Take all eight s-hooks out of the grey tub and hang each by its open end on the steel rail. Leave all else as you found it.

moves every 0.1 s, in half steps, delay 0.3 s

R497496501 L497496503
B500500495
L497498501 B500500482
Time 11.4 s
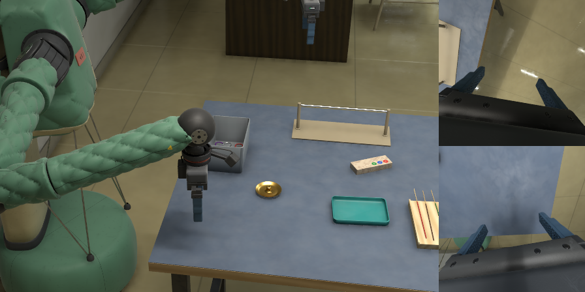C533 R485760586500600500501500400110e364739575 L570734771500600500499500600110e492696870

B500500466
B500500450
B500500440
B500500432
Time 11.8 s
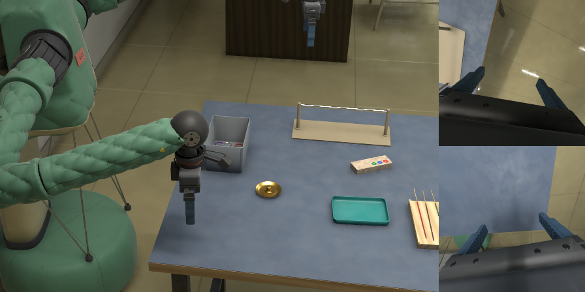C533 R479760582500600500497500400110e359739575 L570734763500600500503500600110e494696867

B500500432
B500500436
B500500447
B500500461
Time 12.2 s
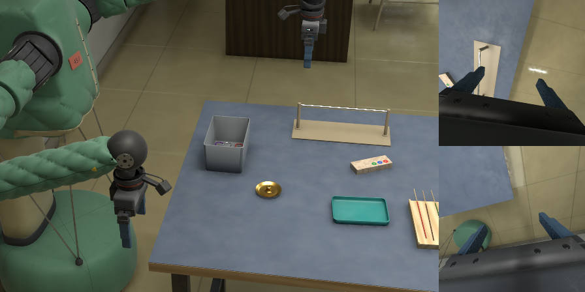C533 R443761561500600500480500402110e327739576 L565734724500600500520500598110e508696842

B500500479
hold
hold
hold
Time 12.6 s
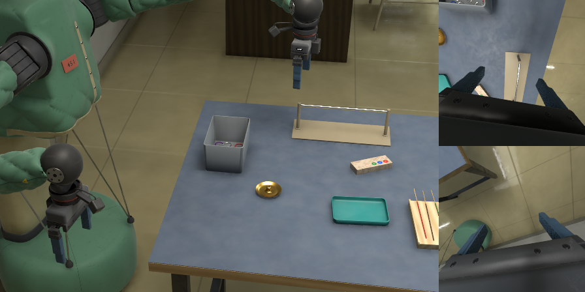C533 R415760551500600500467500406110e298739581 L557734696500600500533500594110e517696817

R497498501
hold
hold
hold
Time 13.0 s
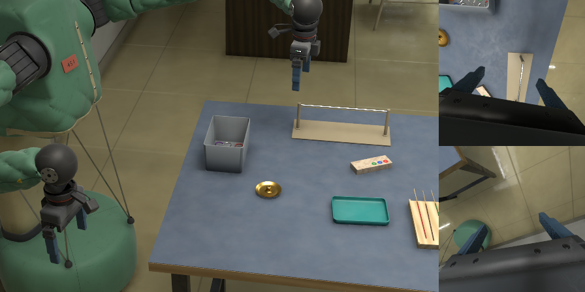C533 R413760551500600500466500406110e295738582 L557734695500600500533500594110e518696815

L486502498499500502500 B500500500
L472506489501500503500
L449514477504500506500
L432520467504500511500
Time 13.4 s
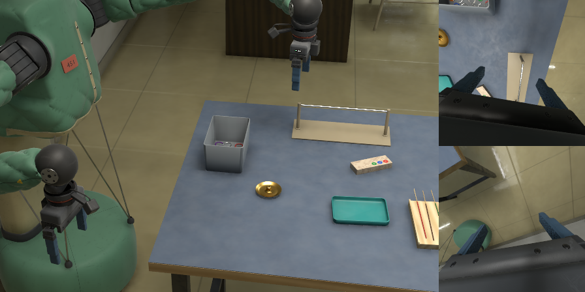C533 R414761551500600500467500406110e296739582 L557734695500600500533500594110e518696815

L414526458503500512500
L405526457503500512500
L402526455503500512500
L404524456505500513500
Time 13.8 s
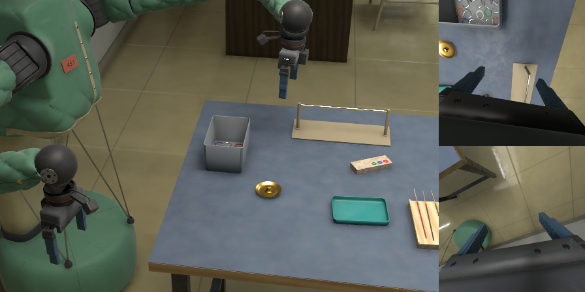C533 R413761550500600500466500406110e295739582 L545738689494600502533500594110e518698811

L404520454505500513500e493516439
L406520455505500513500
L420516463504500511500
L438512472502500510500
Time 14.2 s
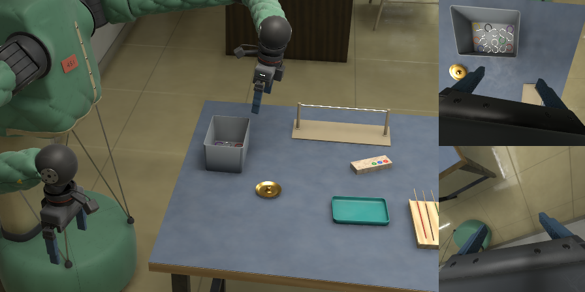C533 R414760551500600500466500406110e296738582 L525744679485599505533500594110e518702803

L461506484
L476502491
L486500496499500502500
L492498498
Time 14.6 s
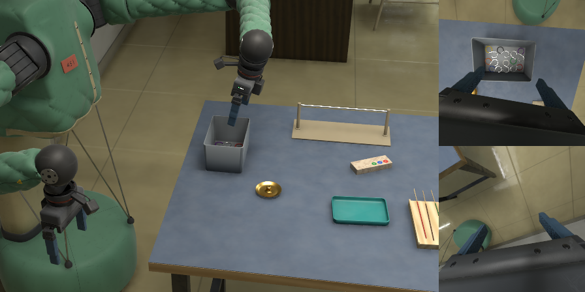C533 R414761550500600500466500406110e296738582 L510748671478597508533500594110e516704794

hold
L497496503
hold
hold
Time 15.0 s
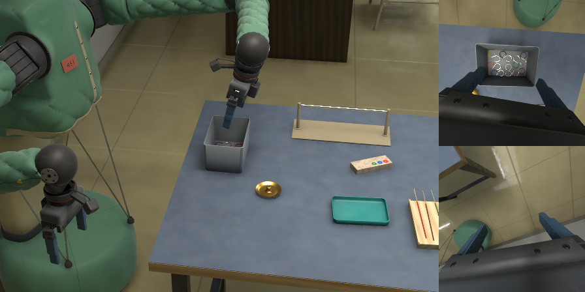C533 R414760551500600500466500406110e296738582 L508748669477597508533500594110e516705792

L499498502
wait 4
L498496504
L498494505
hold
hold
hold
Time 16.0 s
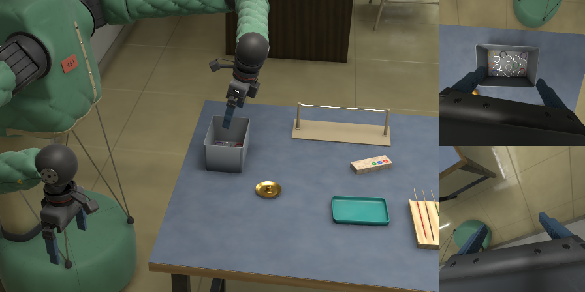C533 R414761551500600500466500406110e296738582 L508748669477597508533500594110e516705792

L493500510503498499460
L486504522508494497460
L474510538513490495460
L465514552519486493460
L463514556519486491460e498484508
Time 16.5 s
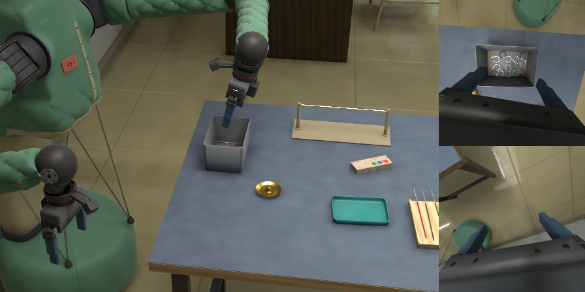C533 R414761551500600500466500406110e296738582 L507748670477597508533500594110e516705792

L468514551519486493460
L474510537513490495460
L485506524508494497473
L492500514505498498500
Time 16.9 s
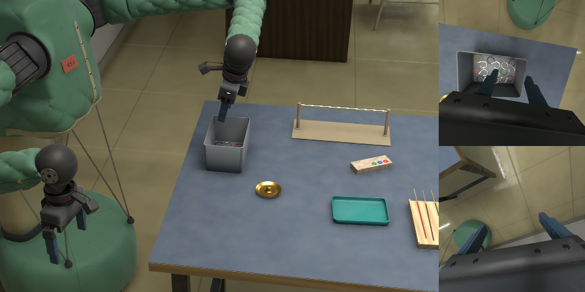C533 R414760551500600500466500406110e296738582 L501751679481597518524487596046e517702796

L496498509
hold
hold
hold
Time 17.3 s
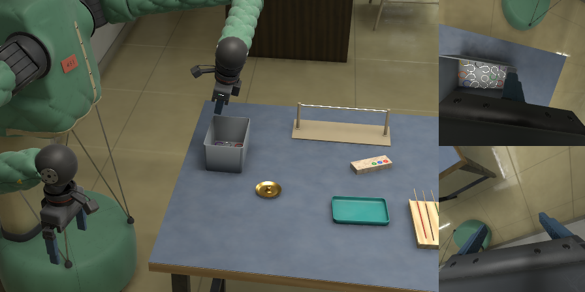C533 R414761551500600500466500406110e296738582 L497753684483596524519479596000e517700798

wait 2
L497512501
L497530501
L499554502
L499570502
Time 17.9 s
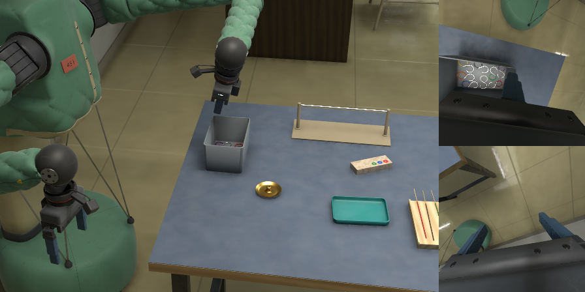C533 R414761551500600500466500406110e296738582 L497753685483595524519479596000e517700798

L499580502e505546485
L499574502e503538488
L498556504
L497536503
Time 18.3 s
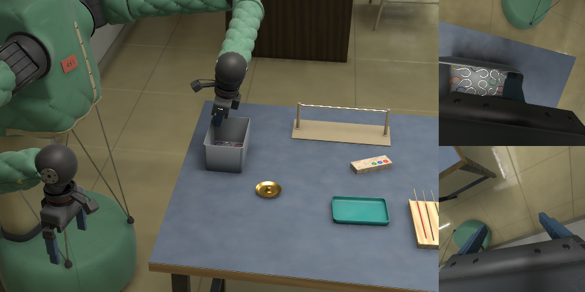C533 R414761551500600500466500406110e296738582 L497766684482595524519479596000e518706798

L497522501
L499518502
hold
hold
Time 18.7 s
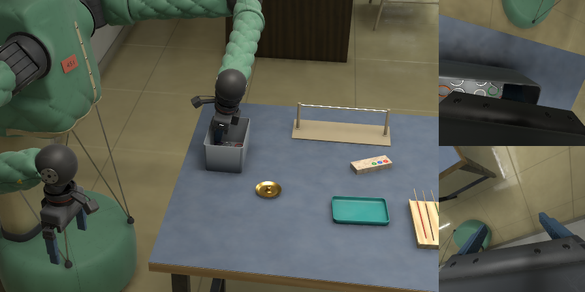C533 R414760551500600500466500406110e296738582 L497777685482595524519479596000e518712797

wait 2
L500496500
L506496492
L509496484
L511496481
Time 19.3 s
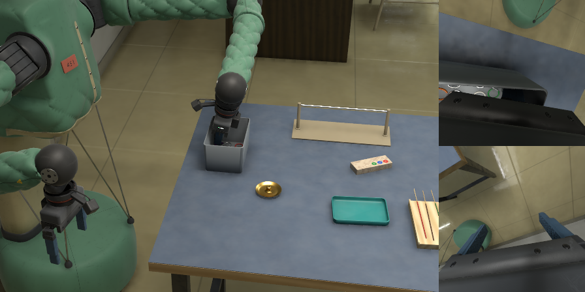C533 R414761551500600500466500406110e296738582 L497779684482595524519479596000e519713797

L511496481
L508496486
L505494494
L500484500
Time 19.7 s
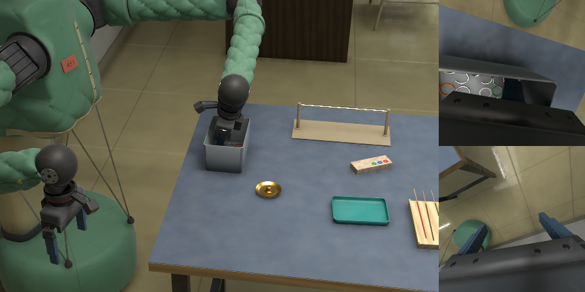C533 R414761550500600500466500406110e296738582 L499779681482595524519479596000e518713794

L499468502
L499442502
L499422502
L497406501e490454489
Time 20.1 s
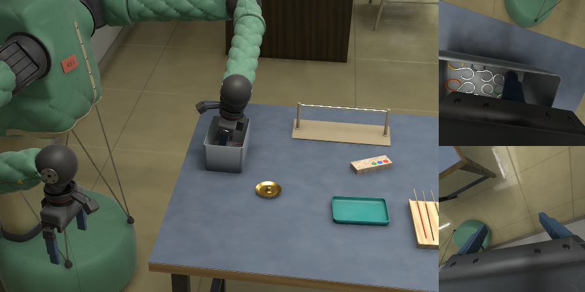C533 R414761551500600500466500406110e296738582 L500777679482595524519479596000e518713792

L498404504501496498530
L498426504501484494500
L498458504502472492500
L499484502502466490500
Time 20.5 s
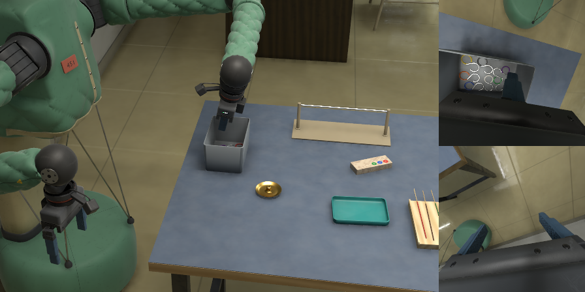C533 R414761551500600500466500406110e296739582 L500761679483595524519479596000e517706793

L499494502503462488500
L497498501503460488500
L497496503502462490500
L497496503502462490500
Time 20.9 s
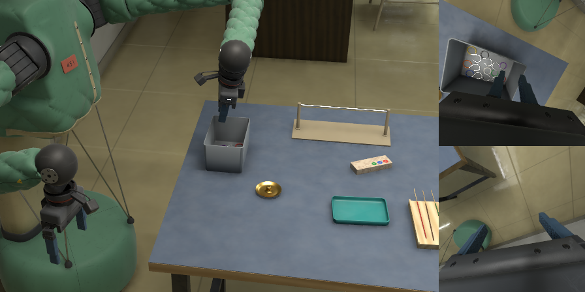C533 R414760551500600500466500406110e296738582 L500754679484596522498477597030e515698794

L498496504501462489500e494484493
L498498504501462489500
L498496504501462489500
L499498502502462490500
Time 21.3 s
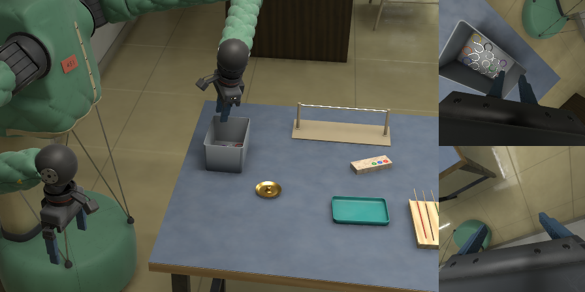C533 R414760551500600500466500406110e296739582 L500754679485597520469476592030e515695795

L499498502502462490500
L497498501500462491500
L497496503500462491500
L498496504500462491500
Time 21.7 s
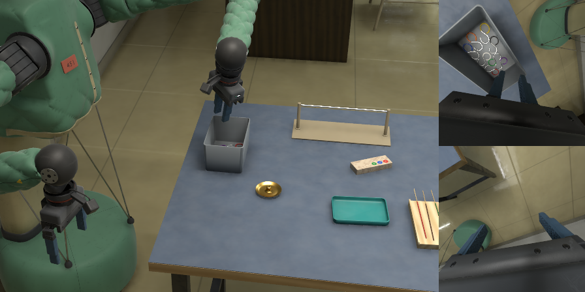C533 R414760551500600500466500406110e296739582 L500754679488598518443478579030e514691796

L498496504500462491500e493484490
L498498504502462492500
L497496501500460491500
L497496501499460493500
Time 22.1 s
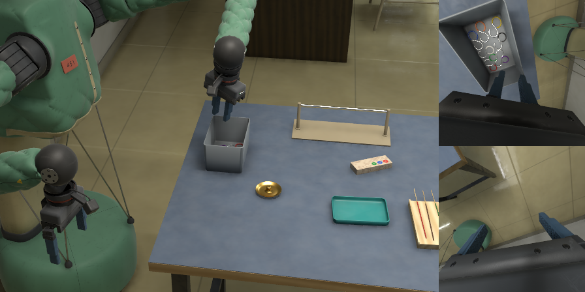C533 R414760551500600500466500406110e296739582 L500754679489598515422483560030e513688797

L498496504499462493500
L498498504501462494500
L497496503499462493500
L497496501499462493500e492484490
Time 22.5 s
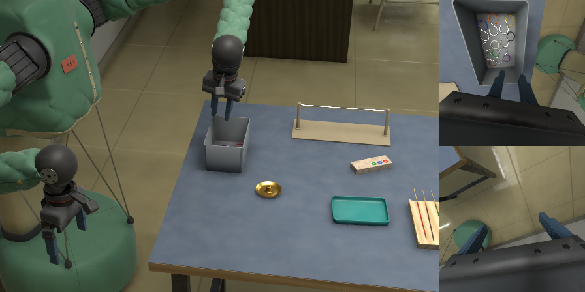C533 R414761551500600500466500406110e296738582 L499754679491599512407487535030e512683798

L498498504499460493500
L497498501499460493500
L498496504499460493500
L498496504498462495500
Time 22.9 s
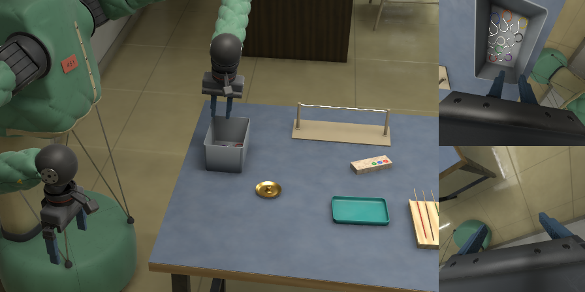C533 R414761551500600500466500406110e296738582 L499754679493599510401492508030e511680799

L498498504498462495500
L497496501498462495500
L497496501498460495500e491484487
L499498502498460495500
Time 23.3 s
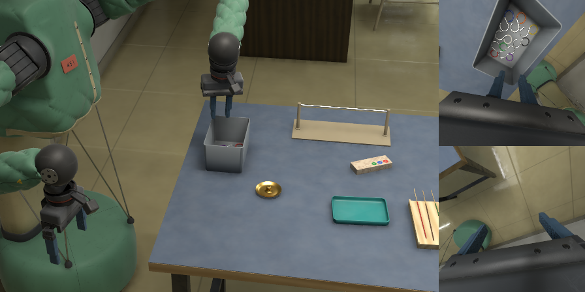C533 R414761551500600500466500406110e296738582 L499754679495600508402496480030e509676800

L498498504497460497500
L497496503497462497500
L498496504497462497500
L497496503497462497500
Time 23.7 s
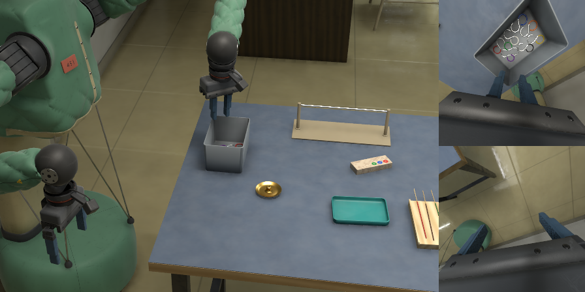C533 R414761551500600500466500406110e296738582 L499754679497600505412500452030e507671800

L497496501497460497500
L499496502497462497500
L499498502497464497500e489484486
L498498504497472497500
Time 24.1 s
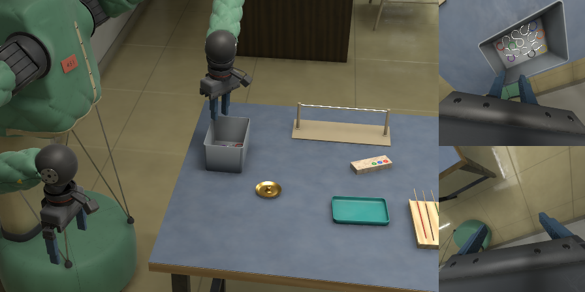C533 R414761551500600500466500406110e296738582 L499754679498600502429500430030e506668801

L497496503497482497500
L498496504498490499500
hold
L501498503500498500500
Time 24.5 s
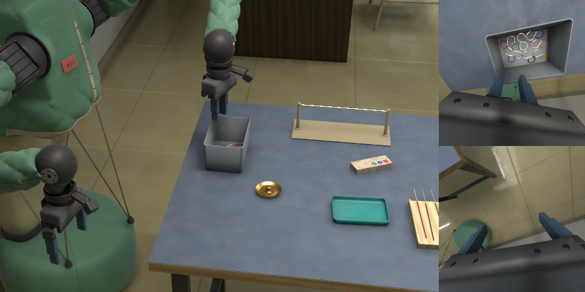C533 R414761551500600500466500406110e296738582 L498754679500600500447500415030e503663801

hold
hold
hold
hold
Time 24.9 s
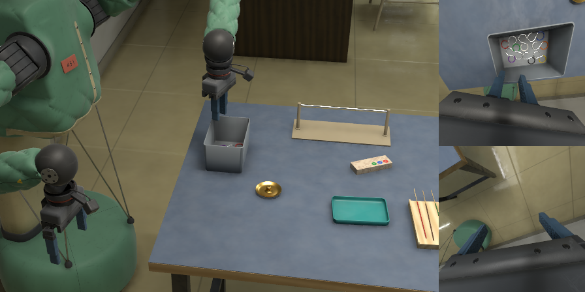C533 R414760551500600500466500406110e296738582 L499754679500600500450500413030e503663801

L499498502500502500494
hold
L500500504500506500500
L500502504500510500500
L502514505500518500504
L505530504500520500500
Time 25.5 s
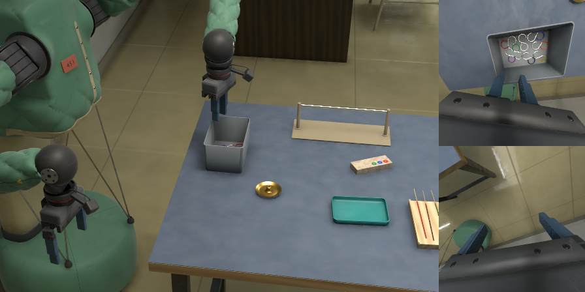C533 R414761551500600500466500406110e296738582 L499754679500600500449500414027e503663801

L505556504500516500500
L501576503
L497578501
L499570502
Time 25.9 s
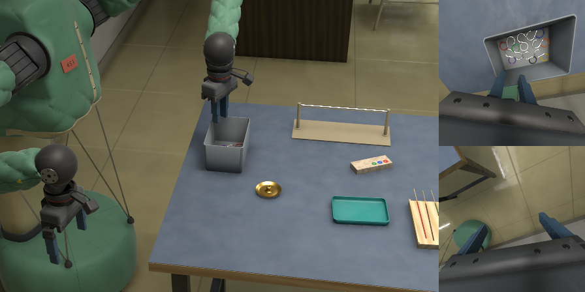C533 R414760551500600500466500406110e296738582 L499758680500600500440500420028e505666801

L498548504e508528477
L498528504e504518482
L497514503
L498512504
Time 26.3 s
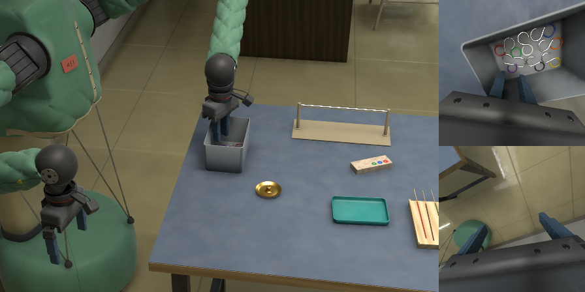C533 R414761550500600500466500406110e296738582 L500774679500600501438501422028e508674798

L499510502
L499510502
hold
hold
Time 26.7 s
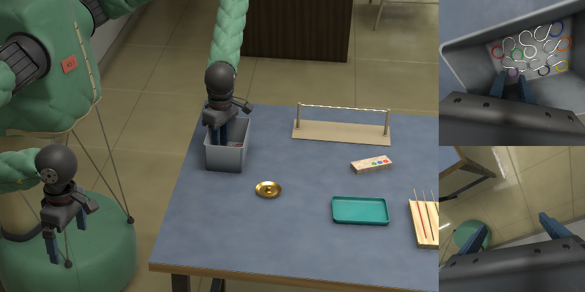C533 R414760551500600500466500406110e296739582 L499779680500600501438500422028e509676797

L499500502498500499497
hold
L498500504500500500500
L498500504500500500497
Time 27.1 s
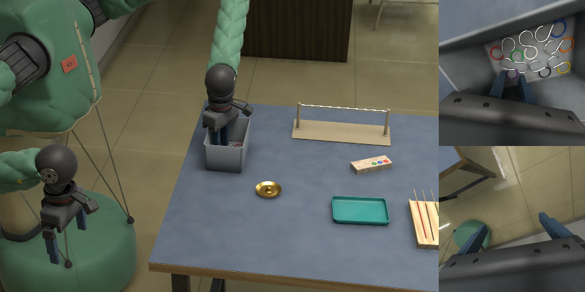C533 R414760551500600500466500406110e296738582 L499780680500600500438500422028e509677797

hold
L499500502500500500497
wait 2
L499486502
L499470502
L499442502
L498418504
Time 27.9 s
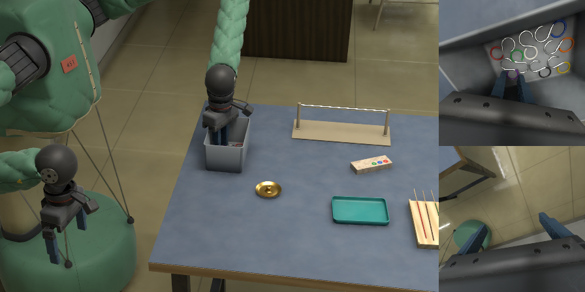C533 R414760551500600500466500406110e296738582 L499780680500600500438500422024e509677797

L498400504
L503396503498500499500e483460508
L525400507495506496500
L551414513493512490500
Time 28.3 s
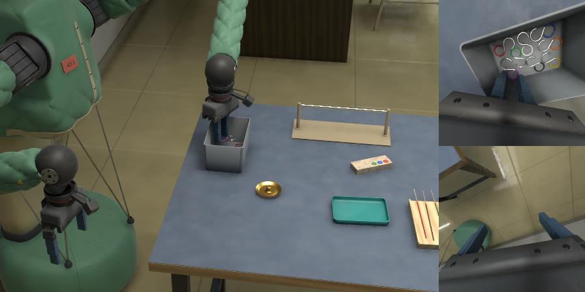C533 R414761551500600500466500406110e296739582 L500770679500600500438500422024e507672799

L581452520491518485500
L603478521489524482500
L614494524488526479500
L616496525487526476500e514524537
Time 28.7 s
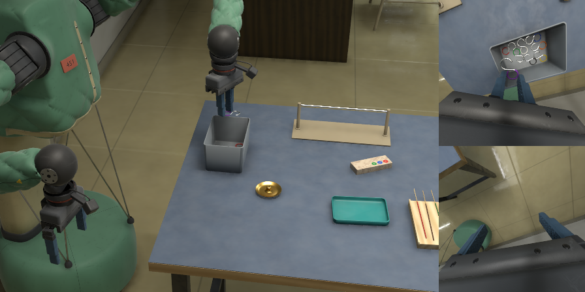C533 R413761551500600500466500406110e296738582 L505750681503600497434500424024e504664806

L614496524487526474500e513522534
L611494522489526475500e514526531
L613494523489526475500e515530529
L614496526492526474500
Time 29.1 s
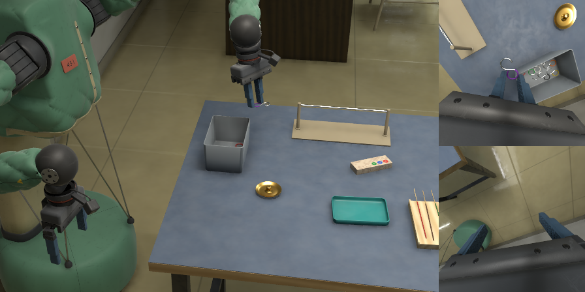C533 R414761551500600500466500406110e296738582 L528748685516598487423505437024e507667816

L614496526493524473500
L612494525493522473500
L614494524494522471500
L613494523494522471500e514534513
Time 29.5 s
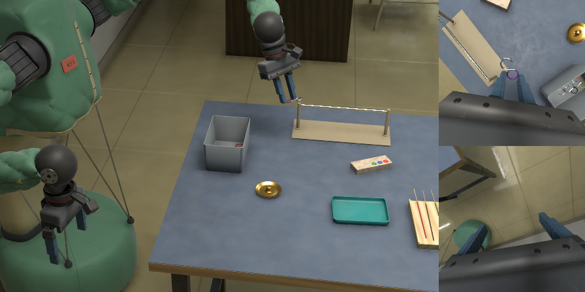C533 R414761551500600500466500406110e296738582 L551747690529593477414515452024e509672825

L612494525494522471500e513532510
L610494524496522470500e513536506
L610494524496522470500e514540502
L613494523497520468500
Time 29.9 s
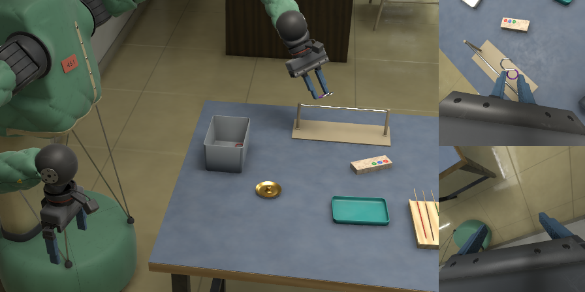C533 R414760551500600500466500406110e296738582 L575747695543584467411531466024e511678832

L606500522497518468500
L592510520497518468500
L566522515497516472500
L539528511499512478500
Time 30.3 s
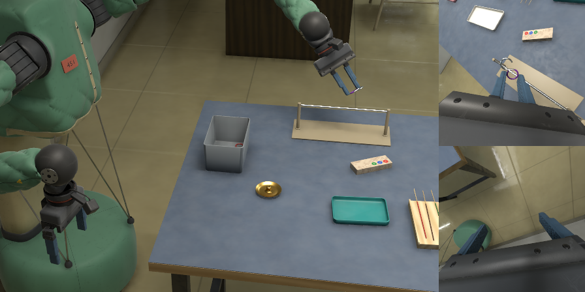C533 R414760551500600500466500406110e296738582 L599746700554573458416549479024e513684835

L515522505500506485500
L504512502500504491500e506512483
L498504499
L499502502499500497500
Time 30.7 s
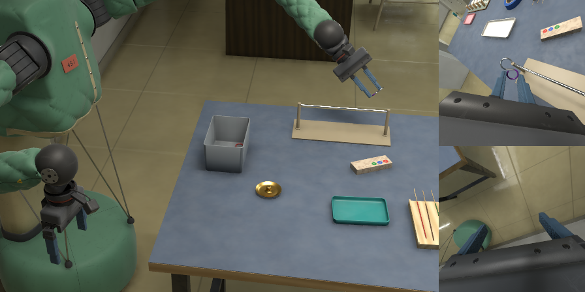C533 R414760551500600500466500406110e295739582 L614750703562562452425565487024e516691837

hold
hold
hold
hold
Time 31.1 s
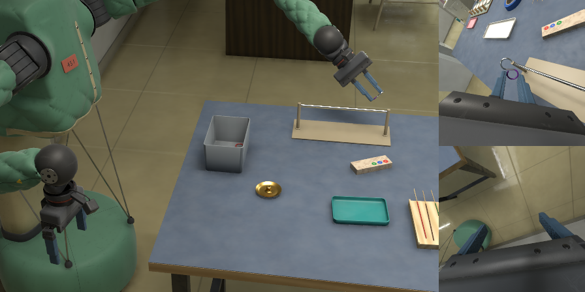C533 R413761551500600500466500406110e295739582 L615752703563559450427568489024e516692837

hold
L497508501
L499520502
L500530500503500499500
L501530498
L498528495
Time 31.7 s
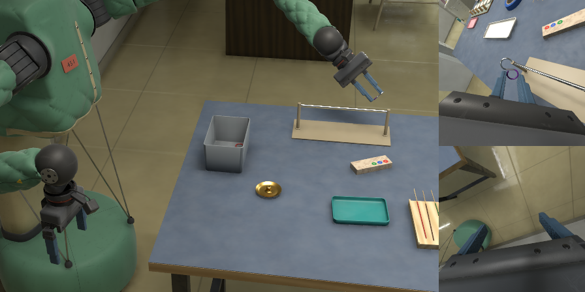C533 R414760551500600500466500406110e295739582 L615753703564559451428568488024e516692837

L497520492500500500500
L497514492
L497512492
L497510497
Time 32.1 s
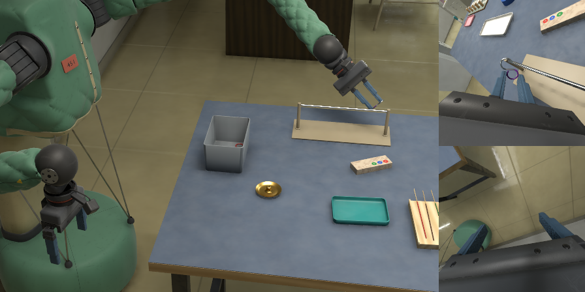C533 R414761551500600500466500406110e295739582 L615760702564560451428568489024e517696835

L496510498
L497508503
L498508504
L499504506
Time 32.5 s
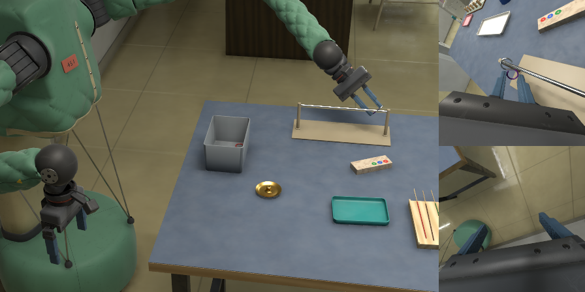C533 R414761551500600500466500406110e295739582 L615763700564560451428568490024e518698833

L500502509e502504486
L498500508
hold
hold
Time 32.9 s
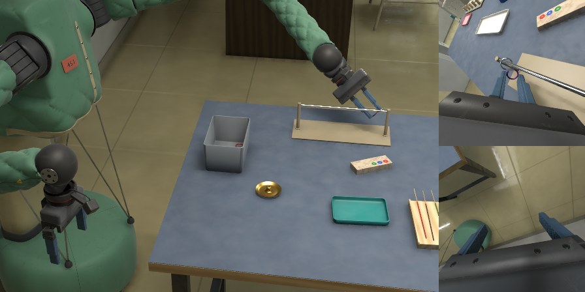C533 R414761551500600500466500406110e295739582 L615765700564560451428568489024e518699833

hold
L499496502500500500513
hold
hold
hold
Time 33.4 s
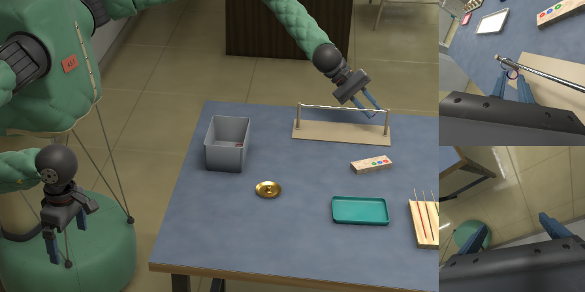C533 R414761551500600500466500406110e295738582 L615766701564560451428568490024e518699834

hold
hold
hold
L489488510
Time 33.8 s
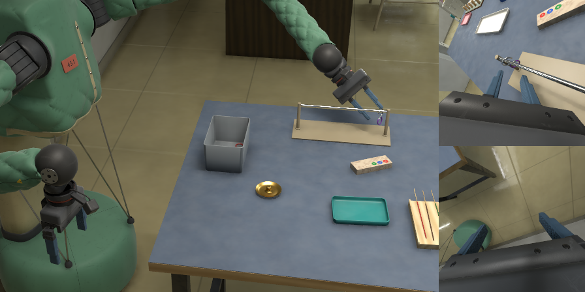C533 R414761551500600500466500406110e295738582 L615766701564560451428568490037e518698833

L478476519499498502500
L469448523498492508500
L460424519498484519463
L439410507497470530500e483438484
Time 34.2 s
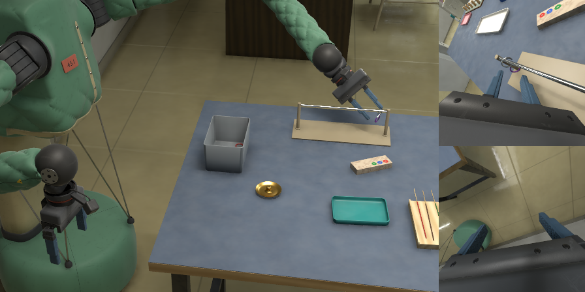C533 R414761551500600500466500406110e295738582 L614765701564560451428568490037e518698834

L417422495498458539500e484436464
L388452480499454541500e487444448
L372484472500452538500e488456440
L363502468502452534500e489462429
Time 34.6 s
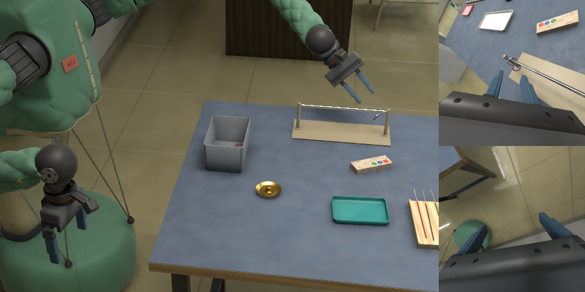C533 R413760551500600500466500406110e295739582 L606752704561567458422559479027e515689838

L360502464504450530500
L359502466505448527500
L356500465506446525500
L357502467507446523500e482470404
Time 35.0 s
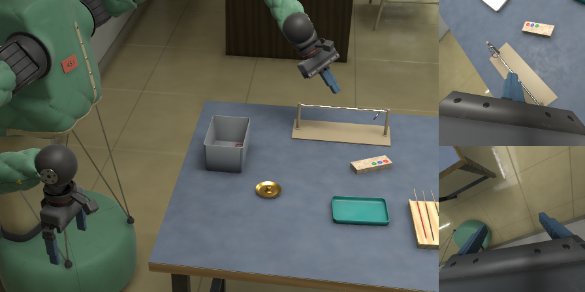C533 R414761550500600500466500406110e296739582 L581746698553582477421537452000e511677830

L361500467507446519500e477470401
L359500466509446515500e473474395
L357502465511444514500e471482390
L373506470513448510500e473488395
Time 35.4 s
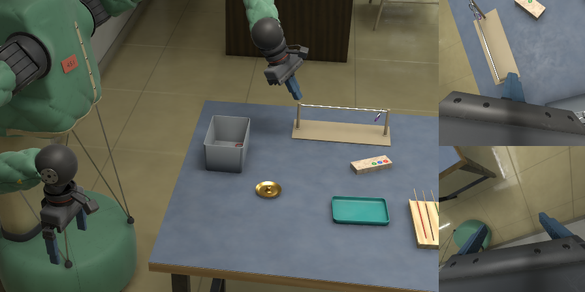C533 R414761550500600500466500406110e296739582 L552747691542591497438527426000e507668815

L392514477512452508500
L429522487511462505500
L460526495507474503500
L485520500504486502500
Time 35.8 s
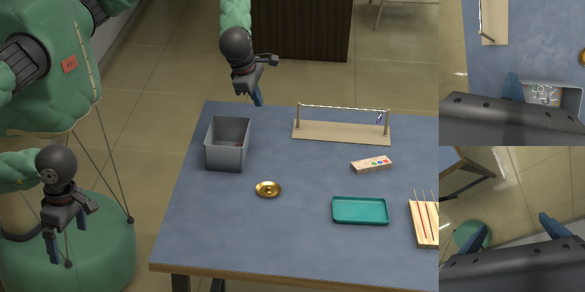C533 R414761550500600500466500406110e296738582 L524748683531593518468528410000e501662796

L495510502502492501500
L497502503
L497500503
hold
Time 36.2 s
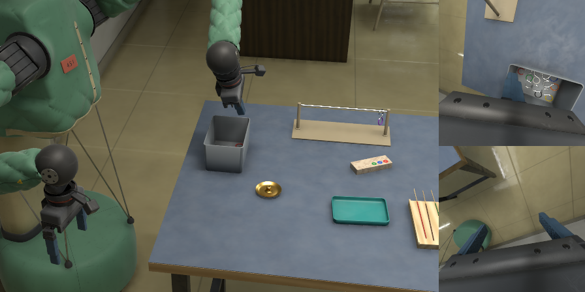C533 R414761551500600500467500406110e296738582 L514753681524593529486533407000e500663787

hold
hold
hold
hold
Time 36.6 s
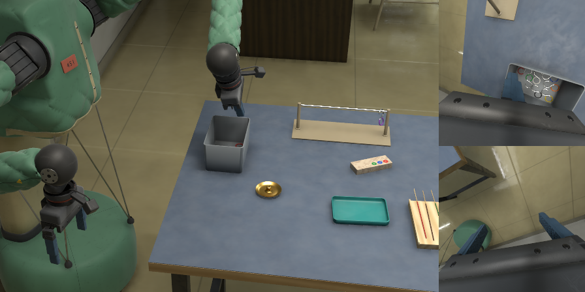C533 R413760551500600500466500406110e296738582 L514753681524593530488533406000e500663786

hold
hold
hold
hold
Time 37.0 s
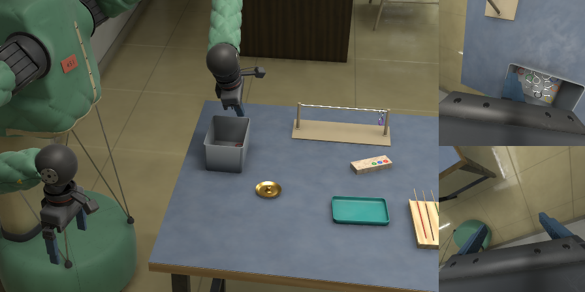C533 R414761551500600500466500406110e296738582 L514753681524593530487533406000e500663786

hold
hold
hold
hold
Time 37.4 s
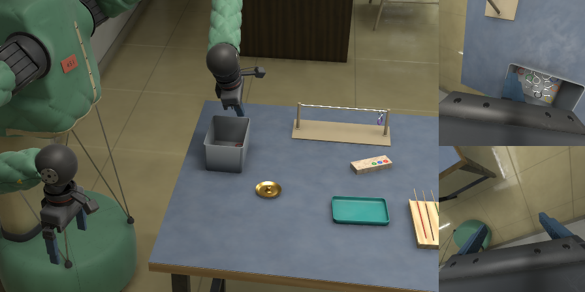C533 R414761551500600500466500406110e296738582 L514753681524593530487533406000e500663786

hold
hold
hold
hold
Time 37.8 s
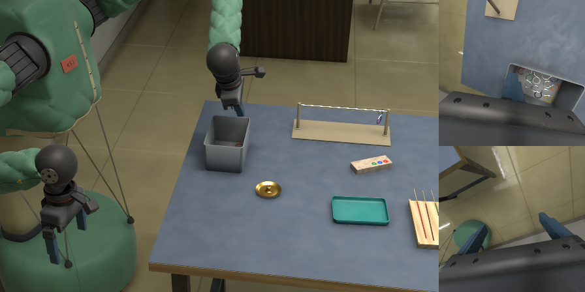C533 R414761551500600500466500406110e296738582 L514753681524593530487533406000e500663786

hold
hold
hold
hold
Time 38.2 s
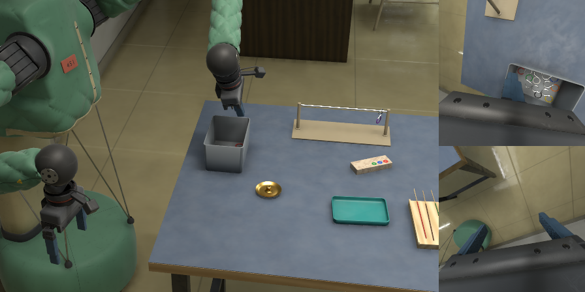C533 R414761551500600500466500406110e296738582 L514753681524593530487533406000e500663786

hold
hold
hold
hold
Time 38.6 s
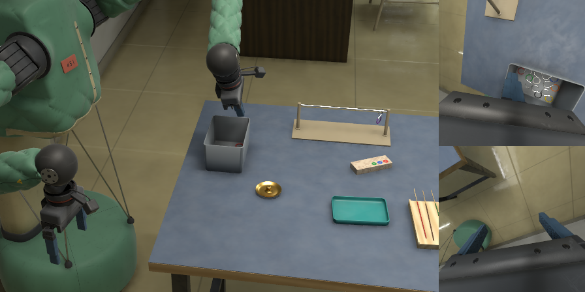C533 R414761551500600500466500406110e296738582 L514753681524593530487533406000e500663786

hold
hold
L501512503
L501530503
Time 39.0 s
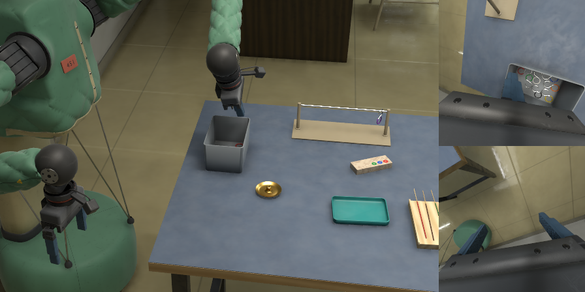C533 R414761551500600500466500406110e296738582 L514753681524593530487533406000e500663786

L501554503
L499572502
L499578502
L499572502
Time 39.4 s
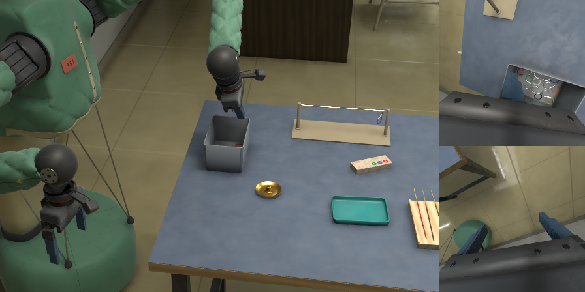C533 R414760551500600500466500406110e296738582 L514757681524593530487533406000e500665786

L498554504e506534472
L498534504
L499520502
L499518502
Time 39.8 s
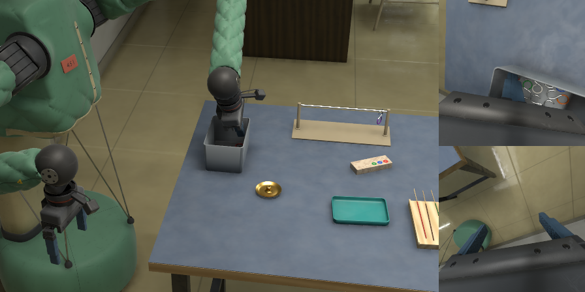C533 R414761551500600500466500406110e296738582 L515772681523593530487533407000e503673783

L499510502
hold
hold
hold
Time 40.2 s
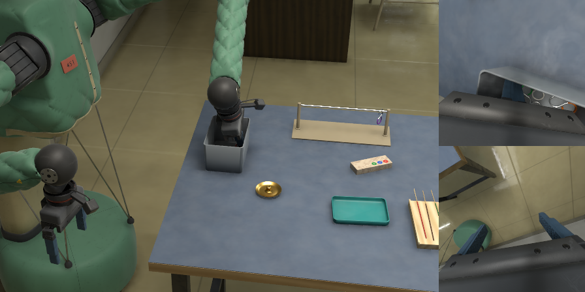C533 R413760551500600500466500406110e296738582 L514779681524593530487533406000e504675781

L497496501
L492496498
L485496493
L483496490
L484496491
L490496493
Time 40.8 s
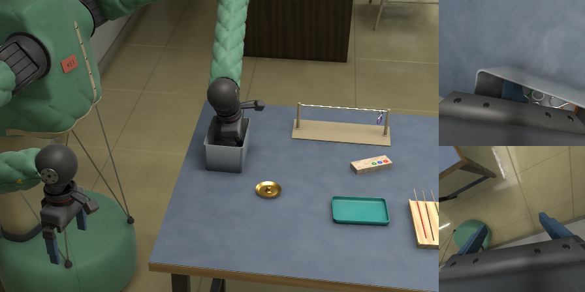C533 R414761551500600500466500406110e296738582 L514779681524593530488533406000e504675781

L495494498
L497484501
L497474503500502500533
L497472503500510504500
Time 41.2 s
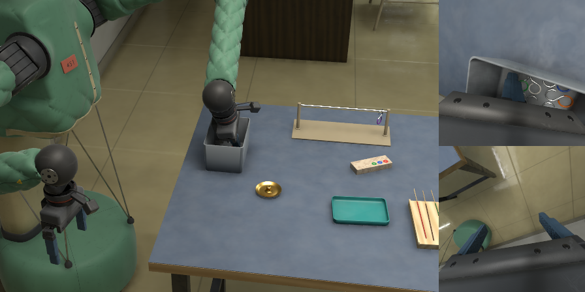C533 R414761550500600500466500406110e296738582 L511779678524593530487533407000e503675778

L497476503499520511500
L498484504498528514500
L498490504497532516500
L498492504497534516500
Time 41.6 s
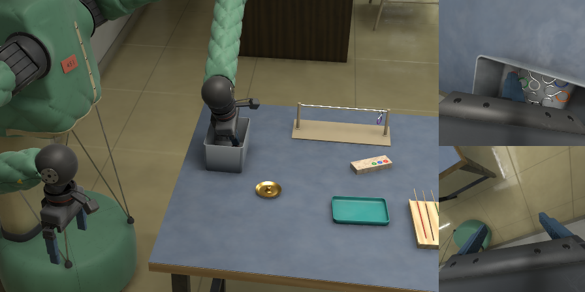C533 R414760551500600500466500406110e296738582 L511775678524593529484533407001e503674779

L498492505497534516500
L496492505498536514500
L496492505498536514500
L497492503496534514500
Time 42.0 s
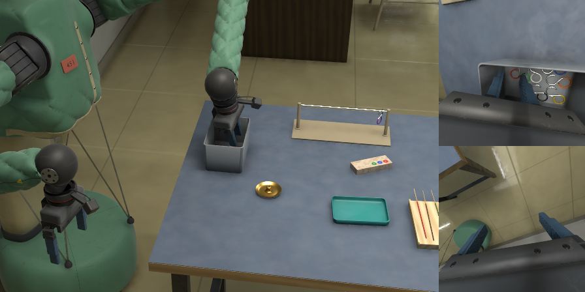C533 R414760551500600500466500406110e296738582 L511773678519596523461529412033e506676785

L498492504493534515500
L498492504494534513500
L496492505494536513500
L496490505495536511500e510522511
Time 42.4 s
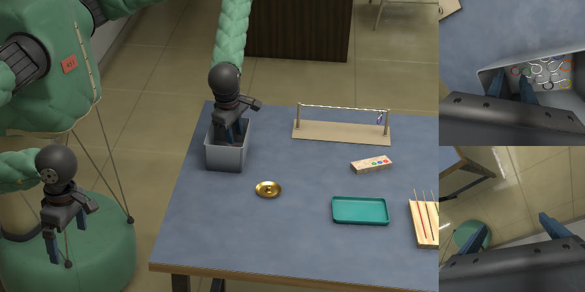C533 R414761551500600500466500406110e296738582 L510772679514598517437522425033e509680791

L496492505493536510500e510522511
L497490503493536510500
L498492504493534510500
L498494504493532510500
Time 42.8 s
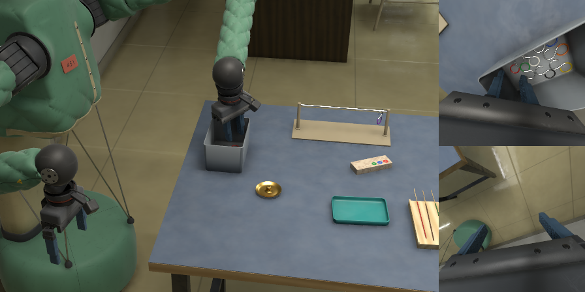C533 R414761551500600500466500406110e296739582 L510771679508599510419512443033e512684797

L497492503492530507500
L498492504493522506500
L497494503497514503500
L497496503497508501500
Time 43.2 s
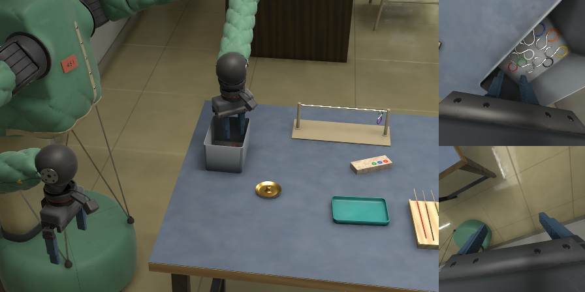C533 R414761551500600500466500406110e296738582 L509770679503600504406504465033e514688802

hold
hold
hold
hold
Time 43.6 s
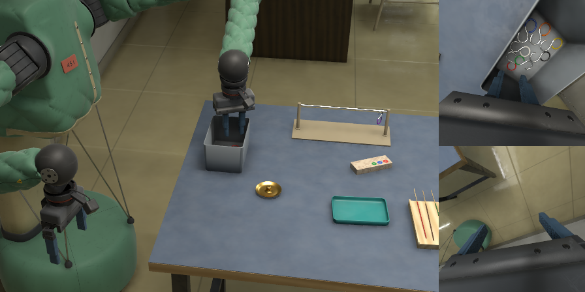C533 R414760551500600500466500406110e296738582 L509769680500600500403500477033e515690804

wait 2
L501498503500504500500
L502498501500510500500
L504500502500520500500
L504506500500526500500
L502524501500520500500
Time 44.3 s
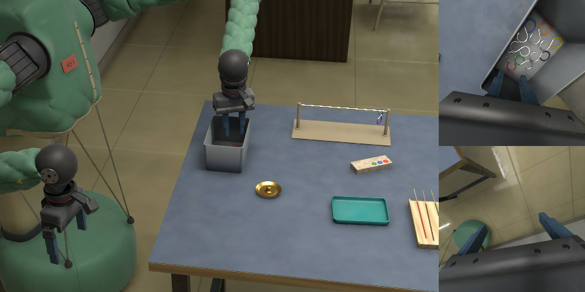C533 R414761551500600500466500406110e296738582 L509769680500600500402500478033e515690805

L499540502500512500500
L499542502
L501530503e503520484
L499520502e501514483
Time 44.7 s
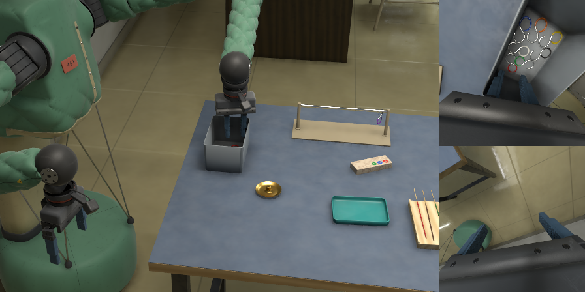C533 R414760551500600500466500406110e296738582 L510771679500600500400500493033e516693804

L497516503e501514487
hold
L499502502
L499500502499500502497
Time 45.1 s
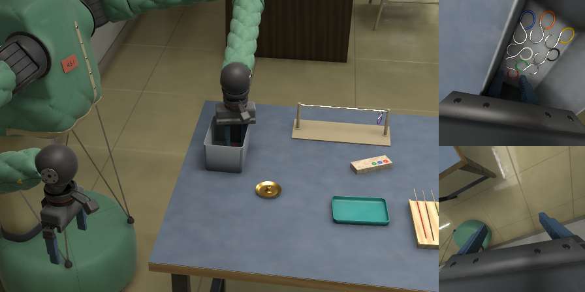C533 R414760551500600500466500406110e296738582 L510779679500600500400500495033e517696803

hold
hold
L499500502500500500497
hold
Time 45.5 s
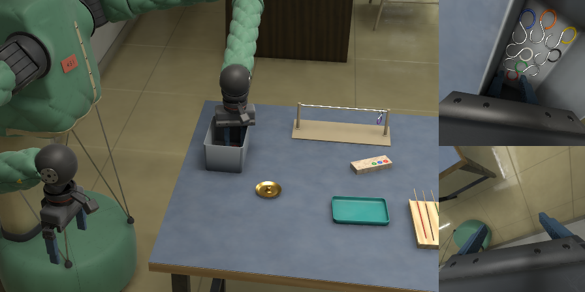C533 R414760551500600500466500406110e296738582 L510780679500600500400500495031e517697803

L499500502499500502497
hold
L498500504499500502497
hold
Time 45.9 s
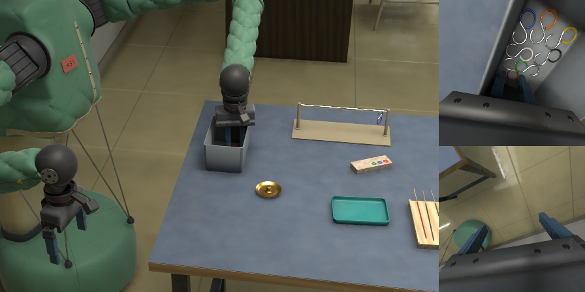C533 R414761551500600500466500406110e296738582 L510780679501600500400501495024e517697803

L499500502500500500497
hold
hold
L498488504
L498470504
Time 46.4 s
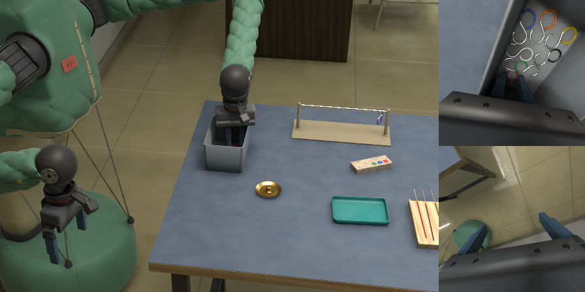C533 R414760551500600500466500406110e296738582 L510780679501600500400501495024e517697803

L499442502
L499418502
L499400502
L503394503e486456498
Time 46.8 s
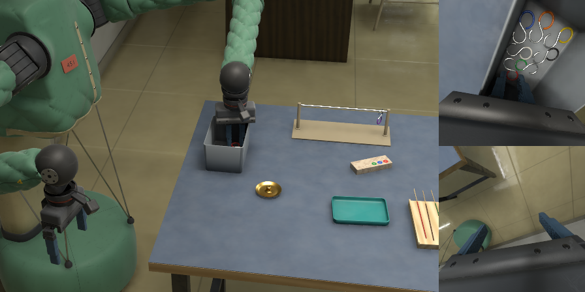C533 R414761551500600500466500406110e296738582 L510777679500600500400500495024e516696804

L524402509497500497500e487458505
L551414514493502490500
L581448520487502485500
L603476525483502479500
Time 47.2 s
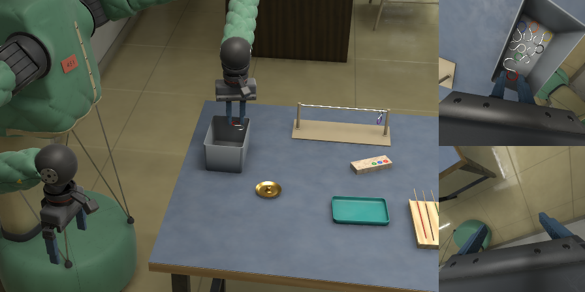C533 R414761551500600500466500406110e296739582 L511757679501600500400501495024e514687806

L613494527483500479500
L611496527482502476500
L614496526482502476500e508516536
L613494527482502476500
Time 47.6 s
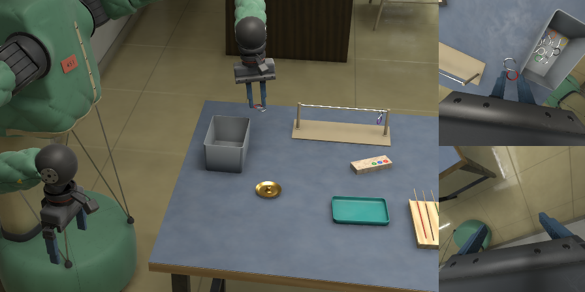C533 R414760551500600500466500406110e296738582 L529748684512599490401512496024e514683814

L611494527482502476500
L613496527482502476500
L615496528482500476500
L611494527482500476500e507530523
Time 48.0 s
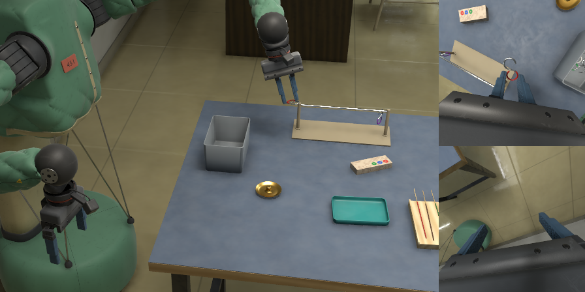C533 R413760551500600500466500406110e295738582 L552747689527594479404527494024e515685825

L611494527482502476500e506528520
L613492527482502476500e508534517
L610494528482500476500e509540515
L612500529481500474500e509540509
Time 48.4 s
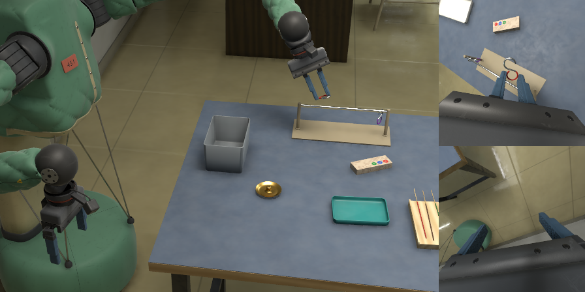C533 R414761551500600500466500406110e296738582 L577747694542585467409541491024e516691833

L599514523481502474500
L587528522481502474500
L551536513485502480500
L522534506489500486500
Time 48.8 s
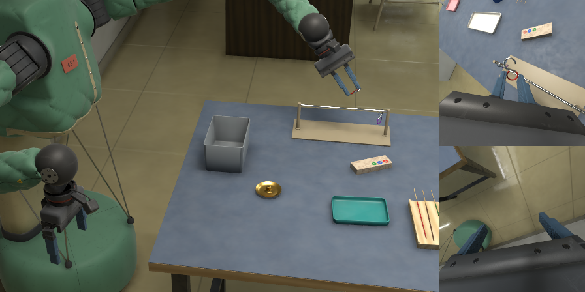C533 R414760551500600500466500406110e296739582 L600747700555572457418555486024e517697839

L504520500
L499510502497500497500
L499500502499500497500
L498500504
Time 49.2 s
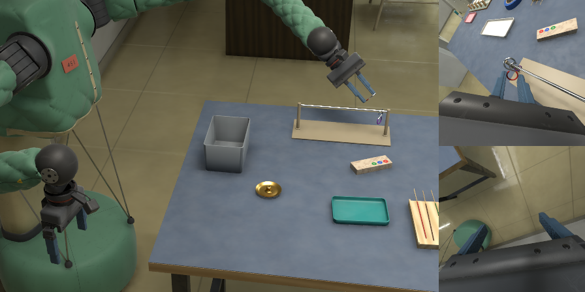C533 R414760551500600500466500406110e296739582 L610754702563560451425563481024e518705842

hold
hold
hold
L499510502
L497520501499498502500
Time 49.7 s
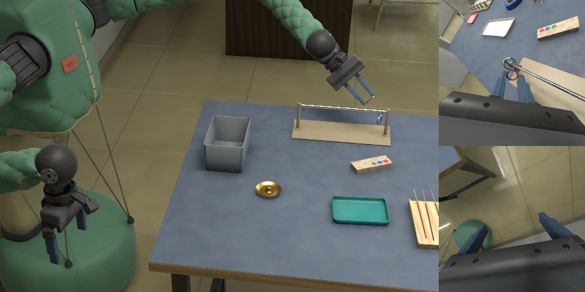C533 R414761551500600500466500406110e296739582 L610755702564559451426564481024e518707843

L498526499499496502500
L497524497e506516478
L496520494e505510476
L497514497
L498510499
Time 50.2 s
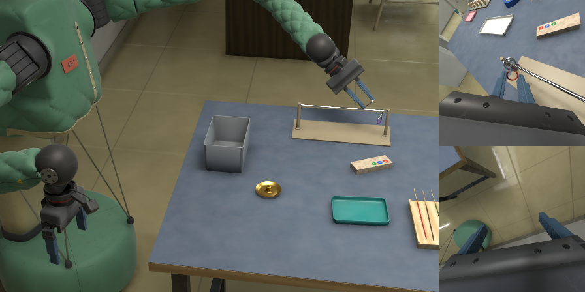C533 R414760551500600500466500406110e296739582 L610759702564560451425563479024e519709842

L499508502
L498508504
L498508505
L498506508
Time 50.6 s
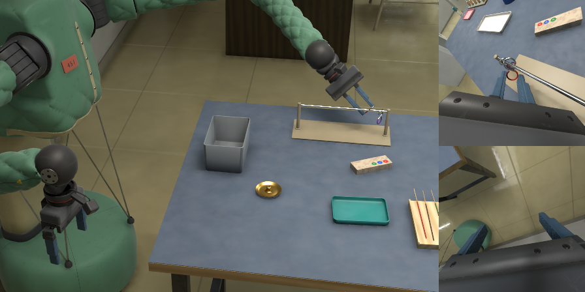C533 R414761551500600500466500406110e296739582 L609763701564560452425563479024e519710840

L500504509
hold
hold
hold
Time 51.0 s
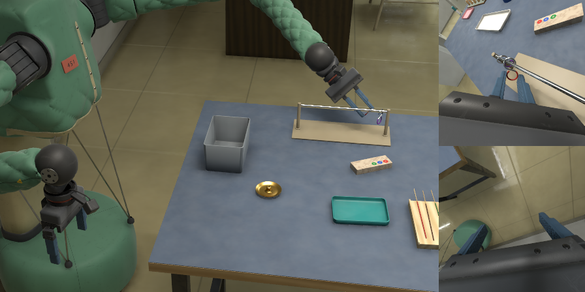C533 R414760551500600500466500406110e296739582 L609765701564560452425563479024e519711841

L498498504500500500513
hold
hold
hold
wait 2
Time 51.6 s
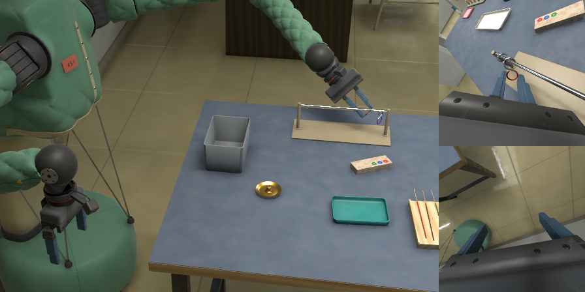C533 R414761551500600500466500406110e296739582 L610766702564560452425563479032e519712841

hold
L490488508
L479474517
L470450522503500503500
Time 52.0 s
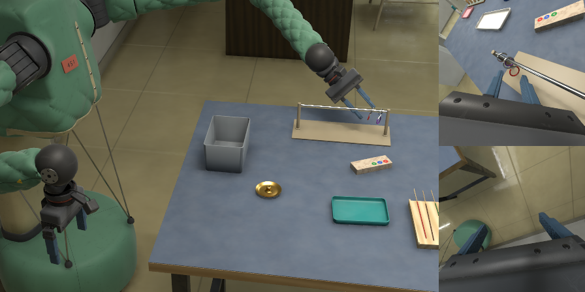C533 R414761551500600500466500406110e296739582 L610766702564560452425563479037e519712841

L462428520507500510520
L448414507512500517500e491440491
L434422496516500523500e492436474
L412450480518500524500e495446458
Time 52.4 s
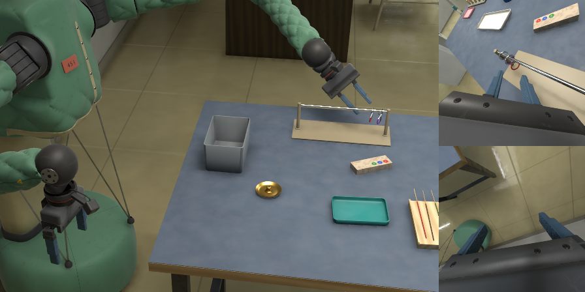C533 R414760551500600500466500406110e296739582 L606761704564561452425563480037e518709845

L397480470516500523500e498466455
L391498465514498522500e501476450
L391500465514498522500e500478447
L389502464515500520500e501480441
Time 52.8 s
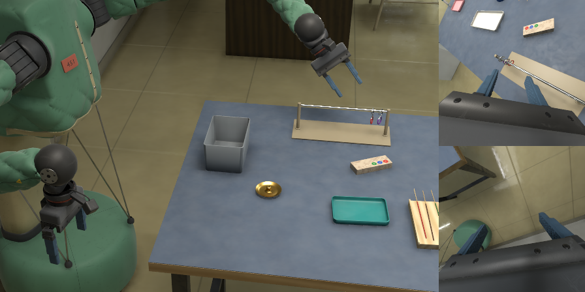C533 R413761550500600500466500406110e295738582 L593746703554573459417554485057e516696844

L387502464517500521500e500482438
L389500464515500520500e499480436
L391500465515498520500e500486434
L389500464515498520500e499490431
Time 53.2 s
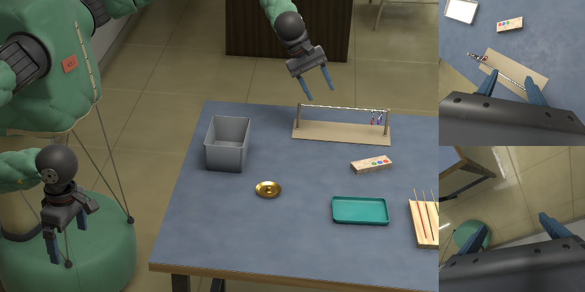C533 R414761551500600500466500406110e296739582 L570747695543584467410542490057e515690836

L389500464515500520500e498490428
L390500467514500522500e496492428
L388498466514500522500
L390498467515500520500
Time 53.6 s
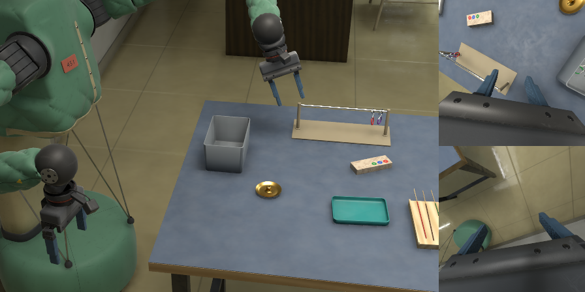C533 R414760551500600500466500406110e296738582 L547747687531592477405530493057e514685826

L392500466515498520500
L394506467515498520500
L405514472515500520500
L435520483512500517500
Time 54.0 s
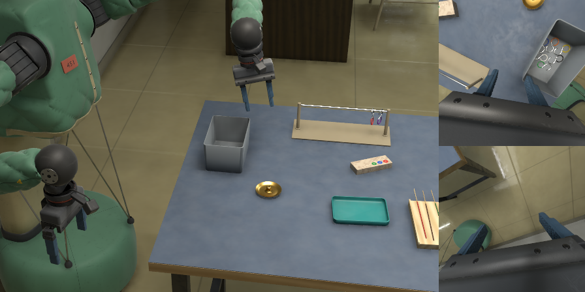C533 R414761551500600500466500406110e296739582 L525748680517598487401516495057e513682813

L464524492508500512500
L487520500504500506500
L497510503503500503500
hold
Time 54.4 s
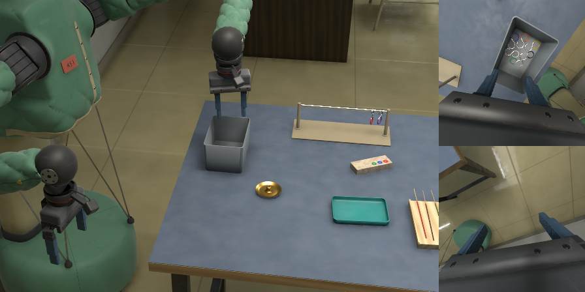C533 R414761550500600500466500406110e296739582 L506751673503600498400503495057e512683801

L497498501
hold
hold
hold
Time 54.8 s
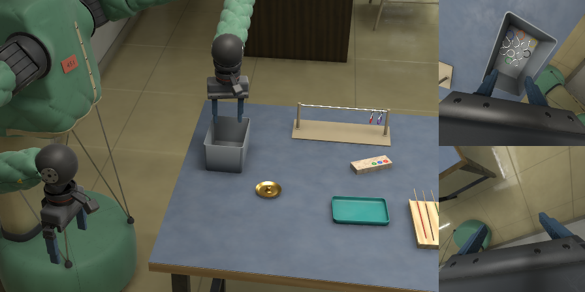C533 R414760551500600500466500406110e296739582 L504754673500600500400500495057e513686799

hold
hold
hold
hold
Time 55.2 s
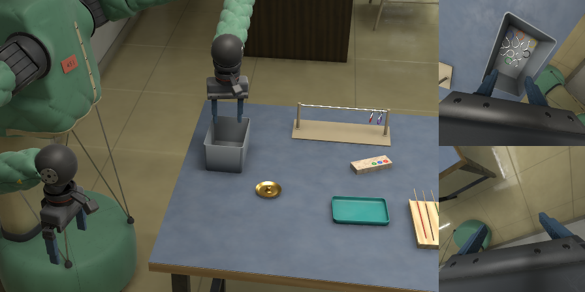C533 R414761551500600500466500406110e296739582 L504754673500600500400500495057e513686799

hold
hold
hold
hold
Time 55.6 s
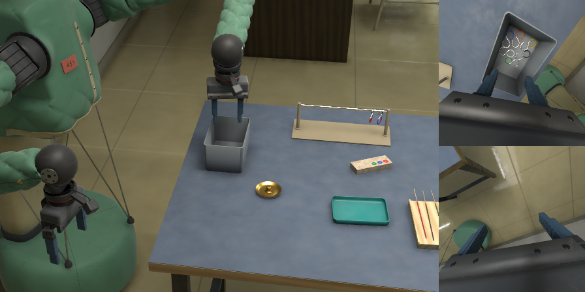C533 R414761551500600500466500406110e296739582 L504754673500600500400500495057e513686799

hold
hold
hold
hold
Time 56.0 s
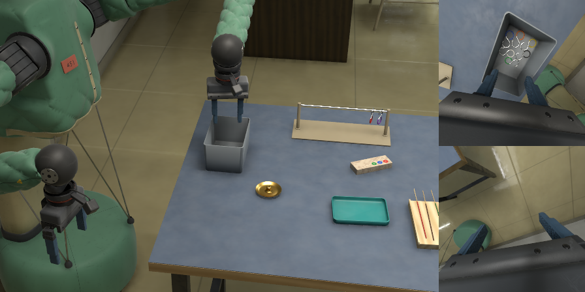C533 R414761551500600500466500406110e296739582 L504754673500600500400500495057e513686799

hold
L498498504
hold
hold
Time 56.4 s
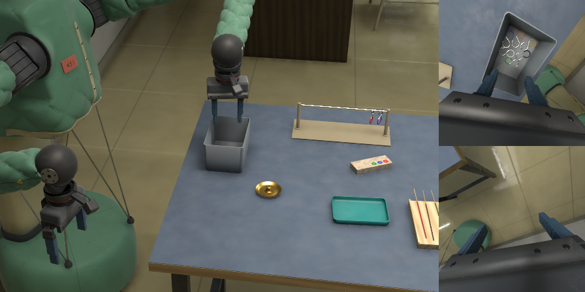C533 R414761551500600500466500406110e296739582 L504754673500600500400500495057e513686799

hold
hold
hold
L499510502
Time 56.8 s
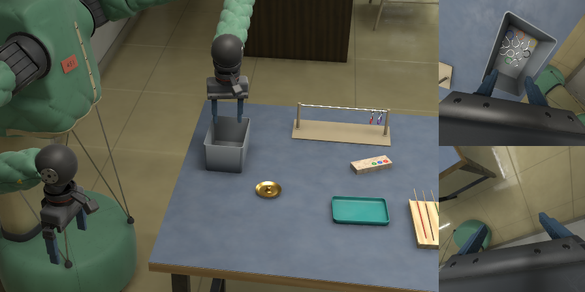C533 R414761551500600500466500406110e296739582 L504754673500600500400500495057e513686799

L498528504e502514486
L500556504
L501574503
L499582502
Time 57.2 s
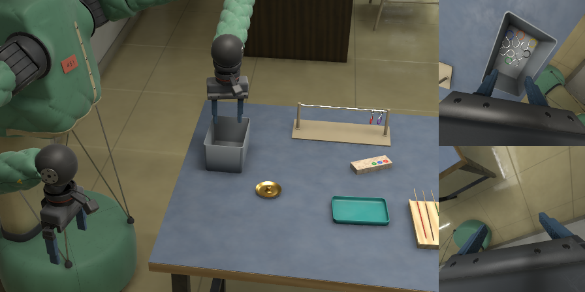C533 R414760551500600500466500406110e296739582 L504755673500600500400500495057e513686799

L497572501
L498556504
L498534504
L498522504
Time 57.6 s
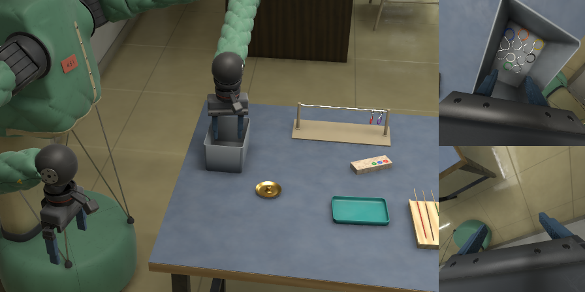C533 R414761551500600500466500406110e296738582 L504769673500600500400500495057e515692798

L498518504
L499510502
L499502502
L499502502500500500497
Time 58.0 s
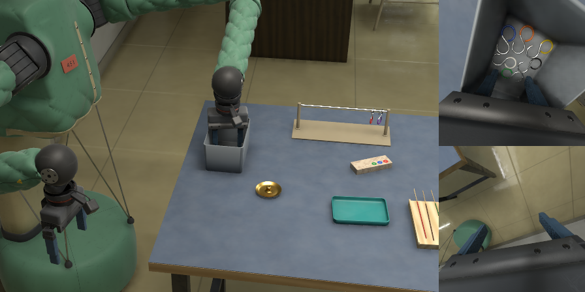C533 R414760551500600500466500406110e296738582 L504779673500600500400500495057e516697797

hold
hold
L499502502500500500497
hold
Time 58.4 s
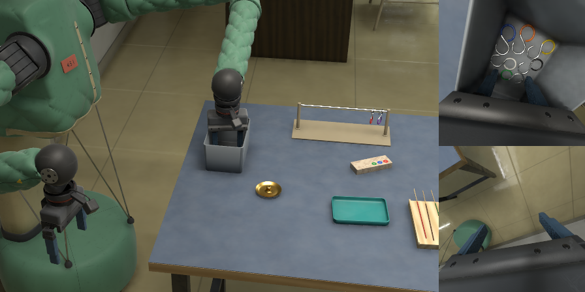C533 R414760551500600500466500406110e296738582 L504780673500600500400500495057e516698797

L499502502500500500497
hold
L498500504500500500497
hold
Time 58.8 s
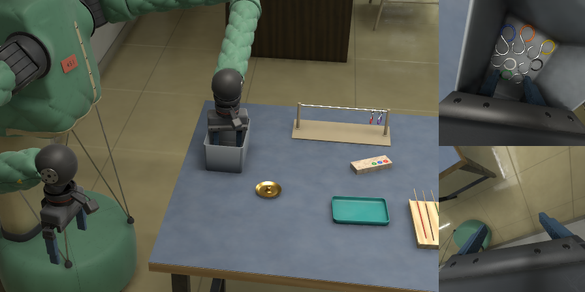C533 R414761551500600500466500406110e296738582 L504780673500600500400500495049e516698797

hold
L499502502500500500497
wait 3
L499490502
L498474504
L498448504
L498424504e490464493
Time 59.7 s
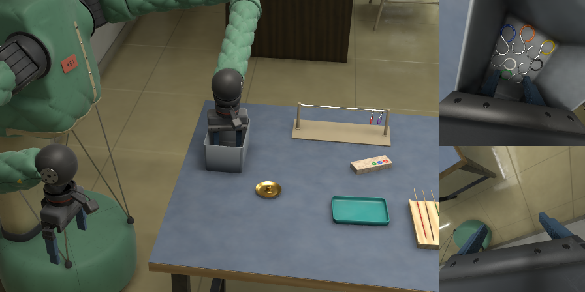C533 R414761551500600500466500406110e296738582 L504780673500600500400500495049e516698797

L499400502
L503386503501496498500
L528394511496482494500
L555412519491466491500
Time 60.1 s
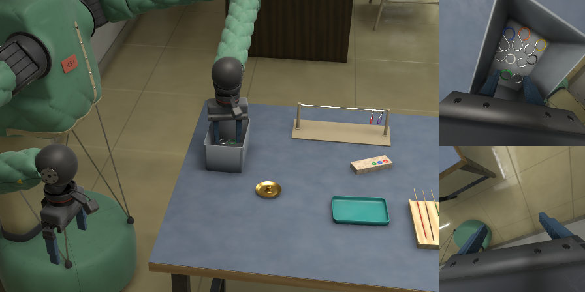C533 R414760551500600500466500406110e296738582 L504769673500600500400500495049e515693798

L581446526483450488500
L590478528481442485500
L592496529480440486500e500492538
L593496527477440487500e501496536
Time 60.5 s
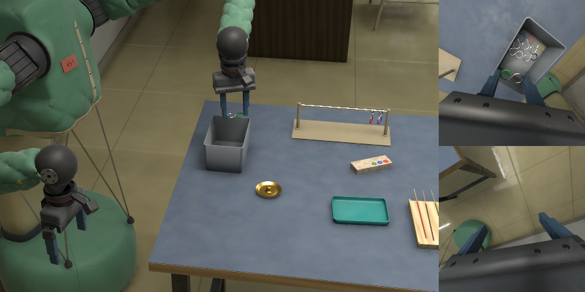C533 R414761551500600500466500406110e296738582 L512749675505600496402504478049e512682803

L594494530474442490500e503502537
L594494530471442491500
L593494532470444493500
L596496531470442493500
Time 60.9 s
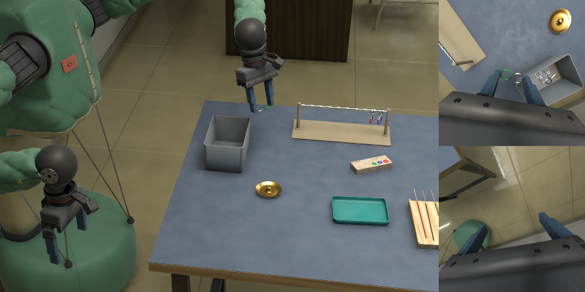C533 R414761551500600500466500406110e296738582 L532748681518597485422506438049e512679814

L596496531468444494500
L594494530464444497500
L594494530461446498500
L594494530461448500500e508526526
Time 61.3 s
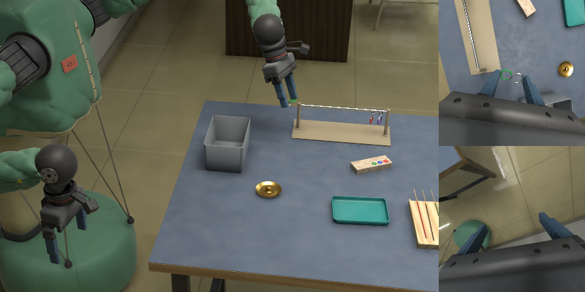C533 R414760551500600500466500406110e296739582 L551748687531592476453493412049e513680824

L592494529460450501500
L590492530460452501500
L591494531457452502500
L590494530454454503500
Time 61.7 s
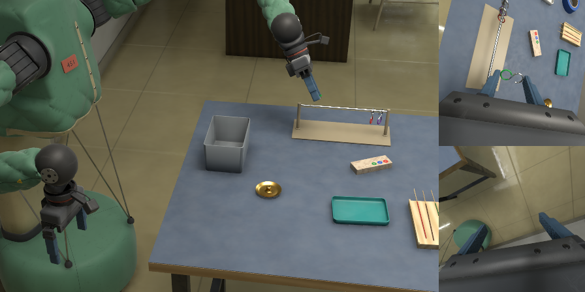C533 R414760551500600500466500406110e296739582 L572747693543584466489467406049e514685833

L586500528453456507500e511546514
L579506525453458507500
L558516518455464506500
L542524515460468506500
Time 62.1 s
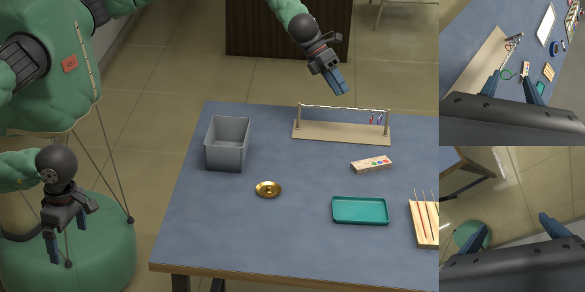C533 R414761551500600500466500406110e296738582 L591746699554573458521440423049e515692839

L524526511469478506500
L509520504479486503500
L501514503488492501500
L497504501496496500500
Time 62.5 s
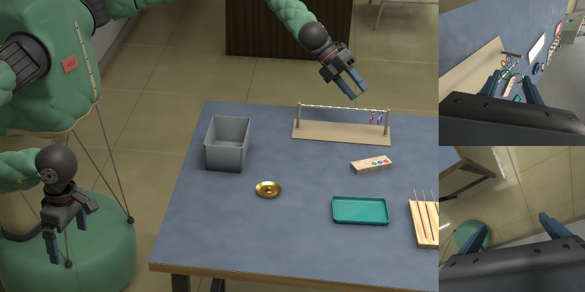C533 R414761551500600500466500406110e295739582 L603751702562562452541423451049e517702844

L497498501
L499498502498500499500
hold
L498498504
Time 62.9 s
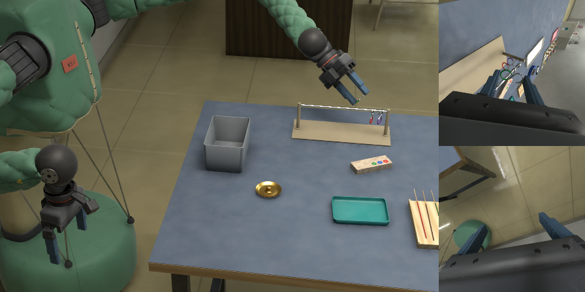C533 R414761551500600500466500406110e295739582 L603754702564560451544420460049e518707846

hold
hold
hold
L497508501
L496520498499500502500e504514486
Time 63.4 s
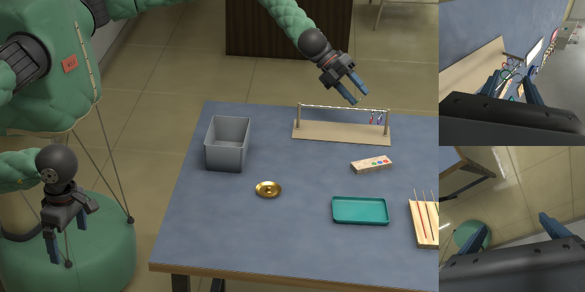C533 R414760551500600500466500406110e296739582 L603754702564559451544419460049e518707846

L494524493e506514478
L494518489497502501500e506514477
L495514487e506512472
L497510488e505512474
L497508492
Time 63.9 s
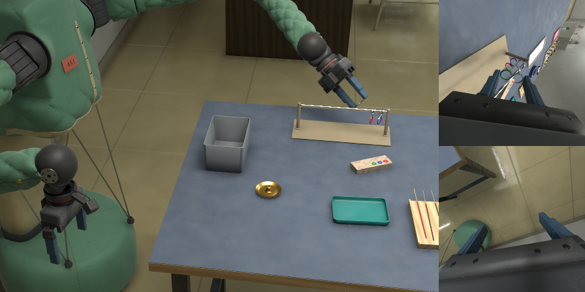C533 R414760551500600500466500406110e295738582 L603757701563559450544420460049e518709845

L497506497
L497506501
L499508502
L500508504
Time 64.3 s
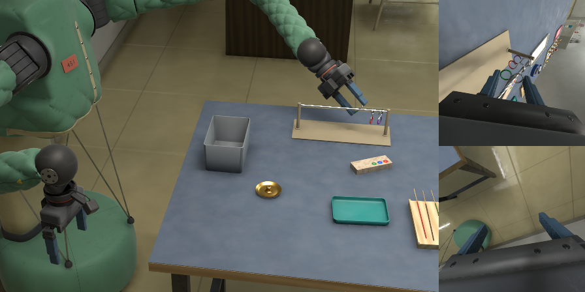C533 R414761551500600500466500406110e296739582 L602761698563559449544419460049e519710843

L499506506
L498500508
hold
hold
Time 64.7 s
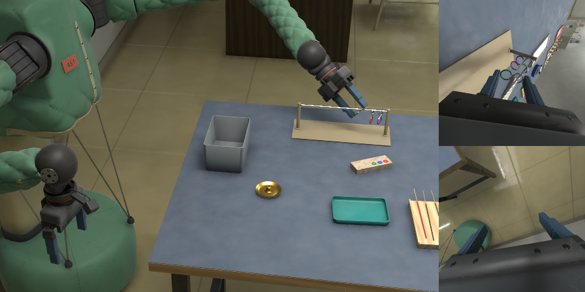C533 R414760551500600500466500406110e296739582 L602763698563559449544419461049e519712842

hold
L499498502500500500513
hold
hold
hold
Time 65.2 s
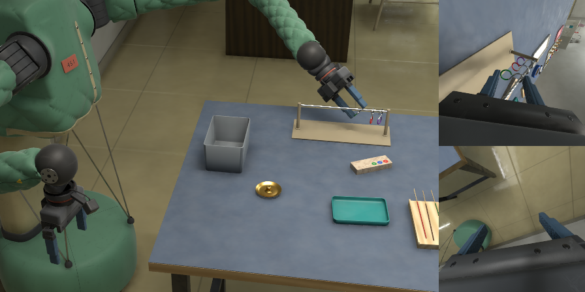C533 R414760551500600500466500406110e296739582 L602763699563559449544419461049e519712843

hold
hold
L497494503
L490488508
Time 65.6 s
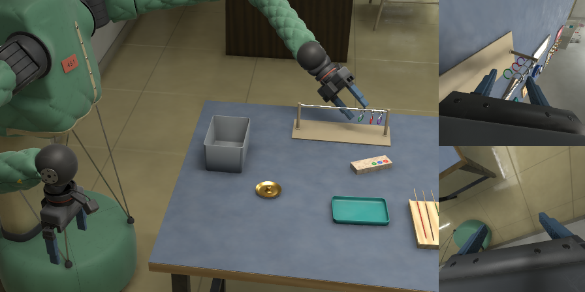C533 R414761551500600500466500406110e296739582 L602763699563559449544419460062e519712843

L482478516
L470454522503500503500e495474511
L460434519507502510460e492452503
L446422504510504516460e491442491
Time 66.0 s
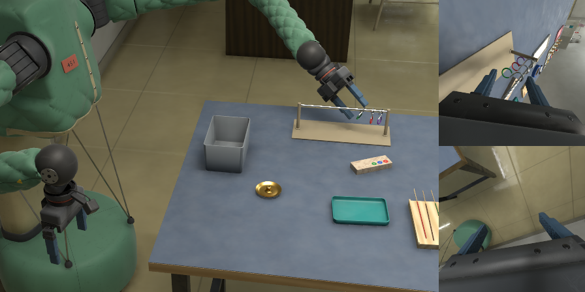C533 R414761551500600500466500406110e296739582 L602763699563559449544419461062e519712844

L430434485513506519460e495450473
L413456464513506519466e499462458
L404486456513506519500e502474448
L400500450513506519500e503480440
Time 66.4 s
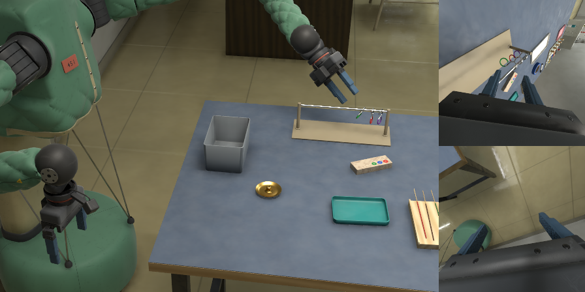C533 R413761551500600500466500406110e295739582 L594751702558565451548424457034e517703847

L399500452511506518500e503484440
L399498452511506518500e503488440
L401500452511506518500e502490437
L398500449511506518500
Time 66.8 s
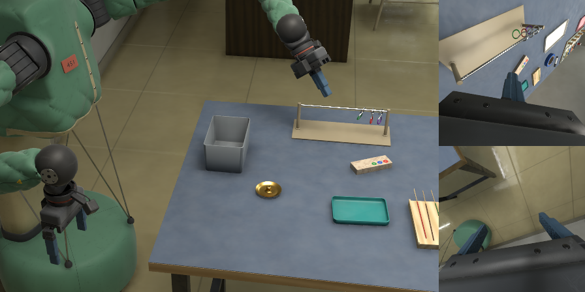C533 R414761550500600500466500406110e296739582 L575746693547576456556435448000e516695840

L396500448511506518500
L397498451511506518500
L399500452510508518500
L399500452509508519500e497498426
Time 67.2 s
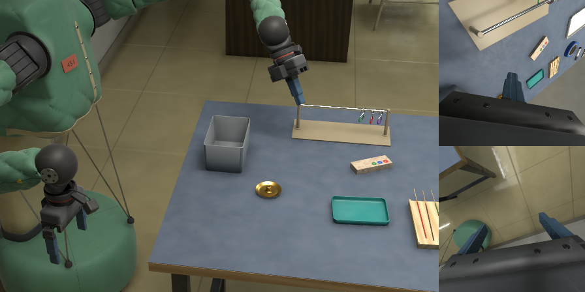C533 R414760551500600500466500406110e296738582 L554747682534585460561448441000e516691829

L399500452511506520500
L399496452511506518500
L401500452510508518500
L404508454509508519500
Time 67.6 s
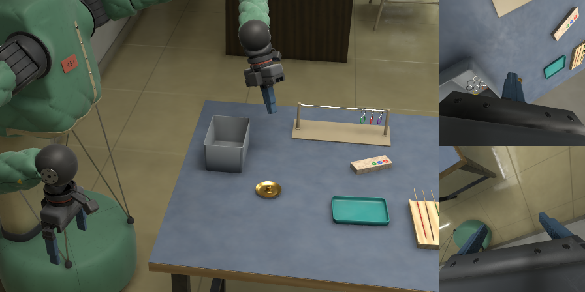C533 R414761551500600500466500406110e296738582 L533748671521592465564461434000e516689817

L420516463507506519500
L446522478507504514500
L472524489504504511500
L487518499
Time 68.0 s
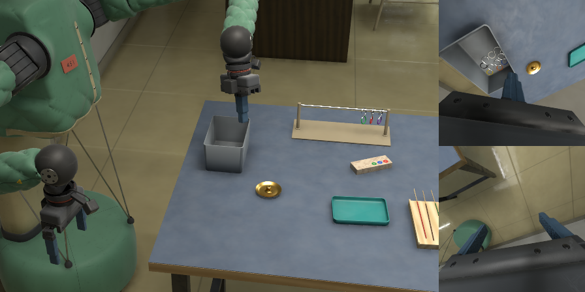C533 R414761550500600500466500406110e296738582 L513748660507596472565474429000e514689803

L495508502501500503500
hold
L499498502
hold
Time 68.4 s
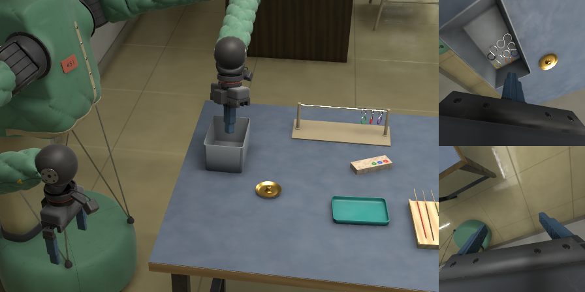C533 R414761551500600500466500406110e296738582 L505754657498597475565482426000e515693797

hold
hold
hold
hold
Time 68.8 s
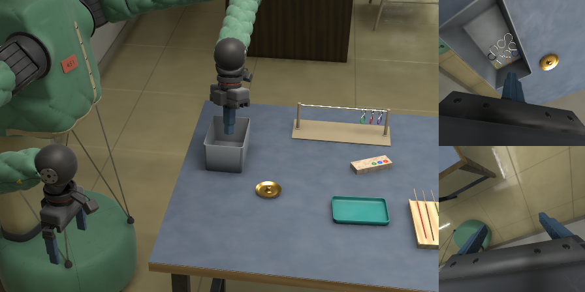C533 R413761551500600500466500406110e296738582 L505754656498597476565483426000e515693797

hold
hold
hold
hold
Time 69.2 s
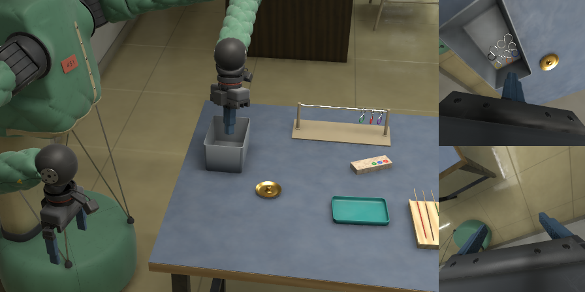C533 R414761551500600500466500406110e296738582 L505754656498597475565483426000e515693797

hold
hold
hold
hold
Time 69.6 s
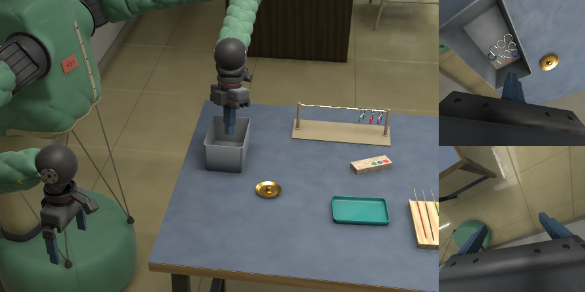C533 R414761551500600500466500406110e296738582 L505754656498597475565483426000e515693797

hold
hold
hold
hold
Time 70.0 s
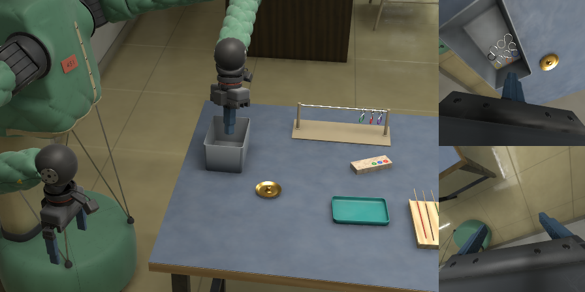C533 R414761551500600500466500406110e296738582 L505754656498597475565483426000e515693797

hold
hold
hold
L499510502
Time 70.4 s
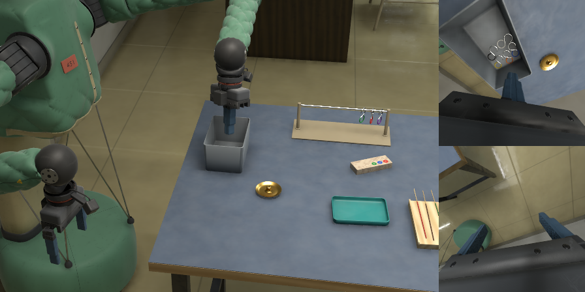C533 R414761551500600500466500406110e296738582 L505754656498597475565483426000e515693797

L499528502
L499554502
L499572502
L498580504
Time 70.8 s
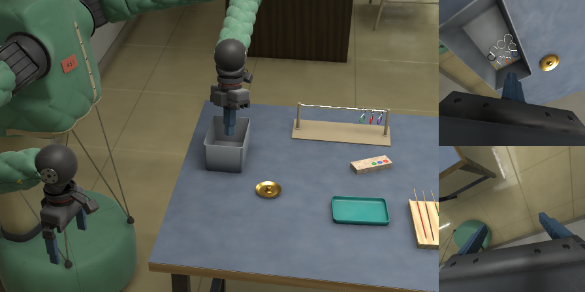C533 R414760551500600500466500406110e296738582 L505756656498597475565483426000e515694797

L498572504
L498556504
L499536502
L497520501
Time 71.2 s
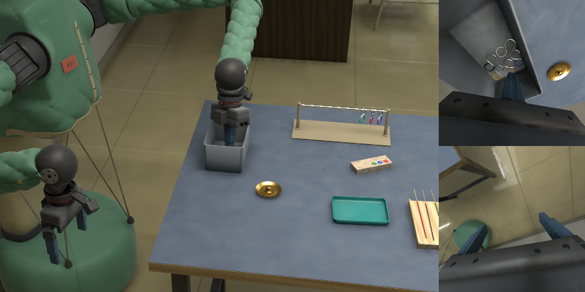C533 R414761551500600500466500406110e296738582 L505773656498597476565483426000e517703796

L498516504
L498508504
hold
L499500502500502500500
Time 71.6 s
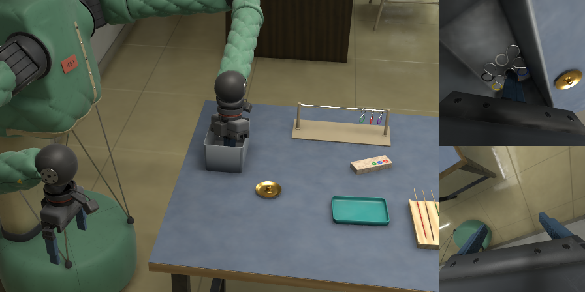C533 R414761551500600500466500406110e296739582 L505779656498597475565483426000e517706795

hold
hold
L498498504
L499496506
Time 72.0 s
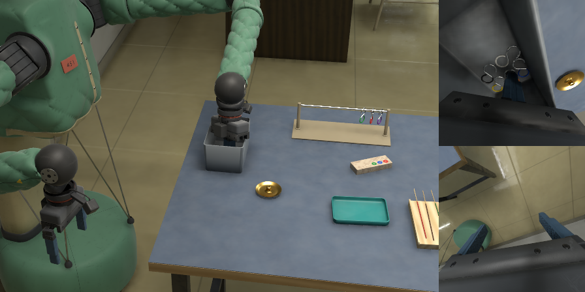C533 R414760551500600500466500406110e296738582 L505779656498597475565483426000e517706795

L501496516e500498500
L504496526
L504496535
L505496537
L506496536
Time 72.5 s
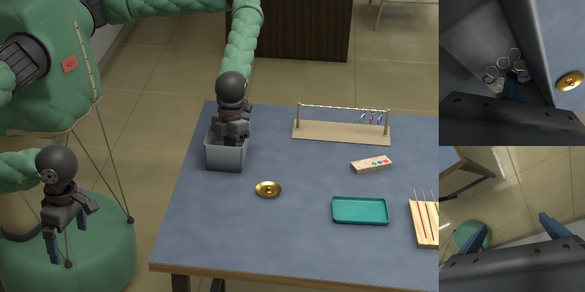C533 R414761550500600500466500406110e296738582 L505779658498597475565483426000e517706796

L506496531
L502498521
L499496511
L498484505
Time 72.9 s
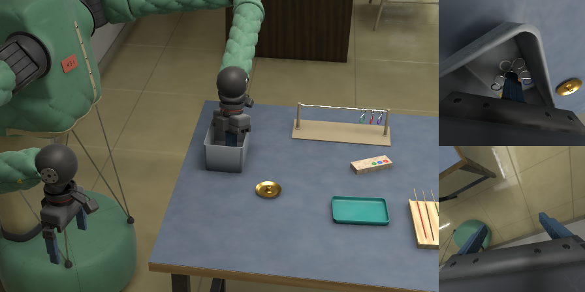C533 R414760551500600500466500406110e296738582 L507779665498597475565482426000e518705803

L498472504500502500533
L500468504502510496500
L499472506502522495500
L499476506503532493500
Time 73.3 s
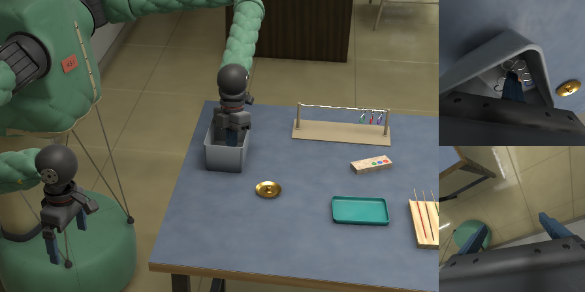C533 R414761550500600500466500406110e296738582 L507777667498597475565483426000e519704805

L501480507504536491500
L498482508504536491500
L498482508504538491500
L498482508504538491500
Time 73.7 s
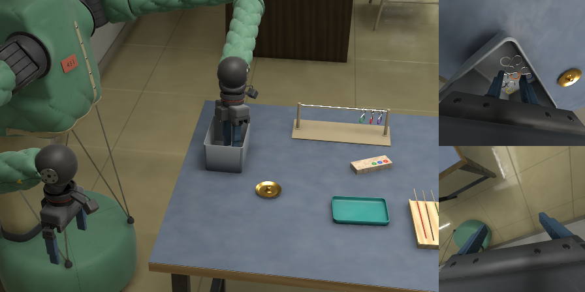C533 R414760551500600500466500406110e296738582 L507773668498597478550482415033e518702806

L500482509503538493500
L500482509505538494500
L500482509505536494500
L498482508503538493500
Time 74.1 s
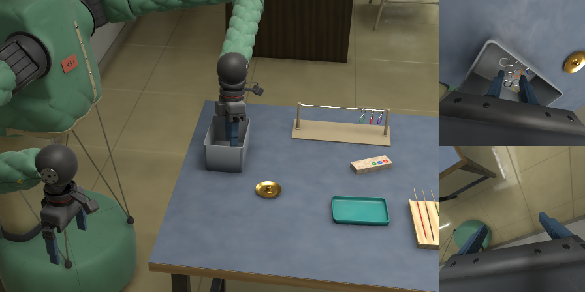C533 R414761551500600500466500406110e296738582 L507769669499598481524482405033e518701805

L498482508503538493500
L498482508505536494500
L498482508505536494500
L501484507504538495500e497496483
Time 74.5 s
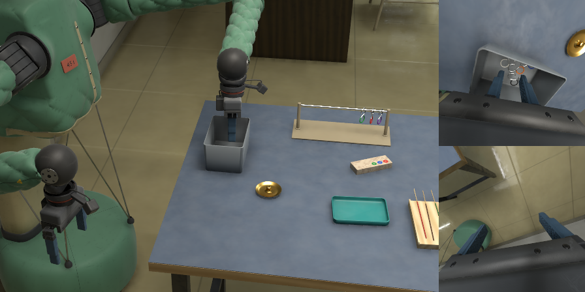C533 R414761551500600500466500406110e296738582 L507766670499599485496485401033e518700805

L500482509504538495500e497496483
L500482509504538495500
L500482509504538495500
L500482509506538496500
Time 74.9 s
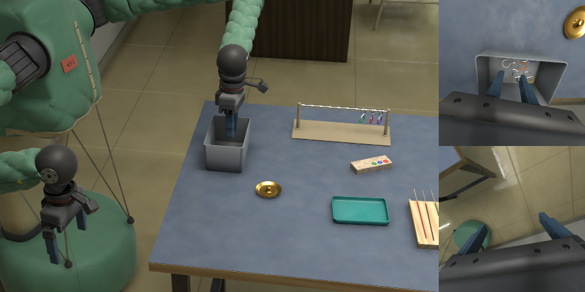C533 R414760551500600500466500406110e296738582 L507763671499599489469489406033e517699804

L498482508506538496500
L498482508505538498500
L498482508503538497500
L500482509503538497500
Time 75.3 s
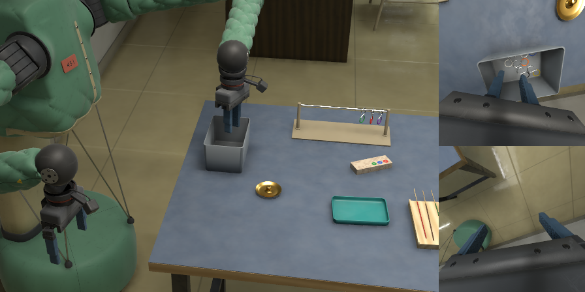C533 R414760551500600500466500406110e296738582 L507760673499600493444494417033e517698804

L498482508505538498500
L498482508505536498500
L499484506505532498500
L499486506503524499500
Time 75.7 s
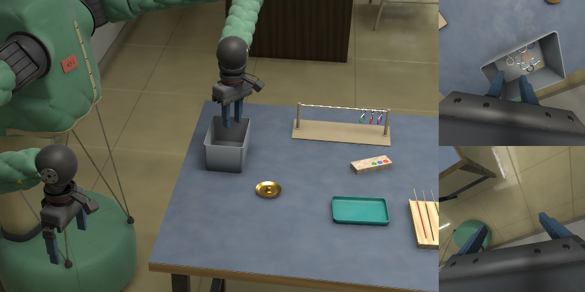C533 R414761551500600500466500406110e296738582 L508757674500600496423497436033e517697803

L498490504502516501500
L500494504502510501500
hold
L498496504
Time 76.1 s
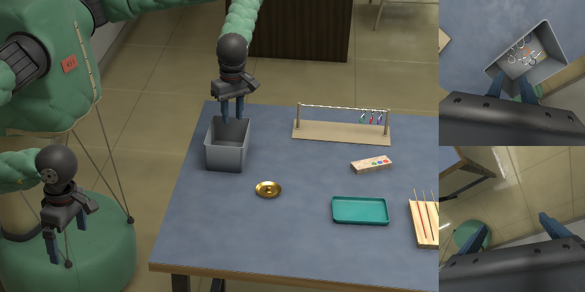C533 R414761551500600500466500406110e296738582 L507754675500600499412500453033e516697802

hold
hold
hold
hold
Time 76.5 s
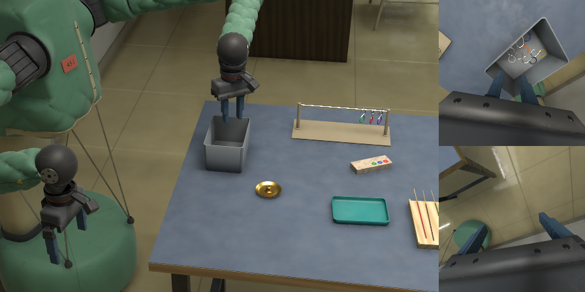C533 R414761551500600500466500406110e296738582 L508754675500600500410500456033e516697802

L499498502498506499500
L501500503498510499500
L501504503500518500500
L504508502500524500500
L502524501500526500500
L502540501500522500500
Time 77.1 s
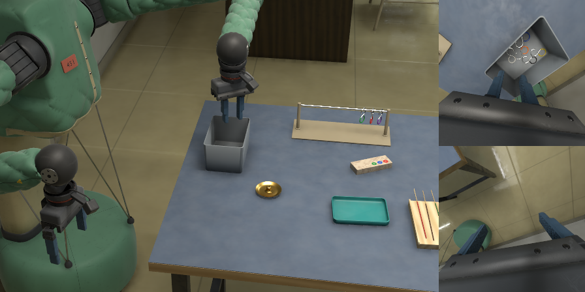C533 R414761551500600500466500406110e296738582 L508755675500600500408500460033e517697802

L501562503
L501572503500504500500e505540485
L499570502e503534484
L499558502e503534488
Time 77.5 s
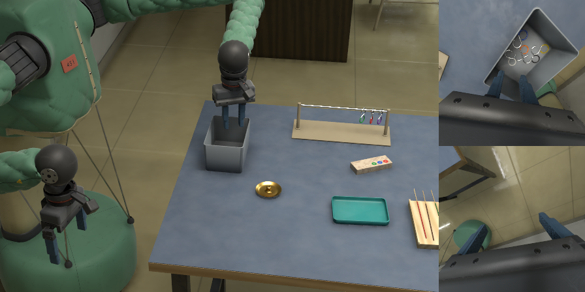C533 R414761551500600500466500406110e296738582 L509761675500600500403500476033e517701802

L497542501
L498530504
L499520502
L499514502
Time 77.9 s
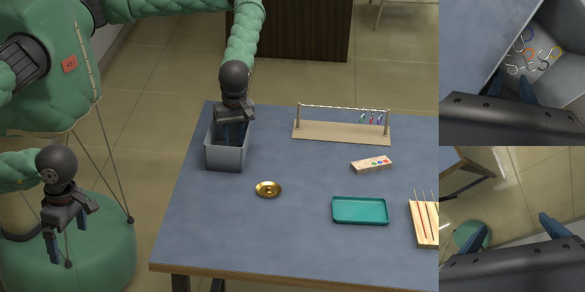C533 R414761551500600500466500406110e296738582 L509776675500600500403500477033e518707801

L499508502
hold
L498500504
L497500503500500500497
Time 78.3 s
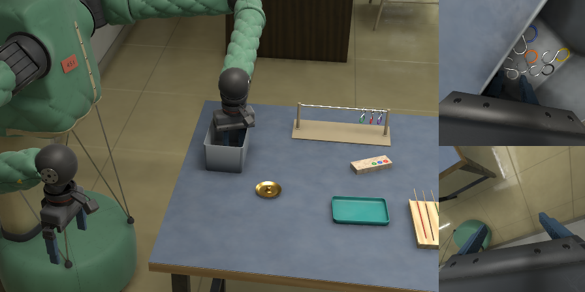C533 R414760551500600500466500406110e296738582 L509780675500600500403500477033e519711801

hold
hold
L499500502499500502497
hold
L498500504500500500497
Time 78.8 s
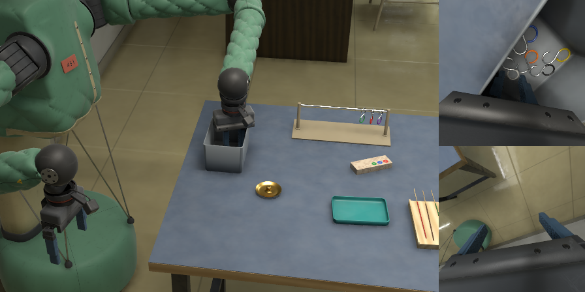C533 R414761551500600500466500406110e296738582 L509780675501600500403501477030e519710801

hold
L498500504499500502497
hold
L499500502500500500497
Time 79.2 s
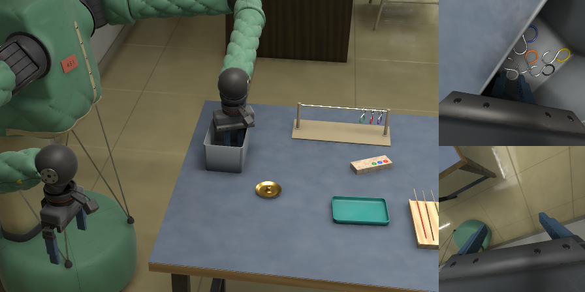C533 R414761551500600500466500406110e296738582 L509780675501600500403501477025e519710801

hold
hold
L497486503
L498470504499500502497
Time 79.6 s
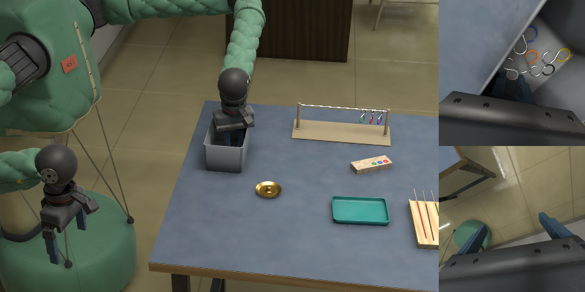C533 R414760551500600500466500406110e296738582 L509780675501600500403501477024e519710801

L499442502
L499418502
L497400503
L503394503
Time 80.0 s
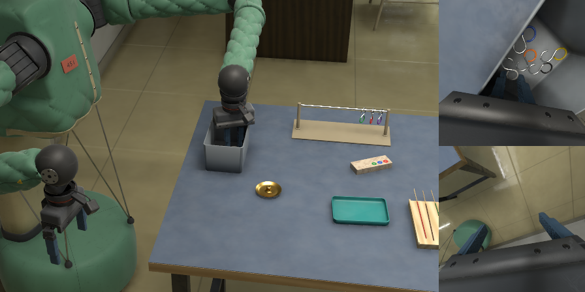C533 R414761550500600500466500406110e296738582 L509777675500600500403500477024e519709801

L525400512496502494500
L553418520490504489500
L581448530486506483500e501480542
L603476539484506477500
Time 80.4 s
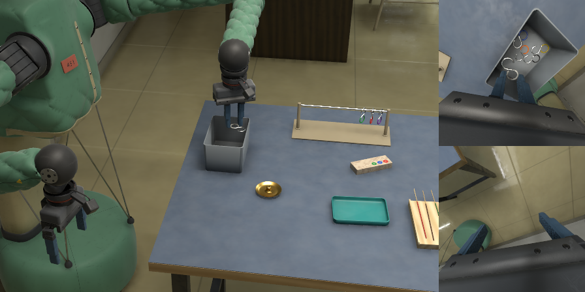C533 R413760551500600500466500406110e296738582 L509756675500600499403500477024e517701802

L613494541481508474500
L613498541481508474500
L611496540481508474500
L611494540481508474500
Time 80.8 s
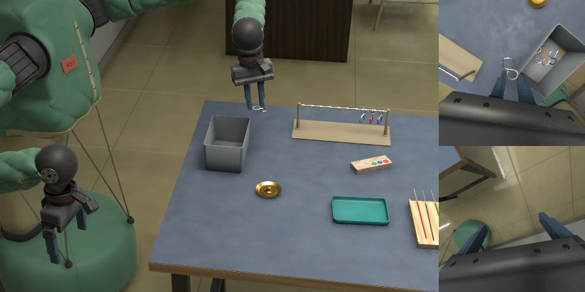C533 R414760551500600500466500406110e296738582 L528748681514598489403512481024e517695813

L613494541482506472500e503518552
L615494542484506473500
L611492540484508473500
L610494539484506473500
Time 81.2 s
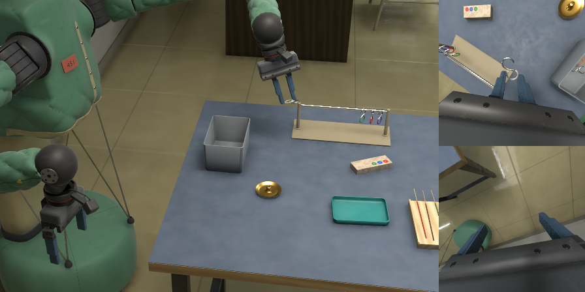C533 R414760551500600500466500406110e296739582 L551747690531592475405527484024e518699827

L611494540483506470500
L612498543483506470500
L598512536483506470500e500538533
L583528529484506468500e502548529
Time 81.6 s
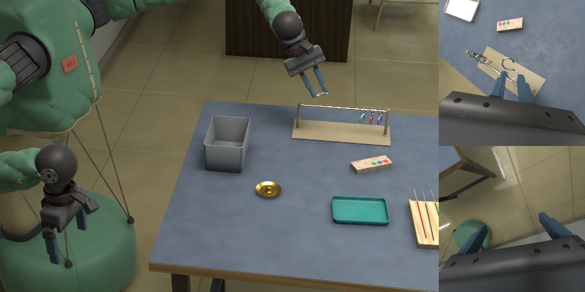C533 R414760551500600500466500406110e296739582 L575746698546581464411544484024e518703839

L554538521486506474500e503548517
L524538509489504482500e504544506
L505526502494502489500
L500510500496500494500
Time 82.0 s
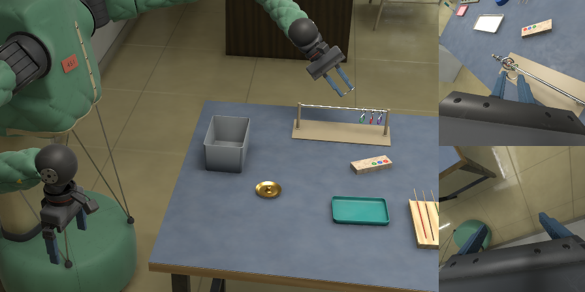C533 R414760551500600500466500406110e296739582 L595750705560565454422560483024e518710849

L499502502
hold
hold
hold
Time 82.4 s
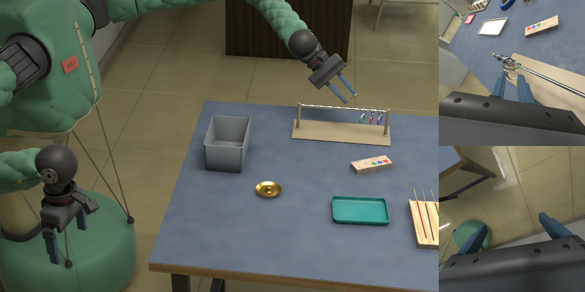C533 R414760551500600500466500406110e296739582 L597756705564559450426564481024e518716852

hold
L497510501497498501500
L497520501497494503500
L497526497
L495522491499498502500
L495518491
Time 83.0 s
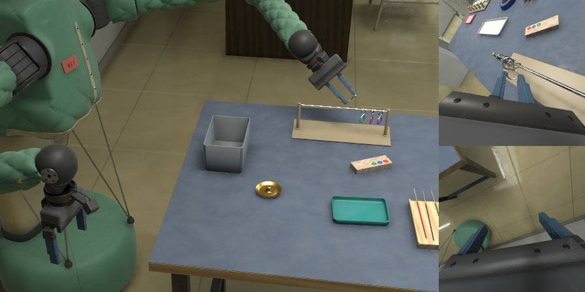C533 R414760551500600500466500406110e296739582 L597757705564559450426564480024e518717852

L497512492
L499508497
L498508499
L498508504
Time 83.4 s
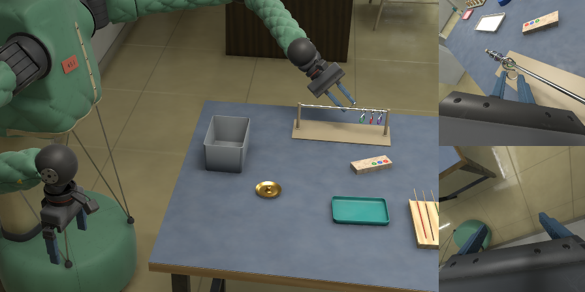C533 R414761551500600500466500406110e296739582 L596762703564559451425563478024e519720850

L498508504
L499506506
L500504509
hold
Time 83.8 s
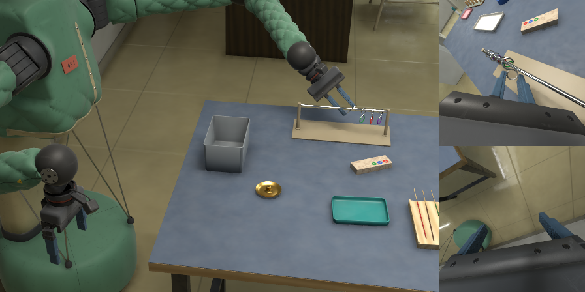C533 R414761551500600500466500406110e296739582 L596764703564559451425563478024e519722849

hold
hold
L499498502500498500513
hold
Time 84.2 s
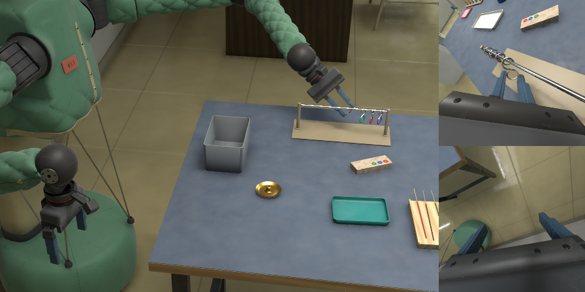C533 R414760551500600500466500406110e296739582 L596766704564559451425563478024e519723850

hold
hold
hold
hold
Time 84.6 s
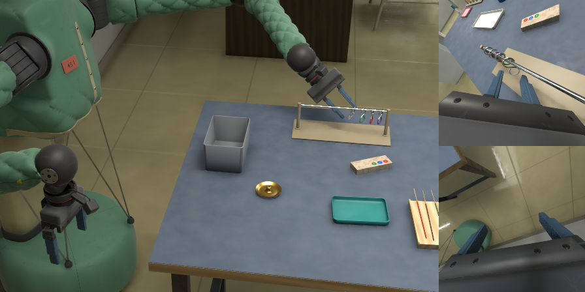C533 R414761551500600500466500406110e296739582 L596766703564559452425563477037e519723849

hold
L490488508
L479474517499500502500
L470450522498496510500e496474514
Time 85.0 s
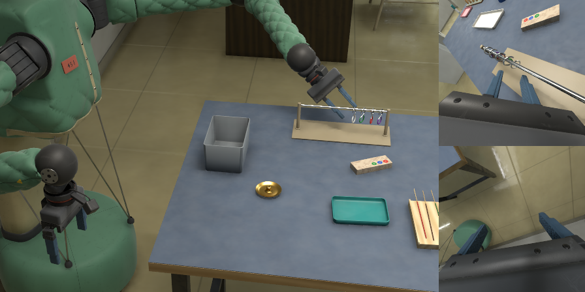C533 R414761551500600500466500406110e296739582 L596766703564559452425563477037e519723849

L461428517495490520519e497458503
L444412503496480533500e499450482
L425420486497470545500e504450453
L402446459498466547500e508456429
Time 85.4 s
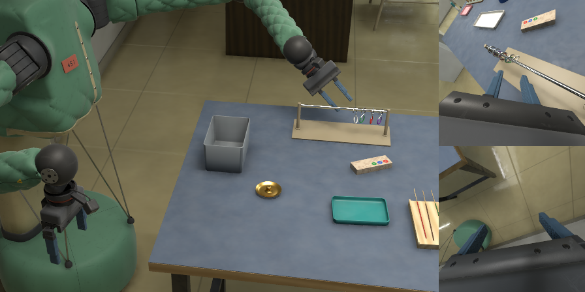C533 R414760551500600500466500406110e296739582 L592759706563562452423559475037e518720853

L385480443499466546500e511472415
L373500435500464544500
L373502435501464542500
L372502435504462539500
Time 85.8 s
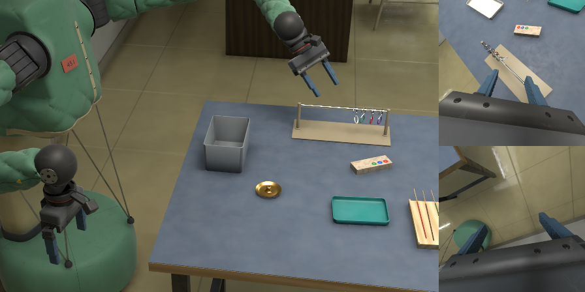C533 R413761550500600500466500406110e295738582 L575747701551577462416534457056e518709847

L375500436507462538500
L373500435508462536500e498488389
L374502438508462535500e494488389
L374500438511460534500
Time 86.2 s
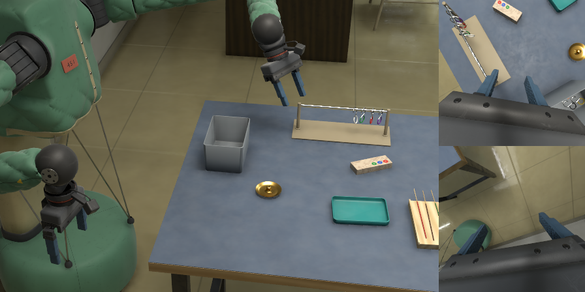C533 R414761551500600500466500406110e296738582 L549747687535590474425510435056e520706830

L376500439512458532500
L391506446513460528500
L408516456513464524500
L441524475511474518500
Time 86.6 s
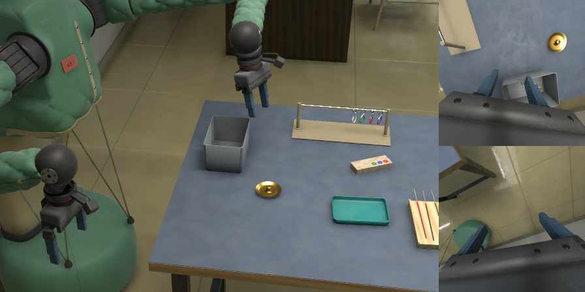C533 R414761551500600500466500406110e296738582 L524748673517598488445499417056e519702809

L471524491508484512500
L489516499503492508500
L496508500501496503500
L499502502
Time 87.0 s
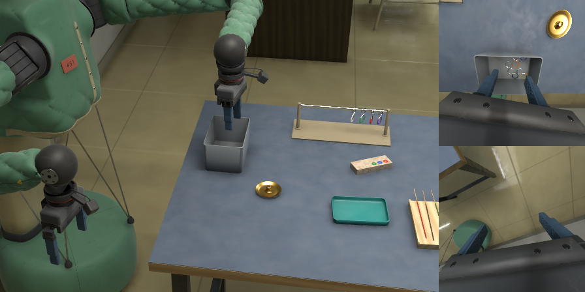C533 R414761550500600500467500406110e296738582 L508752665503600499466500406056e516704793

hold
hold
hold
hold
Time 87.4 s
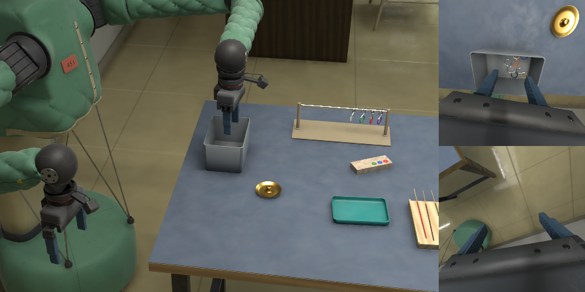C533 R414760551500600500466500406110e296738582 L507754664501600500468500405056e516705791

hold
hold
hold
hold
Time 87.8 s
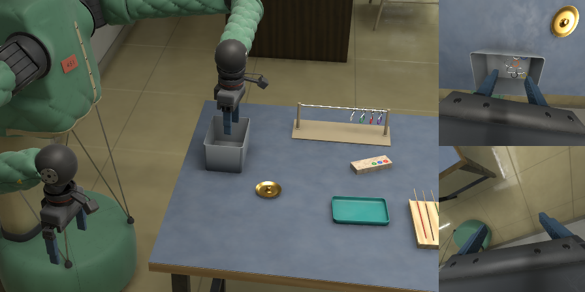C533 R414761551500600500466500406110e296738582 L507754664501600500468500405056e516706791

hold
hold
hold
hold
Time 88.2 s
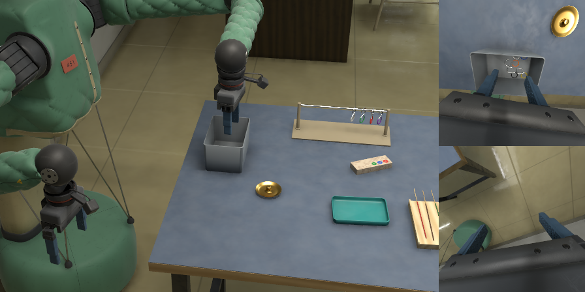C533 R414761551500600500466500406110e296738582 L507754664501600500468500405056e516706791

hold
hold
hold
hold
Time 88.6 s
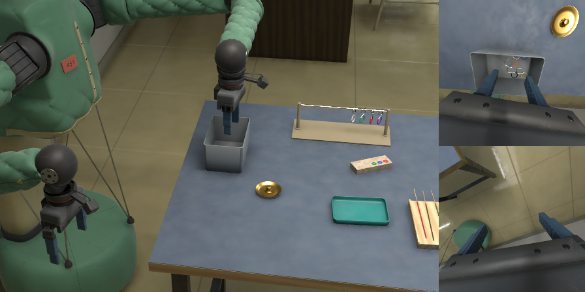C533 R414761551500600500466500406110e296738582 L507754665501600500468500405056e516706791

hold
hold
hold
hold
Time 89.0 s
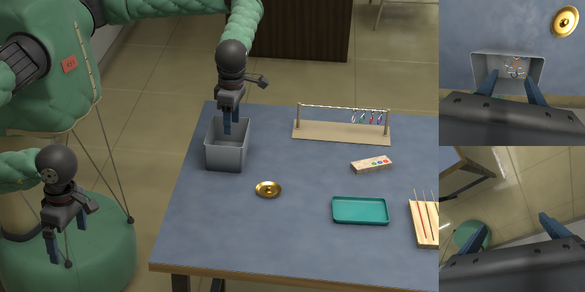C533 R414761551500600500466500406110e296738582 L507754665501600500468500405056e516705791

L499512502
L499530502
L498554504
L498572504
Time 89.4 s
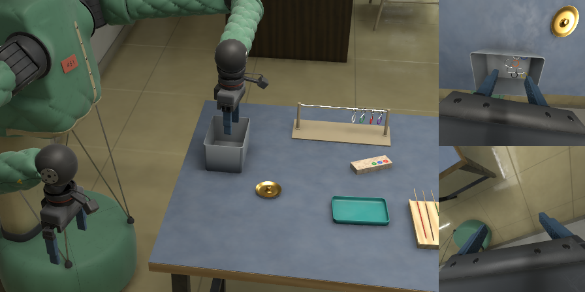C533 R414761551500600500466500406110e296738582 L507754664501600500468500405056e516706791

L499580502
L499576502
L497556503
L497536503
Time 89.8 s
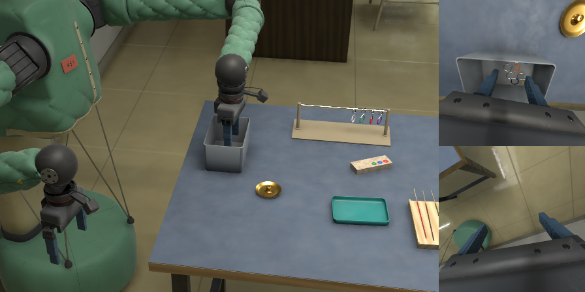C533 R414761551500600500466500406110e296738582 L507767665500600500468500405056e517711791

L499522502
L499516502
L499510502
hold
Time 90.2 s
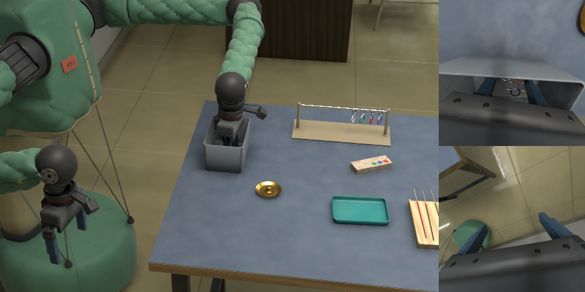C533 R414761551500600500466500406110e296738582 L507778664501600500468500405056e518718791

L499500502499500502497
hold
hold
hold
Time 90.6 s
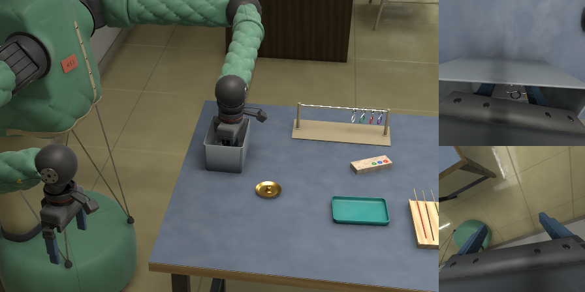C533 R414760551500600500466500406110e296738582 L507780664500600500468500405056e518719791

L499498502500500500497
hold
L498498504500500500497
hold
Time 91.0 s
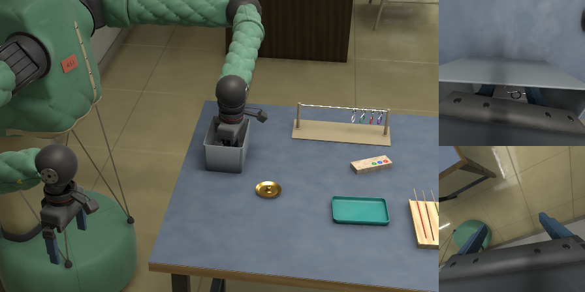C533 R414761551500600500466500406110e296738582 L507780664500600500468500405050e518720791

L498500504500500500497
hold
hold
hold
L499488502
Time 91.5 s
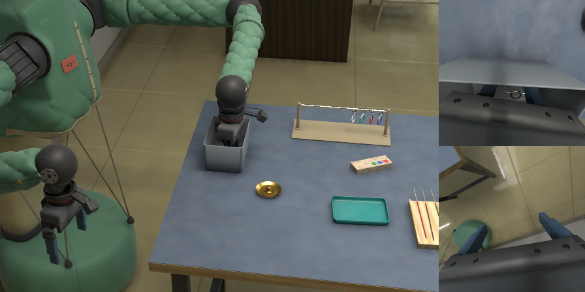C533 R414760551500600500466500406110e296738582 L507780664500600500468500405049e518719791

L499472502
L499446502
L498424504500500500497
L498402504
L502388505498502499500
L525392513494516493500
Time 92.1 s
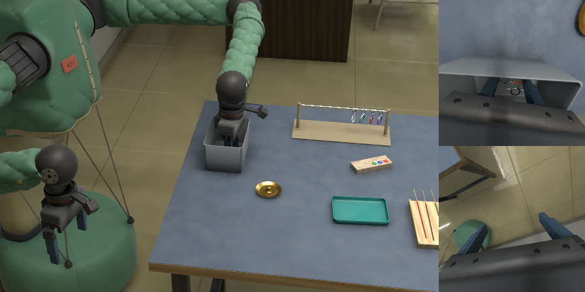C533 R414761551500600500466500406110e296738582 L507775664500600500468500405049e518717791

L552414526492532488500
L573448538491546481500
L586478544488554477500
L589494545490556473500
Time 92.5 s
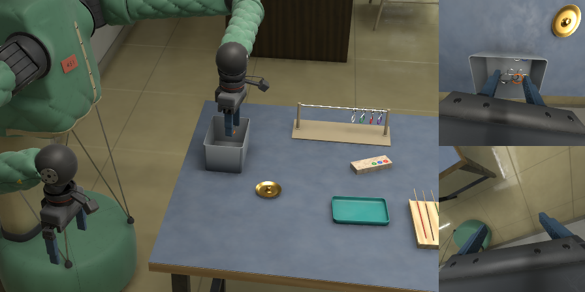C533 R414761550500600500466500406110e296738582 L509754665502600498464499407048e517706793

L590496543493556473500e508506563
L590494543494558469500
L587494544497556468500
L589496545498554466500
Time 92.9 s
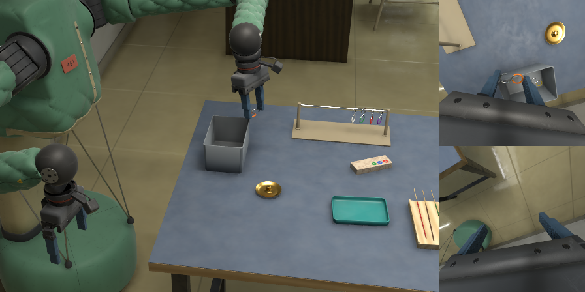C533 R414760551500600500466500406110e296738582 L526748674515598489433501426049e519704806

L587496544500552467500
L589494545503552464500
L589492545504552462500
L587492544505550460500
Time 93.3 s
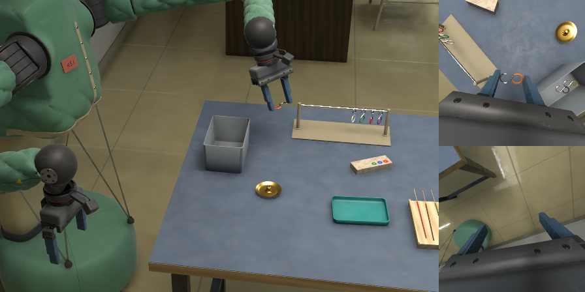C533 R413760551500600500466500406110e296739582 L544747682530593477411518458049e520705821

L589494545508548459500e497510549
L587494544510546458500e496506542
L586494544511544457500
L578502540513544453500
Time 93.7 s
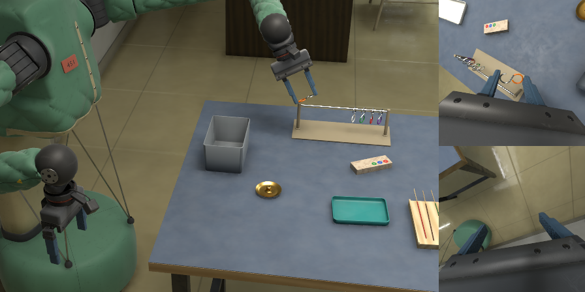C533 R414760551500600500466500406110e296739582 L563747692543584466410543493049e519707835

L569512536515540454500
L551522528515534458500
L532528517511528466500
L516528509510520474500
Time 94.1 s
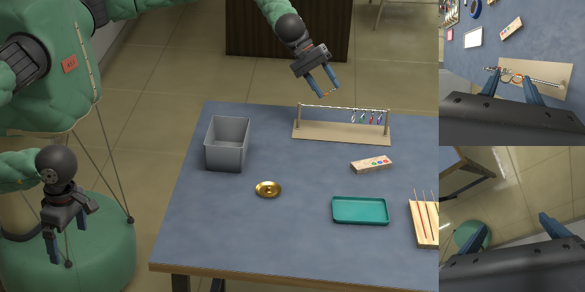C533 R414761551500600500466500406110e296739582 L581747700555572457430567525048e518709846

L505520504506512483500
L501512503502506490500
hold
L499498502
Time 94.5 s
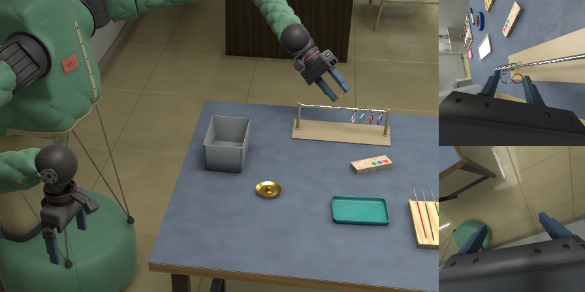C533 R414761551500600500466500406110e296739582 L589753704562562451457579544049e517712852

L499498502500500500500
hold
hold
hold
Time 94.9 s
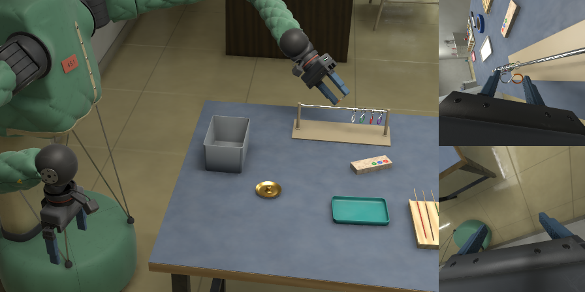C533 R414761551500600500466500406110e296739582 L590755704563559450461580546048e517714853

L497508501501502498500
L497518501502502496500
L496522494e506508478
L495518487e507504470
L496512485e507508470
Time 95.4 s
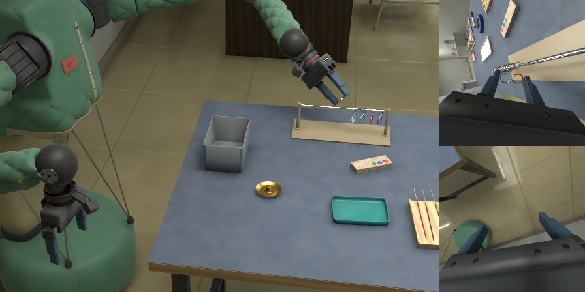C533 R414760551500600500466500406110e296739582 L590755704563559450462580547048e517714852

L497510488e506514477
L497506492500500500500
L497504497
L496506498
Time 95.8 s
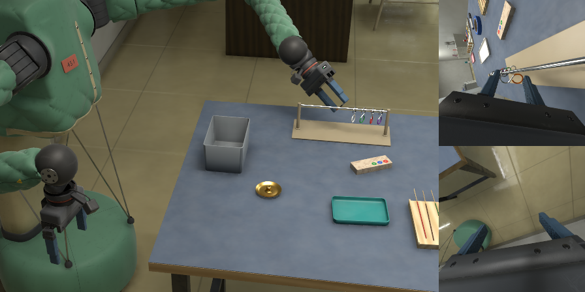C533 R414761550500600500466500406110e296739582 L589760701564559451463580548048e518715850

L497506497
L497504501
L499504506
hold
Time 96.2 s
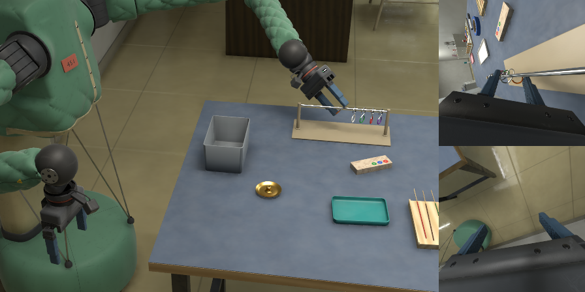C533 R414761551500600500466500406110e295738582 L589762700564559451463580548048e519716848

hold
hold
L499498502500500500513
hold
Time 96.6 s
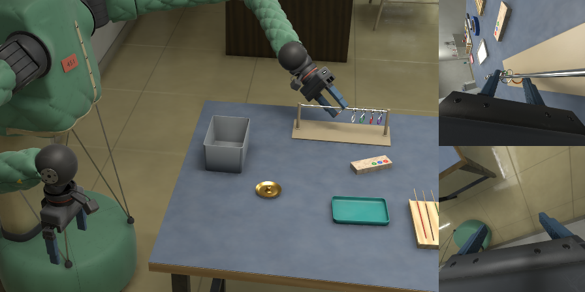C533 R414761551500600500466500406110e295738582 L589763700564559451463580548048e519717848

hold
hold
hold
hold
L497494503
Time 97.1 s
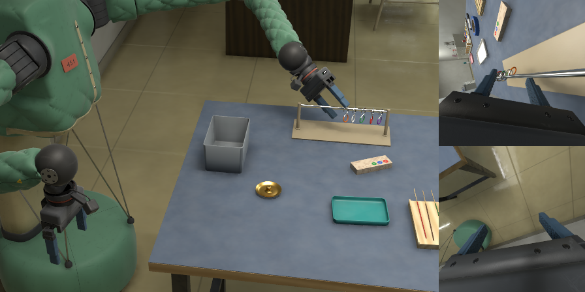C533 R414761551500600500466500406110e295738582 L589763700564559451463580548061e519717848

L490488508
L482476516502500501500
L472454522505502504500
L461432522509502509471
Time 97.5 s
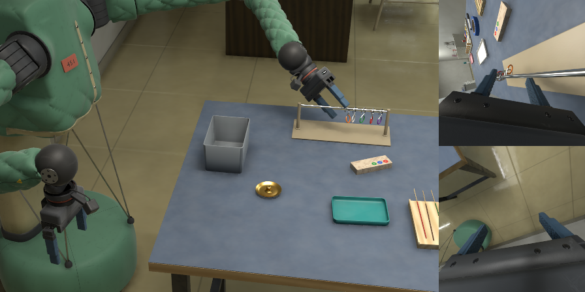C533 R414761551500600500466500406110e295738582 L589763700564559451463580548061e519717848

L445426505518504515500
L427432486523504522500e497432459
L409456467525506522500e500438438
L400482459523506522500e502458433
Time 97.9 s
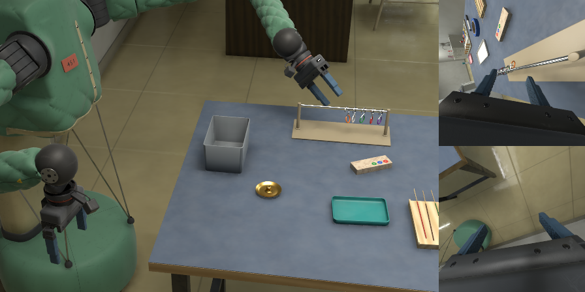C533 R414760551500600500466500406110e295738582 L582753704561564453460576552058e517711852

L397500455521504521500e505474427
L395502456521504521500e504474420
L397500457519504520500
L395500456519506520500
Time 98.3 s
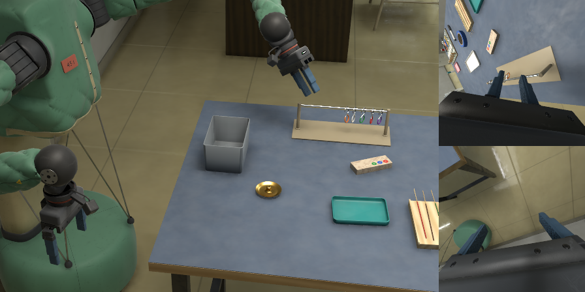C533 R413761550500600500466500406110e296738582 L564746696548579463452559565032e517699844

L397502455519506522500
L397500455519506522500
L397500455519506520500
L395498456519506522500
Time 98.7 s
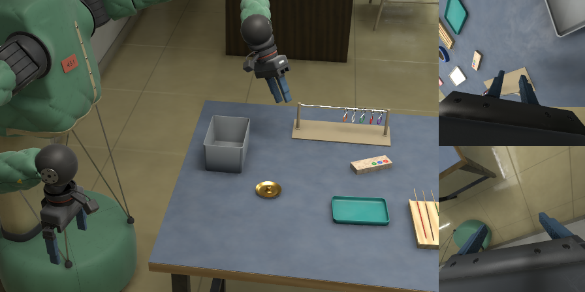C533 R414761551500600500466500406110e296738582 L542747686535590473447542574032e517693830

L395498456519506522500e490492407
L398500458519506522500
L406508461517506521500
L417516466517506521500
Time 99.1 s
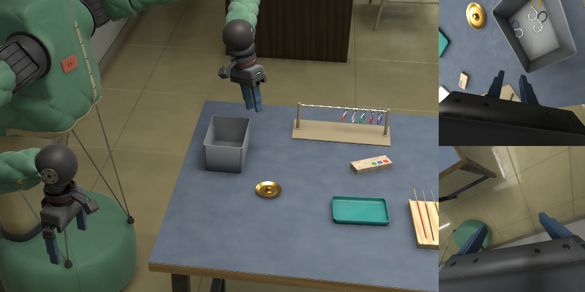C533 R414761550500600500466500406110e296738582 L521748676519597485445523581032e516691814

L446524479512504517500
L471524491508502510500
L490516502504502506500
L495506502
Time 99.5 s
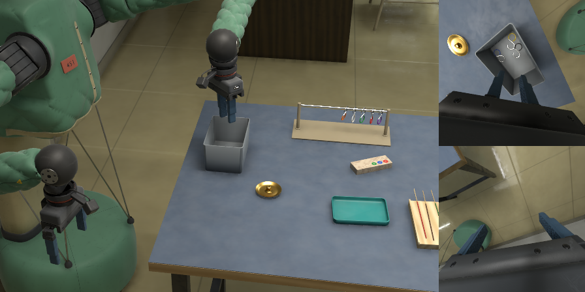C533 R414761551500600500466500406110e296738582 L503750668504600497447505585032e514691798

L497500503
hold
L499498502
L501498503502500501500
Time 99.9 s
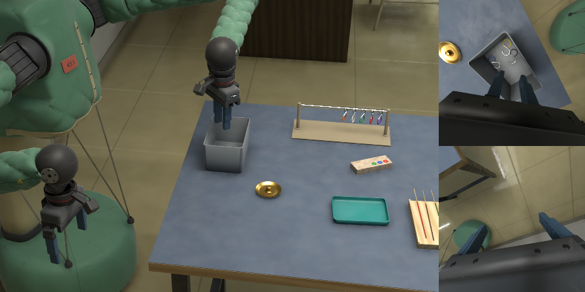C533 R414760551500600500466500406110e296738582 L500754667500600499448501585032e514694794

hold
hold
hold
hold
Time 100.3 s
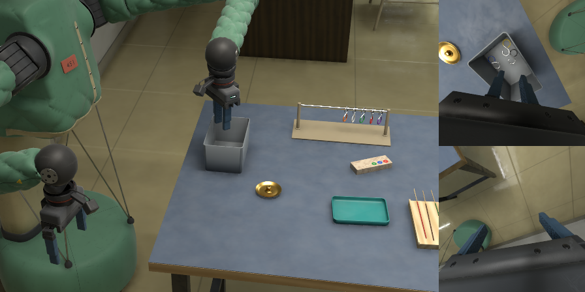C533 R414761551500600500466500406110e296738582 L501754667500600500448500585032e514694794

hold
hold
hold
hold
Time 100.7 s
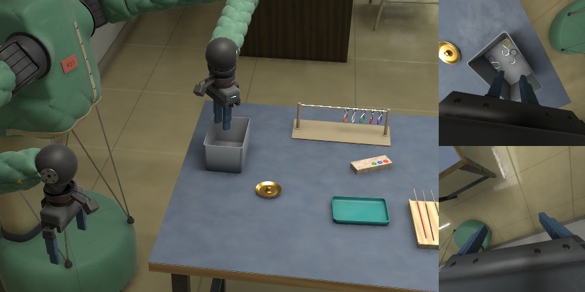C533 R414760551500600500466500406110e296738582 L501754667500600500448500585032e514694794

hold
hold
hold
L497500501
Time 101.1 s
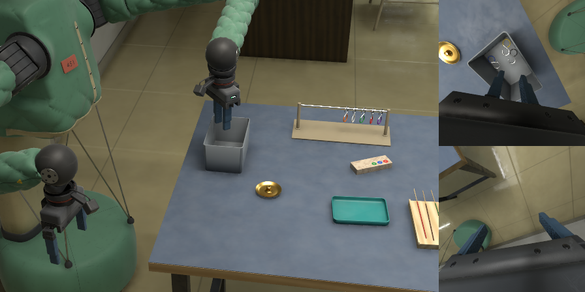C533 R414761551500600500466500406110e296738582 L501754667500600500448500585032e514694794

L497512501
L497528501
L499554502
L501574503
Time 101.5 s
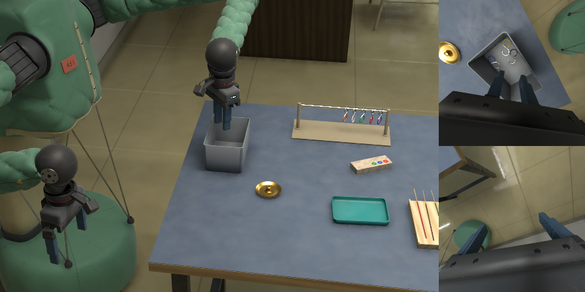C533 R414760551500600500466500406110e296738582 L500755667500600500448500585032e514694793

L498580504498500499500
L498574504e505540485
L498554504
L499536502
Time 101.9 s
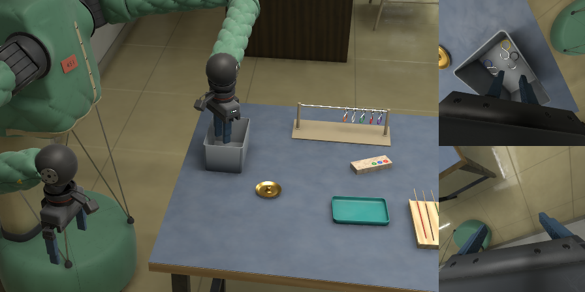C533 R414761551500600500466500406110e296738582 L501767667500600500448500585032e515700793

L499524502
L499518502
L499508502
hold
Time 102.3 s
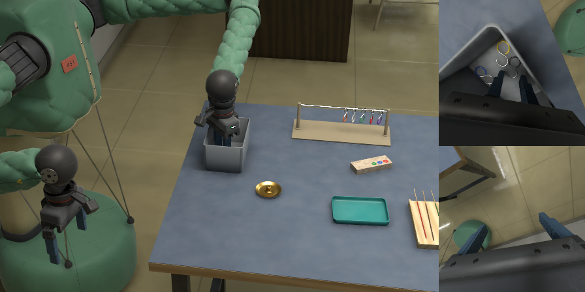C533 R414760551500600500466500406110e296738582 L500779667500600500448500585032e516705792

L499500502500500500497
hold
hold
L499500502498500499497
hold
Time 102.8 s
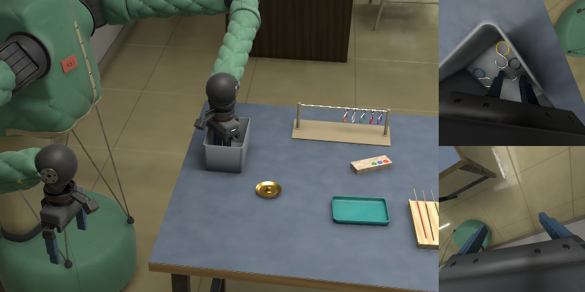C533 R414760551500600500466500406110e296738582 L500780667500600500448500585032e517707792

L499500502501500498497
hold
L499500502498500499497
hold
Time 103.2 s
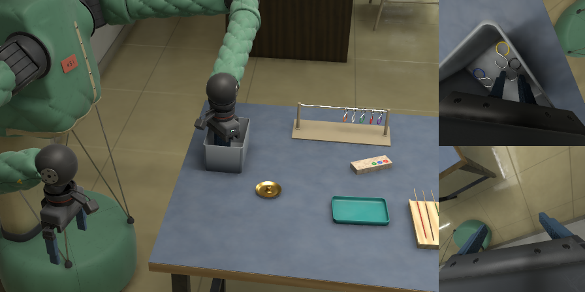C533 R414761551500600500466500406110e296738582 L500780667500600500448500585026e517707792

hold
L500500504501500498497
hold
hold
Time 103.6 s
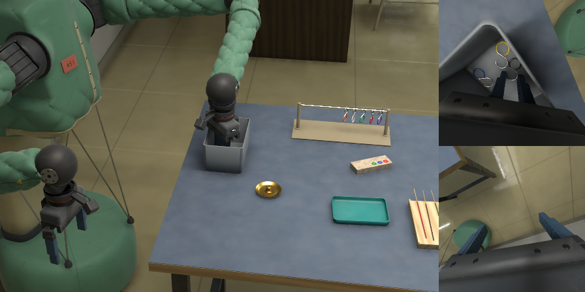C533 R414761551500600500466500406110e296738582 L500780667500600500448500585024e517707792

L499488502498500499500
L499474502
L498448504
L498424504
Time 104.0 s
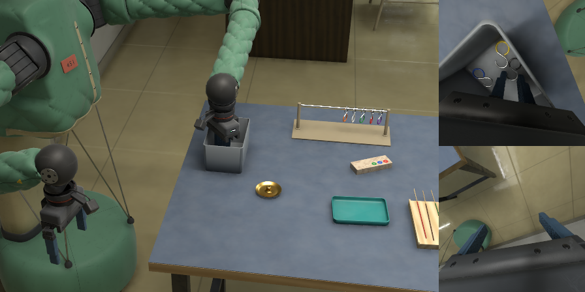C533 R414761551500600500466500406110e296738582 L500780667500600501448499585024e517707792

L499398502
L505388504498502499500
L530396516494512493500e493454516
L565412530490524484500
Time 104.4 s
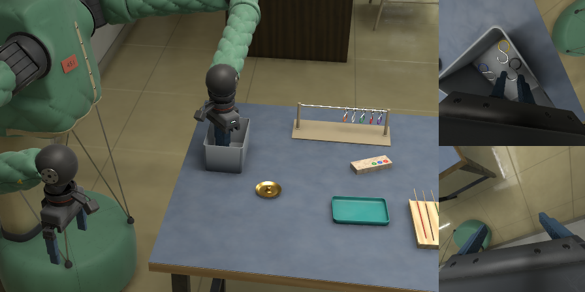C533 R414761551500600500466500406110e296738582 L501771667500600500448500585024e516702793

L600444546485536475500
L618478554484542468500
L627496558485544465500
L632496558485546460500e510516584
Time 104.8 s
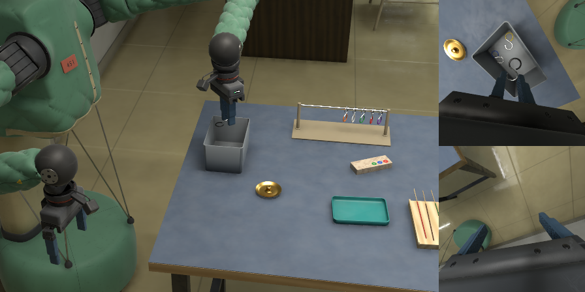C533 R414761550500600500467500406110e296738582 L507750670506600496456506589024e515692799

L628494556488546459500
L628492556491544456500
L627492558494542455500
L631492560496540452500
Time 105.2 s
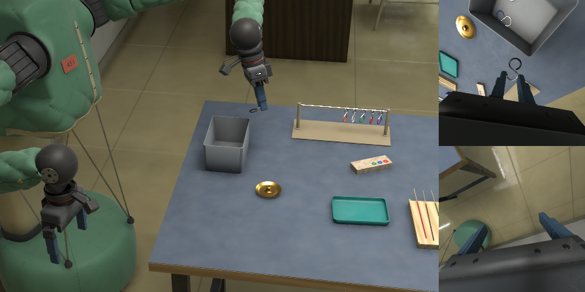C533 R414760551500600500466500406110e296738582 L533748681526595480489523597024e517693819

L629492559498538451500e498524567
L622494556500536452500e497524560
L607500549501532454500e497526549
L582510537501526459500
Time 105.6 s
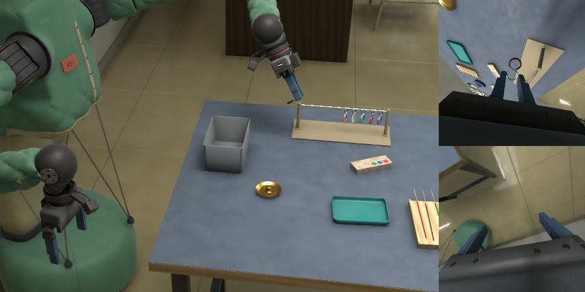C533 R414760551500600500466500406110e296738582 L560747693546582465527525593024e517698838

L549518522501518470500
L525518512501510478500
L509512504500506487500
L501508503
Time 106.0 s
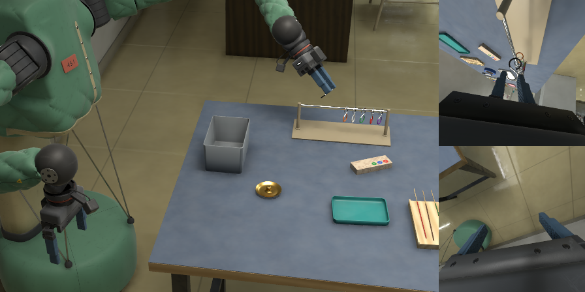C533 R414760551500600500466500406110e295739582 L582747703560565454554510584024e516702851

hold
hold
hold
hold
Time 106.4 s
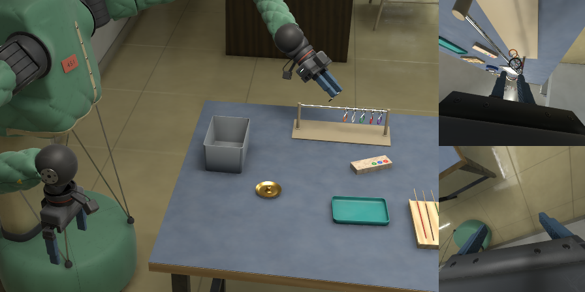C533 R414761551500600500466500406110e296739582 L586751705564559450559503580024e516705853

hold
L497510501501500498500
L498520499
L497522492502500501500
L498516486
L494512484
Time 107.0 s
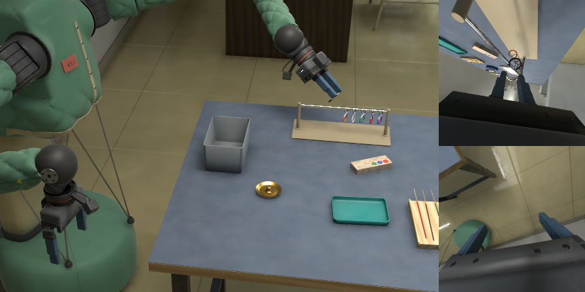C533 R414760551500600500466500406110e296739582 L586752704564559451559503580024e516706853

L496508489
L496506494
L497504497
L497506497
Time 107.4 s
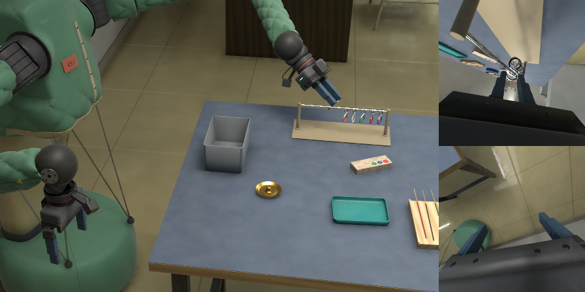C533 R414761550500600500466500406110e296739582 L586756701564560451559503580024e517708850

L499504497
L499506497
L498504499
L497502501
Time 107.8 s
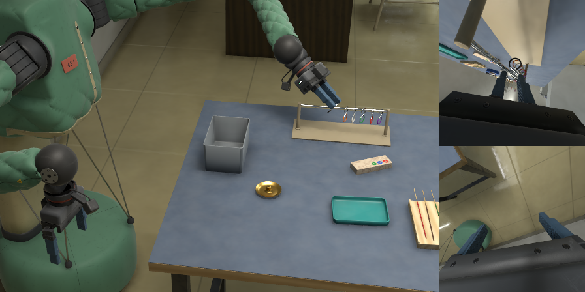C533 R414760551500600500466500406110e296739582 L585758700564560451559503581024e517709849

hold
hold
L499496502500500500513
hold
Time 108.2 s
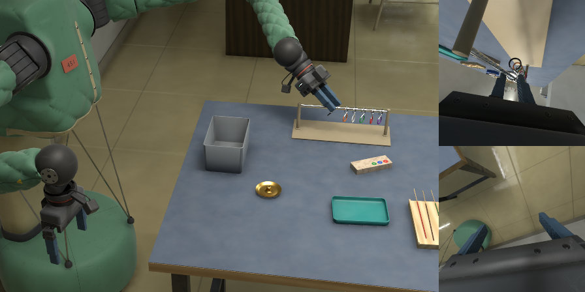C533 R414761551500600500466500406110e296739582 L585760699564560451559503580024e518710848

hold
hold
hold
hold
hold
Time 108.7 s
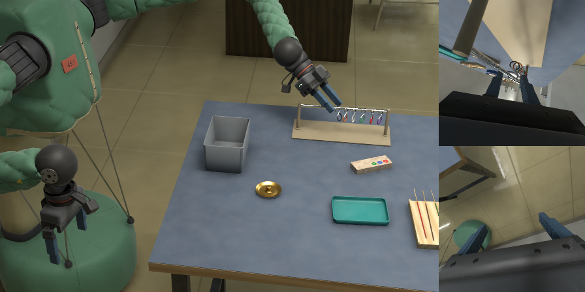C533 R414761551500600500466500406110e296739582 L585760699564560451559502580037e518709848

L489488510
L476476518499500502500
L461450522497494512500
L447432515495486524496
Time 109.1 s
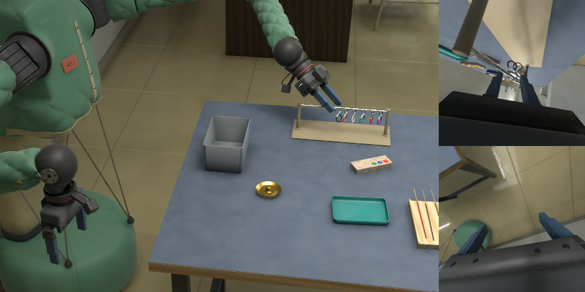C533 R414761551500600500466500406110e296739582 L585760699564560451559503580037e518709848

L420438488496476538500e499454464
L395462456498468547500e505458427
L378484435499464550500e509470403
L374498429502462549500e510484392
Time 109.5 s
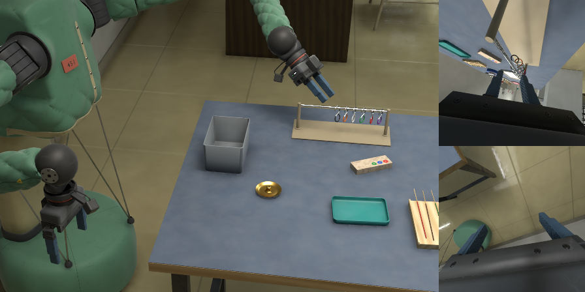C533 R414760551500600500466500406110e295739582 L578751702561564453555509583034e516705852

L373504431503462547500e506484386
L371502430504460544500
L369500431505458542500
L368500428508456541500
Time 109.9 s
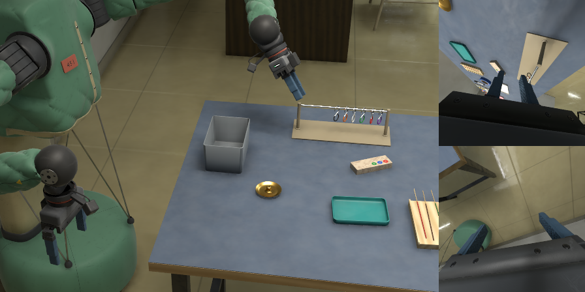C533 R414761550500600500466500406110e296738582 L555747690546582465527525593033e517697836

L371500430510456540500
L371502430514456537500
L383506438515458533500e479502378
L398512449515460529500
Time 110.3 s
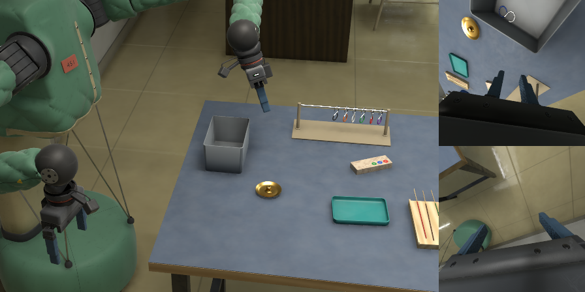C533 R414761551500600500466500406110e296738582 L528748675528594479490524597033e517694814

L431520468512468521500
L461526484509478515500
L486520496505488509500
L495510502502494505500
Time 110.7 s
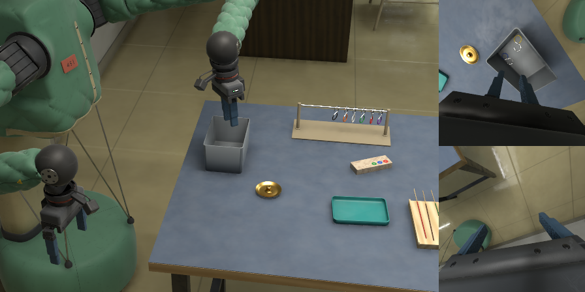C533 R414761550500600500467500406110e296738582 L504749661508600495457508590033e513693791

L498502504
hold
L499498502
hold
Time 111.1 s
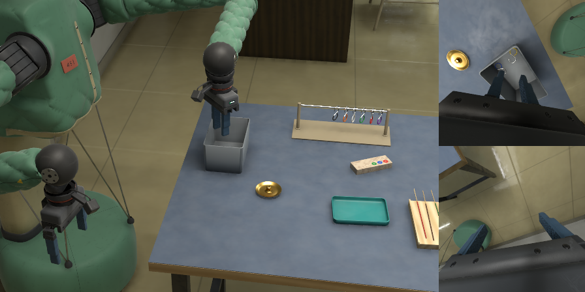C533 R414760551500600500466500406110e296738582 L499754659500600500446500584033e513696786

hold
hold
hold
hold
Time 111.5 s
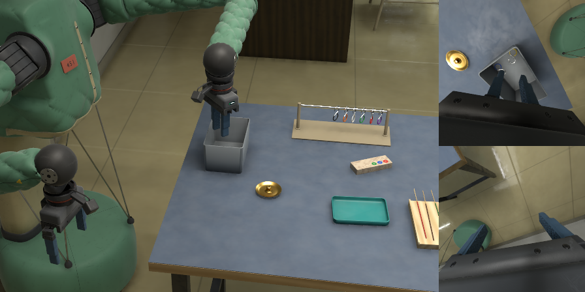C533 R413761551500600500466500406110e296738582 L499754659500600500447500585033e513696786

L497500501500496500500
L497506501500490500500
L497526501500488500500
L497546501500488500500
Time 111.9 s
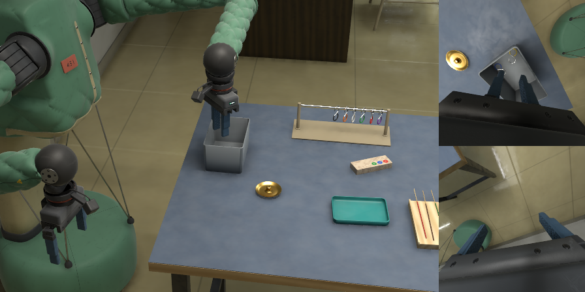C533 R414761551500600500466500406110e296738582 L499754659500600500447500585033e513696786

L497564501500492500500
L497572501
L498570504
L498560504
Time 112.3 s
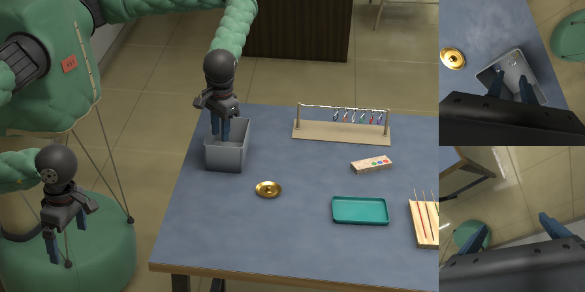C533 R414761551500600500466500406110e296738582 L499760659500600500440500580033e513699785

L498542504
L497528501
L497518501
L499516502
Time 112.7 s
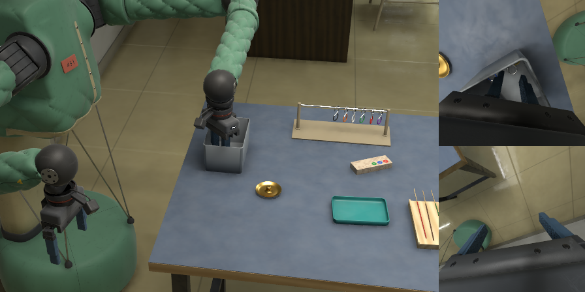C533 R414761551500600500466500406110e296738582 L499775659500600500439500579033e515706784

hold
hold
L501500503500500500497
hold
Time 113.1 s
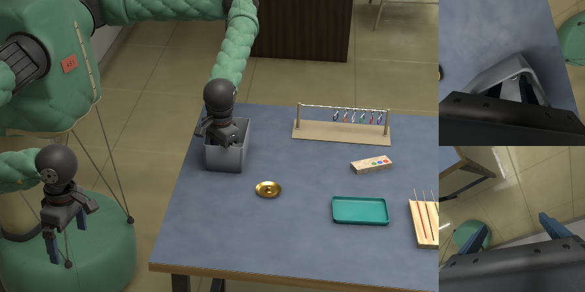C533 R414761551500600500466500406110e296738582 L499780659500600500439500580033e515709784

L500500504500500500497
L498500504500500500497
L498500504500500500497
L499500502500500500497
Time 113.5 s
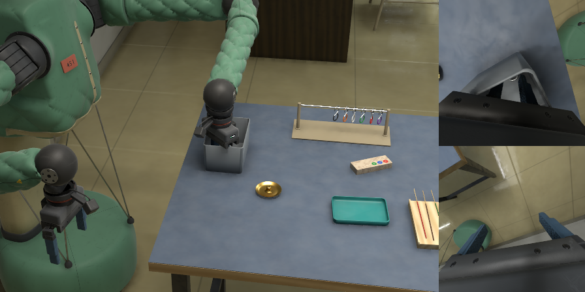C533 R414761551500600500466500406110e296738582 L499780659500600500439500580030e515710784

L499500502500500500497
hold
L501500503500500500497
hold
hold
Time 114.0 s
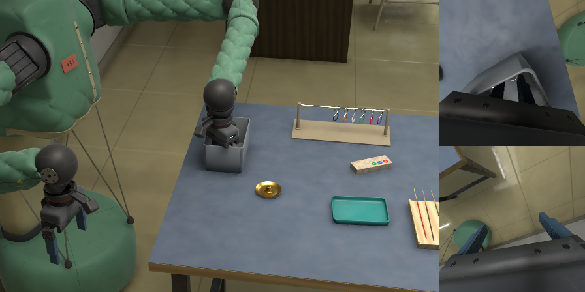C533 R414761551500600500466500406110e296738582 L499780659500600500439500580024e515710784

L498498504
L498490504
L498474504500500500497
L499448502e492476488
L499424502
L497402503
L504388506499502497500
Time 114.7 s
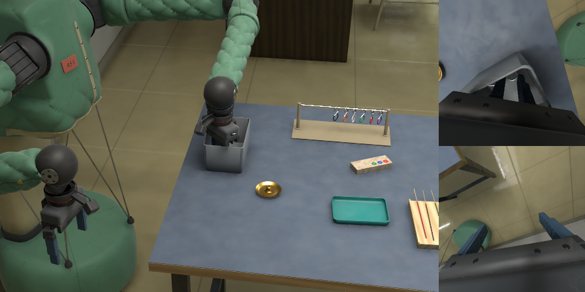C533 R414761550500600500466500406110e296738582 L499777659500600500439500580024e515709784

L530394520495512491500
L562408537490526484500
L597444558485540475500
L612480567483546470500e518500590
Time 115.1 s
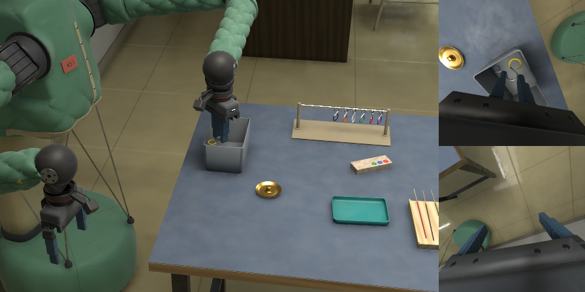C533 R414761550500600500467500406110e296738582 L501755660502600499442503581024e513696787

L625494573485550465500
L623494572487552461500
L618494569491548458500
L622492574492548455500
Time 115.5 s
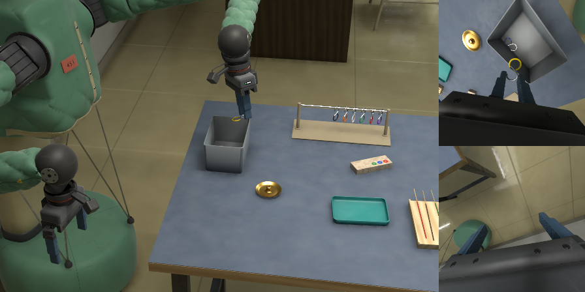C533 R414760551500600500466500406110e296738582 L520748671518597486468519593024e516693803

L621492573495546454500e502518596
L621492573497544454500e499520590
L620492570500542452500e496522586
L614494568503538451500e495528579
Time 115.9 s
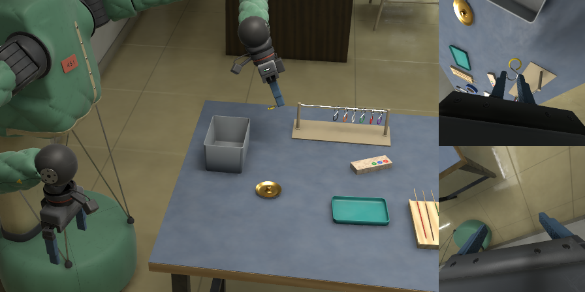C533 R413760551500600500466500406110e296738582 L546747686538587470510528595024e518696826

L600500561502534453500e495528564
L577510548504528458500
L547516528503520469500
L524520515503512479500
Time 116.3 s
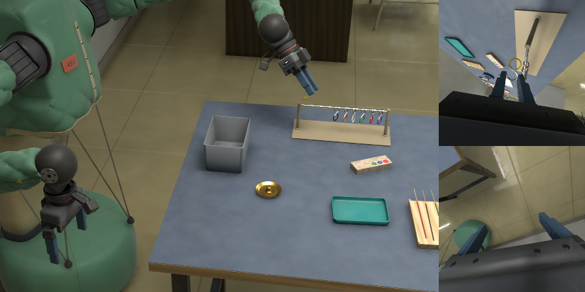C533 R414760551500600500466500406110e296738582 L571746700555571457546517587024e516699846

L508514506501506489500
L502506505499502493500
L498500504
hold
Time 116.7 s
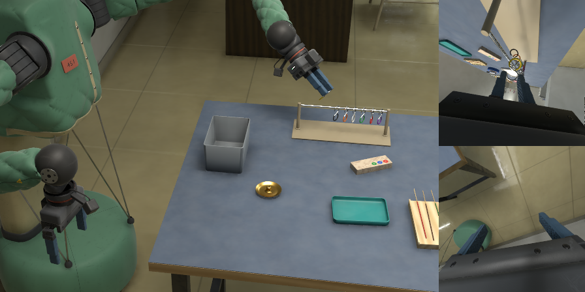C533 R414761551500600500466500406110e295739582 L579750705562561451559505581024e515704855

L497498501500500500500
hold
L499498502
hold
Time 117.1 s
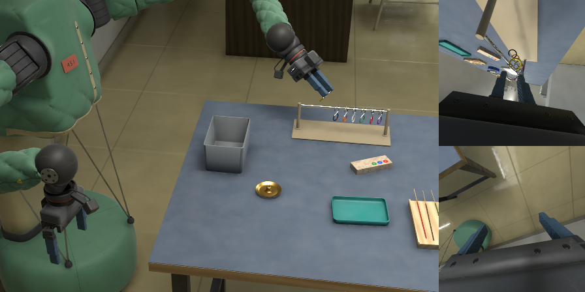C533 R414760551500600500466500406110e296739582 L580751706563559450559504580024e515705856

hold
L499508502
L498520499
L496524494
L497518488
L496512485
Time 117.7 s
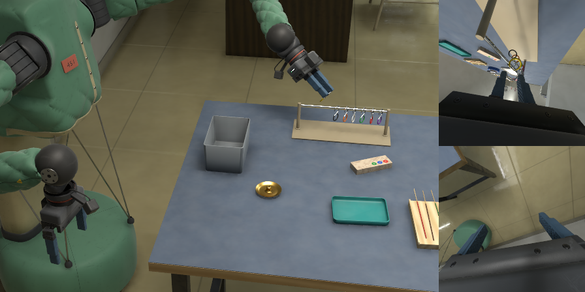C533 R414760551500600500466500406110e296739582 L580752705563559450559504580024e515706856

L497508488
L495508491
L496508494
L497508497
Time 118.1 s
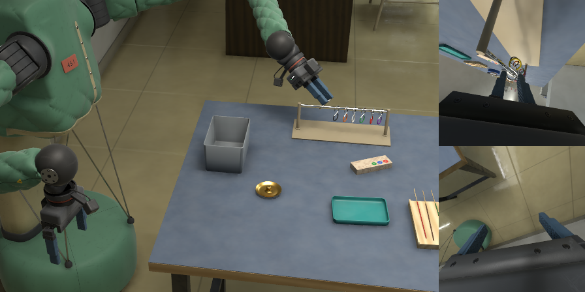C533 R414761551500600500466500406110e296739582 L579756703563560450559504580024e516708853

L499508497
hold
hold
hold
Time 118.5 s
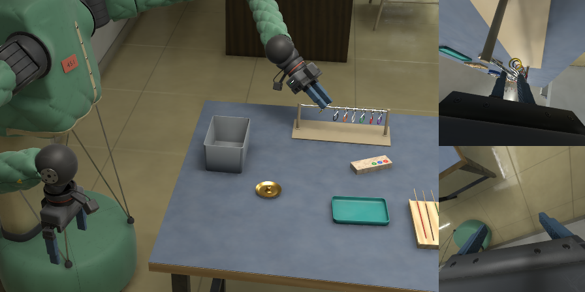C533 R414761551500600500466500406110e296739582 L579759701563560451559504580024e517709851

L498498504500500500513
hold
hold
L499496502
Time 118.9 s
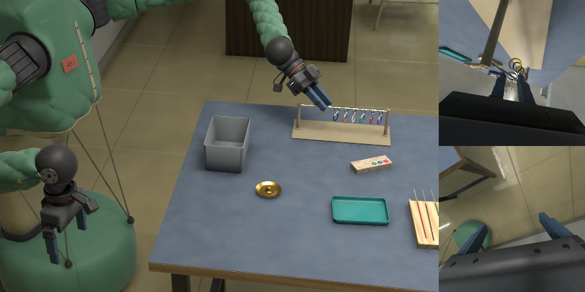C533 R414760551500600500466500406110e296739582 L579760700563560450559504580024e517710851

hold
hold
hold
L489488510
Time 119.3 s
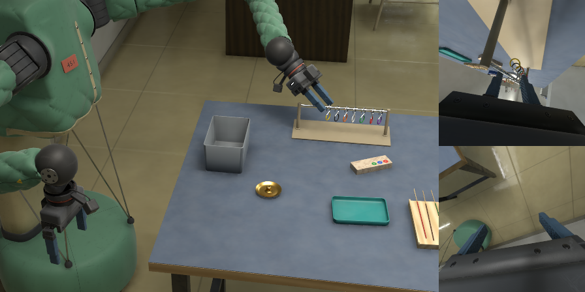C533 R414761551500600500466500406110e296739582 L579760701563560451559504580037e517710851

L476476518499500502500
L464450521498498508500
L452432513500496515463e493458501
L433436487501492522500e498452471
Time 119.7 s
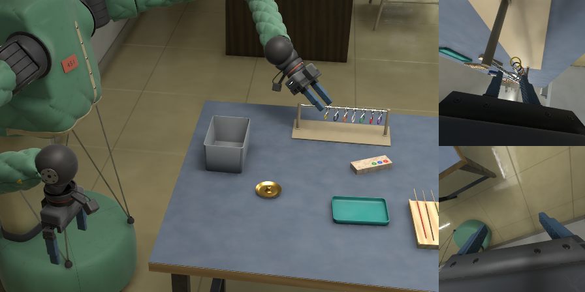C533 R414761551500600500466500406110e296739582 L578759702563560451559504580037e517710851

L416456457503490528500e505462441
L408482436504490530500e510476421
L408496432505490528500e510482410
L408500432503488528500e509486408
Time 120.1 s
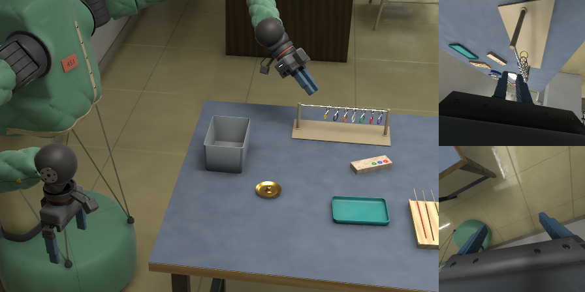C533 R413760551500600500466500406110e295738582 L566747701557567453555511583007e515702853

L406500431504488526500
L405500430504488526500
L406500431504488526500
L406500431504488526500
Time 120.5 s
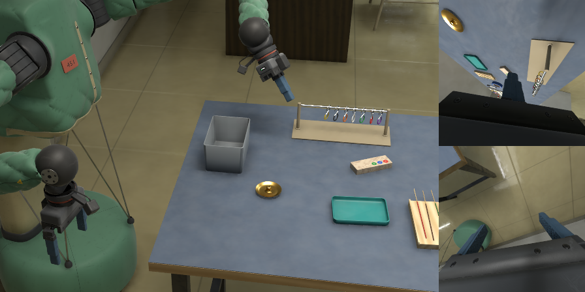C533 R414761550500600500466500406110e296738582 L547746686546579459545519587000e517697838

L408500432506488525500
L411506435506488525500e492502397
L417512440506488525500e492508408
L441522460504490520500e495518429
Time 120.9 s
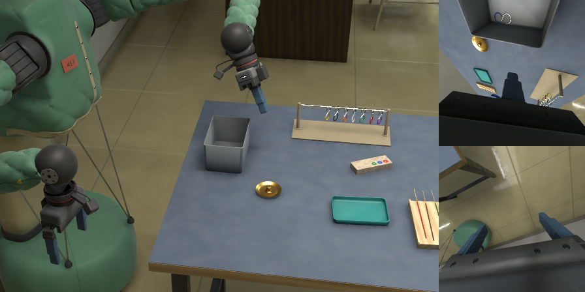C533 R414761550500600500466500406110e296738582 L528747671534587465533524591000e517695819

L466526478502492514500
L487522494502496510500
L494512499
hold
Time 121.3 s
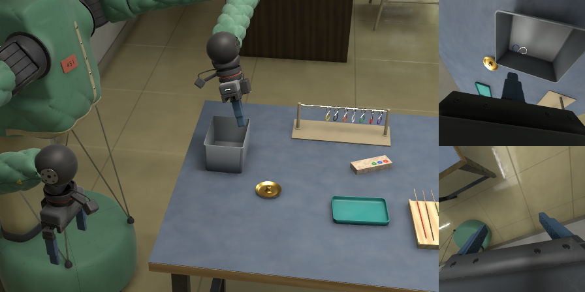C533 R414761550500600500467500406110e296738582 L514751659523593471522524595000e516695802

L498498504
L500496504500498500500
hold
L499496502
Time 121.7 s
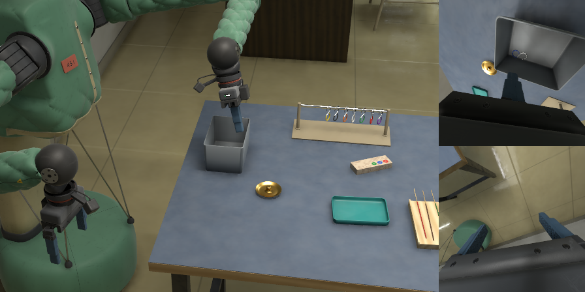C533 R414760551500600500466500406110e296738582 L513754659520594472520524595000e516697800

hold
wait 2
L501512503
L501530503
L501554503
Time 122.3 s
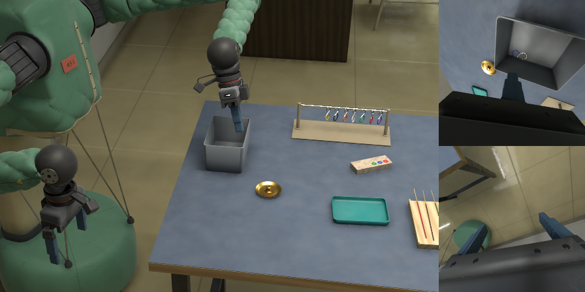C533 R414761551500600500466500406110e296738582 L513754659520594472519524595000e516697800

L498570504
L498580504
L498572504
L497554501
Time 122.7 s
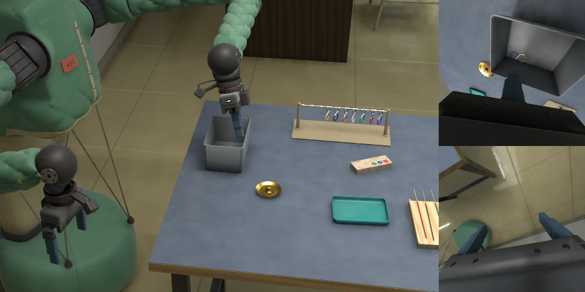C533 R414760551500600500466500406110e296738582 L513760659520594472519524595000e517700800

L497534501
L498522504
L498518504
L499508502
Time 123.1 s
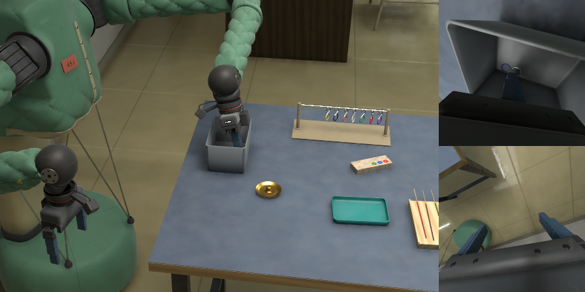C533 R414761551500600500466500406110e296738582 L513775659520594472519524595000e518709799

hold
hold
L499494502
L499482502
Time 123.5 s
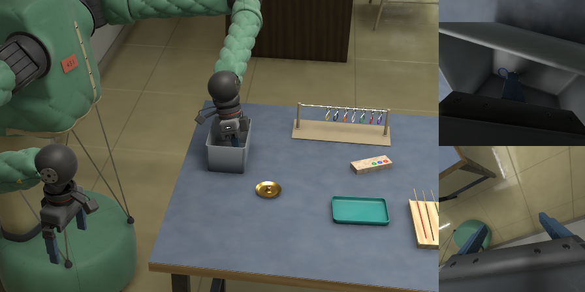C533 R414760551500600500466500406110e296738582 L513779659520594472519524595000e519711799

L499460502e496482494
L498440504e494472493
L498424504e494468495
L498420504e494470495
L499424502e493470492
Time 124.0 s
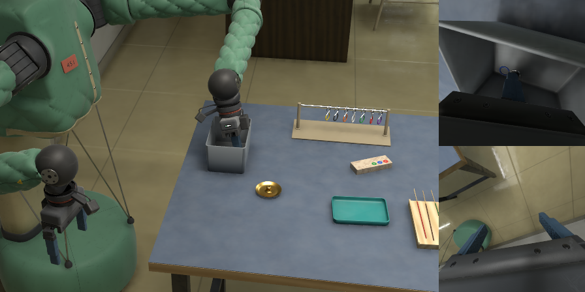C533 R414761550500600500466500406110e296738582 L513776659520594472519524595000e518709799

L499438502
L499458502
L499472502
L499482502
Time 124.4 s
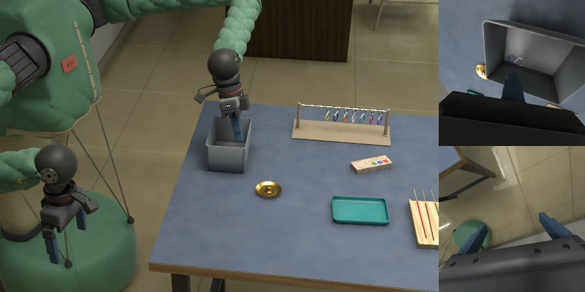C533 R414760551500600500466500406110e296738582 L513760659520594472519524595000e517700800

hold
L499494502
hold
hold
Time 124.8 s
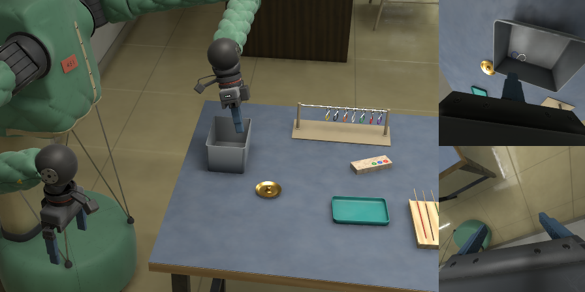C533 R414761551500600500466500406110e296738582 L513754659520594472519524595000e516697800

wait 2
L504510502
L509526500498496499500
L508552502
L502570501
L499580502
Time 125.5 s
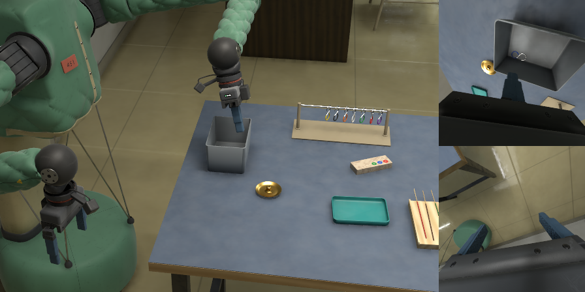C533 R414760551500600500466500406110e296738582 L513755659520594472519524595000e516698800

L499576502
L498556504
L498536504
L498522504
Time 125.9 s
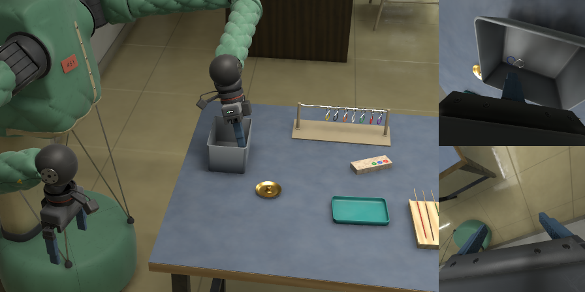C533 R414761551500600500466500406110e296738582 L514768658521594472518525595000e518705799

L497518501
hold
L499500502
hold
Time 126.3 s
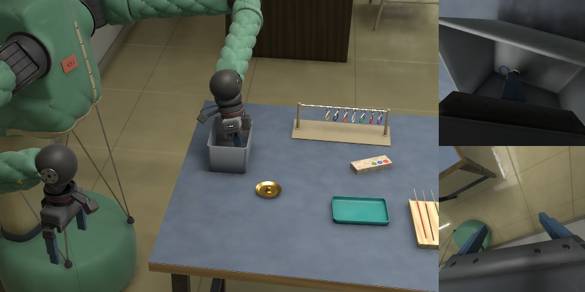C533 R414760551500600500466500406110e296738582 L514778659521594472517525595000e519710799

hold
L498498504
L498496505
L493496510
L491496516
L490496517
L490496517e500498500
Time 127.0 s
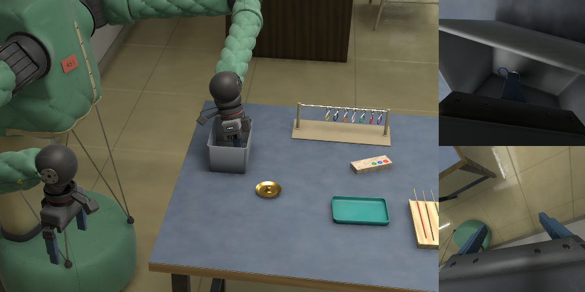C533 R414761551500600500466500406110e296738582 L514779659521594472517525595000e519711799

L492496514
L493494510
L498486505
L499474502502500501540
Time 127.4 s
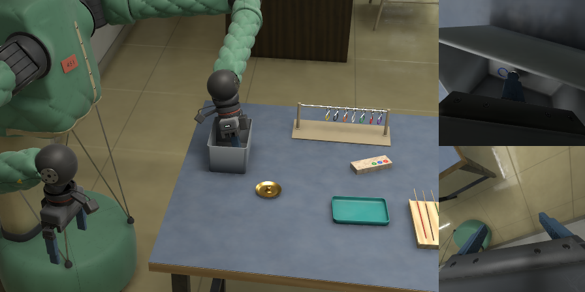C533 R414760551500600500466500406110e296738582 L512779662521594472517525595000e519710802

L498472499508500506540
L497476497518500513540
L496484494525498518540
L496488494526498521524
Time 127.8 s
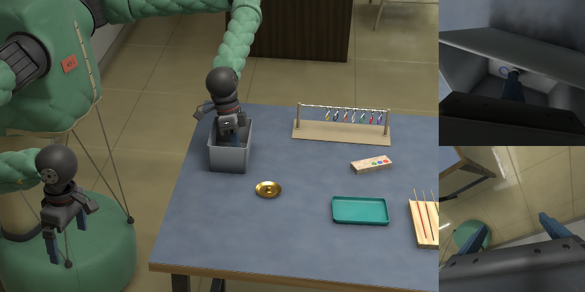C533 R414761551500600500466500406110e296738582 L512777662521594472518524595000e519708802

L495492496524498520500
L496492498521498516500
L496494498516500509500
L498494499508500506500
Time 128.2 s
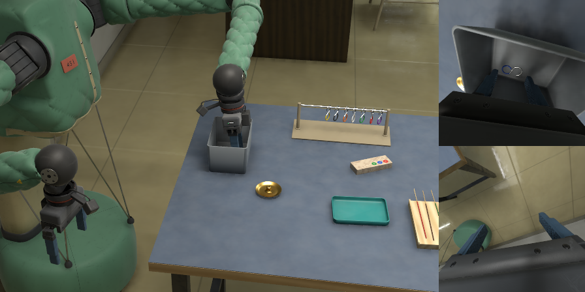C533 R414761550500600500466500406110e296738582 L511773661509599487515511598058e517706794

L497496501505500502500
hold
hold
hold
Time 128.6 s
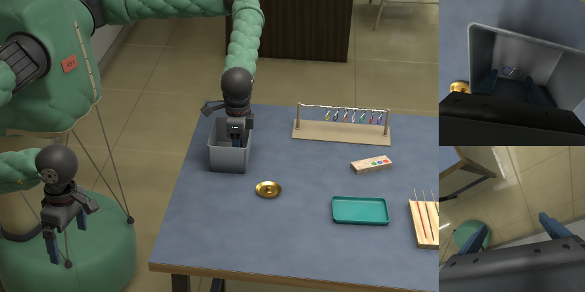C533 R414761551500600500467500406110e296738582 L511773660501600499514501599058e516707788

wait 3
L498508504
L498520504499502502500
L498526504
L500524504
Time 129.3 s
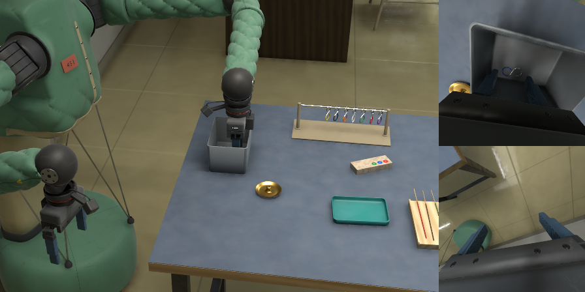C533 R414761551500600500466500406110e296738582 L511773660500600500514500599058e515707787

L498520504
L499516502
hold
L499500502
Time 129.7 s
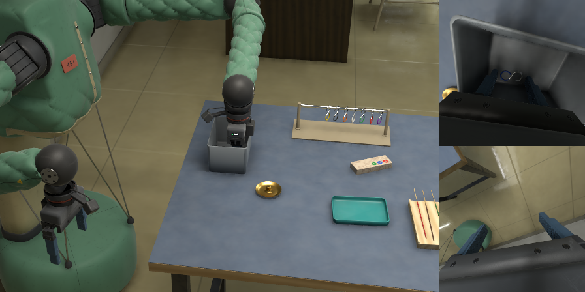C533 R414761551500600500466500406110e296738582 L511779661499600500514500599058e516710787

hold
L499500502501500498497
hold
hold
L498500504502500501497
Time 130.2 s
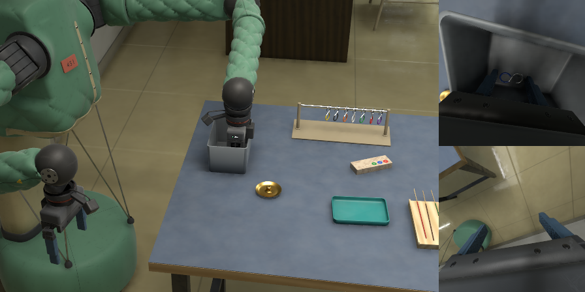C533 R414761551500600500466500406110e296738582 L511780660500600499514501599058e516711787

hold
L498500504500500500497
hold
L498500504503500499497
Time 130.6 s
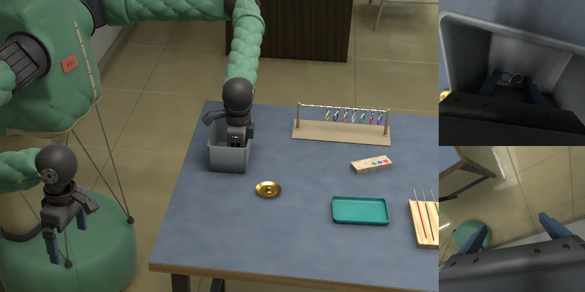C533 R414761551500600500466500406110e296738582 L511780660500600499514501599052e516711787

hold
L499500502500500500497
L499498502500500500500
hold
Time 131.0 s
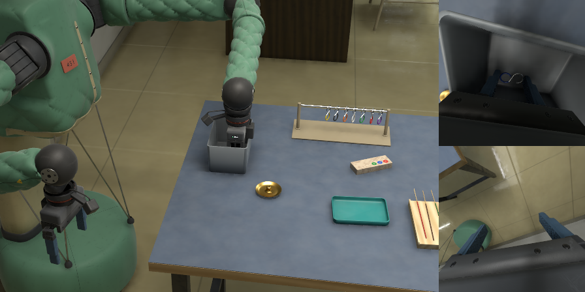C533 R414760551500600500466500406110e296738582 L511780660500600500514500599049e516711787

L499498502500500500497
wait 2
L498486504
L498472504
L499448502
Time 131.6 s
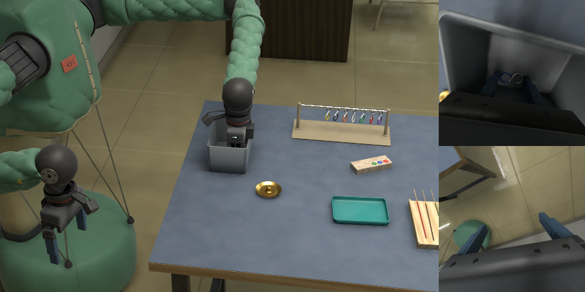C533 R414761551500600500466500406110e296738582 L511780660500600500514500599049e516711787

L499424502e491464487
L499402502
L500388504500498500500
L510396511497480497500
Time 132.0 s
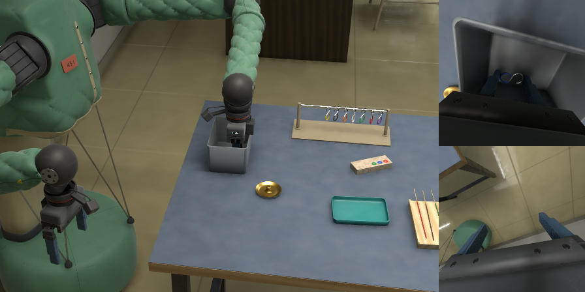C533 R414761551500600500466500406110e296738582 L511775660500600500514500599049e516709787

L523410522493460492500
L533446528491446491500
L536478532488440492500
L539496531485438493500e504488535
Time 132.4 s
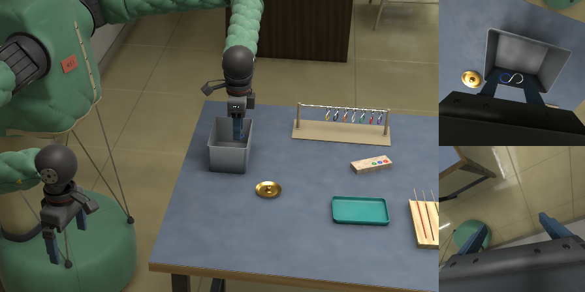C533 R414761550500600500466500406110e296738582 L512754661501600499509501600049e514697789

L539496531484438493500
L536496532484438493500
L536496532483438494500
L537496530479440497500
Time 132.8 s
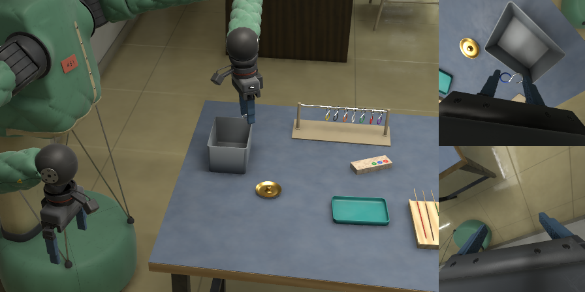C533 R414760551500600500466500406110e296738582 L519748667509599493468510594049e514691798

L540496534479438497500
L538496533477438498500
L537494530476440500500
L538496533475440502500
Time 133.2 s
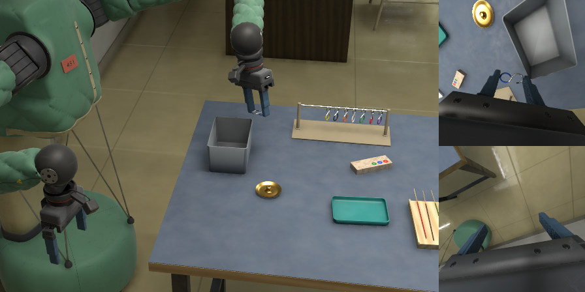C533 R414761551500600500466500406110e296738582 L527748673517597486431522569049e515689808

L538496533475440502500e503504532
L538496533473440501500e502504529
L536496532471440502500e503510532
L538496533470442504500e505518533
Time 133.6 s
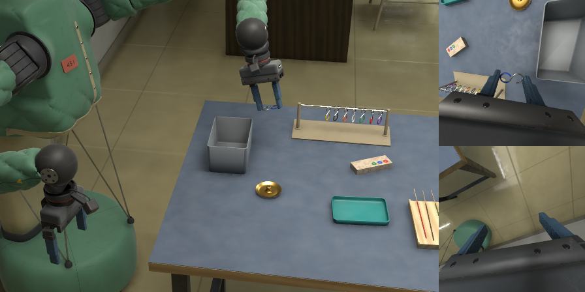C533 R414760551500600500466500406110e296738582 L535747679525594479409531528049e516689818

L537494530469446506500e505518528
L539496531468444507500e505520533
L536496532466446507500
L536494532465446508500
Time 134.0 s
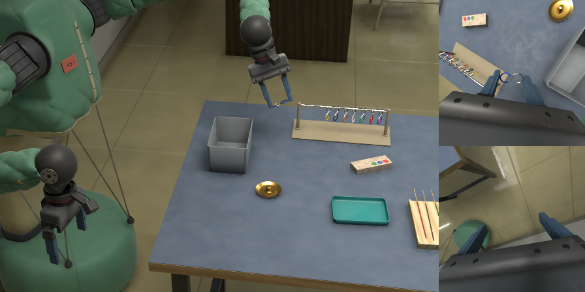C533 R414760551500600500466500406110e296738582 L543747686534590473406530482049e516690827

L536494532465446510500
L538496533463448509500
L538496533463450509500e503532532
L536494532459450512500e502530529
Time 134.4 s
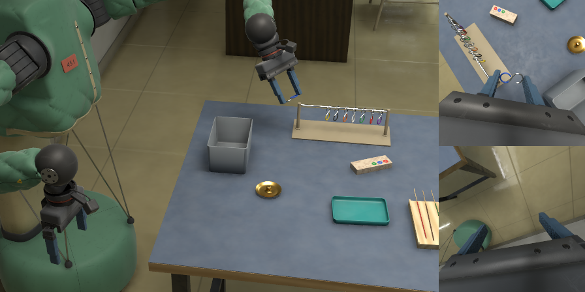C533 R414761551500600500466500406110e296738582 L552747692541585467421516441049e516694836

L535494529459450512500
L535498529458452514500
L534502531458452516500
L531502528456454515500
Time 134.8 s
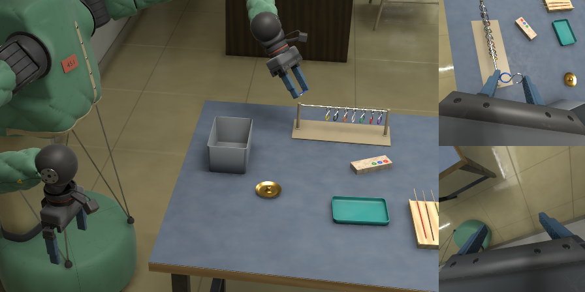C533 R414761551500600500466500406110e296739582 L560746698548578461448490415049e516699845

L529506524456454515500
L524510520455458517500e502552519
L522516519455458517500e502554514
L514518513458464516500e502554510
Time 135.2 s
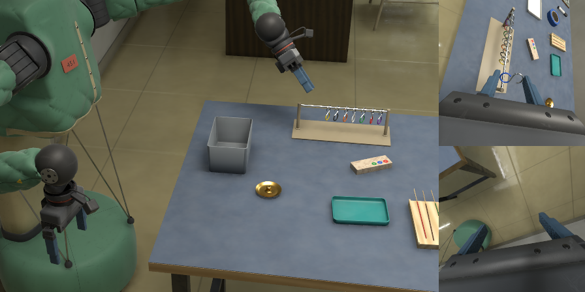C533 R414760551500600500466500406110e296738582 L567747704555571456482459411049e516708853

L508520510463468514500
L506516507472478509500
L501512503481486507500
L499506502489492504500
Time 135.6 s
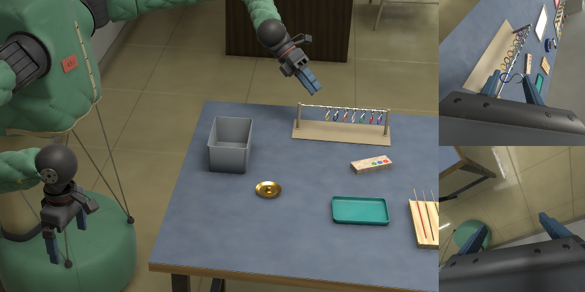C533 R414761551500600500466500406110e296739582 L571750707561564452513433427049e516719858

L497500501495496502500
hold
L499496502
hold
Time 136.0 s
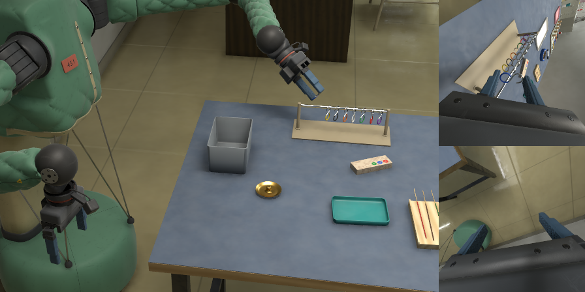C533 R414760551500600500466500406110e296738582 L572754708563560450525424441049e516726860

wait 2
L498508504
L499520502
L498524495
L496520489
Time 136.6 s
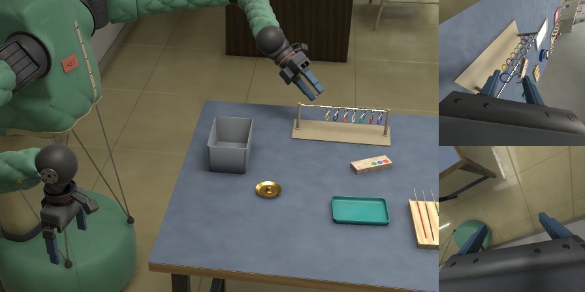C533 R414761551500600500466500406110e296738582 L572754708563559450526423441049e516726860

L495514487
L496510489e506506478
L496508494e504500486
L497506497e503504488
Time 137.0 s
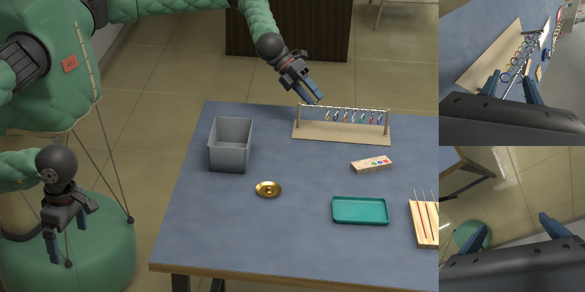C533 R414761551500600500466500406110e296738582 L572759706563559450526423441049e517729859

L498508499
L499506502
L499508506
L498504508
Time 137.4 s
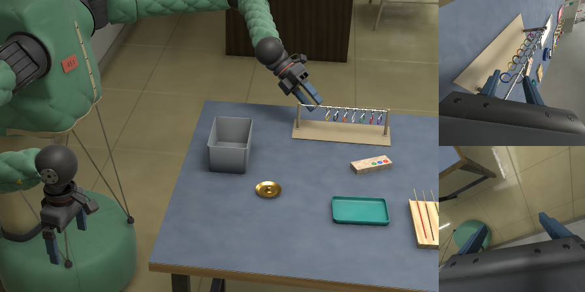C533 R414761551500600500466500406110e296739582 L571761704563559450526423441049e517729857

L499500506
hold
hold
L499498502499500502513
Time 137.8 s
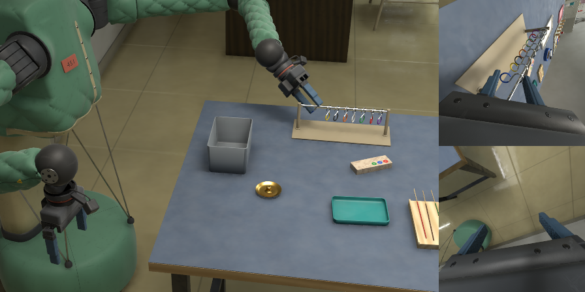C533 R414761551500600500466500406110e296738582 L572763705563559450526423441049e517731857

hold
hold
hold
L494492508
L484484515
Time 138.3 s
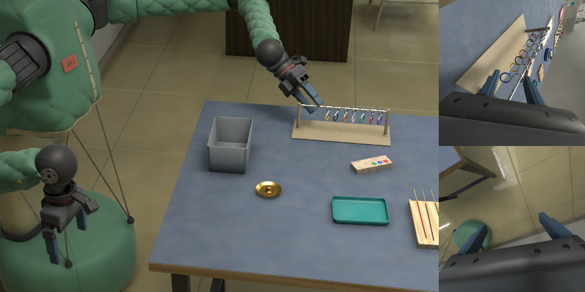C533 R414761551500600500466500406110e296738582 L572763705563560450527423442060e517731857

L476462520
Re506492496 L468432521e497468512
L463412518500498504540e498456504
L459406517499494513540e499452497
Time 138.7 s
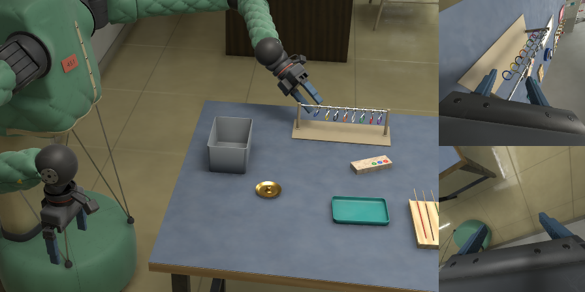C533 R414761551500600500466500406110e296738582 L570762706563560450527423442062e517730859

L456418515499488522540e501456487
L457448518500484529532e502468486
L457468518500480533500e504474478
L459476518501478536500e504478482
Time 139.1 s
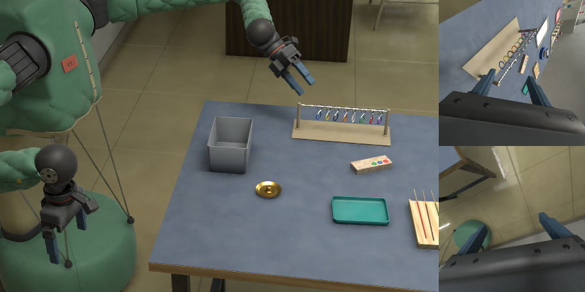C533 R414760551500600500466500406110e295738582 L563746709561562451530424443078e516722862

L459476518502478534500
L456474519503476532500
L457478518504476530500
L459478517504478530500
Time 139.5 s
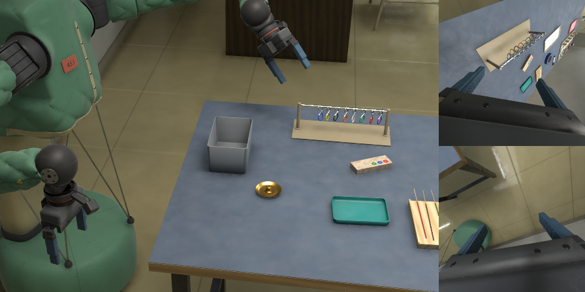C533 R414761551500600500466500406110e296738582 L554738712552575459554433448110e515715860

L469482514504482524500
L476486513503486517500
L485490509502492510500
hold
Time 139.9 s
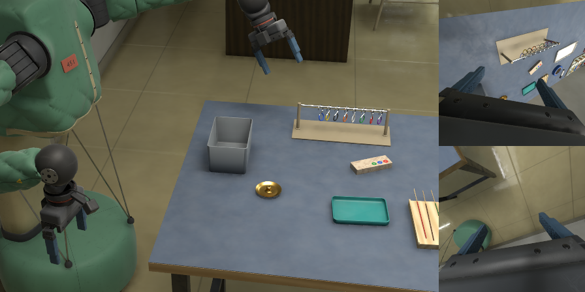C533 R414761551500600500466500406110e295738582 L546734716540586468575449458110e516712857

hold
hold
hold
hold
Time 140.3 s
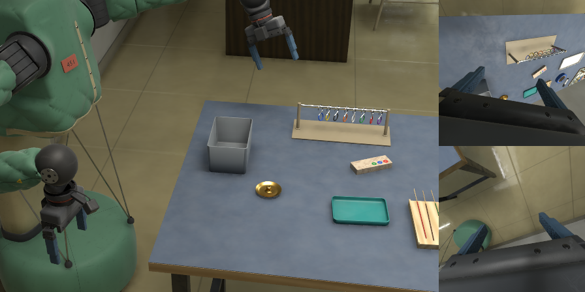C533 R414760551500600500466500406110e295738582 L542732717535589472582456463110e516710856

hold
hold
hold
hold
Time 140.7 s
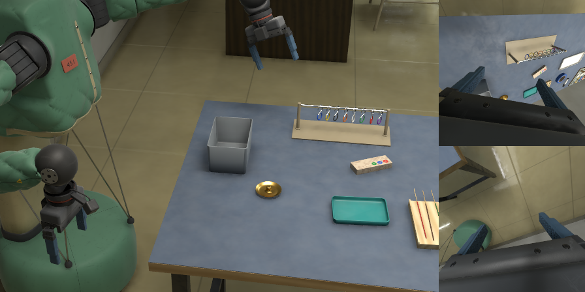C533 R414761551500600500466500406110e295738582 L542732717535589472582456463110e516710856

hold
hold
hold
hold
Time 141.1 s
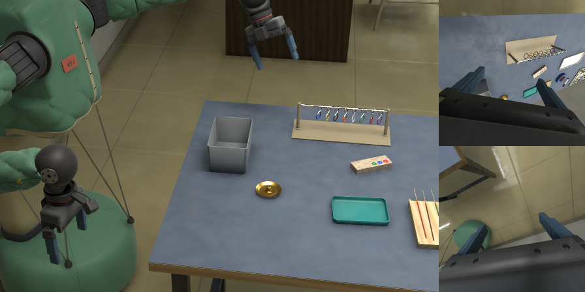C533 R414761551500600500466500406110e295738582 L542732717535589472582456463110e516710856

hold
hold
hold
hold
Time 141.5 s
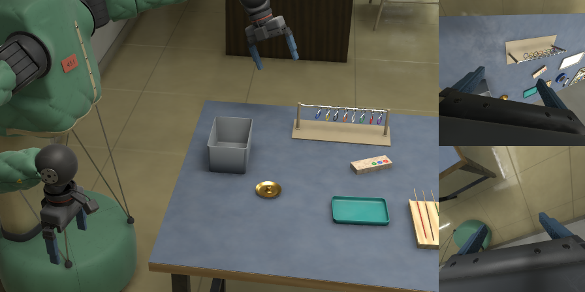C533 R414761551500600500466500406110e295738582 L542732717535589472582456463110e516710856

hold
hold
hold
hold
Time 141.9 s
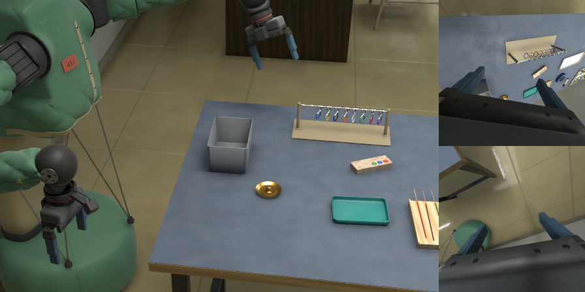C533 R414761551500600500466500406110e295738582 L542732717535589472582456463110e516710856

hold
hold
hold
hold
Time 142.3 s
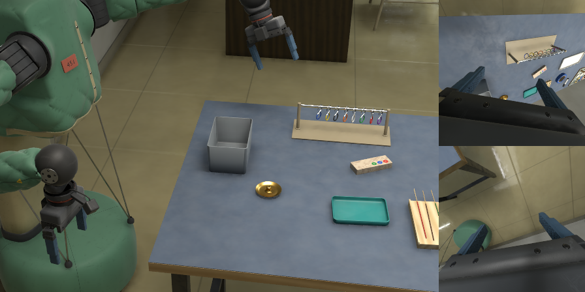C533 R414761551500600500466500406110e295738582 L542732717535589472582456463110e516710856

hold
hold
hold
hold
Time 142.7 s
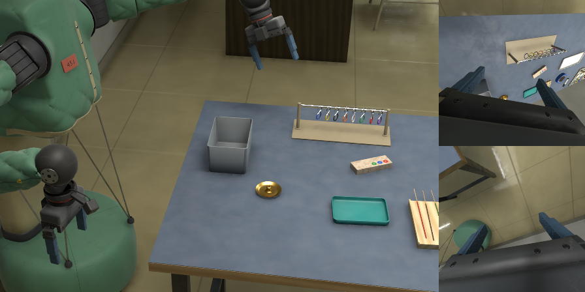C533 R414761551500600500466500406110e295738582 L542732717535589472582456463110e516710856

done
